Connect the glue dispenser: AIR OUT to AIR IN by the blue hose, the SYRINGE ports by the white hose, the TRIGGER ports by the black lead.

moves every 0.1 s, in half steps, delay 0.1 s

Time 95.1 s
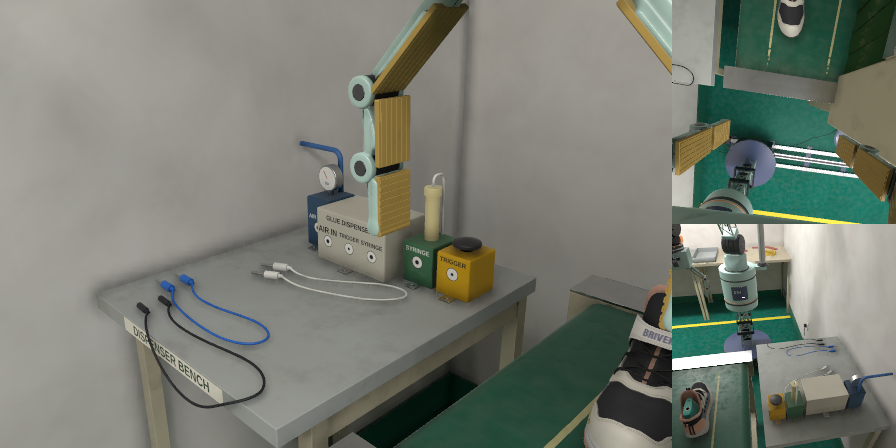C519 R526535333500600500570500428176e448368300

hold
B500505500
B500517500
B500532500
B501544500
B501548499
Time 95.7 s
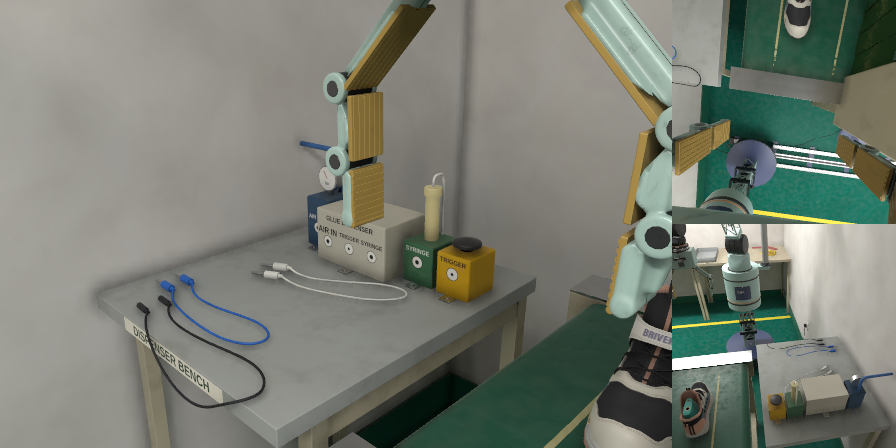C519 R520535339500600501570501428176e443369304

B500545499
B500534499
B500519500
hold
hold
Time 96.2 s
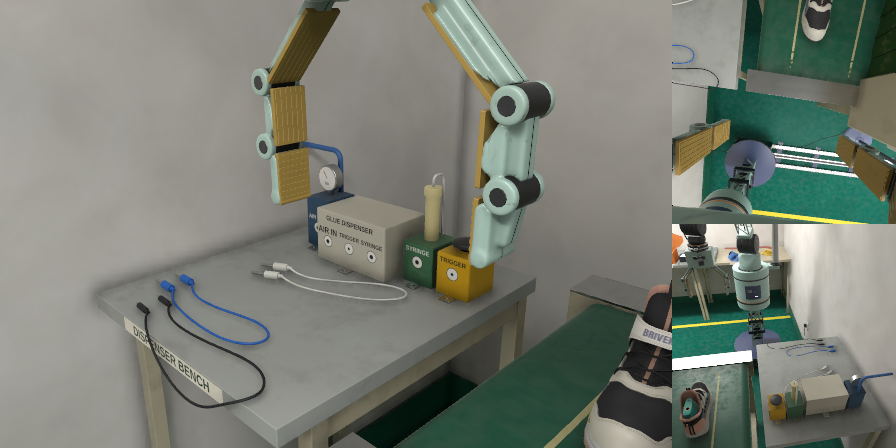C519 R507535352501600499570499428176e429368319

hold
hold
hold
hold
R493500516500500500460
R482500535500498500460
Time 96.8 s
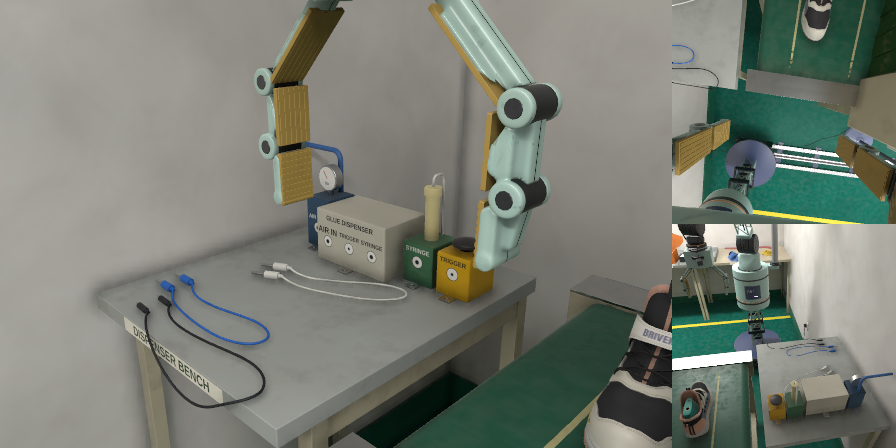C519 R508535351500600500570500428176e430368319

R467502563500494500460
R456502585503488500460
R448504604504478499460
R444504611507470499460
R440508613508468501460
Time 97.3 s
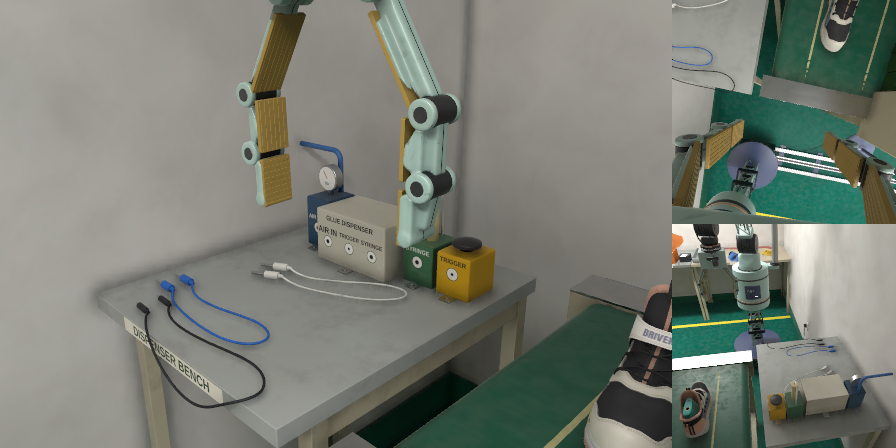C519 R499536369501600501576500435133e425368327

R440510616510466502460
R441512618510464502460
R440512616511464504460
R442514615511466504460
R442518615513466503462
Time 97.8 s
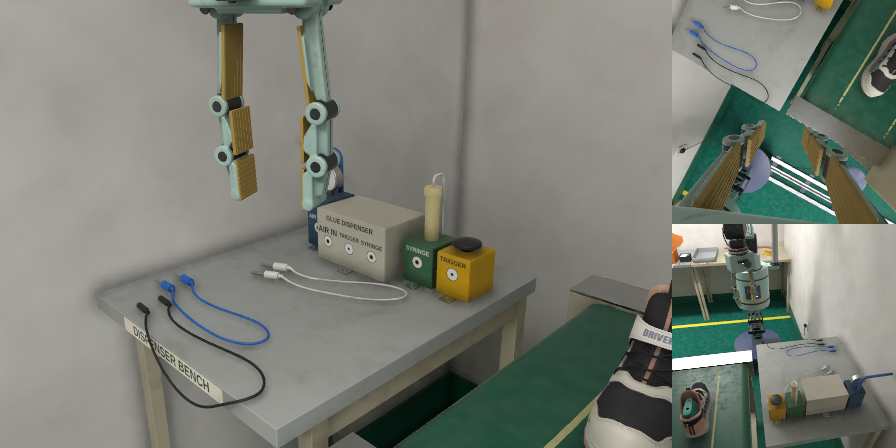C519 R484538400500600505592502462061e420370341

R442520615511464501500
R440522613511464501500
R442526615511466504500
R443526614511466504500
R443528614511464501500
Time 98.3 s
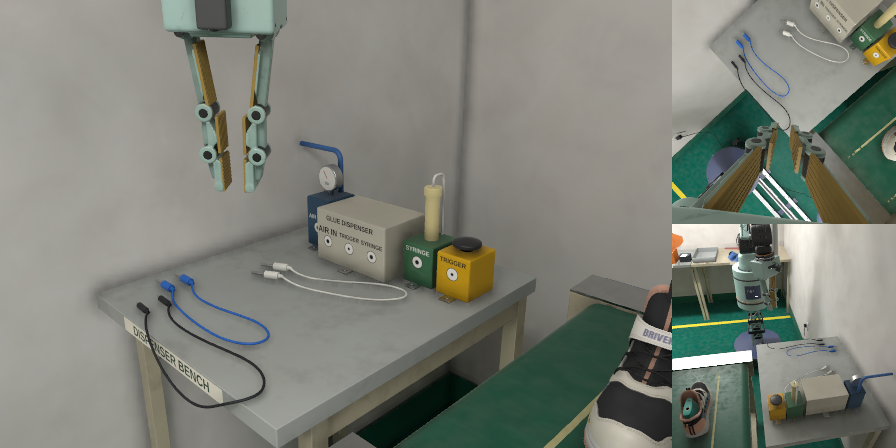C519 R468543430496599510600504493023e417376358

R442532612511464501500
R442536612513466503500
R444540611513466503500
R445544610511466501500
R445546610511464501500
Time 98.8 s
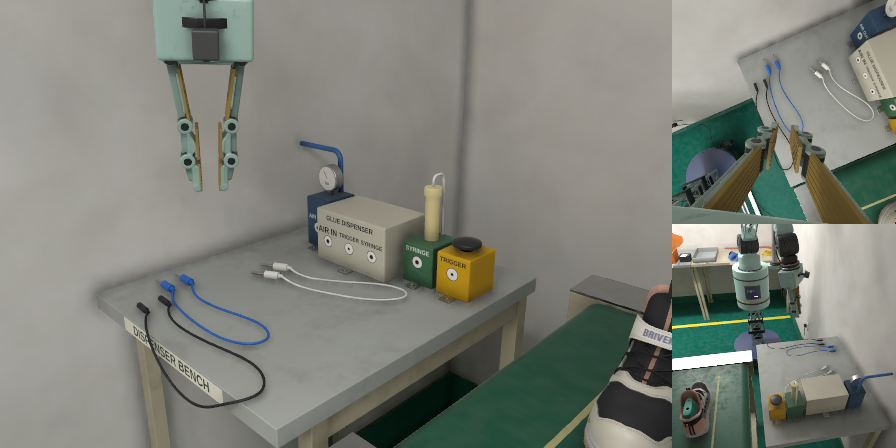C519 R453552460492599514597505525023e414387377

R447552608513464503500
R448558604513466503500
R450566600511466501500
R451574597511468501500
R456586588511472501500
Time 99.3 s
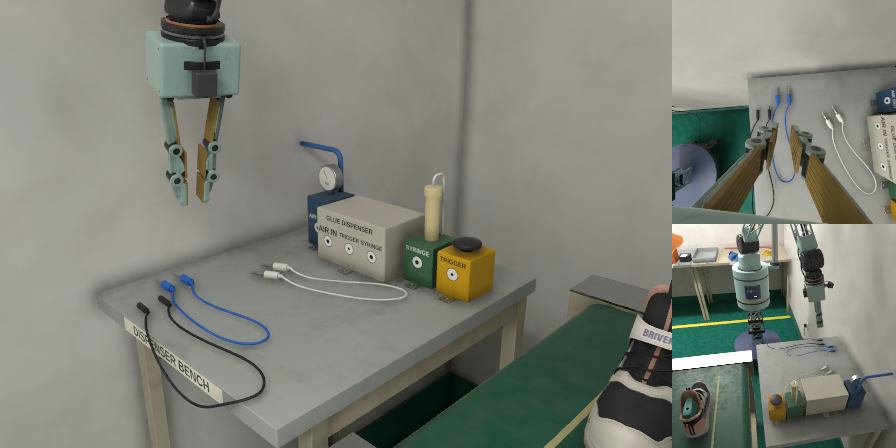C519 R439566488486598516584503555023e412403397

R461594576511478501500
R473594556508488501500
R482584535
R492562519
R498542507506500501500
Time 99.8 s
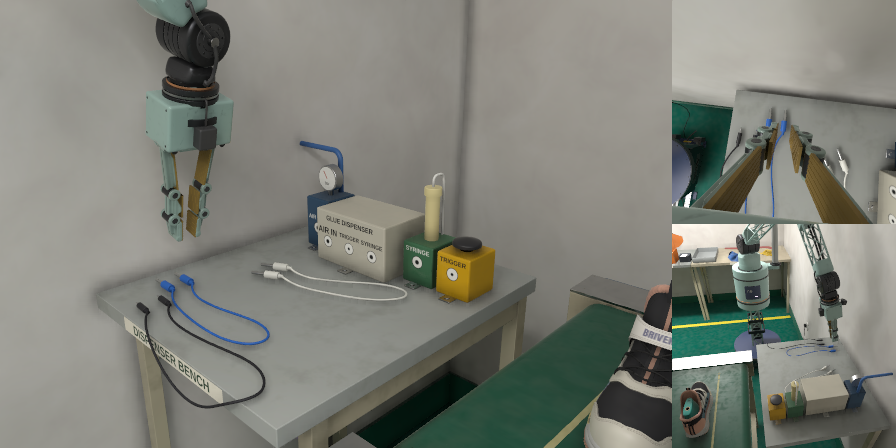C519 R430589506482597517573502568023e412424414

R501522502
R502512499
R502506499
R502504499
hold
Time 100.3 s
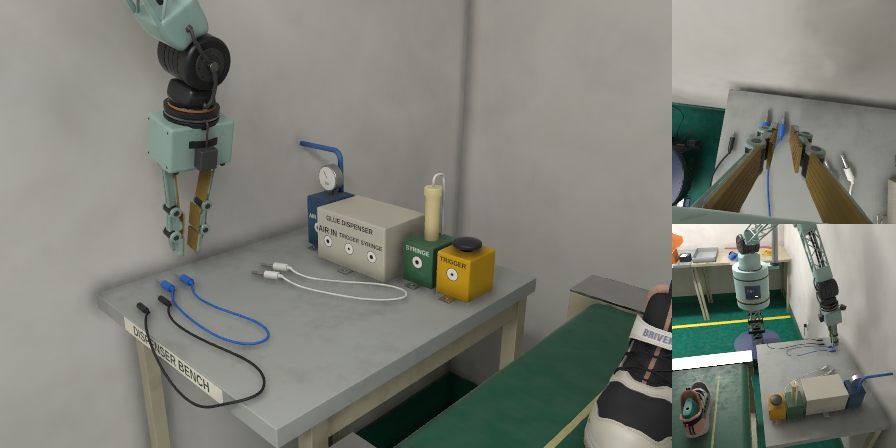C519 R430595507482597519573500568023e413428417

hold
hold
R500516497
R501536494
R501554494500498500500
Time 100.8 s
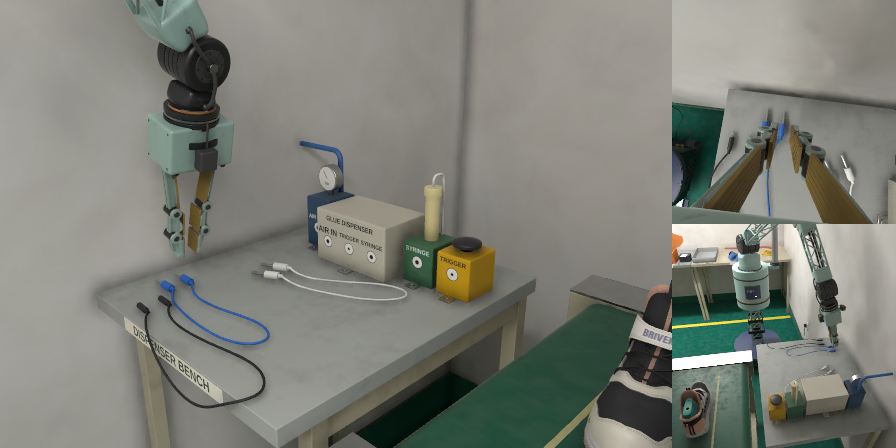C519 R430596506482597519573500568023e413428417

R502556496
R500550497
R502538499
R499524498
R500516500
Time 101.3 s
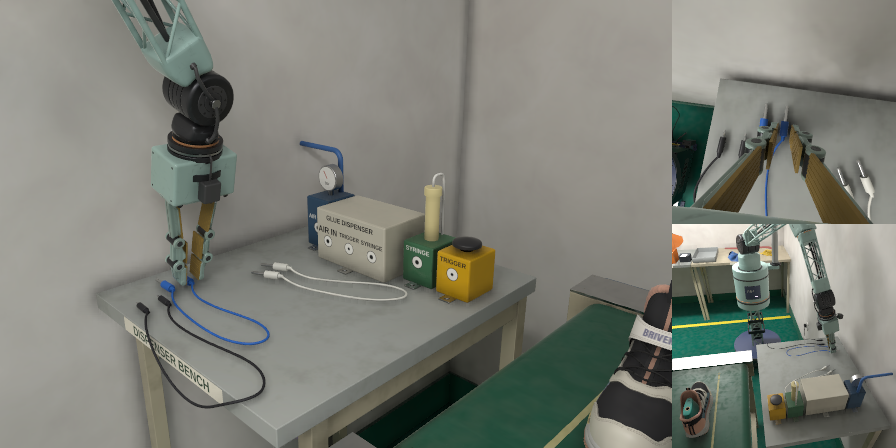C519 R430609505482597518573501569023e415437421

hold
hold
R500504500500500500490
R500504500500500500490
R500504500500500500490
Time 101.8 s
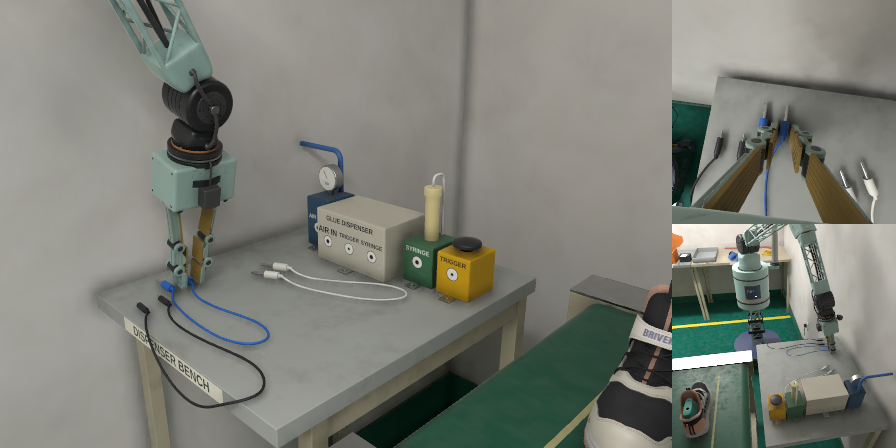C519 R430611505482597519573500569020e415438421

R500504500500500500493
R500504500500500500493
R500504500500500500493
hold
hold
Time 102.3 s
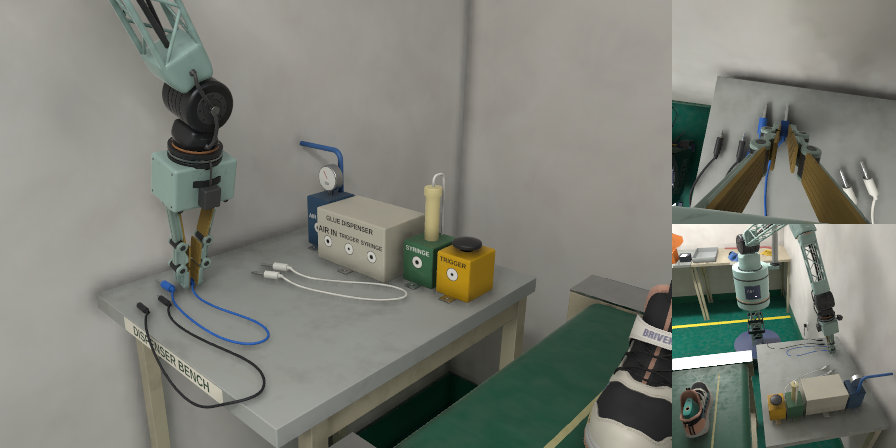C519 R430611505482597519573500569013e415438421

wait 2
R500482500
R504456502500504500500
R514428507500520500500
R525422515498538501500
R539436525498554501500
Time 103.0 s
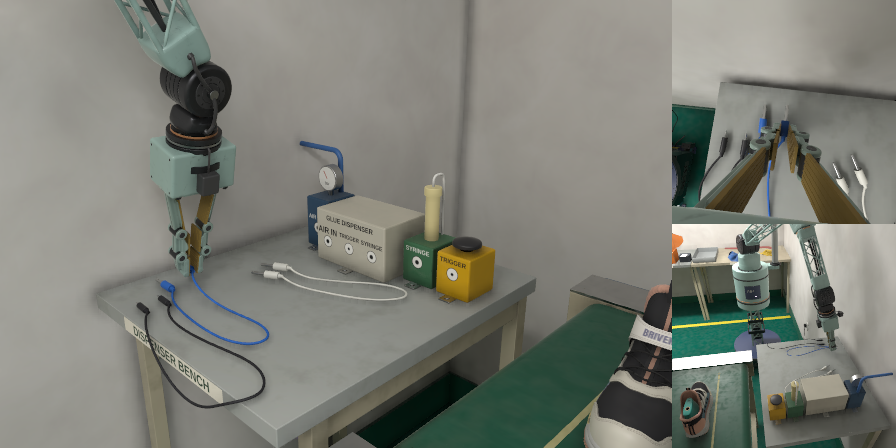C519 R431603506484596521577499564013e414432418

R549456532499562498500
R553482537499562498500
R554496538502560499500
R554508541503558497500
R552514538502556496500
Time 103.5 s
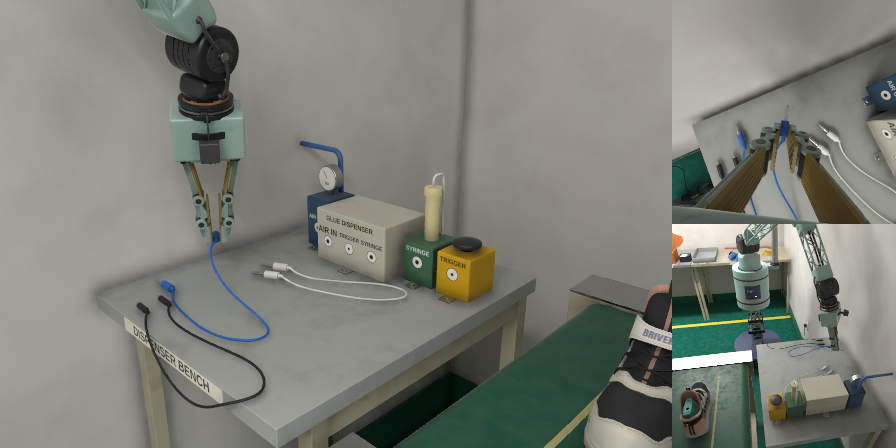C519 R444593514495597525599501516013e414428416

R549516538502556496500
R548520536502556496500
R546520537502554496500
R547520539502554496500
R549520540502556496500
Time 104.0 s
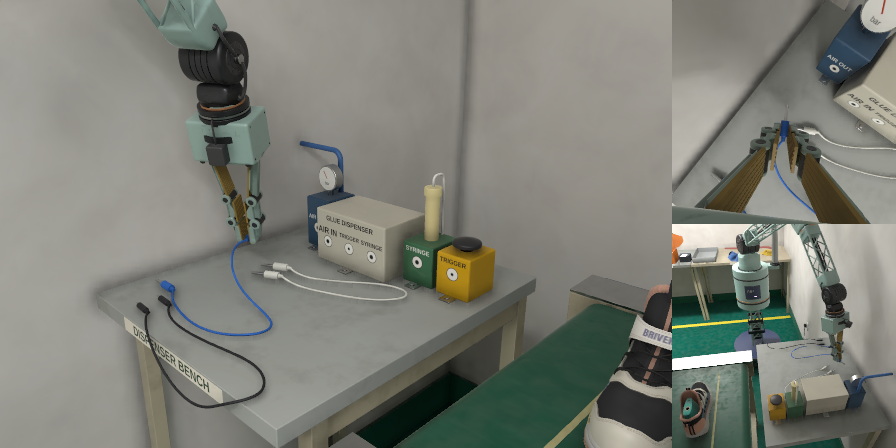C519 R457597524508597524594501465013e415438422

R550520542502558496500
R554518547502546496500
R557518551502530496500
R547512542503516497500
R531508529
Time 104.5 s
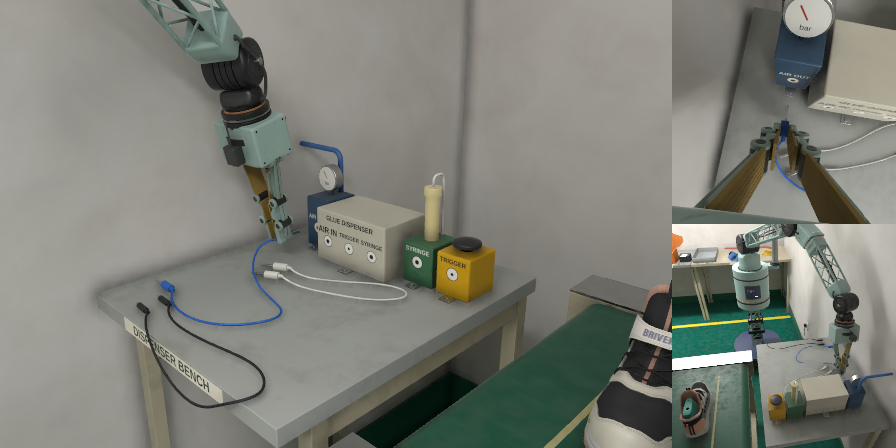C519 R471601535518597517570500429013e417456429

R515502516
R508502509
hold
hold
hold
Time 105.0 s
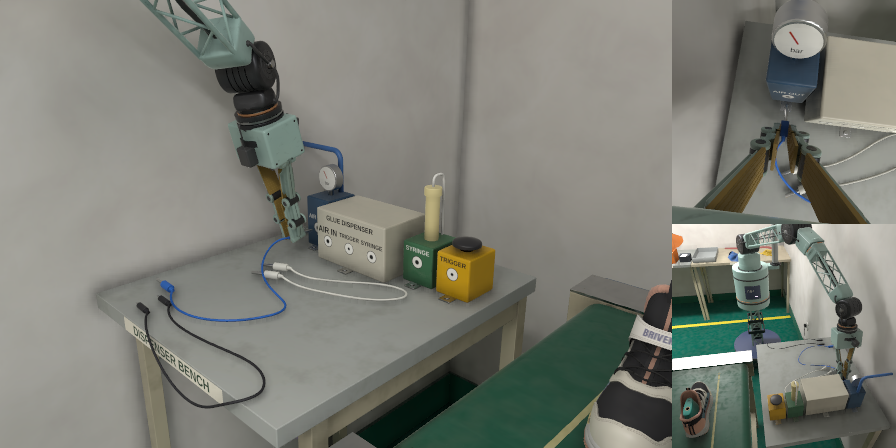C519 R476602540519596518568500427013e419462430

R506498508
R511498514
R514500514
R513502513
R514502514
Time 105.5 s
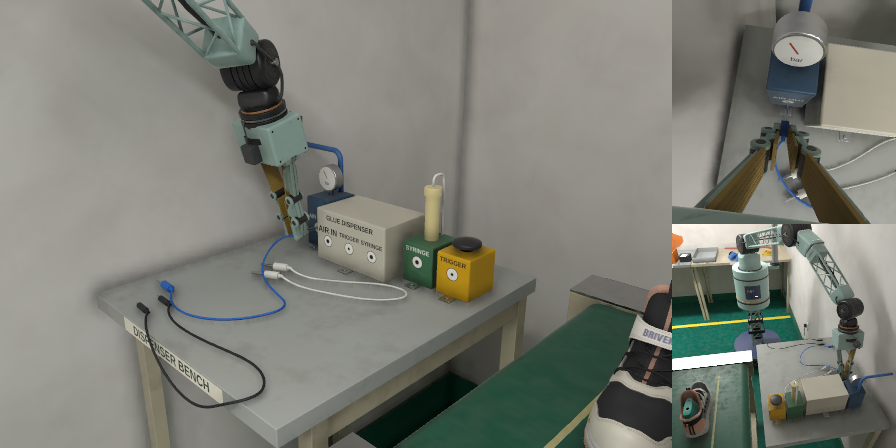C519 R478601542519597518568500427013e420465431

R515500516
R517500517
R518500516503500497500
R518498519
R515498516503500495500
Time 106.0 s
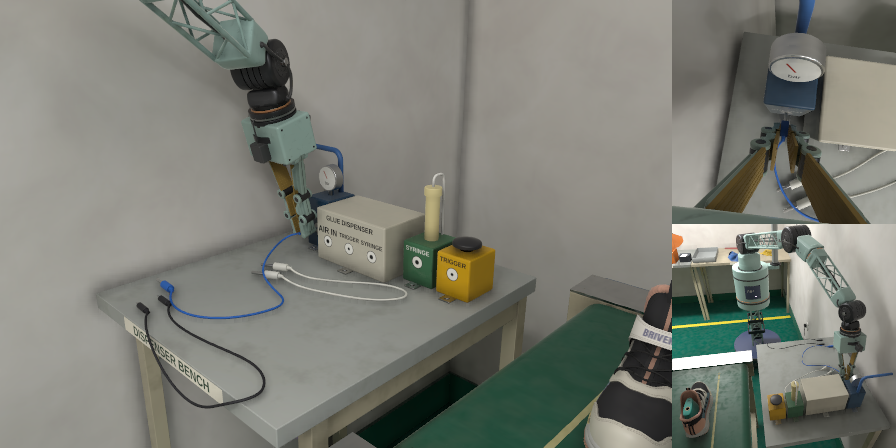C519 R482602545519597518568500427013e422471432

R518496519
R518496519506498495500
R521496522
R522496521
R521496522
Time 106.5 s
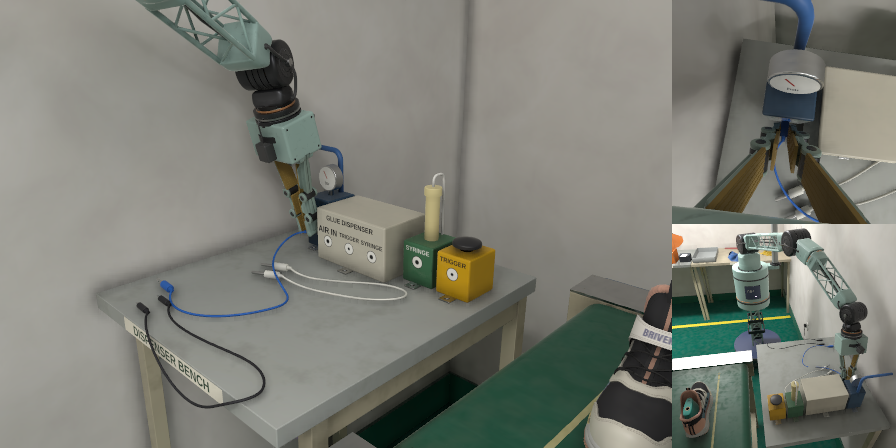C519 R484602548519596518569500427013e423475433

hold
hold
hold
R509498511505502496500
R504498505503500497500
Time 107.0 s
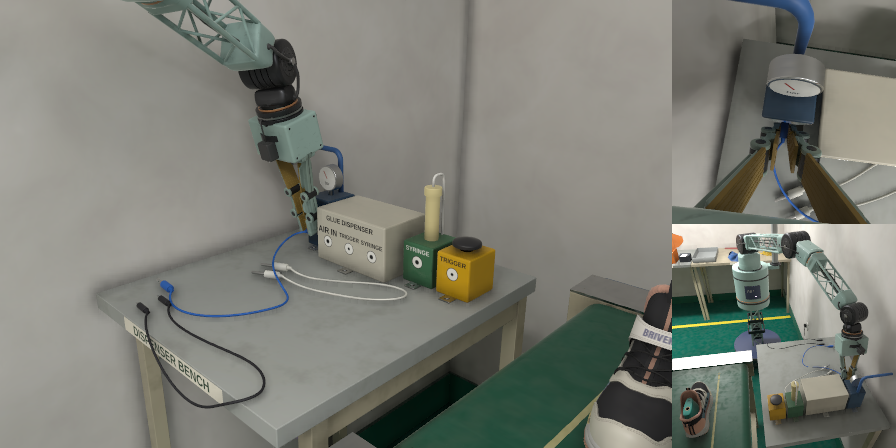C519 R484601548519597518569500427013e423477433

R500500500502500499500
R497500497500502500500
hold
hold
R497500497498500501510
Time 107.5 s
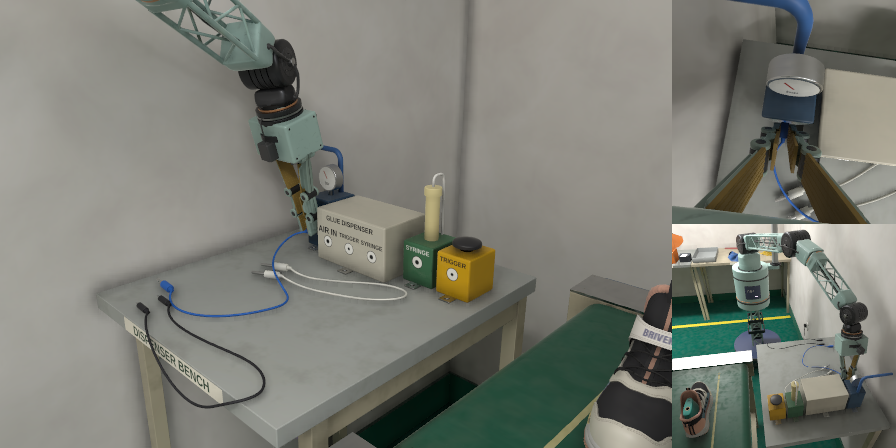C519 R484602548519597518569500427013e423476433

hold
hold
hold
hold
hold
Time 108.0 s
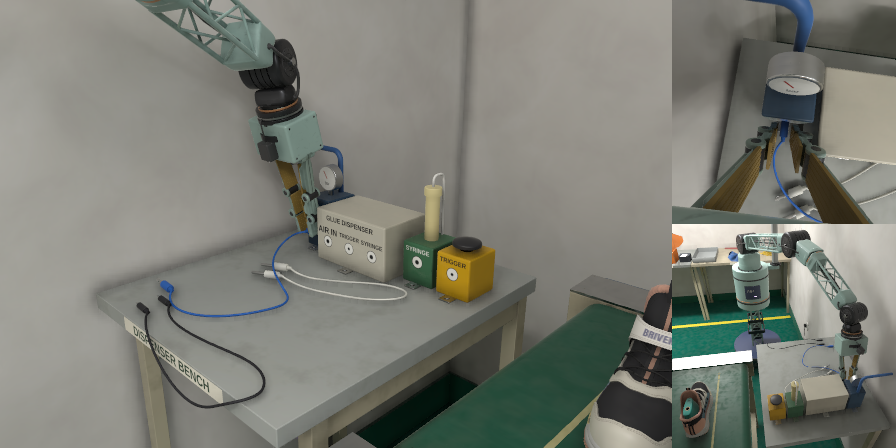C519 R484602548518597518569500427023e423476433

hold
hold
R488486489
R475470476500498500500
R454452460500490500500
R438454447497478500500
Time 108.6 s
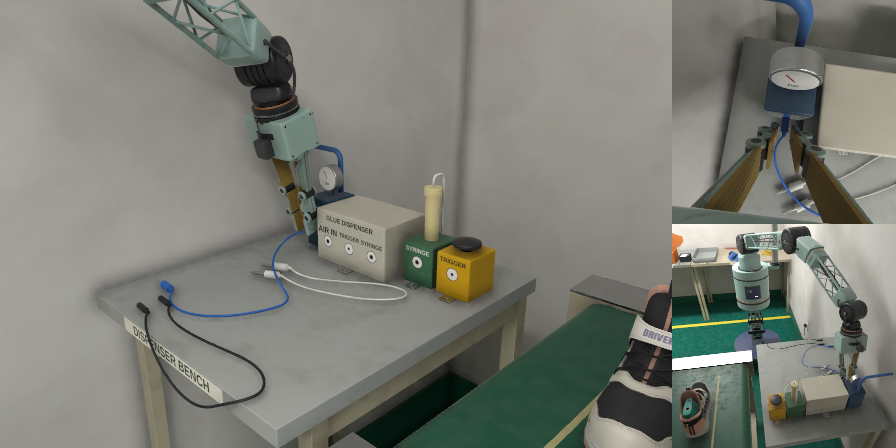C519 R481599545518597518569500428023e421469432

R428462440496460501500
R426470439493444501500
R426482439491436502500
R422490437490432503500
R422496437490432503500
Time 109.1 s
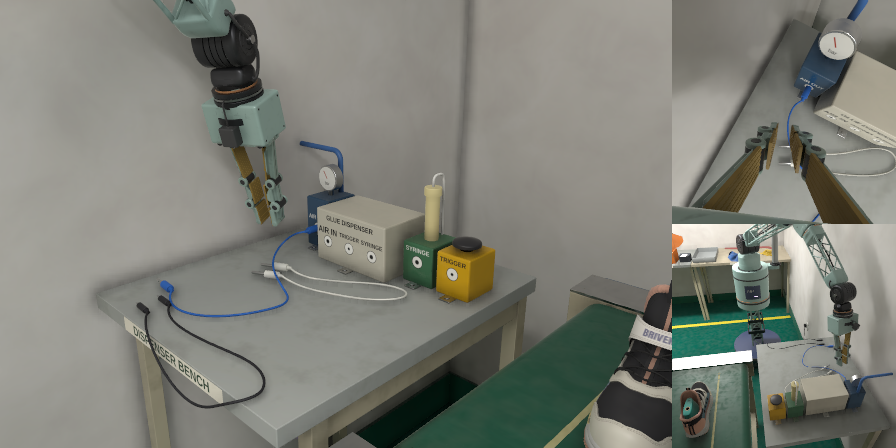C519 R463590531513597523591497460023e414440423

R422504440490432503500
R419508439488432505500
R418514438488430505500
R418518438491428505500
R421524438491428505500
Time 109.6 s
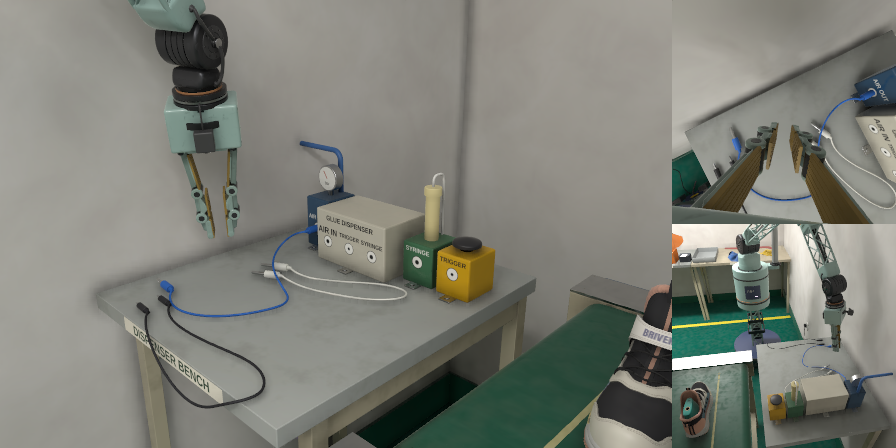C519 R442591514500598520598496521023e409427417

R426530442491440505500
R434532451493458504500
R450530464494474502500
R469524478
R487518490
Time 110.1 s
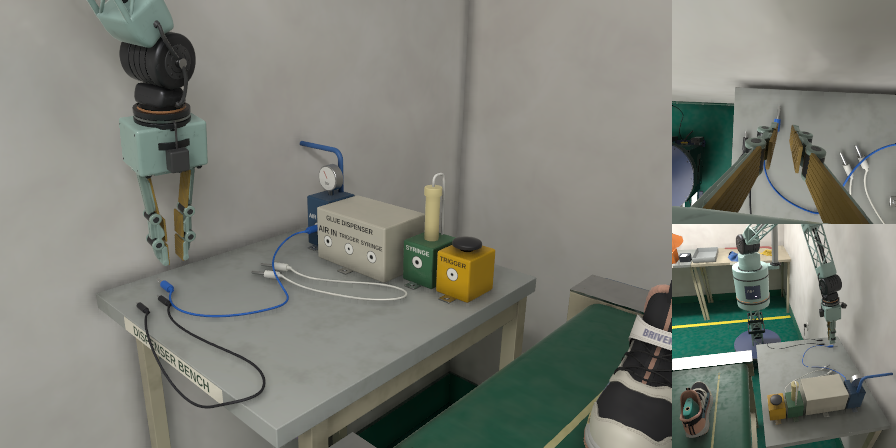C519 R424597500492599514578498563023e404424417

R496510495
R500506500
hold
hold
hold
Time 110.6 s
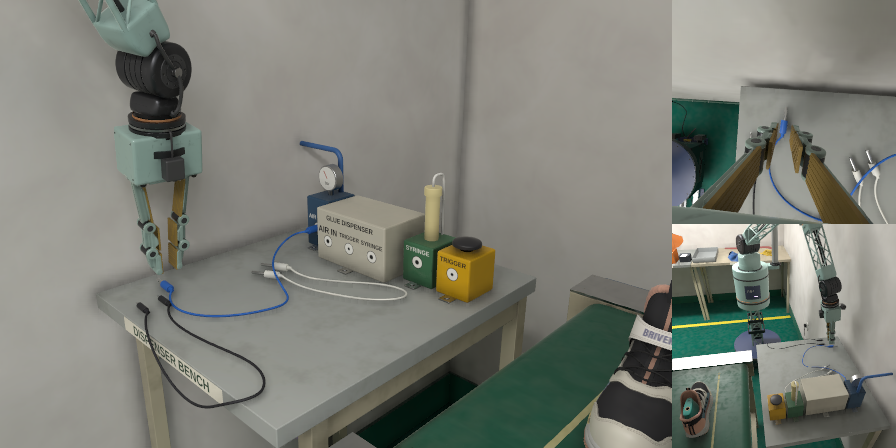C519 R422600499491599512577499563023e404425418

R502520499
R502540499500502503500
R502550499
R502542499500500500500
R500528500
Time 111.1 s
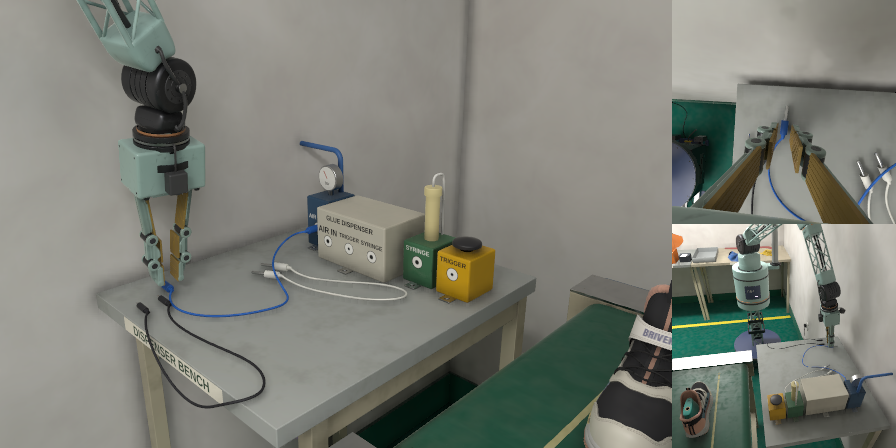C519 R422607499489599511578501563023e406430421

R498520501
hold
hold
R500502500500500500476
hold
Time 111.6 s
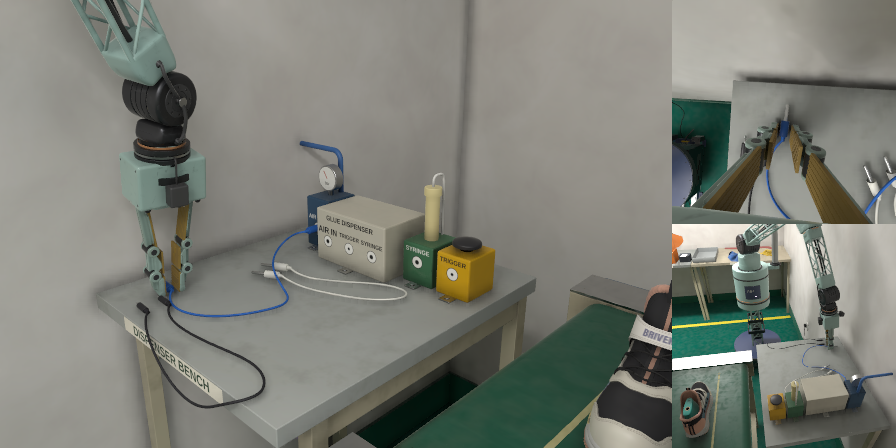C519 R422611499490599512578500563023e406433422

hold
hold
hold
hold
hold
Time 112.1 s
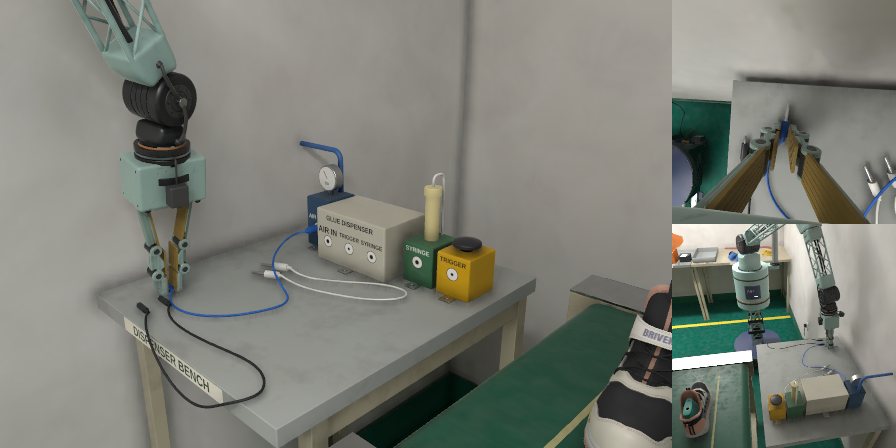C519 R422611499490599512578500563013e406433423

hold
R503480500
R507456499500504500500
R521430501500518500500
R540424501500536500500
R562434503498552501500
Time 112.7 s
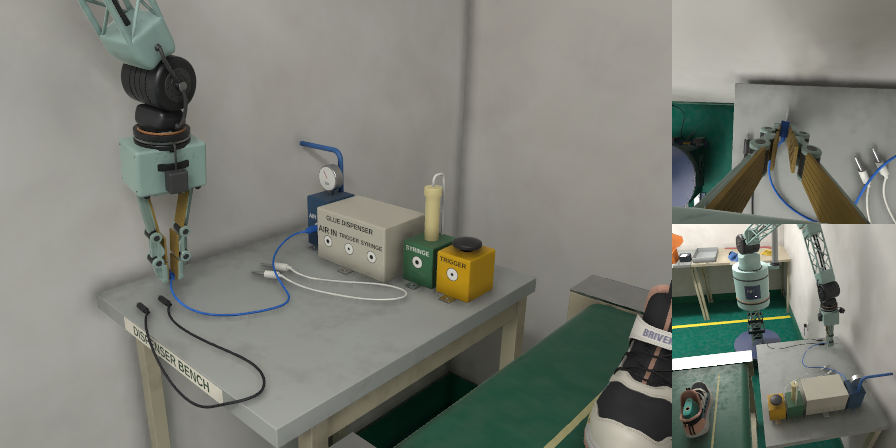C519 R424603499491599513581499559014e406427419

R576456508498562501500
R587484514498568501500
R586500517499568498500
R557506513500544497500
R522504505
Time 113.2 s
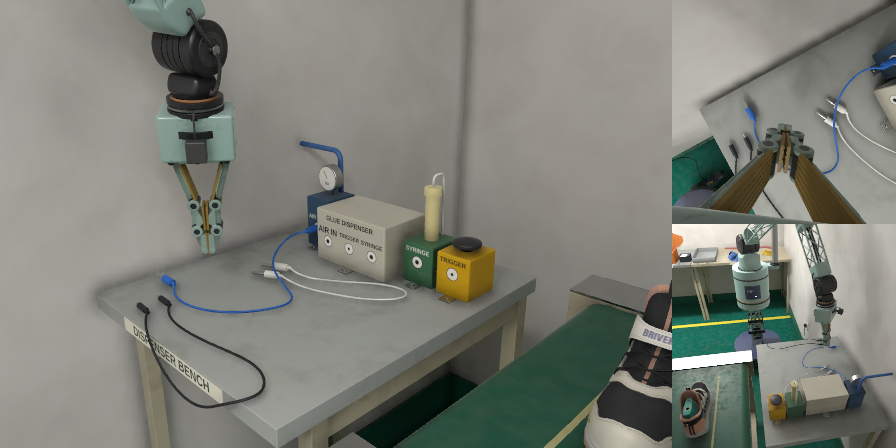C519 R444593501498599515600501506000e413424414

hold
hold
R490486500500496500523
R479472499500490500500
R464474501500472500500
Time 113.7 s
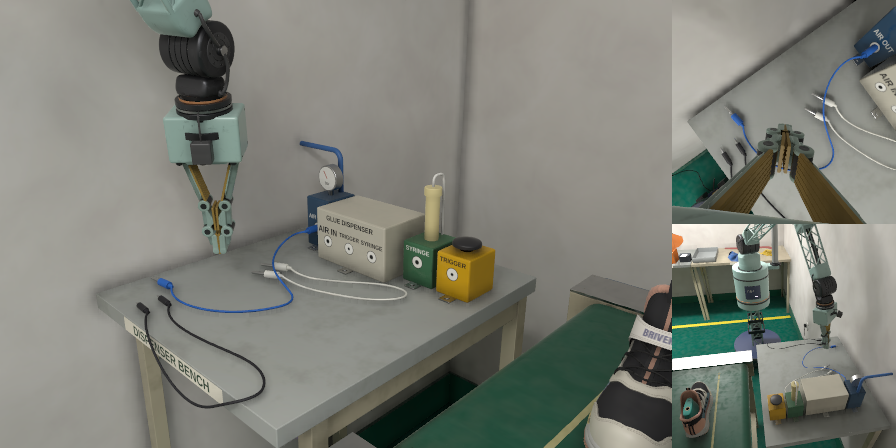C519 R446593502499599516600501500000e413424414

R452492501500454500500
R444508502500442500500
R440512500500436500500
R440520503500436500500
R444526502498438501500
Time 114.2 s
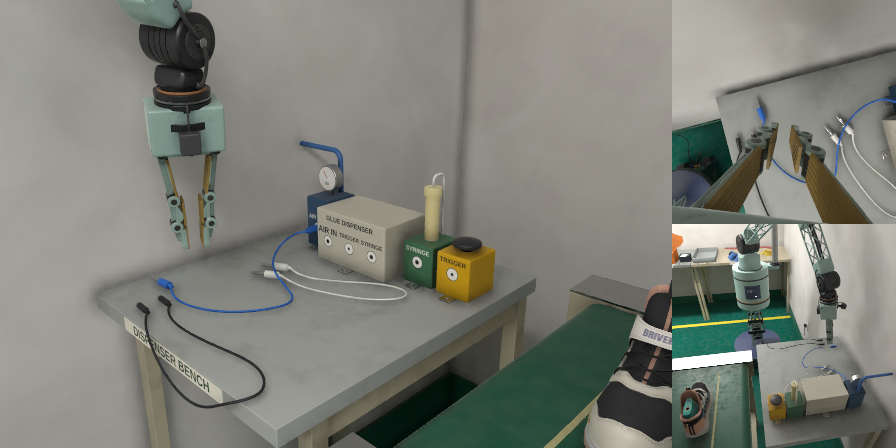C519 R434590502494599515591500541023e408421414

R452528501500446503500
R460530502500458503500
R472528500501476502500
R483524501
R494518499
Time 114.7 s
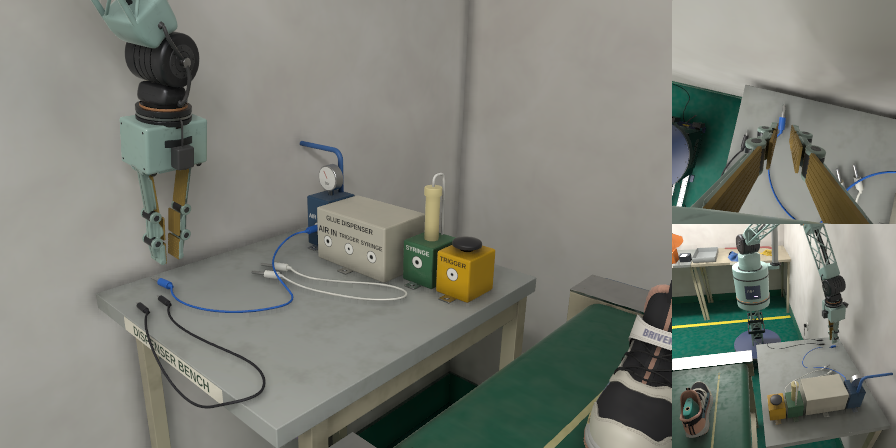C519 R422598502489599510565500576023e404427419

R499510498
R500504500500500500500
R500500500
hold
hold
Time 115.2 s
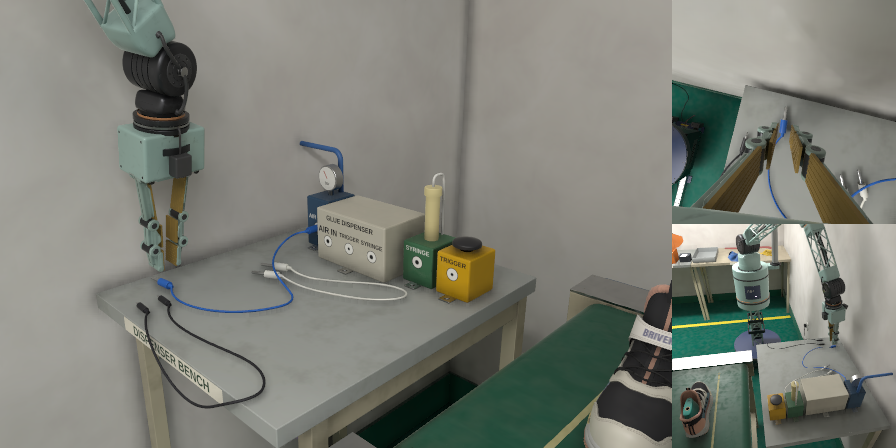C519 R421600502488599510565500576023e404428420

R500518500
R499540498500498500500
R500550500
R500544500
R500530500
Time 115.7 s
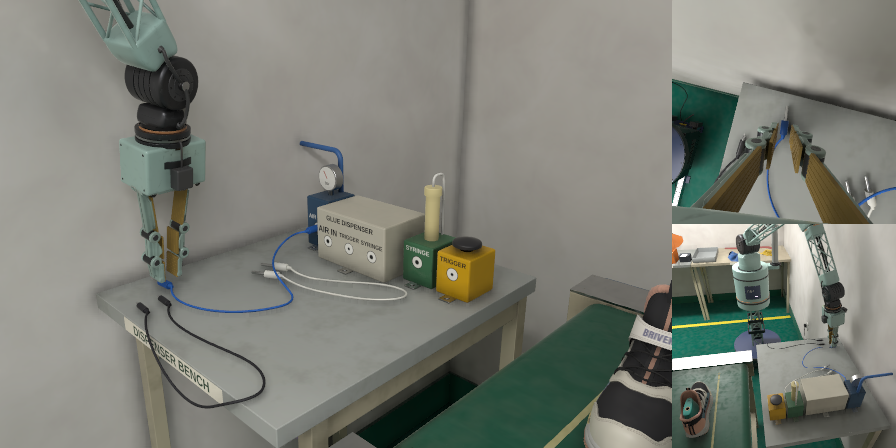C519 R421607502488599510564500577023e405433423

R500518500
R500506500
hold
hold
R500502500500500500490
R500502500500500500490
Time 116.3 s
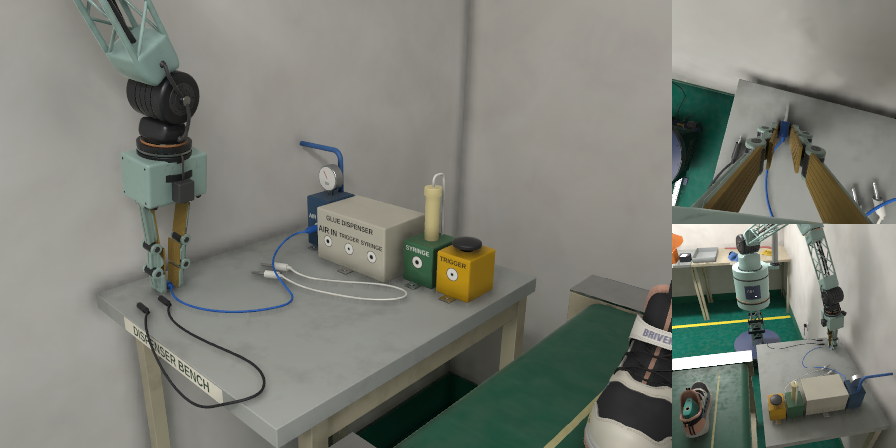C519 R421611502488599510564500577023e406436424

R500502500500500500490
R500500500500500500485
hold
hold
hold
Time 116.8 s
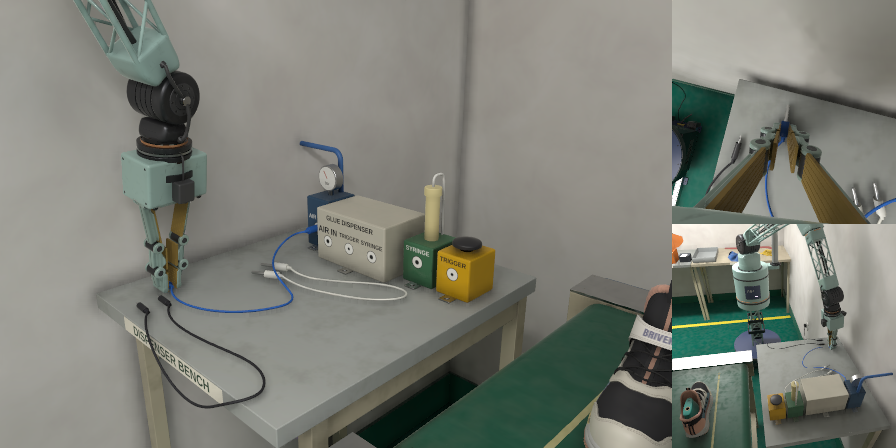C519 R421611502488599510564500577013e406436424

hold
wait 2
R500480500
R506458501500504500500
R519434498500518500500
R536426496498534501500
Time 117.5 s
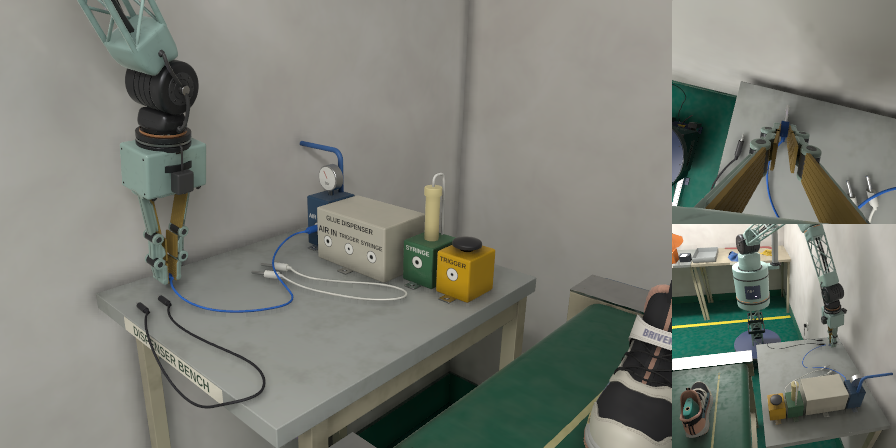C519 R421605502489599511566499575013e405433423

R554436497498550501500
R568454501498560501500
R575478506500566500500
R580490507499568498500
R580502509500568497500
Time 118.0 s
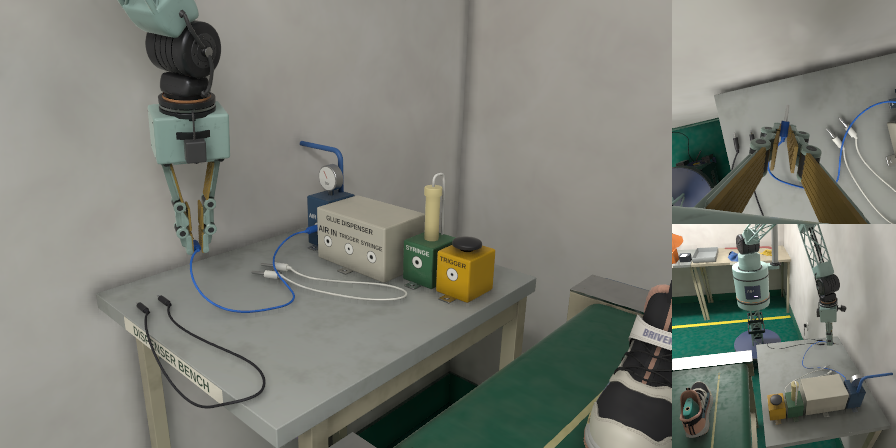C519 R438593502494599515595501532013e410424415

R580512515500566497500
R578516516500566497500
R576522520500568497500
R574524524500568497500
R574524530502568496500
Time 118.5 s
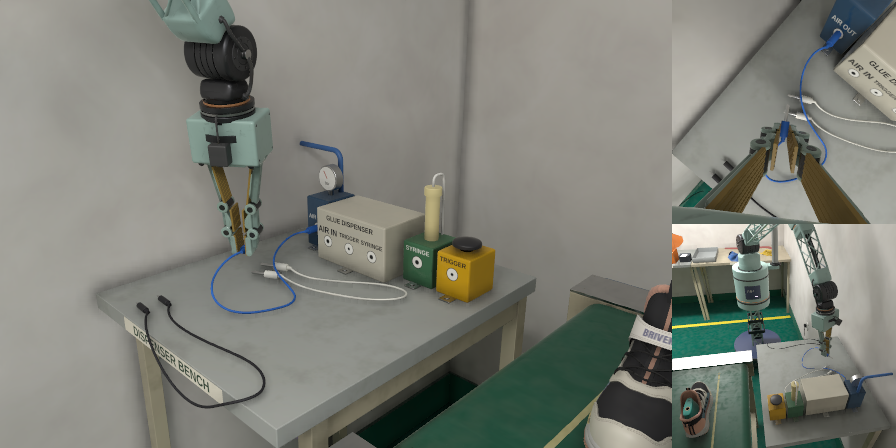C519 R459596506503599514596502470013e418431416

R575526534501566494500
R571522540501560494500
R567518544502542496500
R558514543502520496500
R542510533
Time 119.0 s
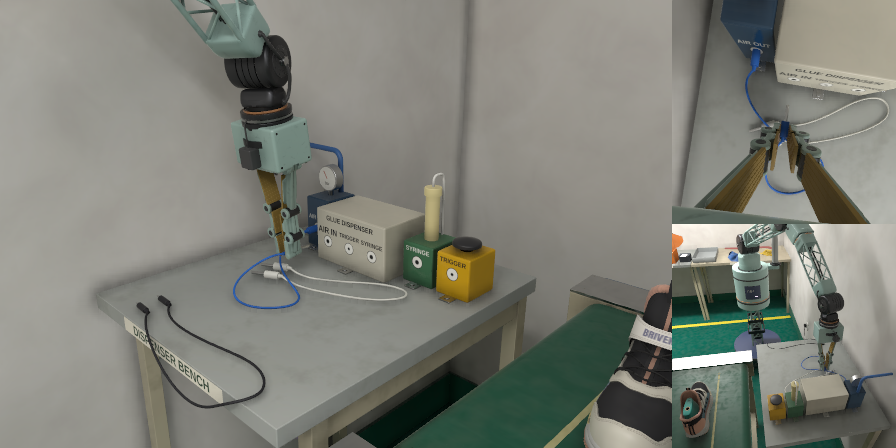C519 R477601516510599509570500428013e425447422

R524506519
R512502511
R505500506
hold
hold
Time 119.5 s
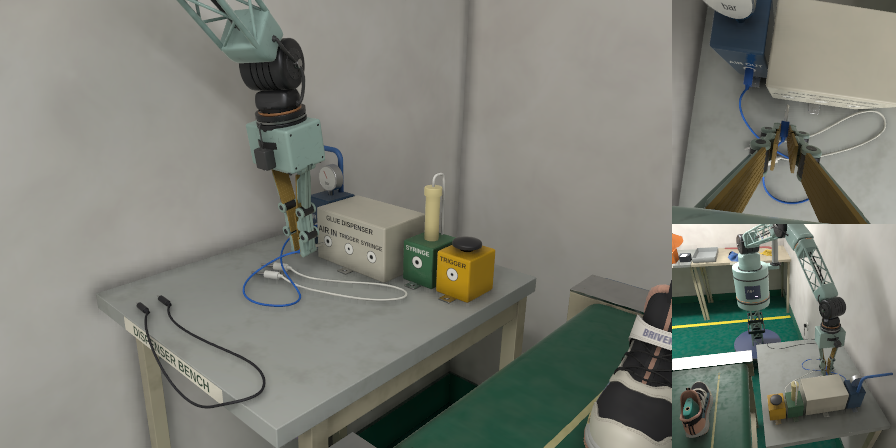C519 R482602520511599510569500428013e427454423

hold
hold
R504500505
R508500509
R510502512
R513502513
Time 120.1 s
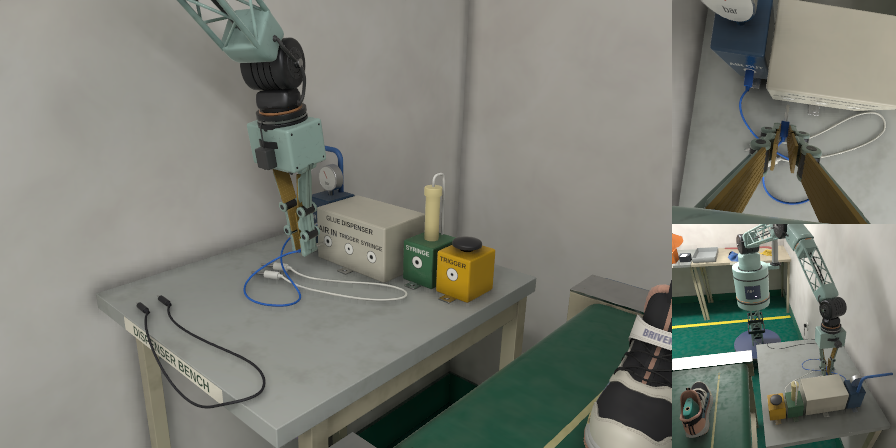C519 R483602521511599510569500428013e428455424

R514500514
R515498516
R518500519503502497500
R518502516
R518500516505500496500
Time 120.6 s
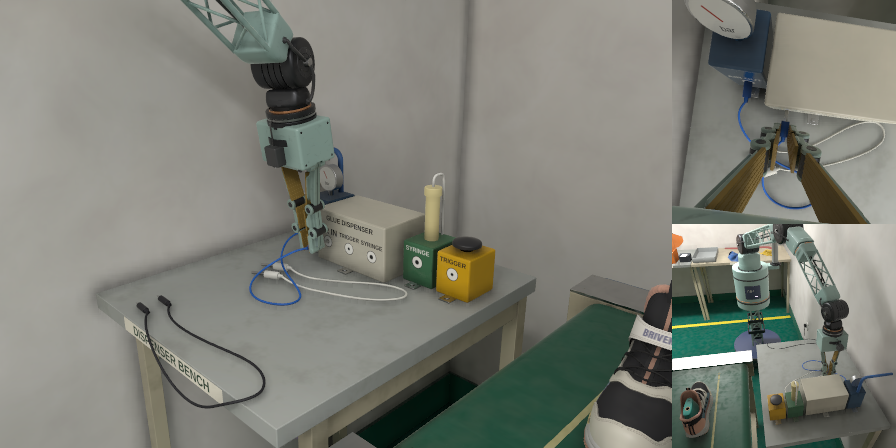C519 R487602524511599510569500428013e429460425

R518498516
R518498519506500495500
R519498520
R523498522
R526498525
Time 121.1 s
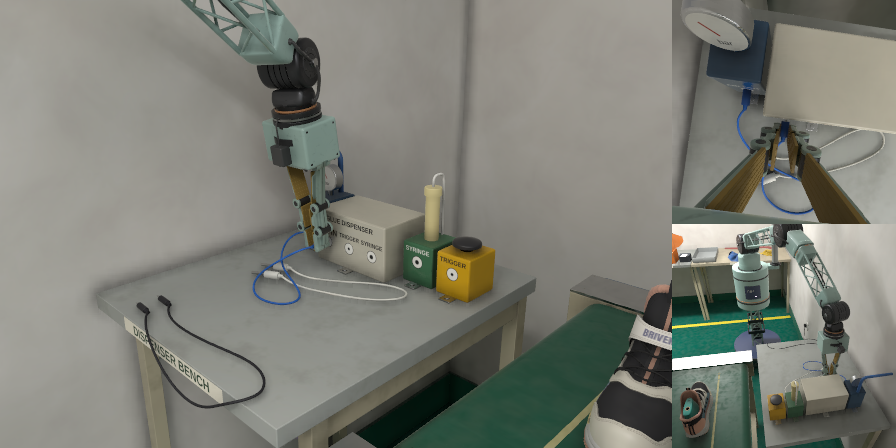C519 R489602527511599510569500428013e430464426

R523498522
hold
hold
R512500511506500495500
R504500505503500497500
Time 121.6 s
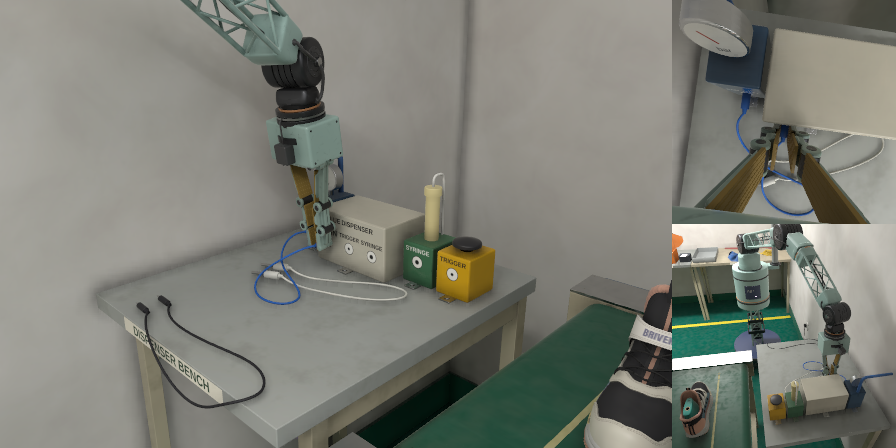C519 R490602528510599510569500428013e431467426

R500500500
R497500497502502499500
R497500497500502500500
hold
hold
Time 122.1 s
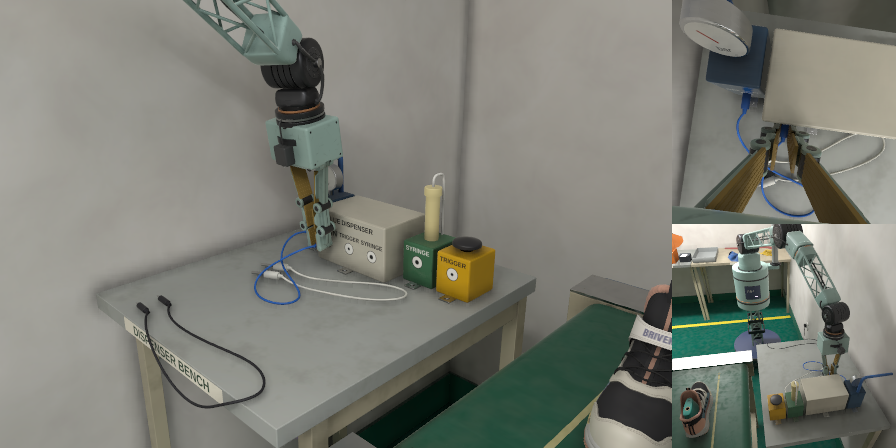C519 R490602528511599511569501428013e431465426

R499500496497500500510
hold
R496500495500500500500
hold
hold
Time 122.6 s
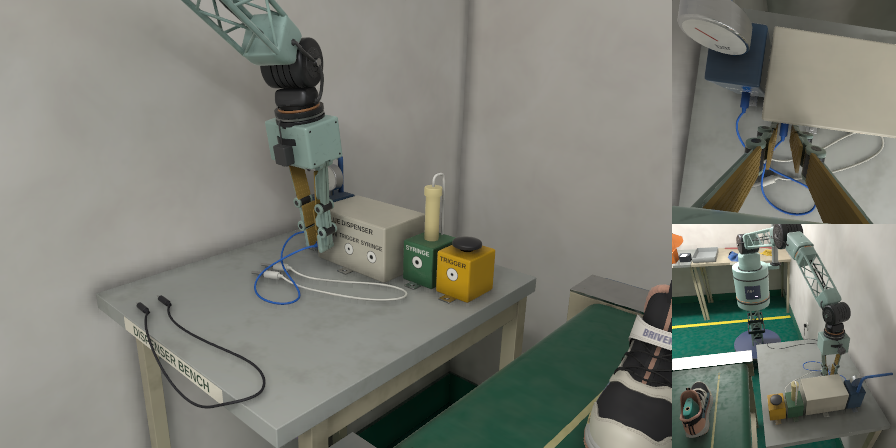C519 R490602527511599510569500428023e431465426

hold
hold
hold
R491486492
R483468483500498500500
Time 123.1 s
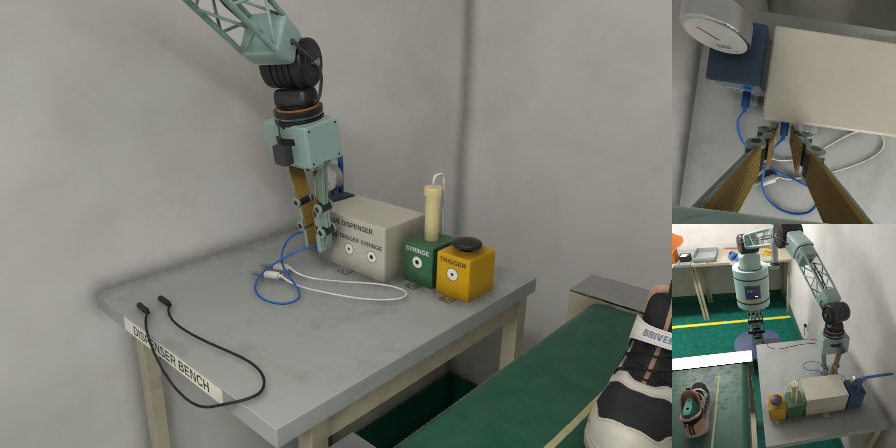C519 R489602527511599510569500428023e431464426

R477454475500484500500
R478458474498468501500
R484470477498452501500
R489480483498440501500
R491486486498434501500
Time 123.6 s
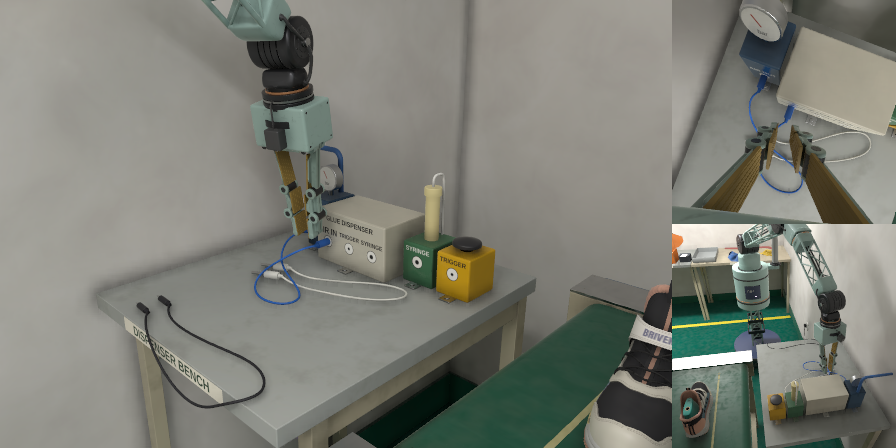C519 R484592521508599514586500449023e429450421

R494488487498434501500
R494486484500434503500
R494488484500434503500
R498494481498434501500
R500500482498434501500
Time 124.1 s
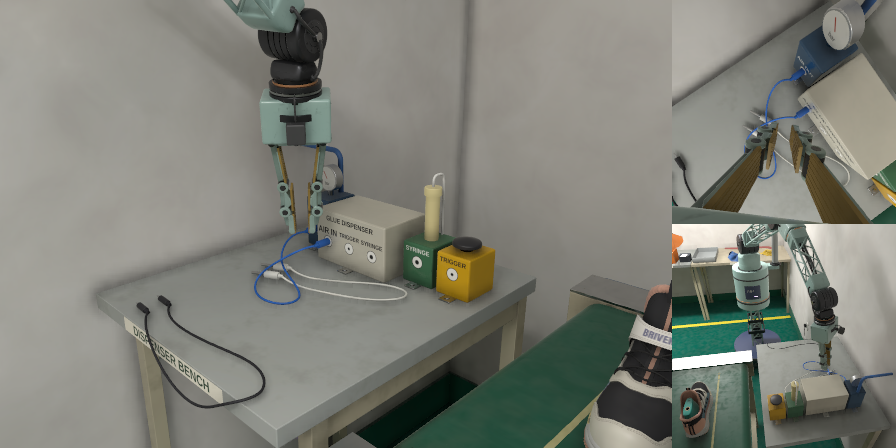C519 R483589517499599516600500508023e432445417

R504510483500434503500
R507516486500434503500
R505518491501436502500
R506518495500436500500
R506520495500444500500
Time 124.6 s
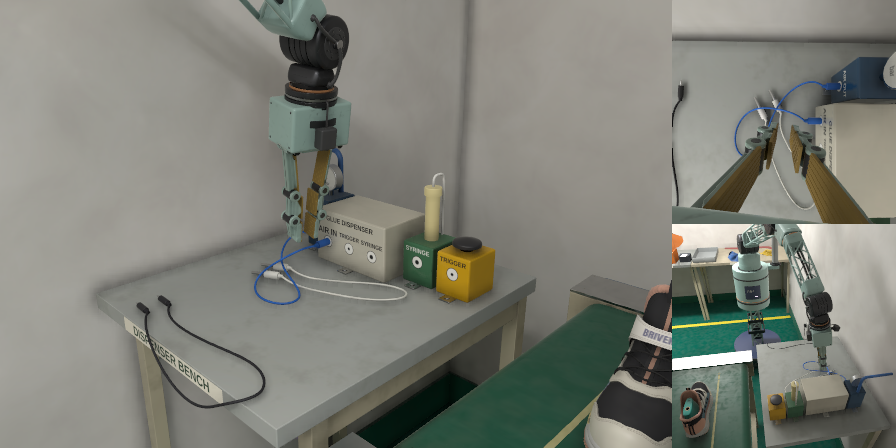C519 R484592514490599512577500563023e437450416

R506522498500454500500
R505522496500472500500
R505526496500488500500
R504520499
R502508499
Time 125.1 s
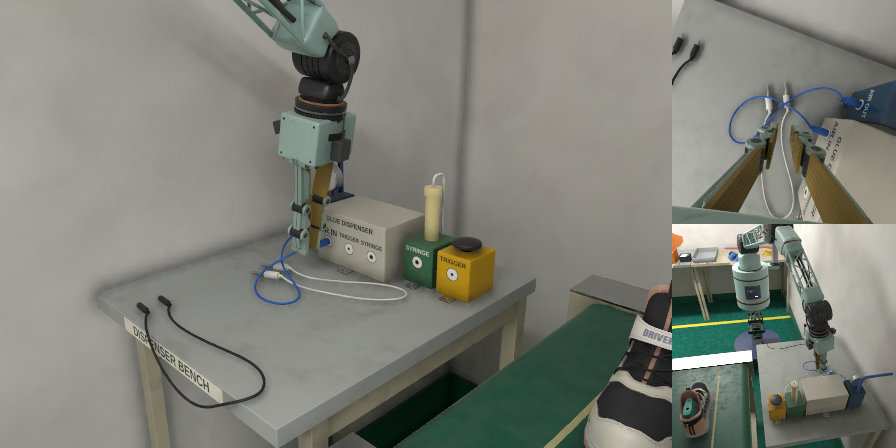C519 R485598513487599508555501583023e440458418

R500504500
hold
hold
hold
R500520500
R498542501
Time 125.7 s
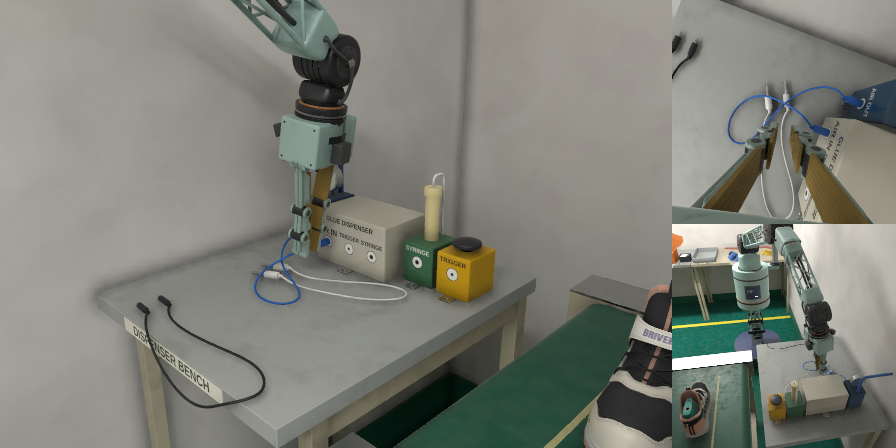C519 R485599513487599509556500583023e440459418

R498552501
R497542503
R495528504502498499500
R492522509502494499500
R484510515500484500500
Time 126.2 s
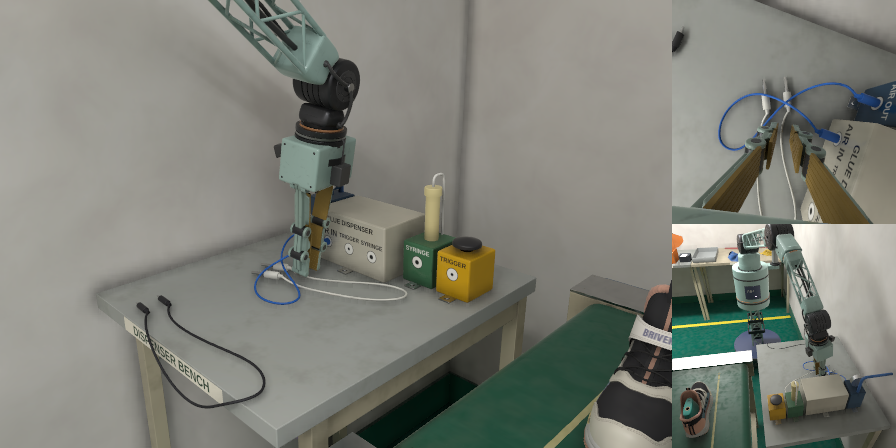C519 R484609513487599508555500583023e441466420

R478504521500476500500
R472502523500472500500
R470502520502474499500
R470502517500484500500
R473502514500492500500
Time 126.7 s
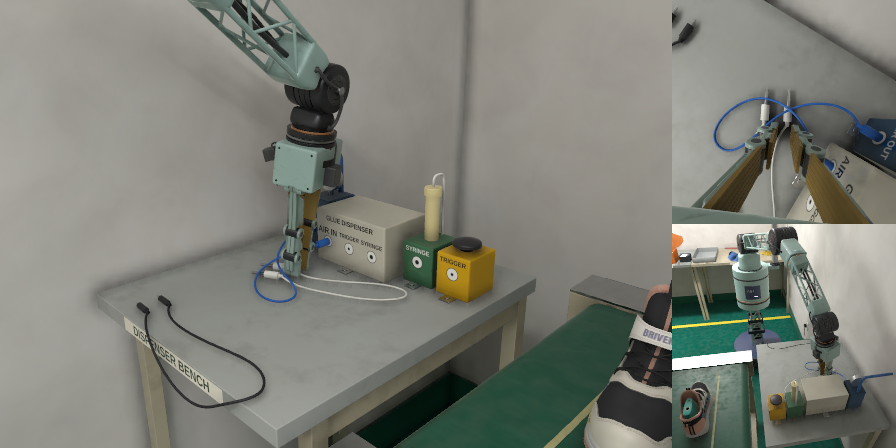C519 R479611518486599506537500593023e438471424

R479502512
R482502507
R491502505
R496502501
hold
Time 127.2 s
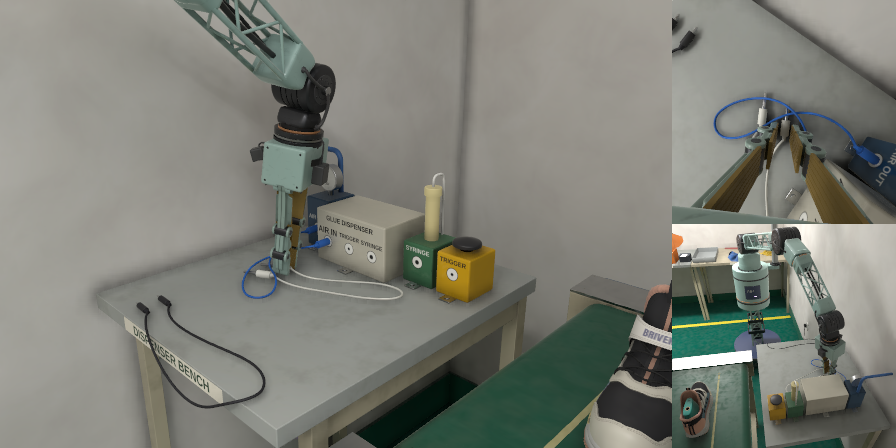C519 R474611521486599505534500594023e435471426

hold
R500502500501500502490
R500502500501500502490
R500502500500500500490
R500500500500500500485
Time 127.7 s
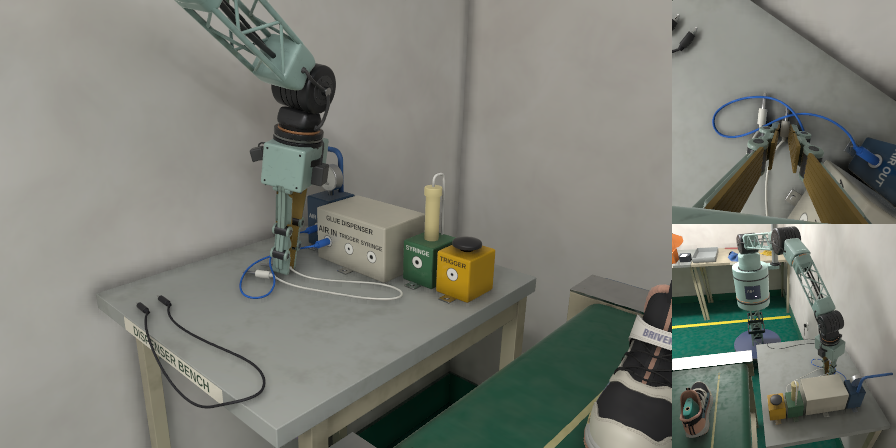C519 R473611521485599506534500594014e435471426

hold
hold
hold
hold
R515498493500504500500
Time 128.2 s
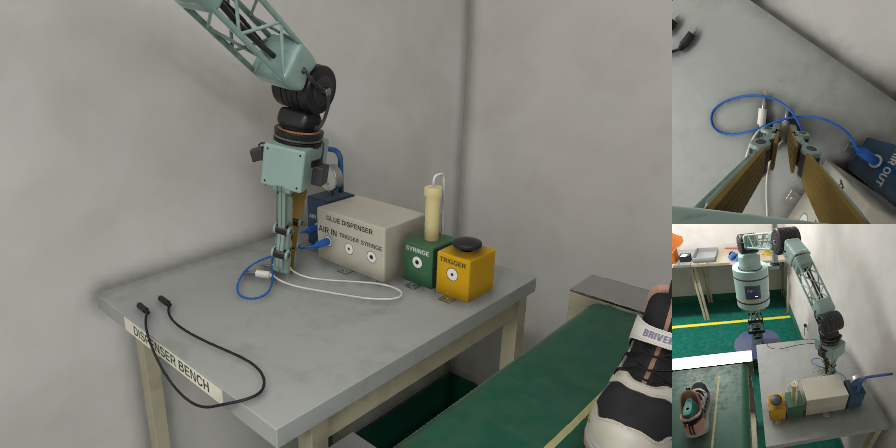C519 R473611521485599506534500594013e435471426

R530496486500510500500
R539496478500522500500
R541496474500532500500
R540494467500532500500
R540488460500530500500
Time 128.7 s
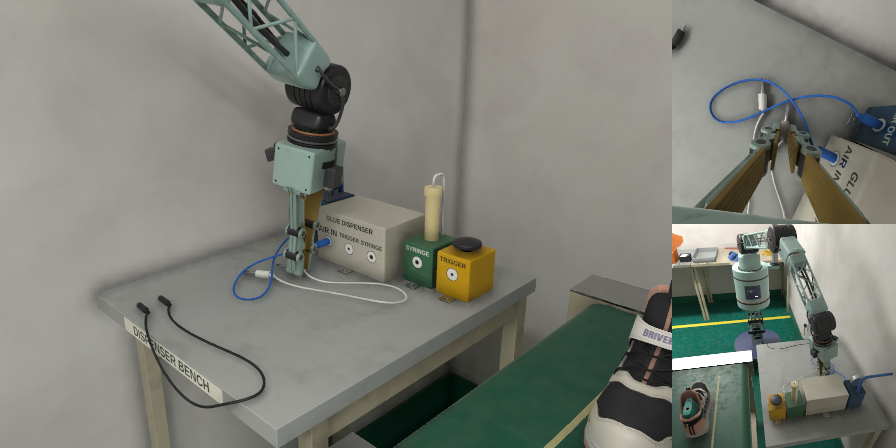C519 R482610516487599508550500586013e439469422

R536476452500538500500
R534462446497548500500
R528458449497556500500
R522464454497562500500
R522470454497566500500
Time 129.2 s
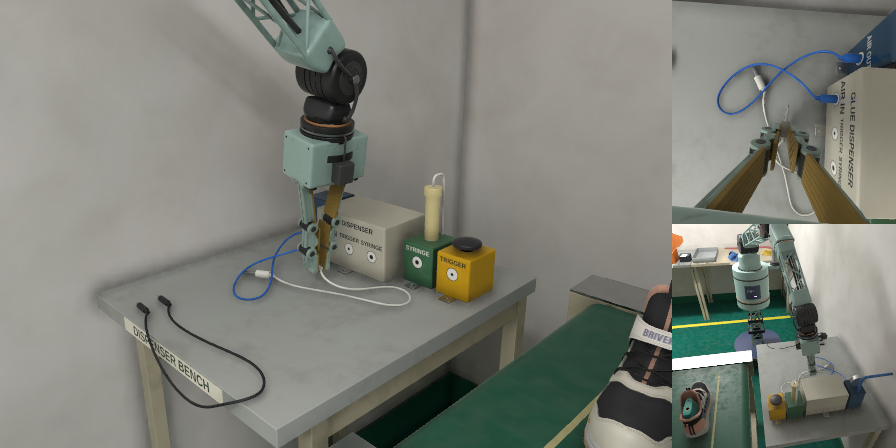C519 R490603503491599514582499558013e443452413

R524472454497566500500
R530478455498566501500
R533484455497566503500
R539492455496566501500
R544500462497566500500
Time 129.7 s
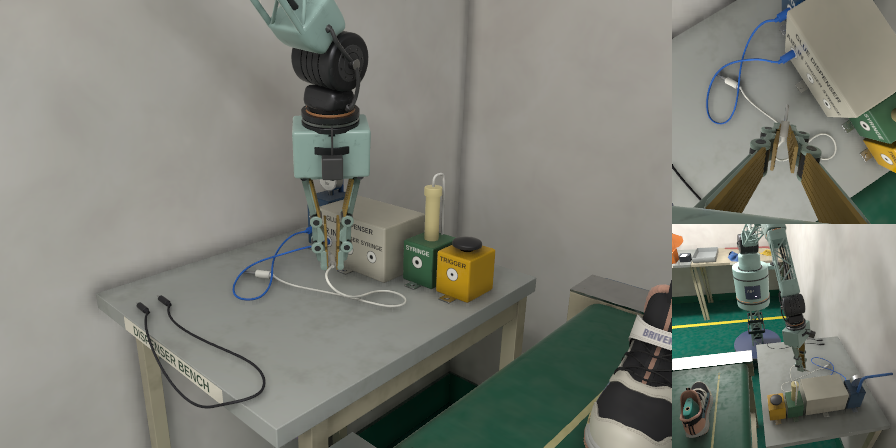C519 R498597491500599517600501499013e444438405

R548506471499566498500
R552512478499568498500
R555516491499568498500
R558518504499562498500
R559516519499546498500
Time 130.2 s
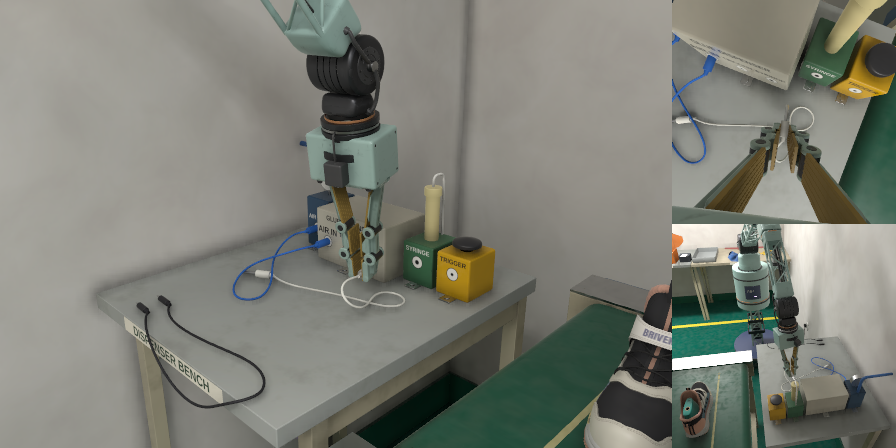C519 R511599485508599513581501441013e448439403

R558516527500528497500
R544508529500512497500
R528504521
R513500513502500496500
R506500508
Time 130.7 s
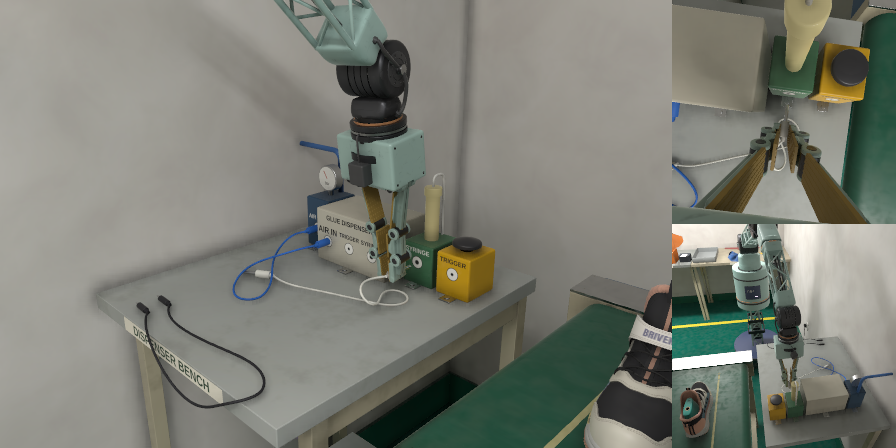C519 R523602490510599510569500428013e453452406

hold
hold
hold
R504500505
R509500508
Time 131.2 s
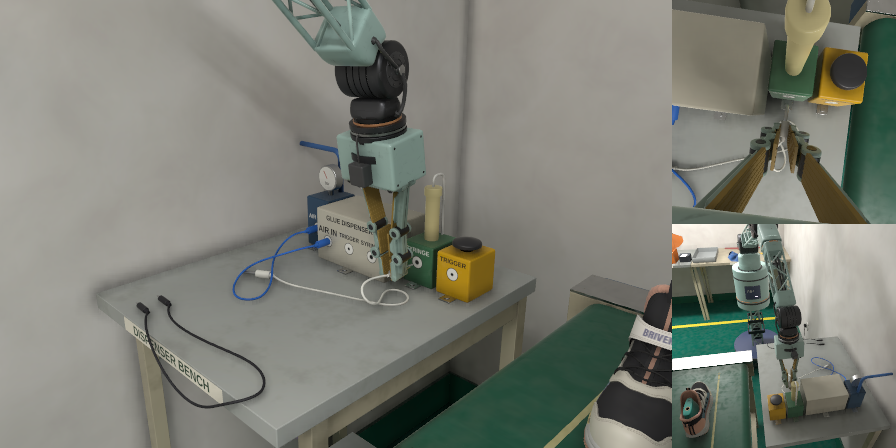C519 R523602491512599511569500428013e452452406

R512500511
R513500513
R514500514
R517502514
R518500516502500499500
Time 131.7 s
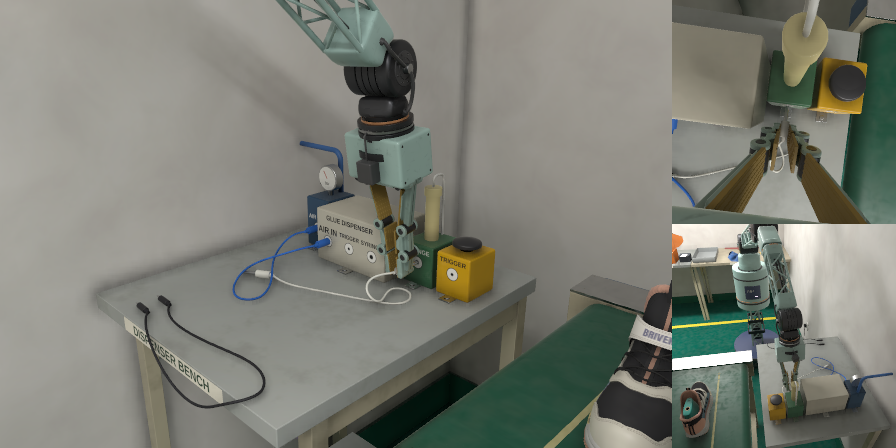C519 R527602494511599510569500428013e454456407

R518500516503500497500
R518500516
R520500518505500493500
R520498518
R522498521506500495500
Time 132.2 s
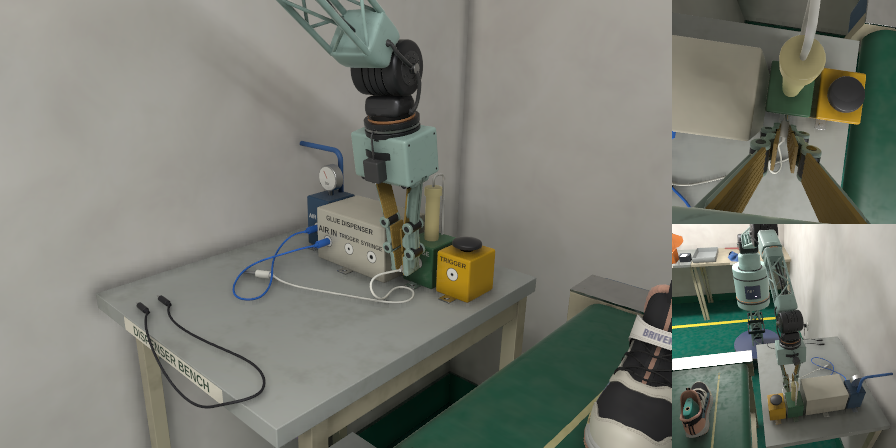C519 R529602497512599511569500428013e455461408

R527498527
R533498530
R530498527
hold
hold
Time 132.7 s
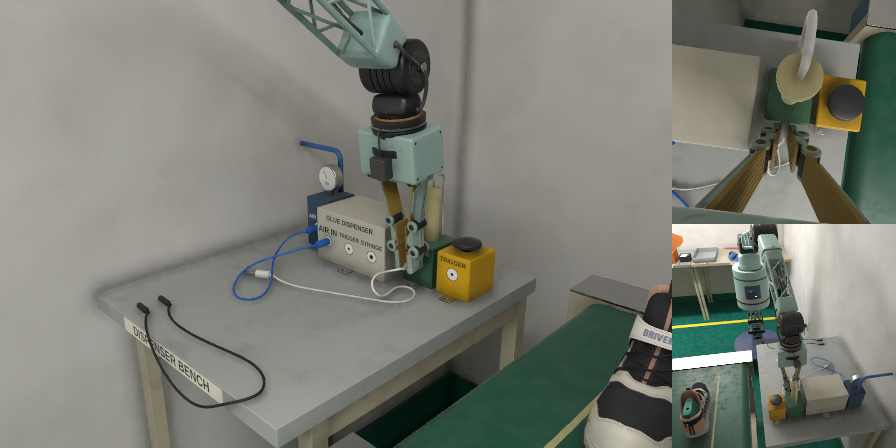C519 R531602499510599510569500428013e456465409

hold
R512498511503500495500
R505498503502500496500
R499500498503500497500
R496500495502500499500
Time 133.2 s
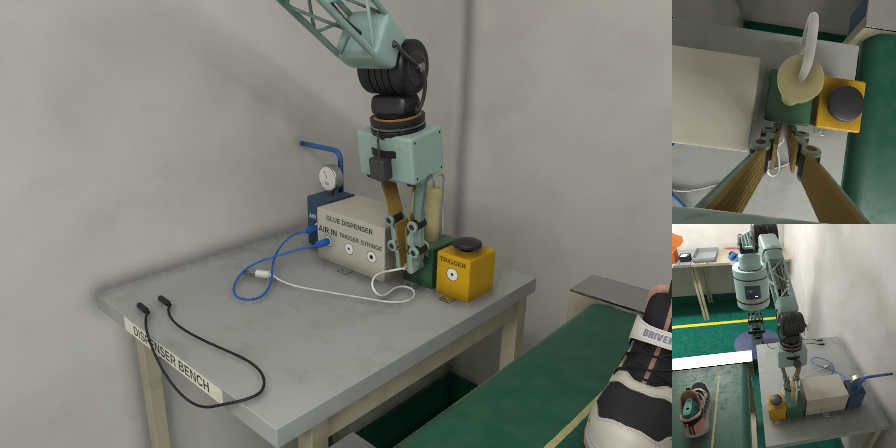C519 R531602499511599510569500428013e456465409

R495500494
hold
hold
R504498502502500499500
R510498510503500497500
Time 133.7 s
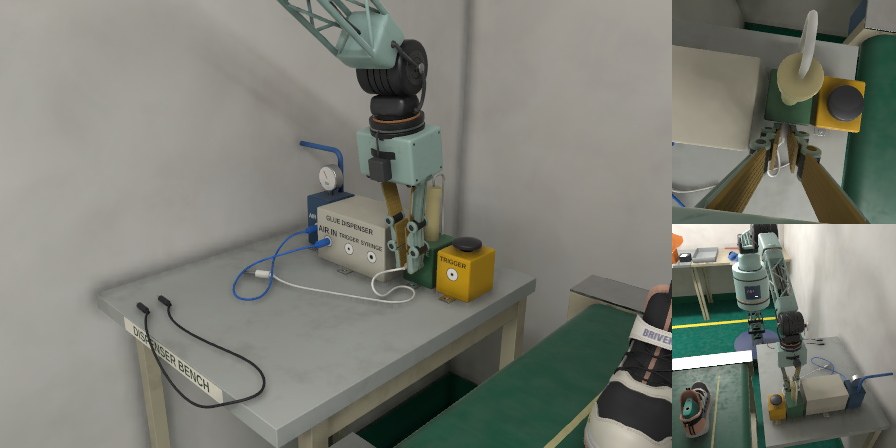C519 R531602499511599511569500428013e455463409

R516498513505500496500
R518498516506500495500
R520498518
R518498519505500493500
hold
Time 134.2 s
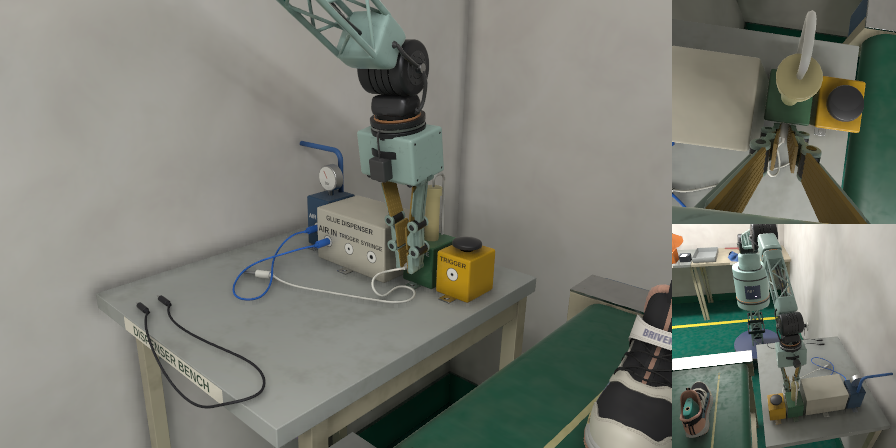C519 R531602499511599511569500428013e456465409

hold
R512498511505500496500
R504498505503500497500
R500500500502500499500
R497500497
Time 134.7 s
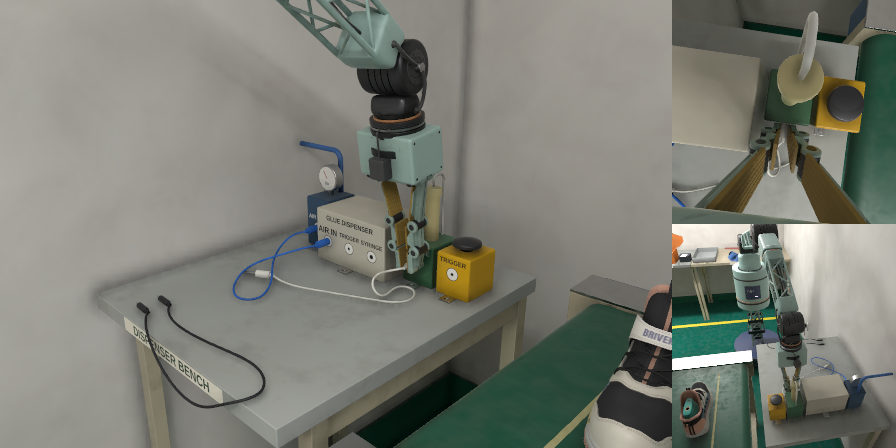C519 R531602499511599510569500428013e456464409

R496500495
R496500495500500500500
hold
hold
R496500495498500501510
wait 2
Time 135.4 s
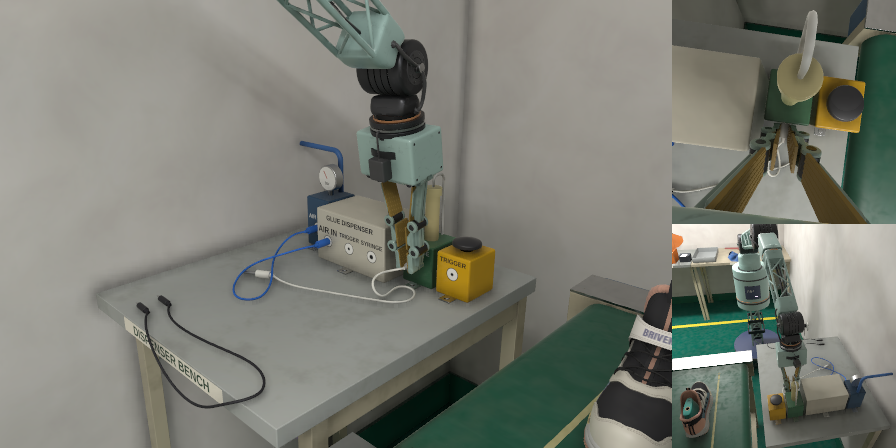C519 R531602499511599511569500428013e456464409

hold
hold
hold
R488486489
R471470474
R444450463500496500500
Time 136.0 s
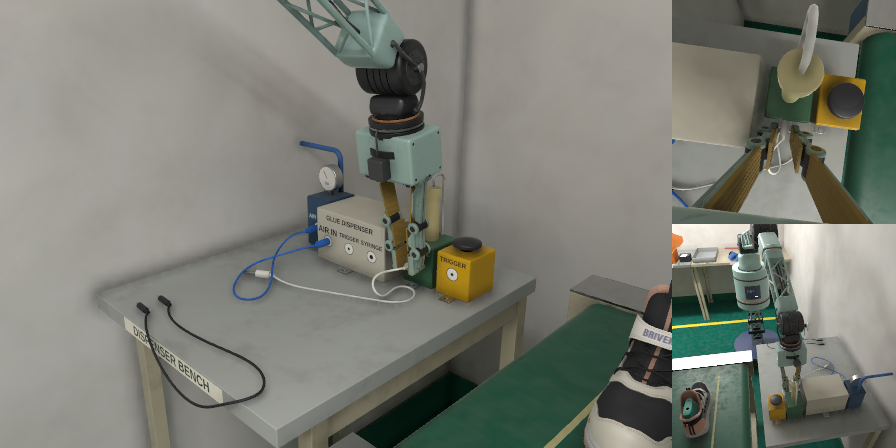C519 R530602498511599510569500428023e455462408

R420448459498488501492
R394458468494472502500
R377470482493456504500
R369492501489448506500
R366506514489448506500
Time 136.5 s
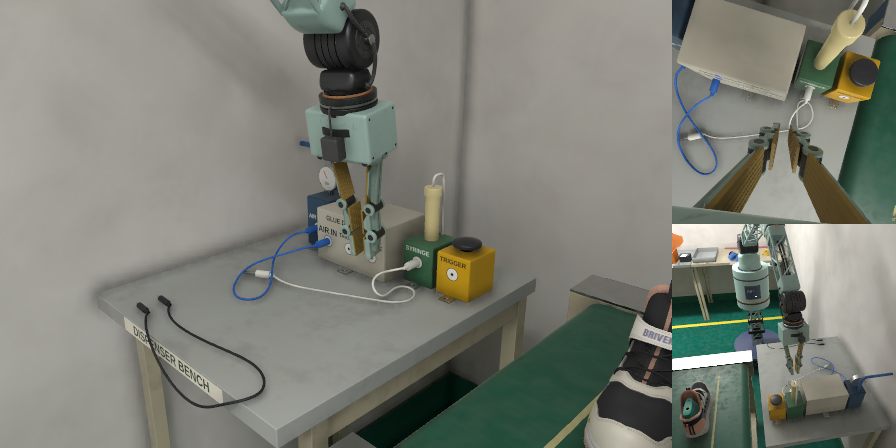C519 R508591490510599512581499442015e443436404

R371522528489450506500
R377530533492452506500
R397536532492460506500
R420538529495472507500
R450530521498486504500
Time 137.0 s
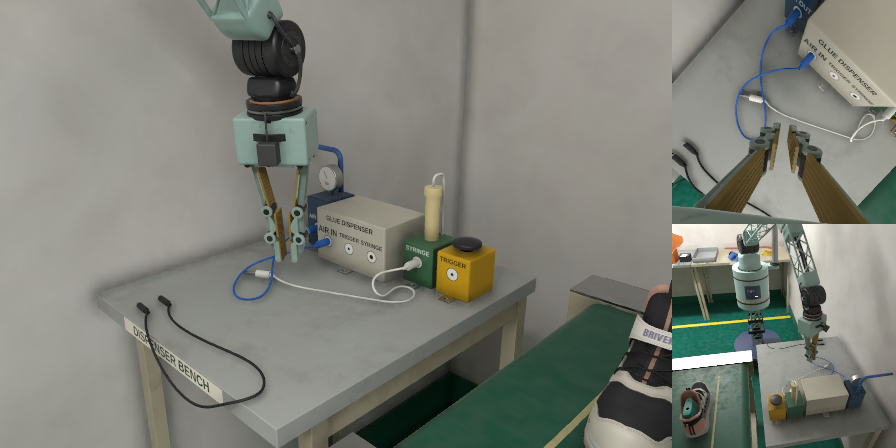C519 R475596496503600508598498482015e428434412

R473524512
R490514503
R497508503
hold
hold
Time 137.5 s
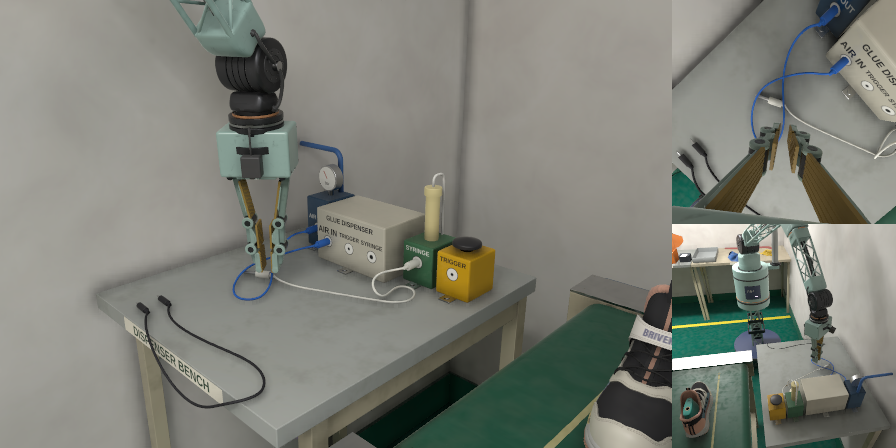C519 R468601499501600507599499488015e426437416

hold
R500500500
R500504500
R500516500
R500532500
R500540500
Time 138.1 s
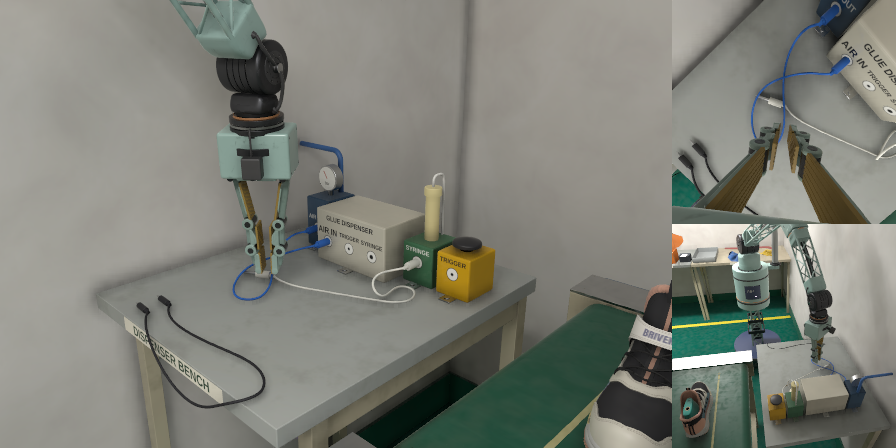C519 R468602499501600507599500488015e426438417

R500540500
R500530500
R500520500500500500484
hold
hold
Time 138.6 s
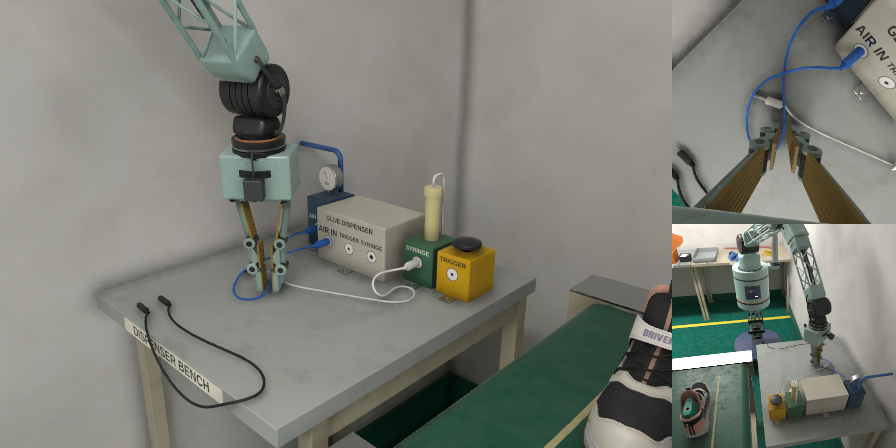C519 R468611499501600507599500488015e427444419

hold
hold
hold
R498498501
R491488505
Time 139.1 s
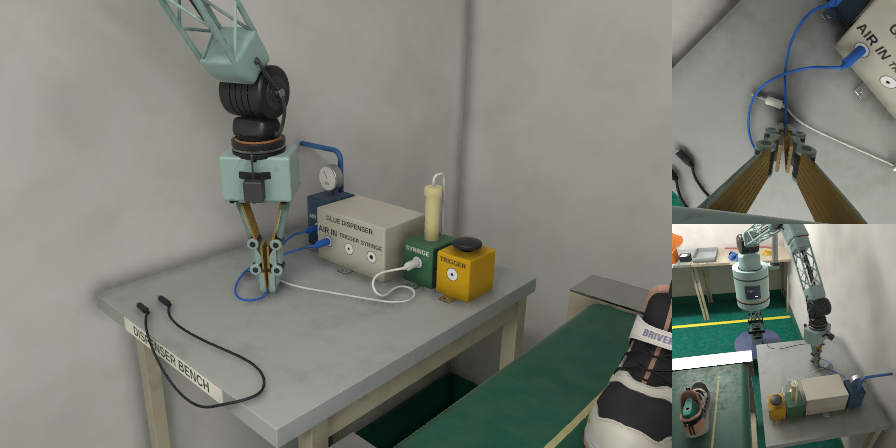C519 R468611499501600507599500488002e427444419

R481476508500504500500
R469474515500512500500
R460484520500520500500
R454498522500522500500
R455506521500522500500
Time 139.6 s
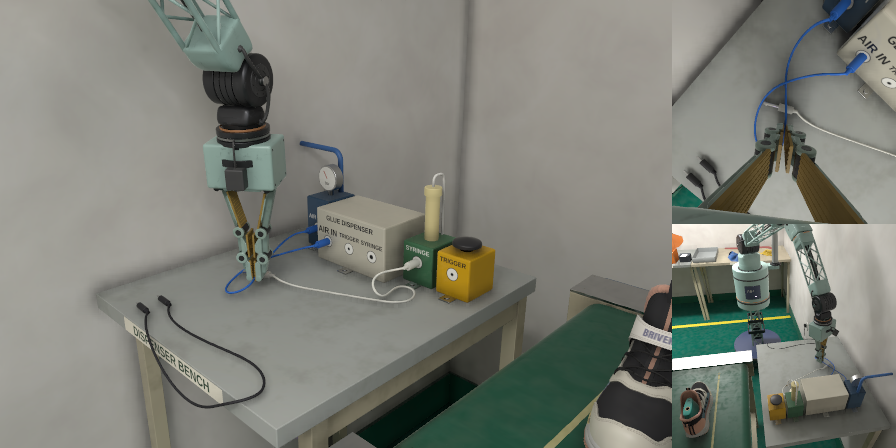C519 R461607503502600507598500478002e423441420

R466512518500516500500
R479518512500510500511
R488514507
hold
hold
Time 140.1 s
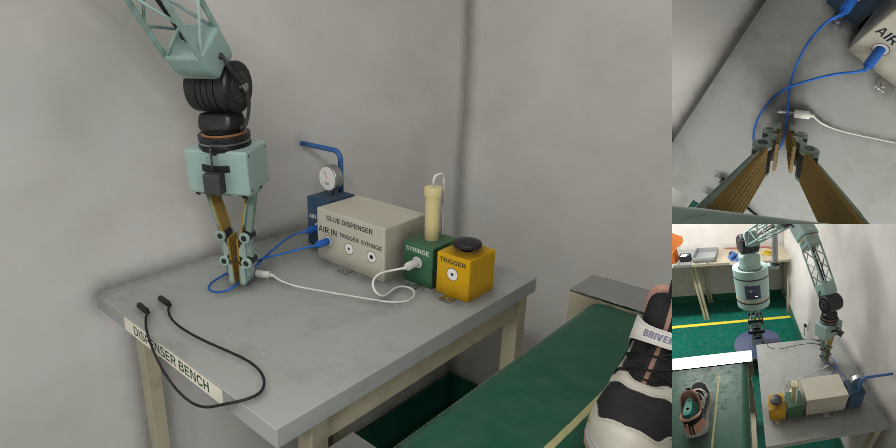C519 R454610506503600506595499468014e417443424

R502496499501500502509
R506480501501498502500
R510464502501490502500
R511464507501470502500
R511478507501450502500
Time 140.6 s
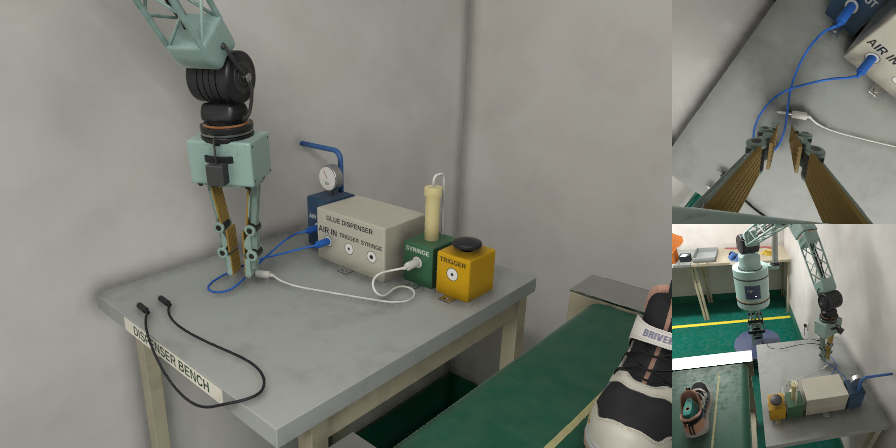C519 R455605506502600508596500473022e418441422

R511488507503438503500
R512488505504432502500
R515490506504430502500
R514490507504430502500
R515492509505430503500
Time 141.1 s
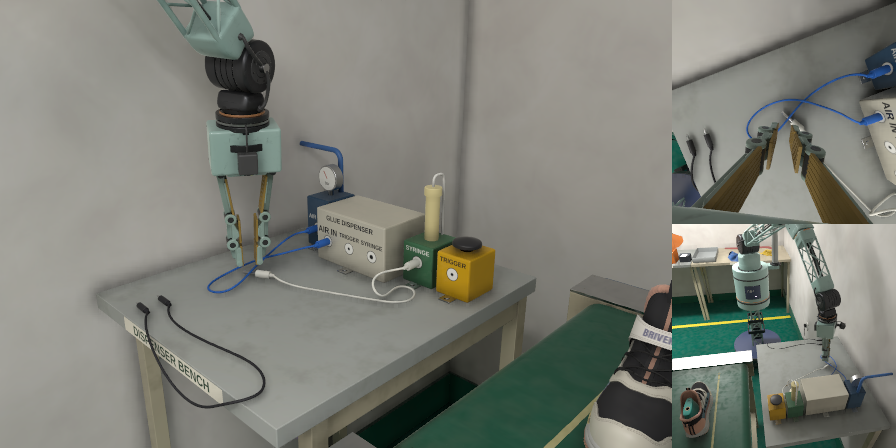C519 R458601508495599509595501532022e422440420

R515492509505432503500
R516494507504432502500
R518494509504432502500
R515496509504436502500
R515500509504444502500
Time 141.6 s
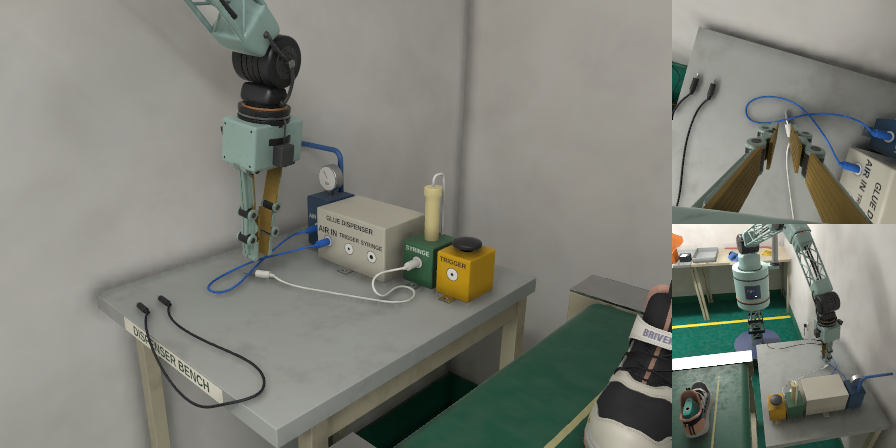C519 R463599510488599507557501582022e427446420

R512500508504458502500
R514502507501472502500
R511506504501486502500
R505506503
R503502500
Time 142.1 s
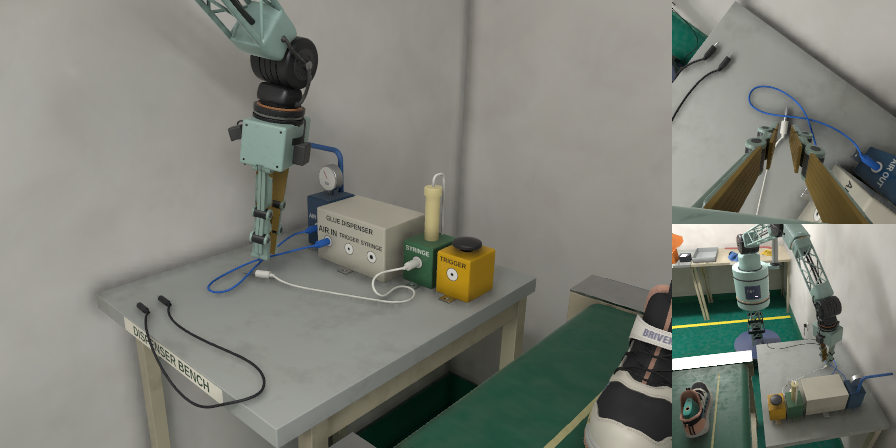C519 R466600512484599505531500595022e430452421

hold
hold
hold
R500522500499502498500
R500540500499504498500
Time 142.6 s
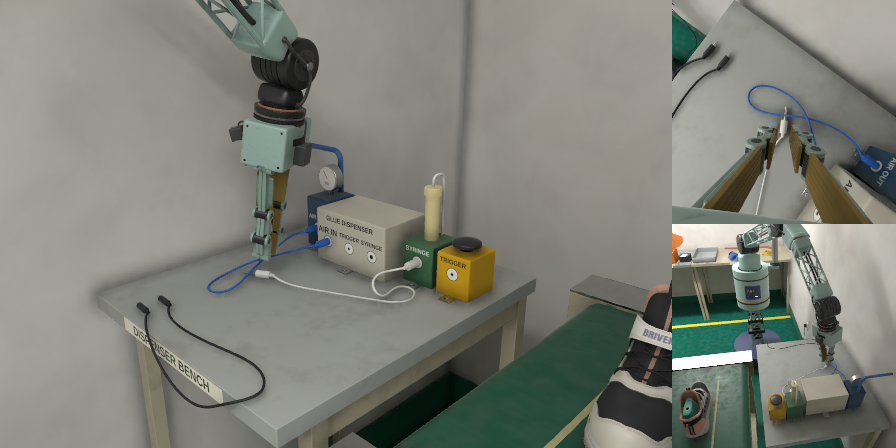C519 R466600512485599505532500595022e431452421

R500552500
R502544499
R500530500
R500518500
R500508500
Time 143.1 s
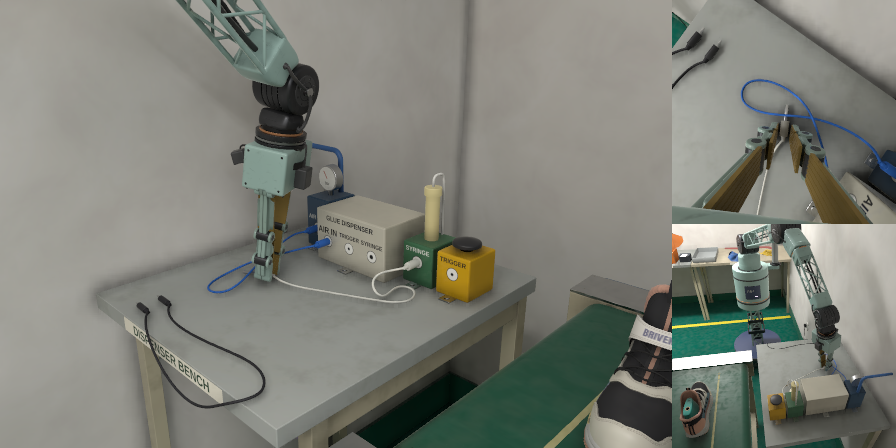C519 R466611512485599505533501594022e432459423

hold
hold
R500502500500500500490
R500502500500500500490
R500502500500500500490
R500502500500500500483
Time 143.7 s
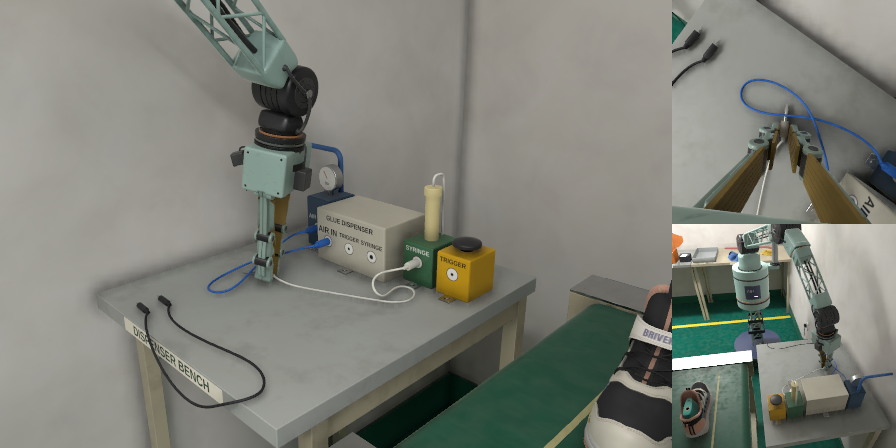C519 R466611512485599505533500594014e432460423

hold
hold
hold
hold
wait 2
R518498493
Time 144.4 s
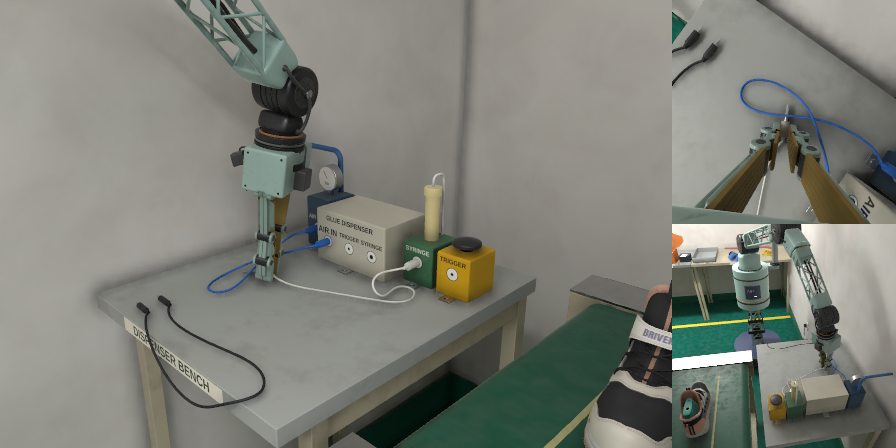C519 R466611512485599505533500594013e432460423

R535494486500502500500
R543480477501514502500
R540468473501526502500
R530464470500544500500
R524470475499560498500
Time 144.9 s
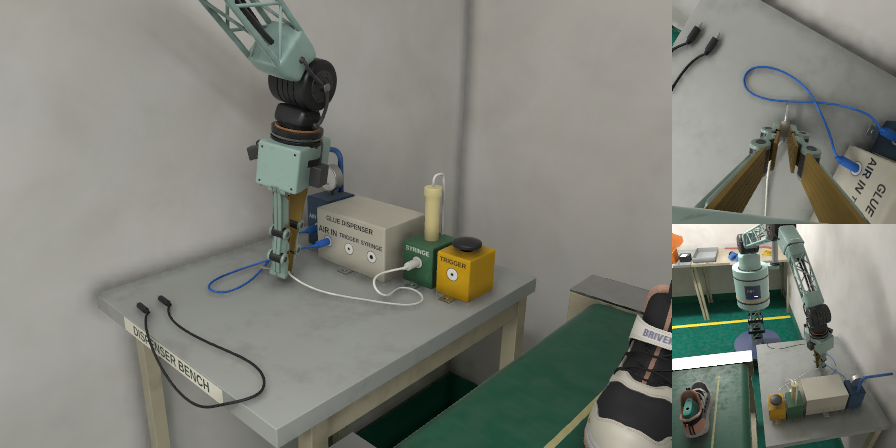C519 R475607507486599508546499589013e436456419

R517476476497568500500
R517476476499568498500
R518478475499568498500
R520480474497570500500
R521484472498570501500
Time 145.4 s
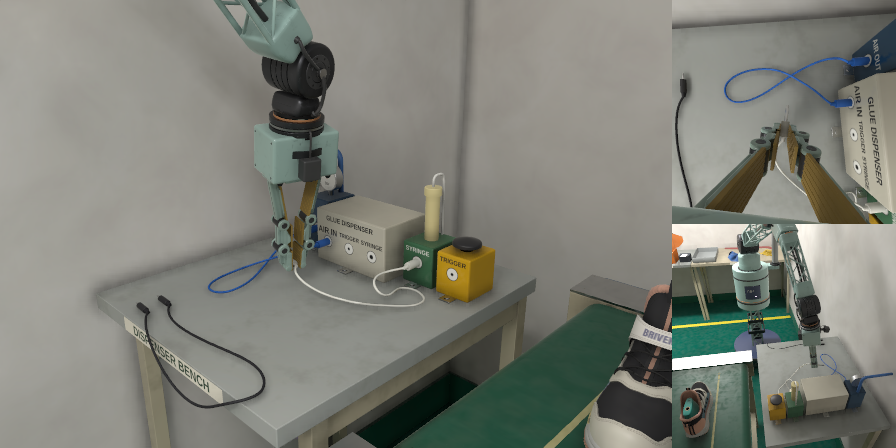C519 R480600500493599515589499545013e436442412

R524488473498568501500
R528492474499568498500
R529498479497568500500
R533504483497568500500
R534508488499570498500
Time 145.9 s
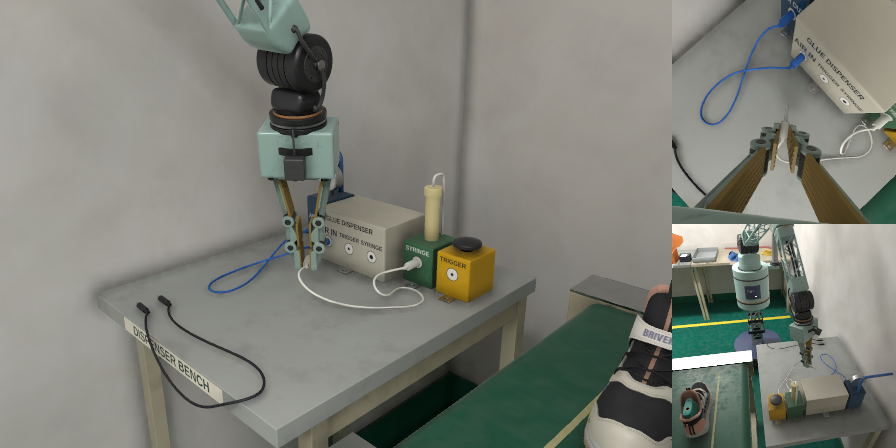C519 R487598494502599516598501482013e437435408

R535510495499568498500
R535512502499566498500
R541512513499554498500
R547510523500540497500
R542508525500522497500
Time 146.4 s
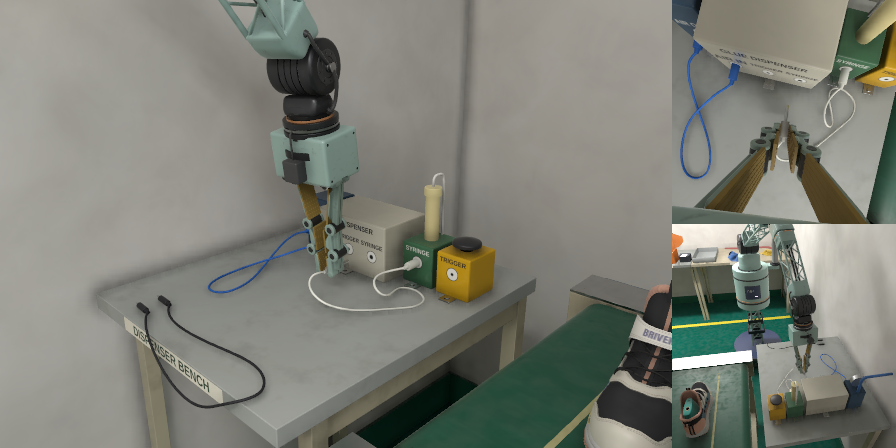C519 R497601494510599511574501432013e438440410

R531506522
R519500513
R509500508
R503502503
hold
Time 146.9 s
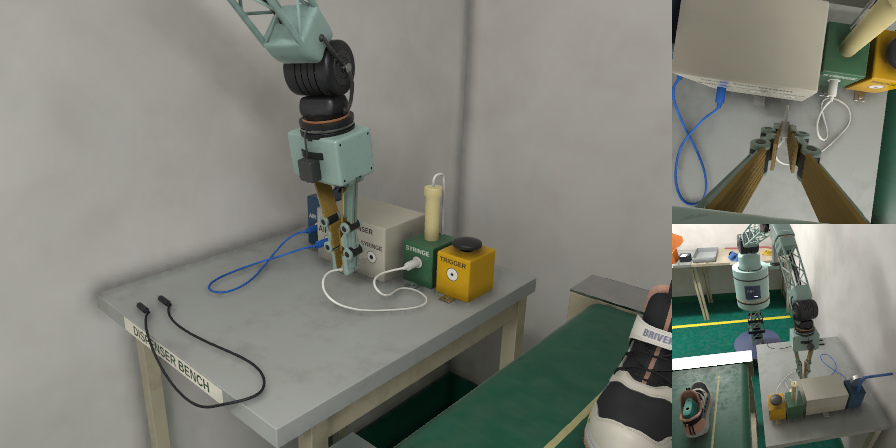C519 R503602498511599510569500428013e441446412

hold
R507500505
R510500510
R512500511
R512500511
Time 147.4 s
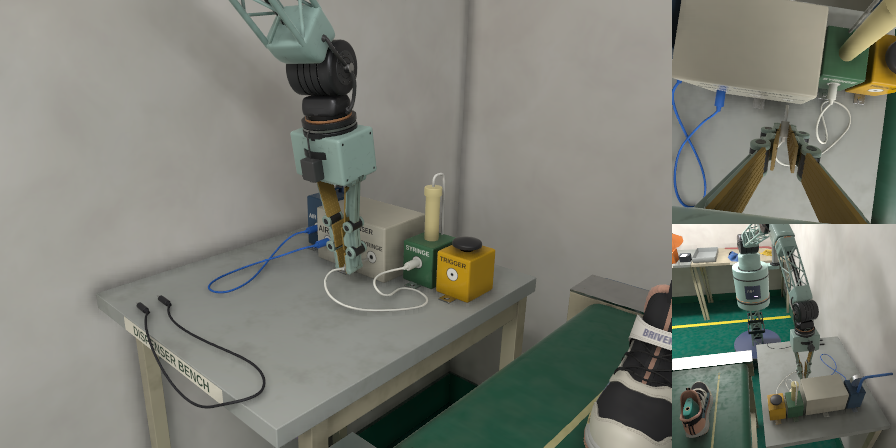C519 R504602500511599510569500428013e441448412

R514500514
R517500517
R517500517502500499500
R518500516503500497500
R518500516505500496500
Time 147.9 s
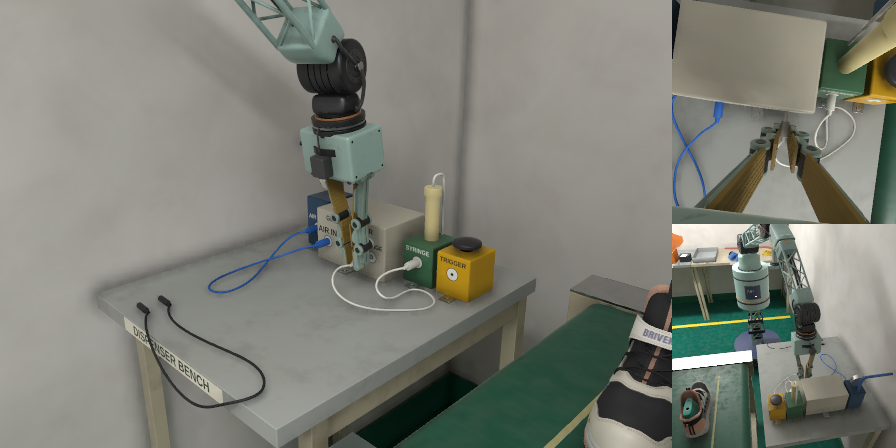C519 R508602503511599510569500428013e443452414

R517498517505500496500
R517498517506500495500
R522498521
R523498522
R526498525
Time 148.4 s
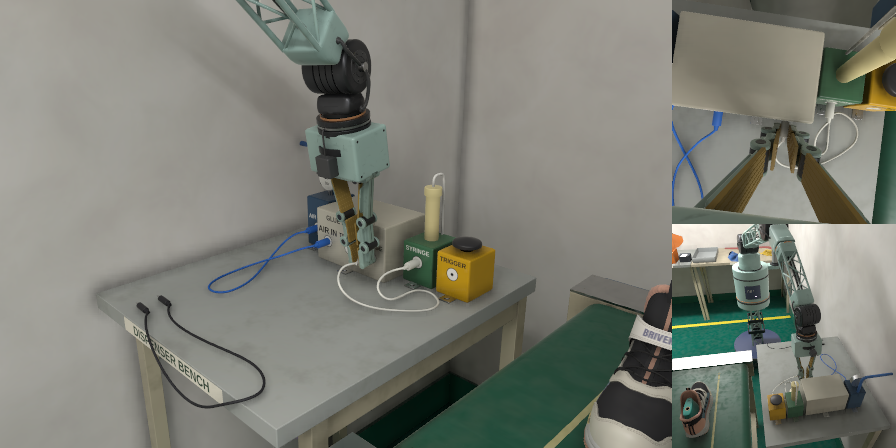C519 R510602505511599511569500428013e444455414

hold
R519498520
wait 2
R513498513506500495500
R505498506505500496500
R500498500503500497500
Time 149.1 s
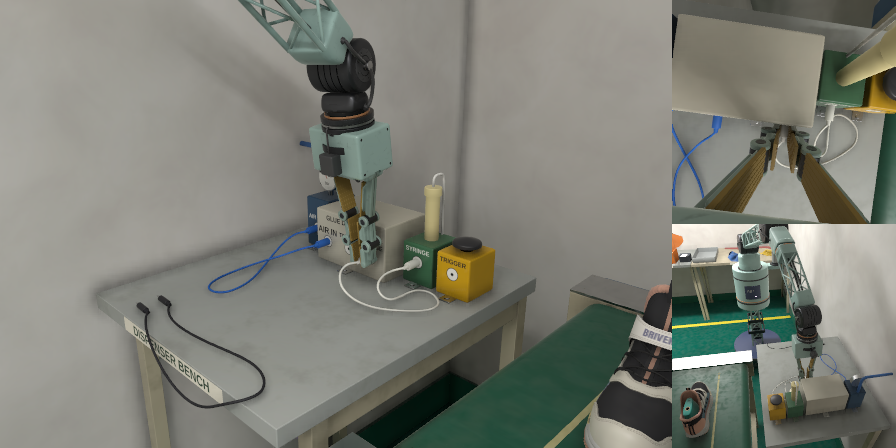C519 R511602506510599510569500428013e445458415

R497500497
hold
R497498497
hold
hold
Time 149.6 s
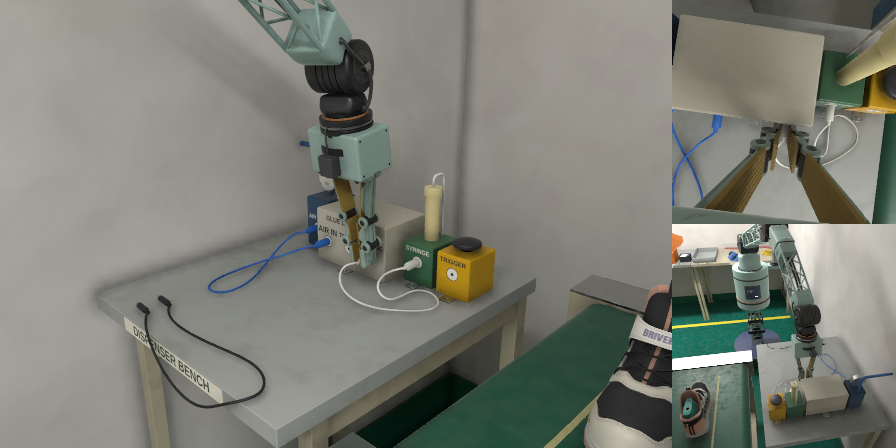C519 R511602506511599511569500428013e444456414

R497498497498500501510
hold
hold
hold
hold
hold
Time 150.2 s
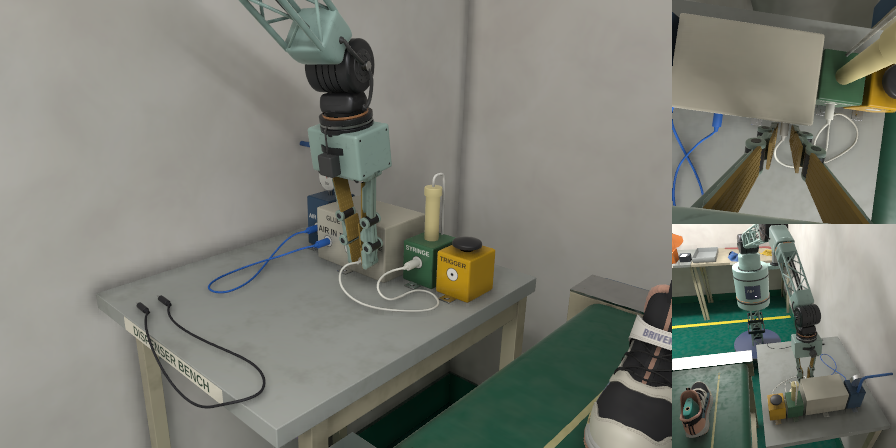C519 R510602505511599511569500428023e444456414

hold
hold
R487486490500500500497
R471470480
R442452470499490498500
R417452465497476500500
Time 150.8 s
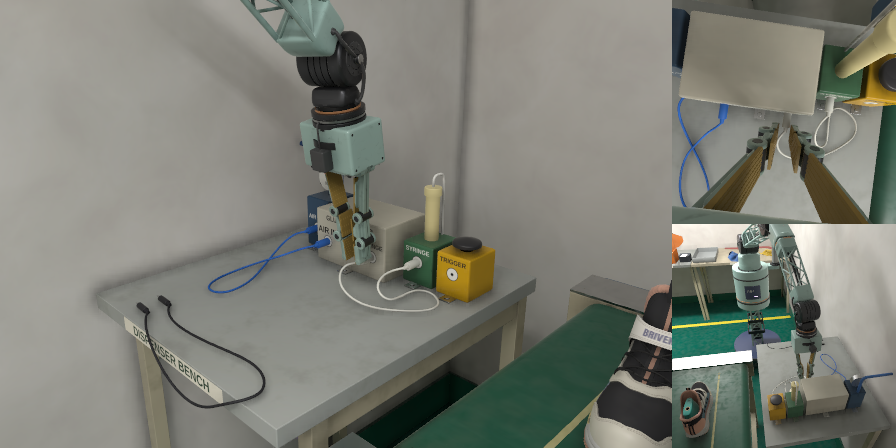C519 R506598503511599511570501428020e443451413

R397460463498456501500
R388470465498438501500
R385484470497430503500
R382492473495428504500
R382500475495428504500
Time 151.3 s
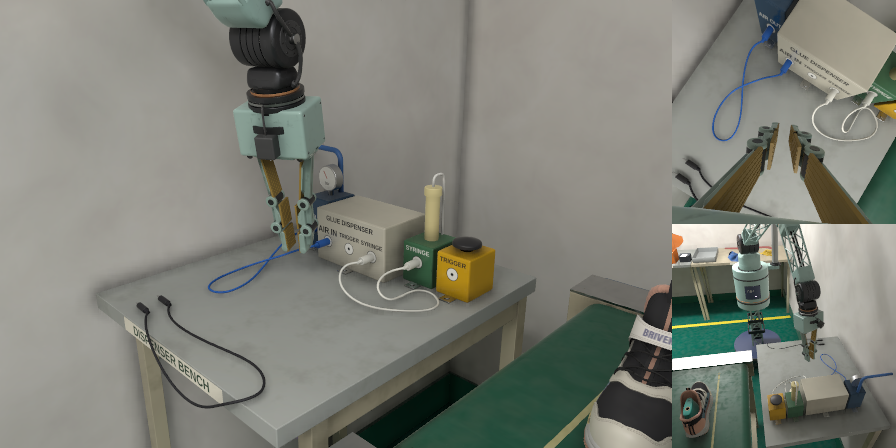C519 R478589494507598516595499469020e430427407

R380506477495428504500
R380512480497428505500
R381516481497426505500
R382522483498428504500
R386528484498432504500
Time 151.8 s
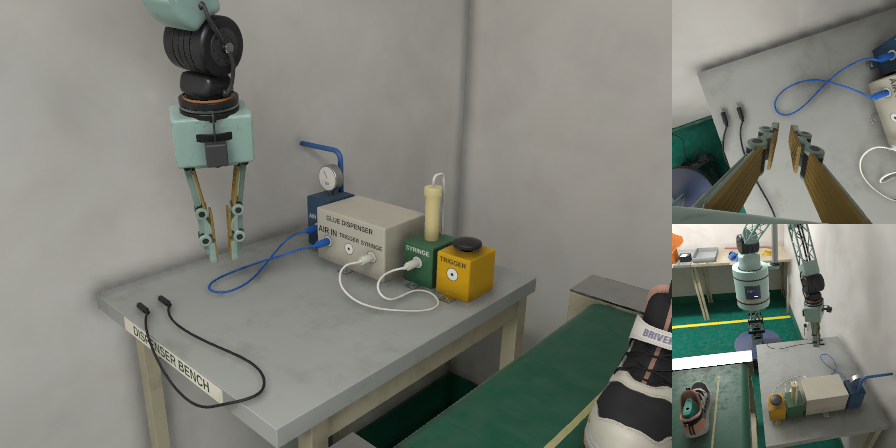C519 R447592488496599515594498534020e418418407

R402532487498450504500
R421532489498470504500
R448526493498486504500
R473518499
R490512500
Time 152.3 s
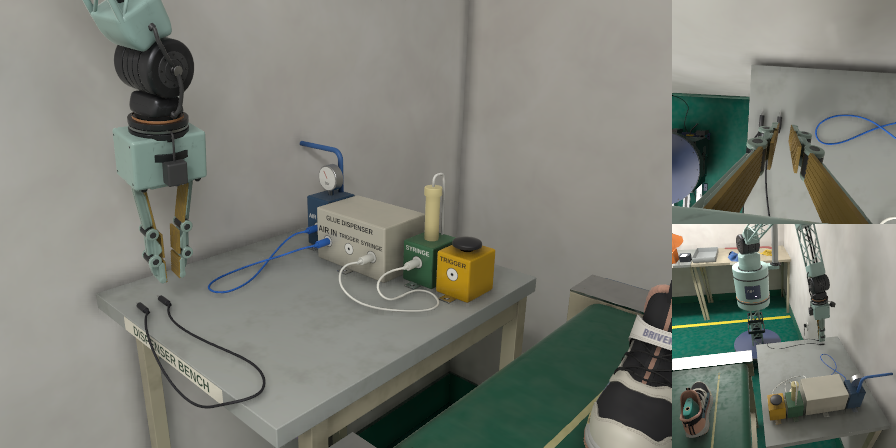C519 R427599486492599513578499562020e408418412

R497508500
hold
hold
hold
hold
R494520499500494500500
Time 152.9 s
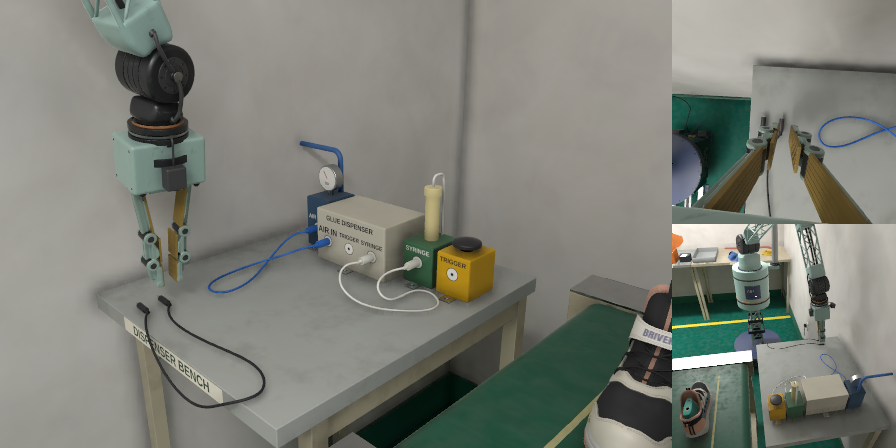C519 R426600486490599512578500562020e408420413

R490538498500490500500
R492550499500492500500
R496544498
R499530498
R500518500
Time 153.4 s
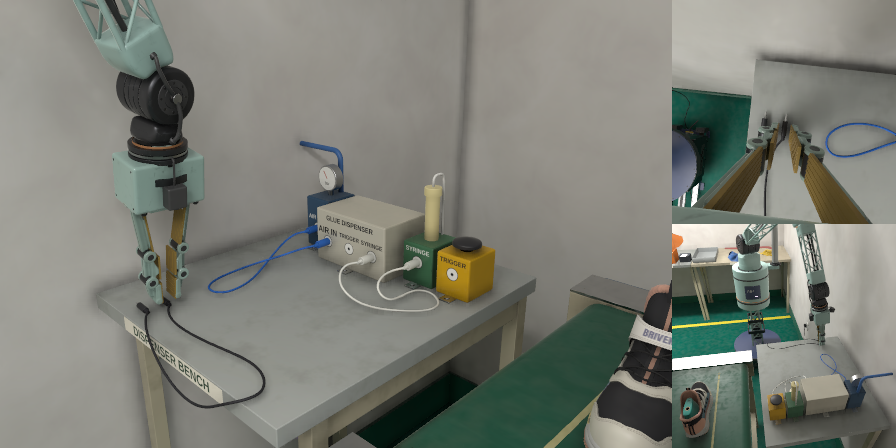C519 R424609485490599511575500567020e409426417

R500508500
hold
hold
R500504500500500500490
R500504500500500500490
R500504500500500500490
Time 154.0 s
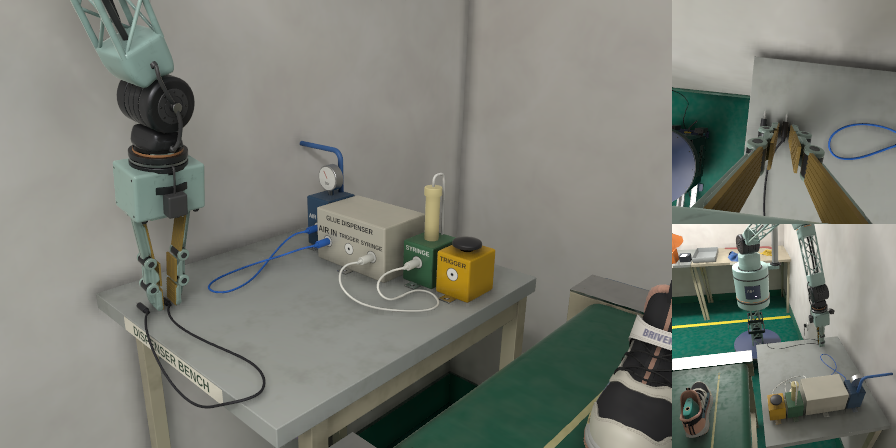C519 R424611485490599511575500566016e409427418

R500502500500500500489
hold
hold
hold
hold
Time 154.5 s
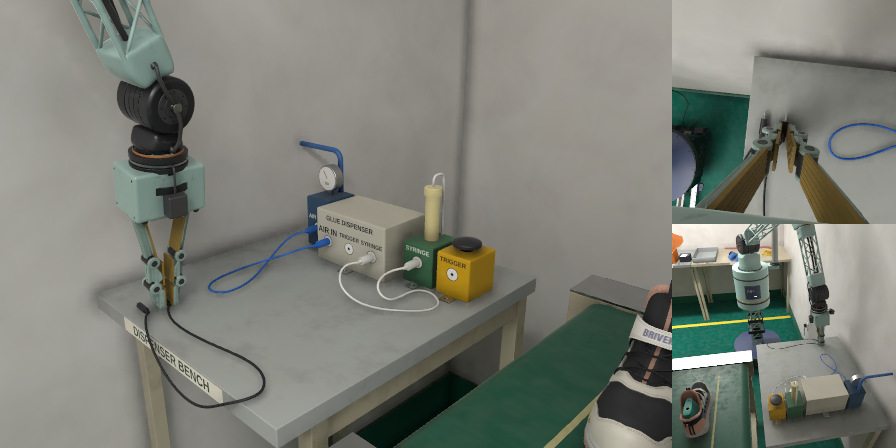C519 R424611485490599511575500567009e409428418

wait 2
R503482500
R508460501500502500500
R523434502500512500500
R542426507500526500500
R564434509498544501500
R582452515498558501500
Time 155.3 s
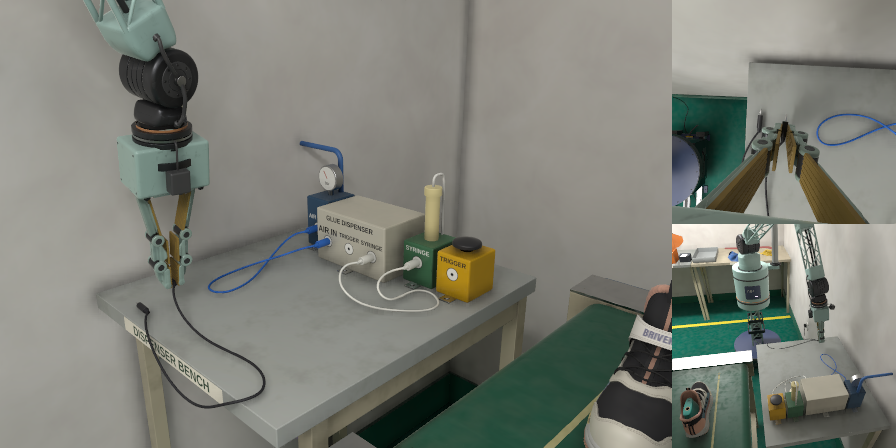C519 R429600486491599513581499559009e410420412

R593476519498564501500
R596490522500566497500
R597504524500566497500
R595510528502566496500
R596516532502566496500
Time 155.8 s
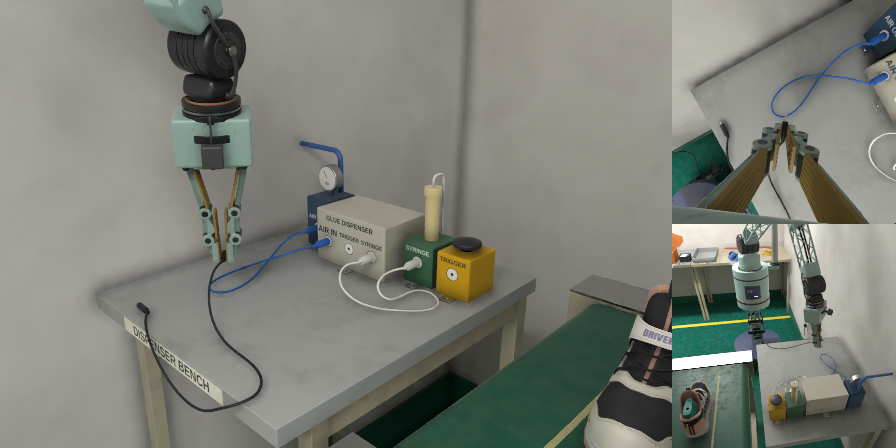C519 R453593491497599514600502506009e419421409

R592522533502566496500
R591524539501566494500
R590526540501566494500
R588526547501560494500
R583524551502552496500
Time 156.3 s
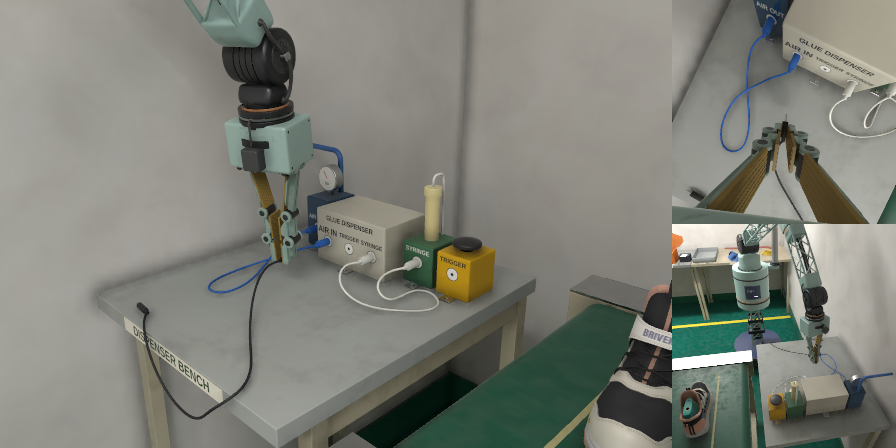C519 R477598500506599511585501447009e428435414

R571518548503532495500
R554512541503512495500
R534506529
R520504518
R510500510503500497500
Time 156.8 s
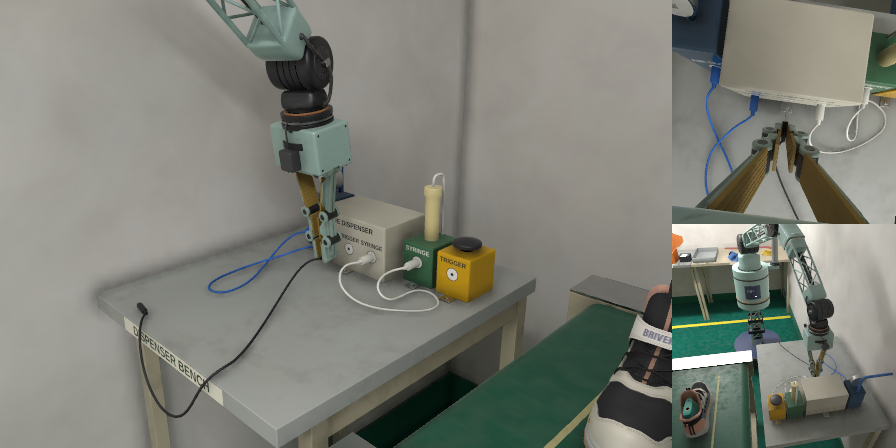C519 R494601511510599509569500428009e435453419

R504500505
hold
hold
hold
R505500506
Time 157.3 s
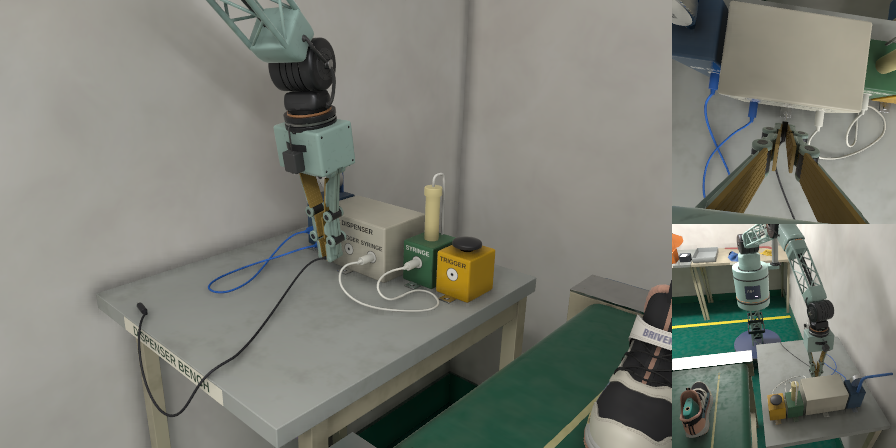C519 R496602512511599510569500427009e435453419

R510500510
R512502511
R510500510
R509500508
R510498510
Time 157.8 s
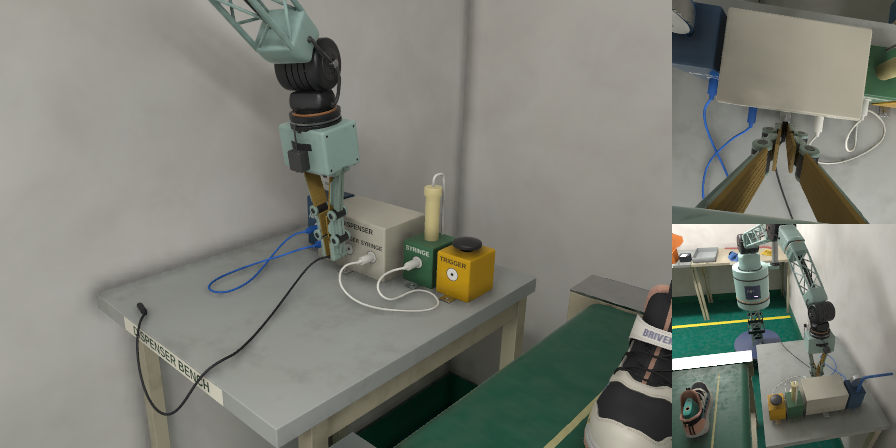C519 R498602514511599510569500428009e436457420

R509500511502500499500
R512500511
R513500513
R513500513503500497500
R513500513
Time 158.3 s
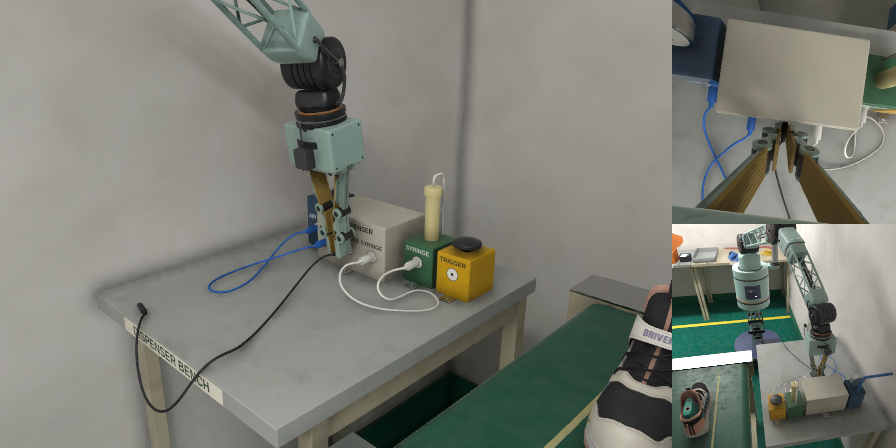C519 R500601516511599510569500428009e437460420

R512500511
hold
hold
R504500505
R497500500502500499500
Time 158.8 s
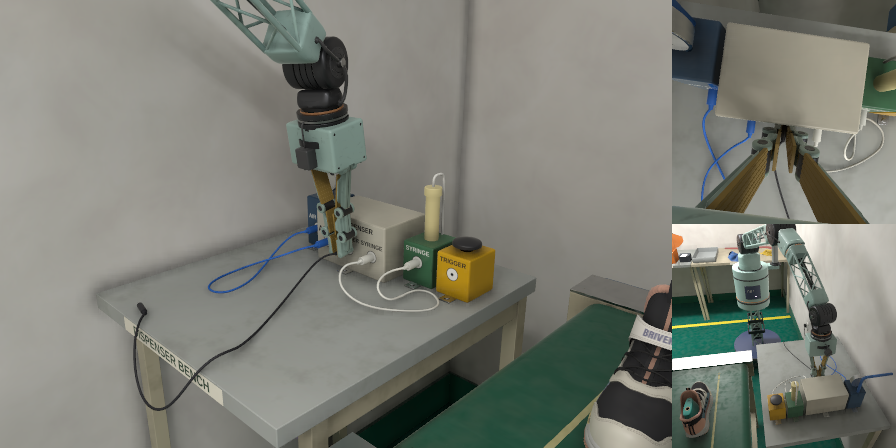C519 R501602517511599510569500427009e438461420

hold
R499500498
hold
hold
R499500498498500501511
hold
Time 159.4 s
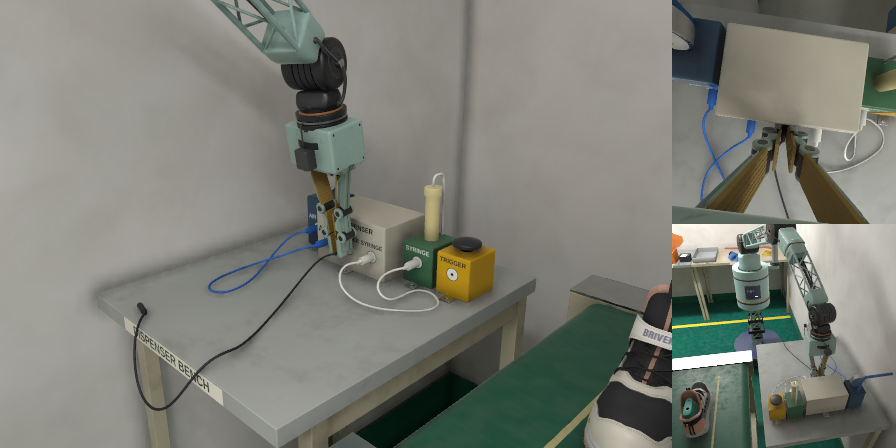C519 R501602517511599511569500427009e437460420

hold
hold
hold
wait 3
R490486490
R472470479500498500500
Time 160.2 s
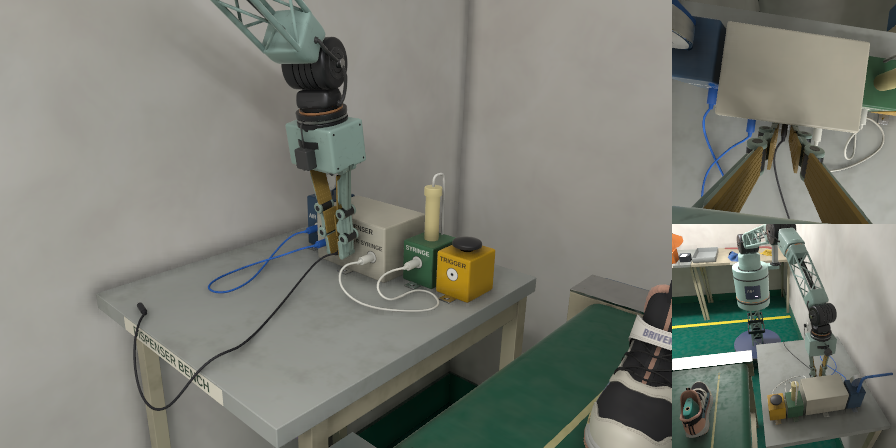C519 R500602517511599510569500427020e437460420

R446454462500492500500
R422452453500484500500
R403460445498464501500
R391468442497446503500
R383484443497438503500
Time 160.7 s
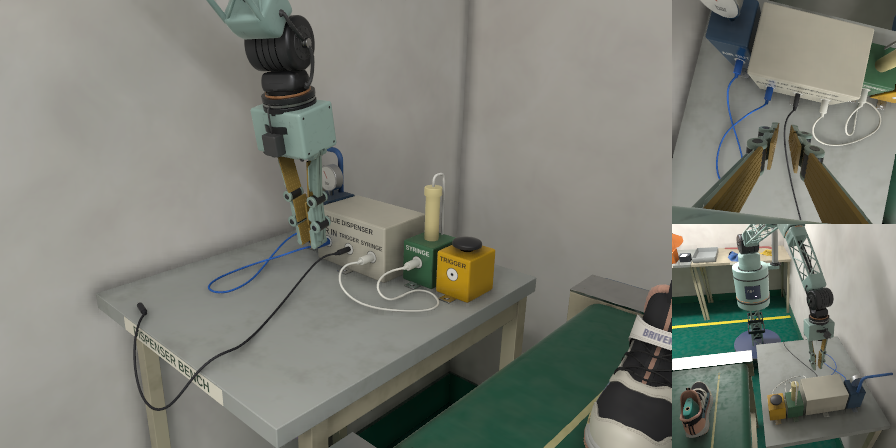C519 R484592507511599513578500438020e429437414

R381492443497436503500
R379500444495436504500
R378506445495434504500
R379512447495436504500
R379518450495436504500
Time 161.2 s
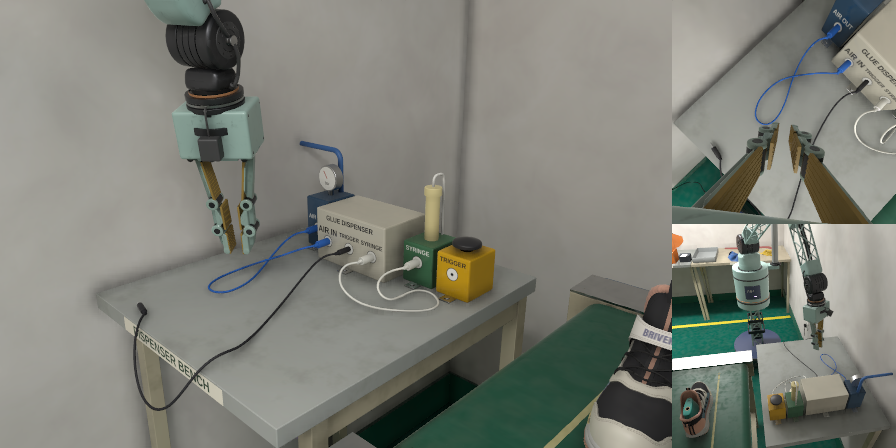C519 R453590492503598517600498491020e416418408

R381524453495438504500
R387530453495442504500
R407532462497458505500
R429530473497476505500
R456524484
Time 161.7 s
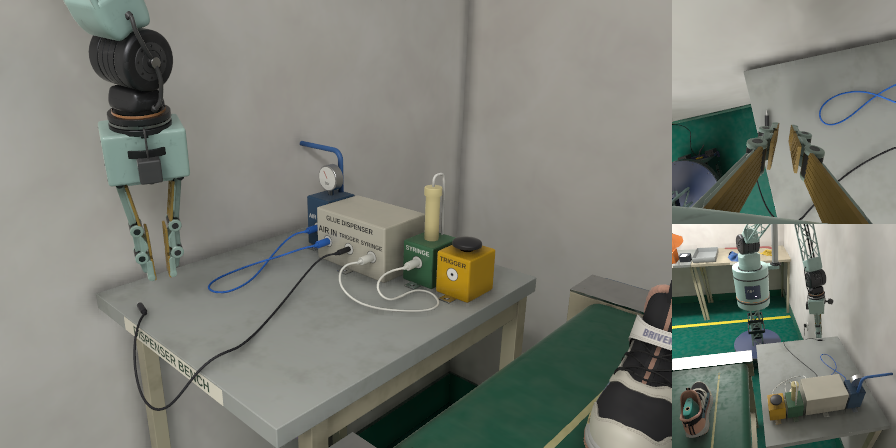C519 R423596480496599516591497541020e404412409

R475518492
R492512496
R499508498
hold
hold
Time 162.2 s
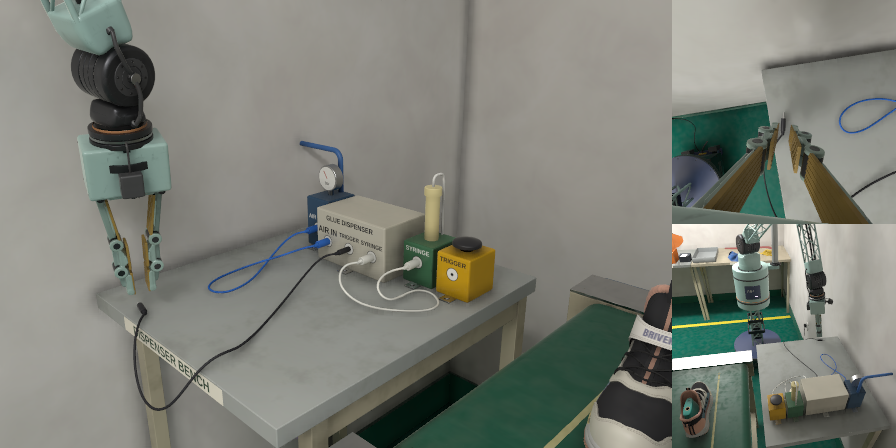C519 R417600477494599514590499544020e402414411

hold
R497520503500490500500
R497540505500482500500
R497550505500486500500
R500542503
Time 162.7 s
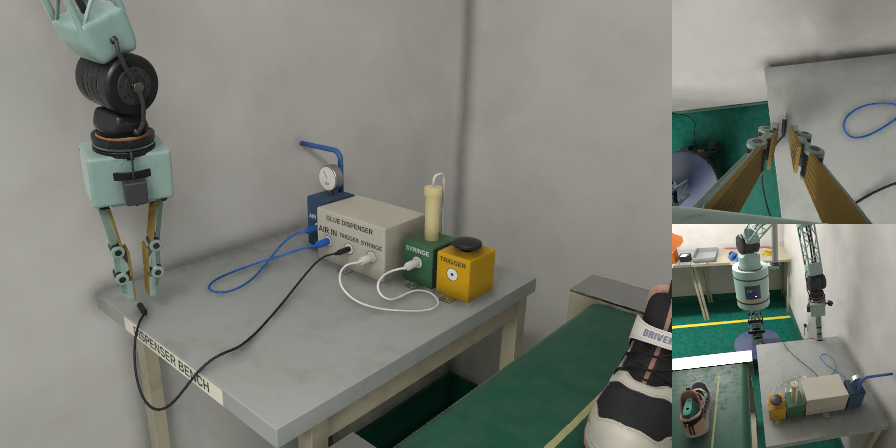C519 R417604478492599513586500550020e403417413

R498530501
R501520502
hold
hold
R499504498500500500490
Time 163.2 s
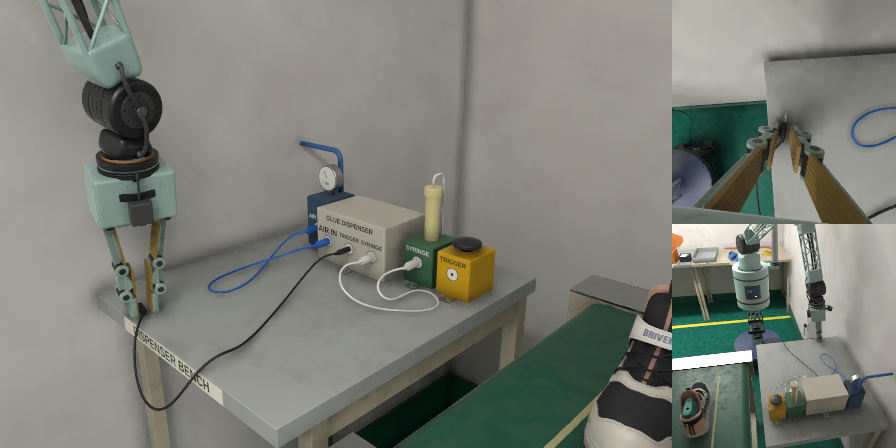C519 R417611478492599513585500552020e405423417

R499504498500500500490
R499504498500500500490
R500504500500500500490
R500502500500500500489
hold
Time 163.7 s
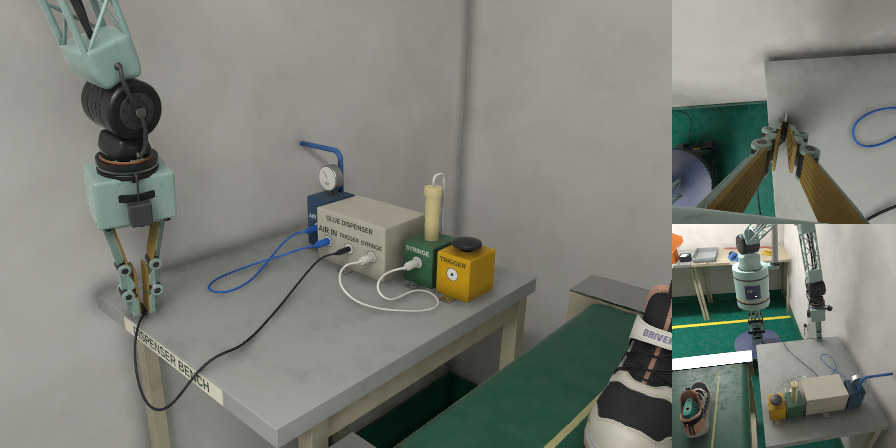C519 R416611478492599513585500552010e404423417

hold
hold
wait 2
R504482499
R514462499
R541440493498506501500
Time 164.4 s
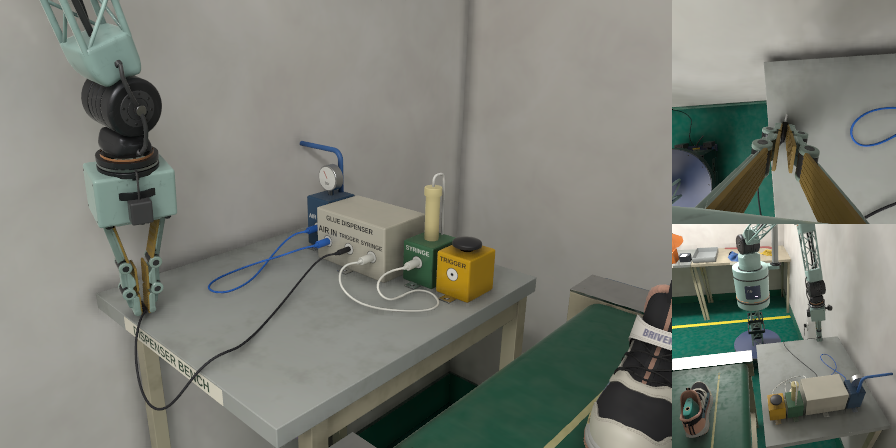C519 R417609478492599514585499552009e404422416

R568432488498514501500
R597440483498526501500
R614454481500538500500
R625472483500546500500
R631480483499548498500
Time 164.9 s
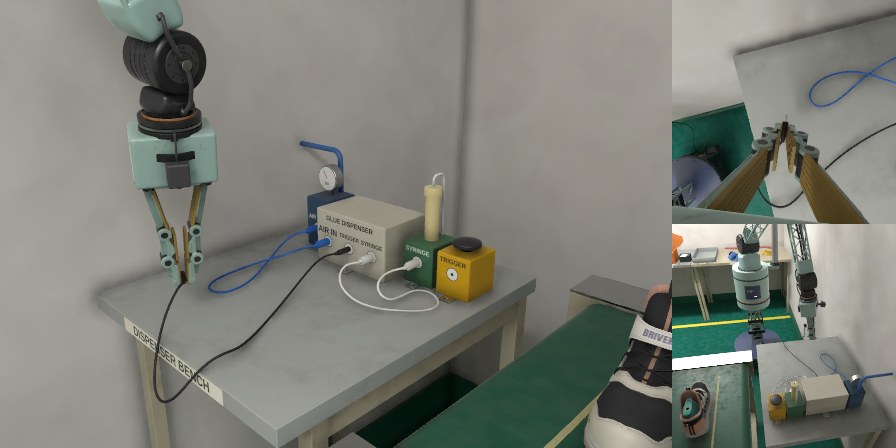C519 R440595474494599515595501532009e414413405

R632490485499548496500
R632498487499548496500
R629504487499548496500
R629508490499548496500
R631512496501548494500
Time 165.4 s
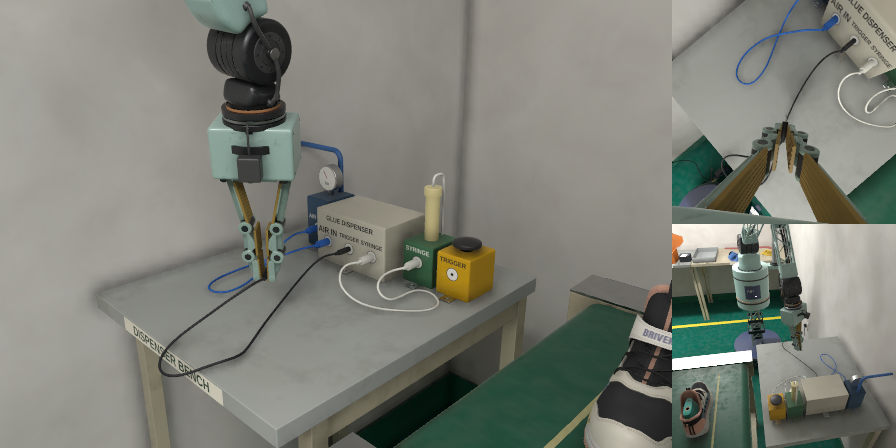C519 R474593470500599515599502488009e431416398

R631514499501548494500
R631520502501548494500
R629522506502548496500
R629522513502548496500
R629524518501546494500
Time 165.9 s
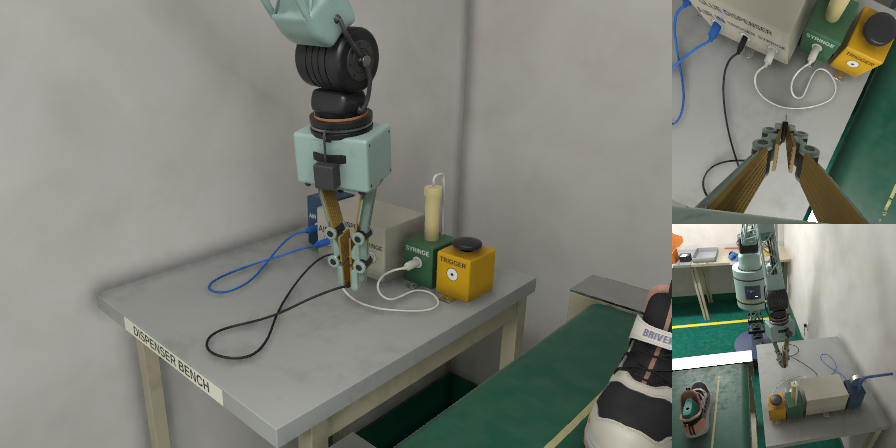C519 R509597470506599513585502447009e447428396

R621522528501536494500
R610522534502526493500
R583516535502514493500
R557510531
R532504523
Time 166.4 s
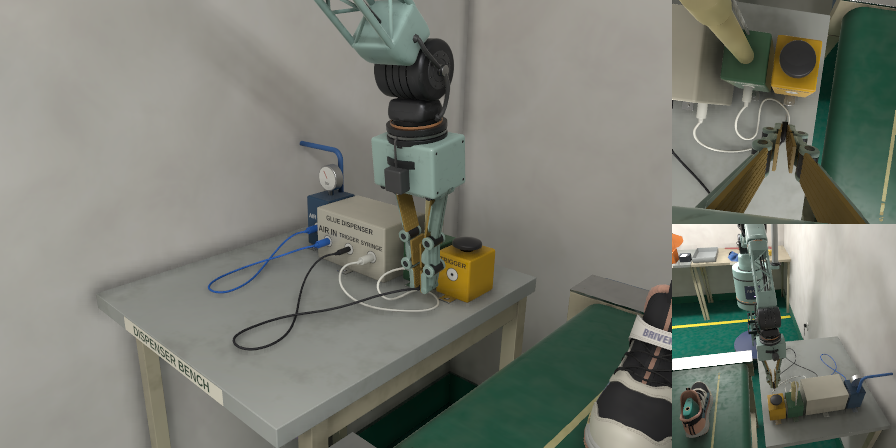C519 R536601477509599509569501428009e461450398

R515502516
R506502511
hold
R501502502
hold
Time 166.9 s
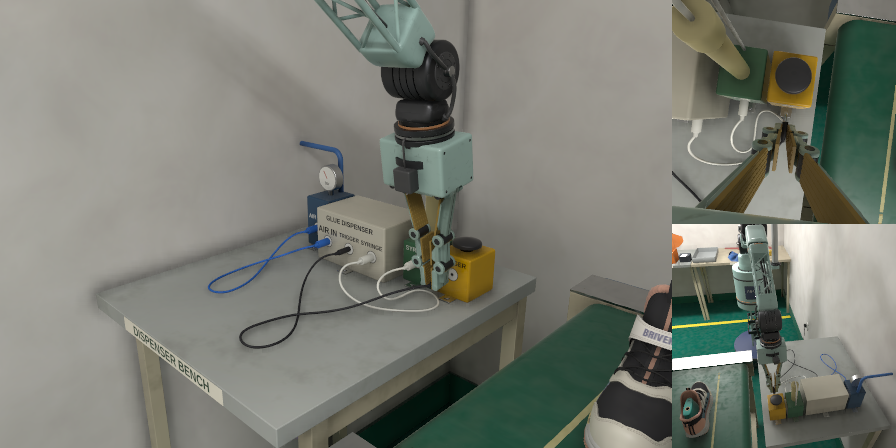C519 R540602480511599511569500428009e462454399

hold
hold
R505498506
R512498511
R512500511
R510502510
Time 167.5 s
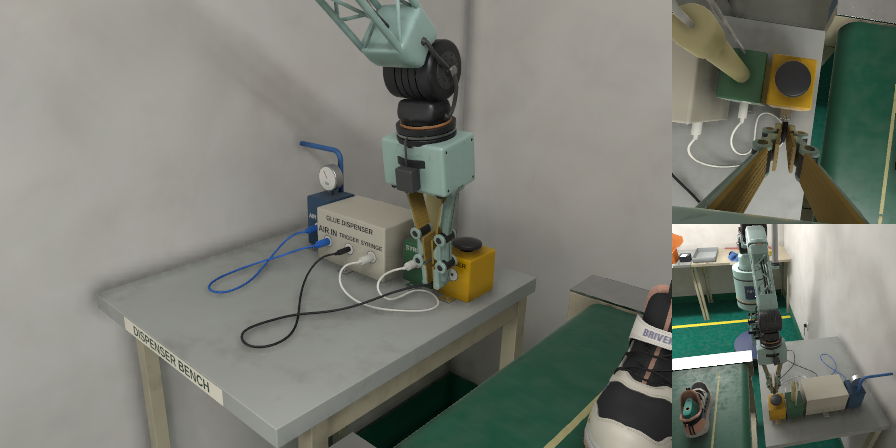C519 R541601481511599510569500428009e462456399

R508498509
R509500508
R510500510502500499500
R512500511
R513500513
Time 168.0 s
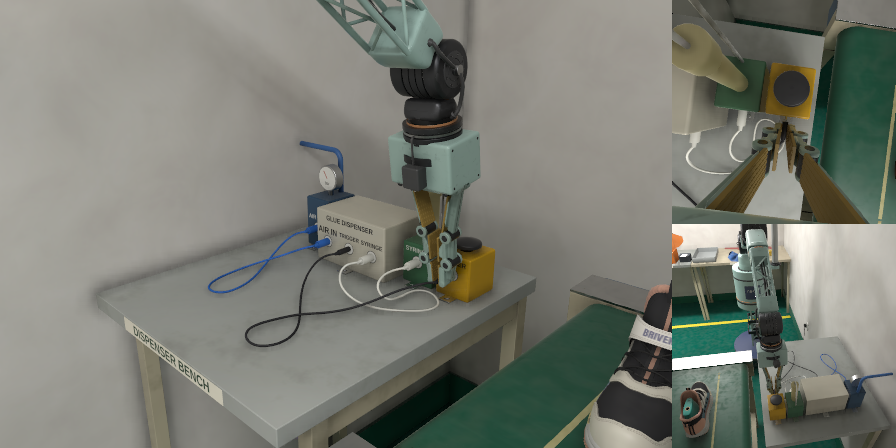C519 R543602483511599511569500428009e463460400

R513500513503500497500
R513500513
R510500510
R509500511
hold
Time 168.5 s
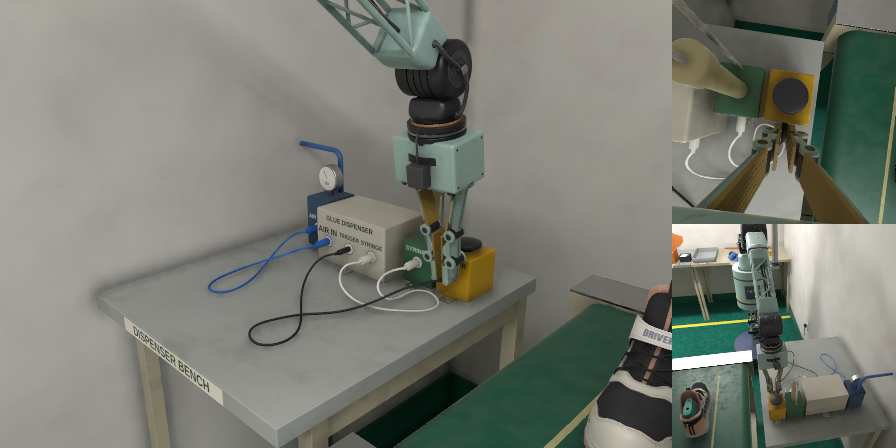C519 R545602485511599511569500428009e464462401

hold
R504500505
R500500500502500499500
R499500498500500500500
hold
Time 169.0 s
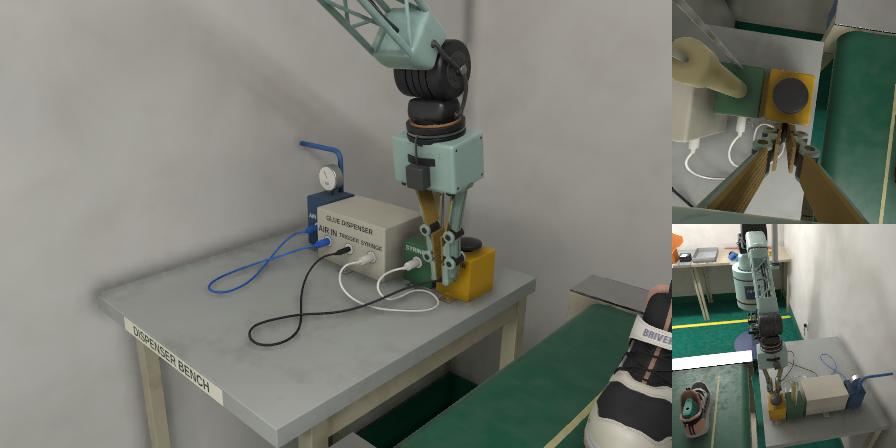C519 R545602485511599511569500428009e464461401

hold
R497500500500500500511
hold
hold
hold
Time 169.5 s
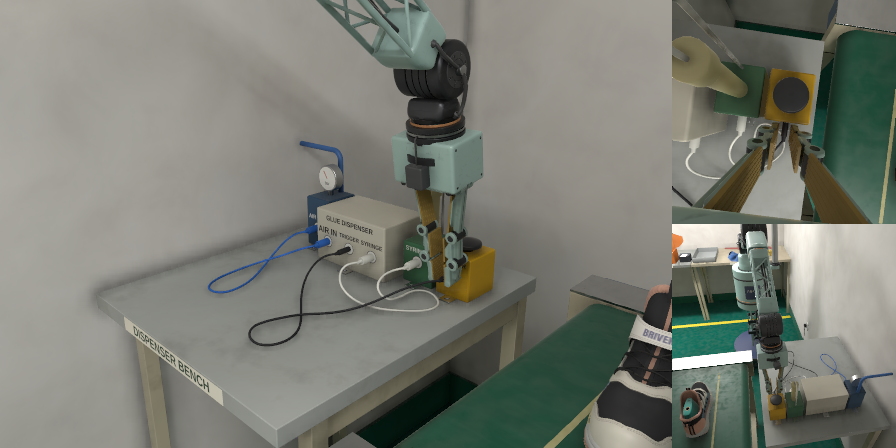C519 R545602485511599511569500428020e464461401

R499498498
R492484491
R483464483
R470434470
R461416462498500501540
R456400459
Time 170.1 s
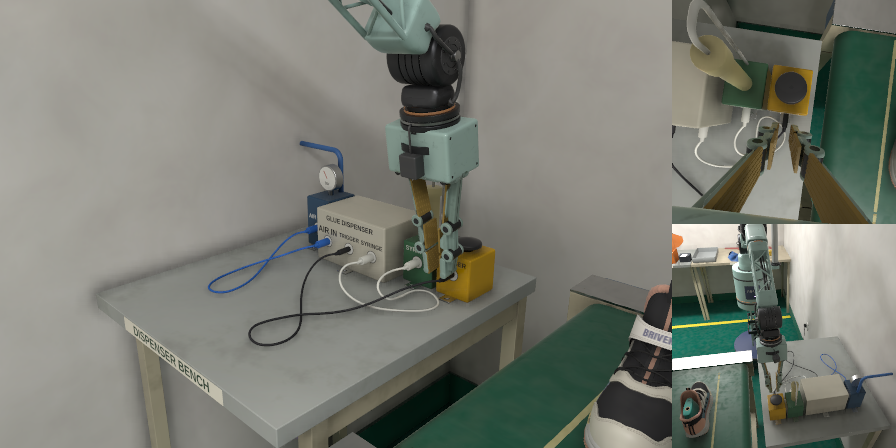C519 R541595481512599511569500428020e461451398

R456396459
R460402460
R466414465
R477440478
R486464486
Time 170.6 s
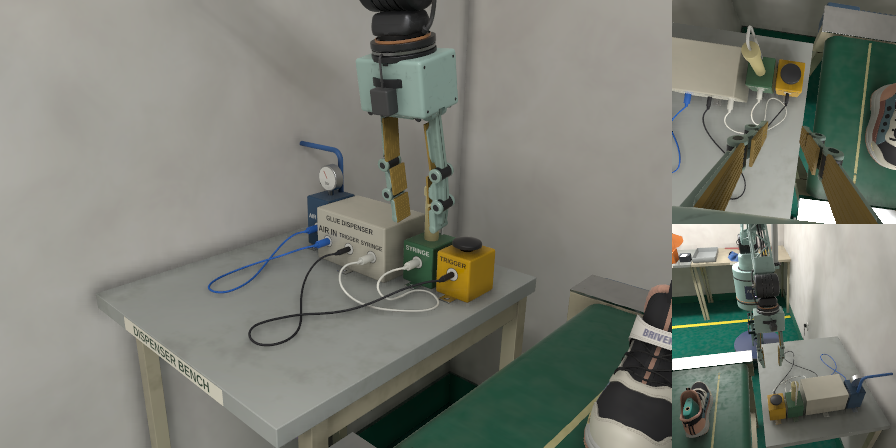C519 R530569471513598512569500428060e451423388

R492484494
hold
hold
hold
hold
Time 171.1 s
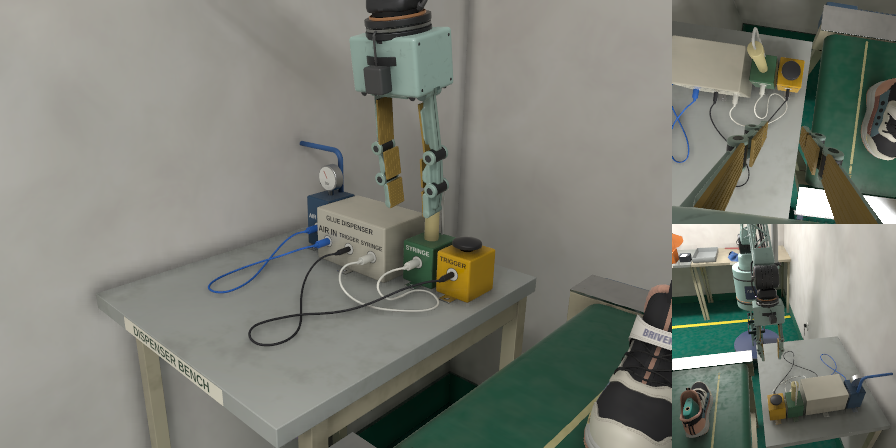C519 R528564469511599511569500428060e449420387

hold
hold
hold
hold
hold
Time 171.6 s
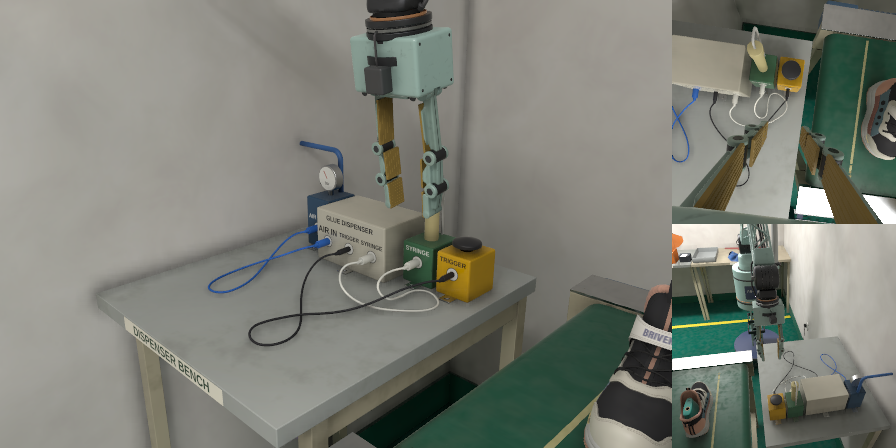C519 R528564469511599510569500428060e450420387

hold
hold
hold
hold
hold
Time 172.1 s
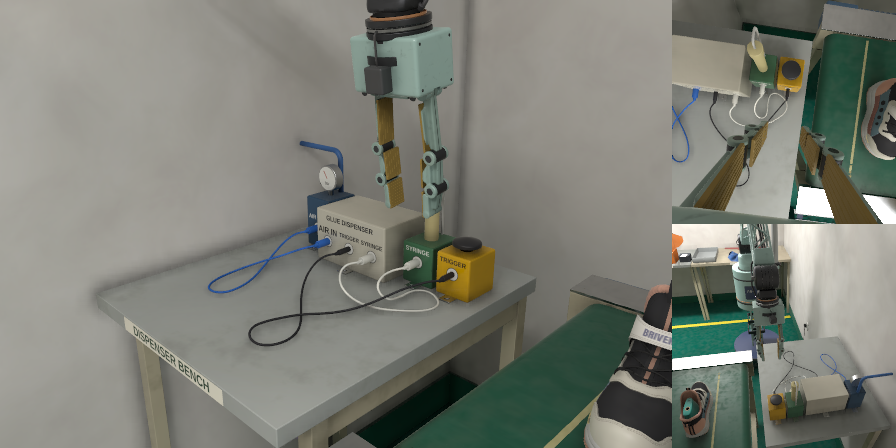C519 R528564469511599510569500428060e450420387

done
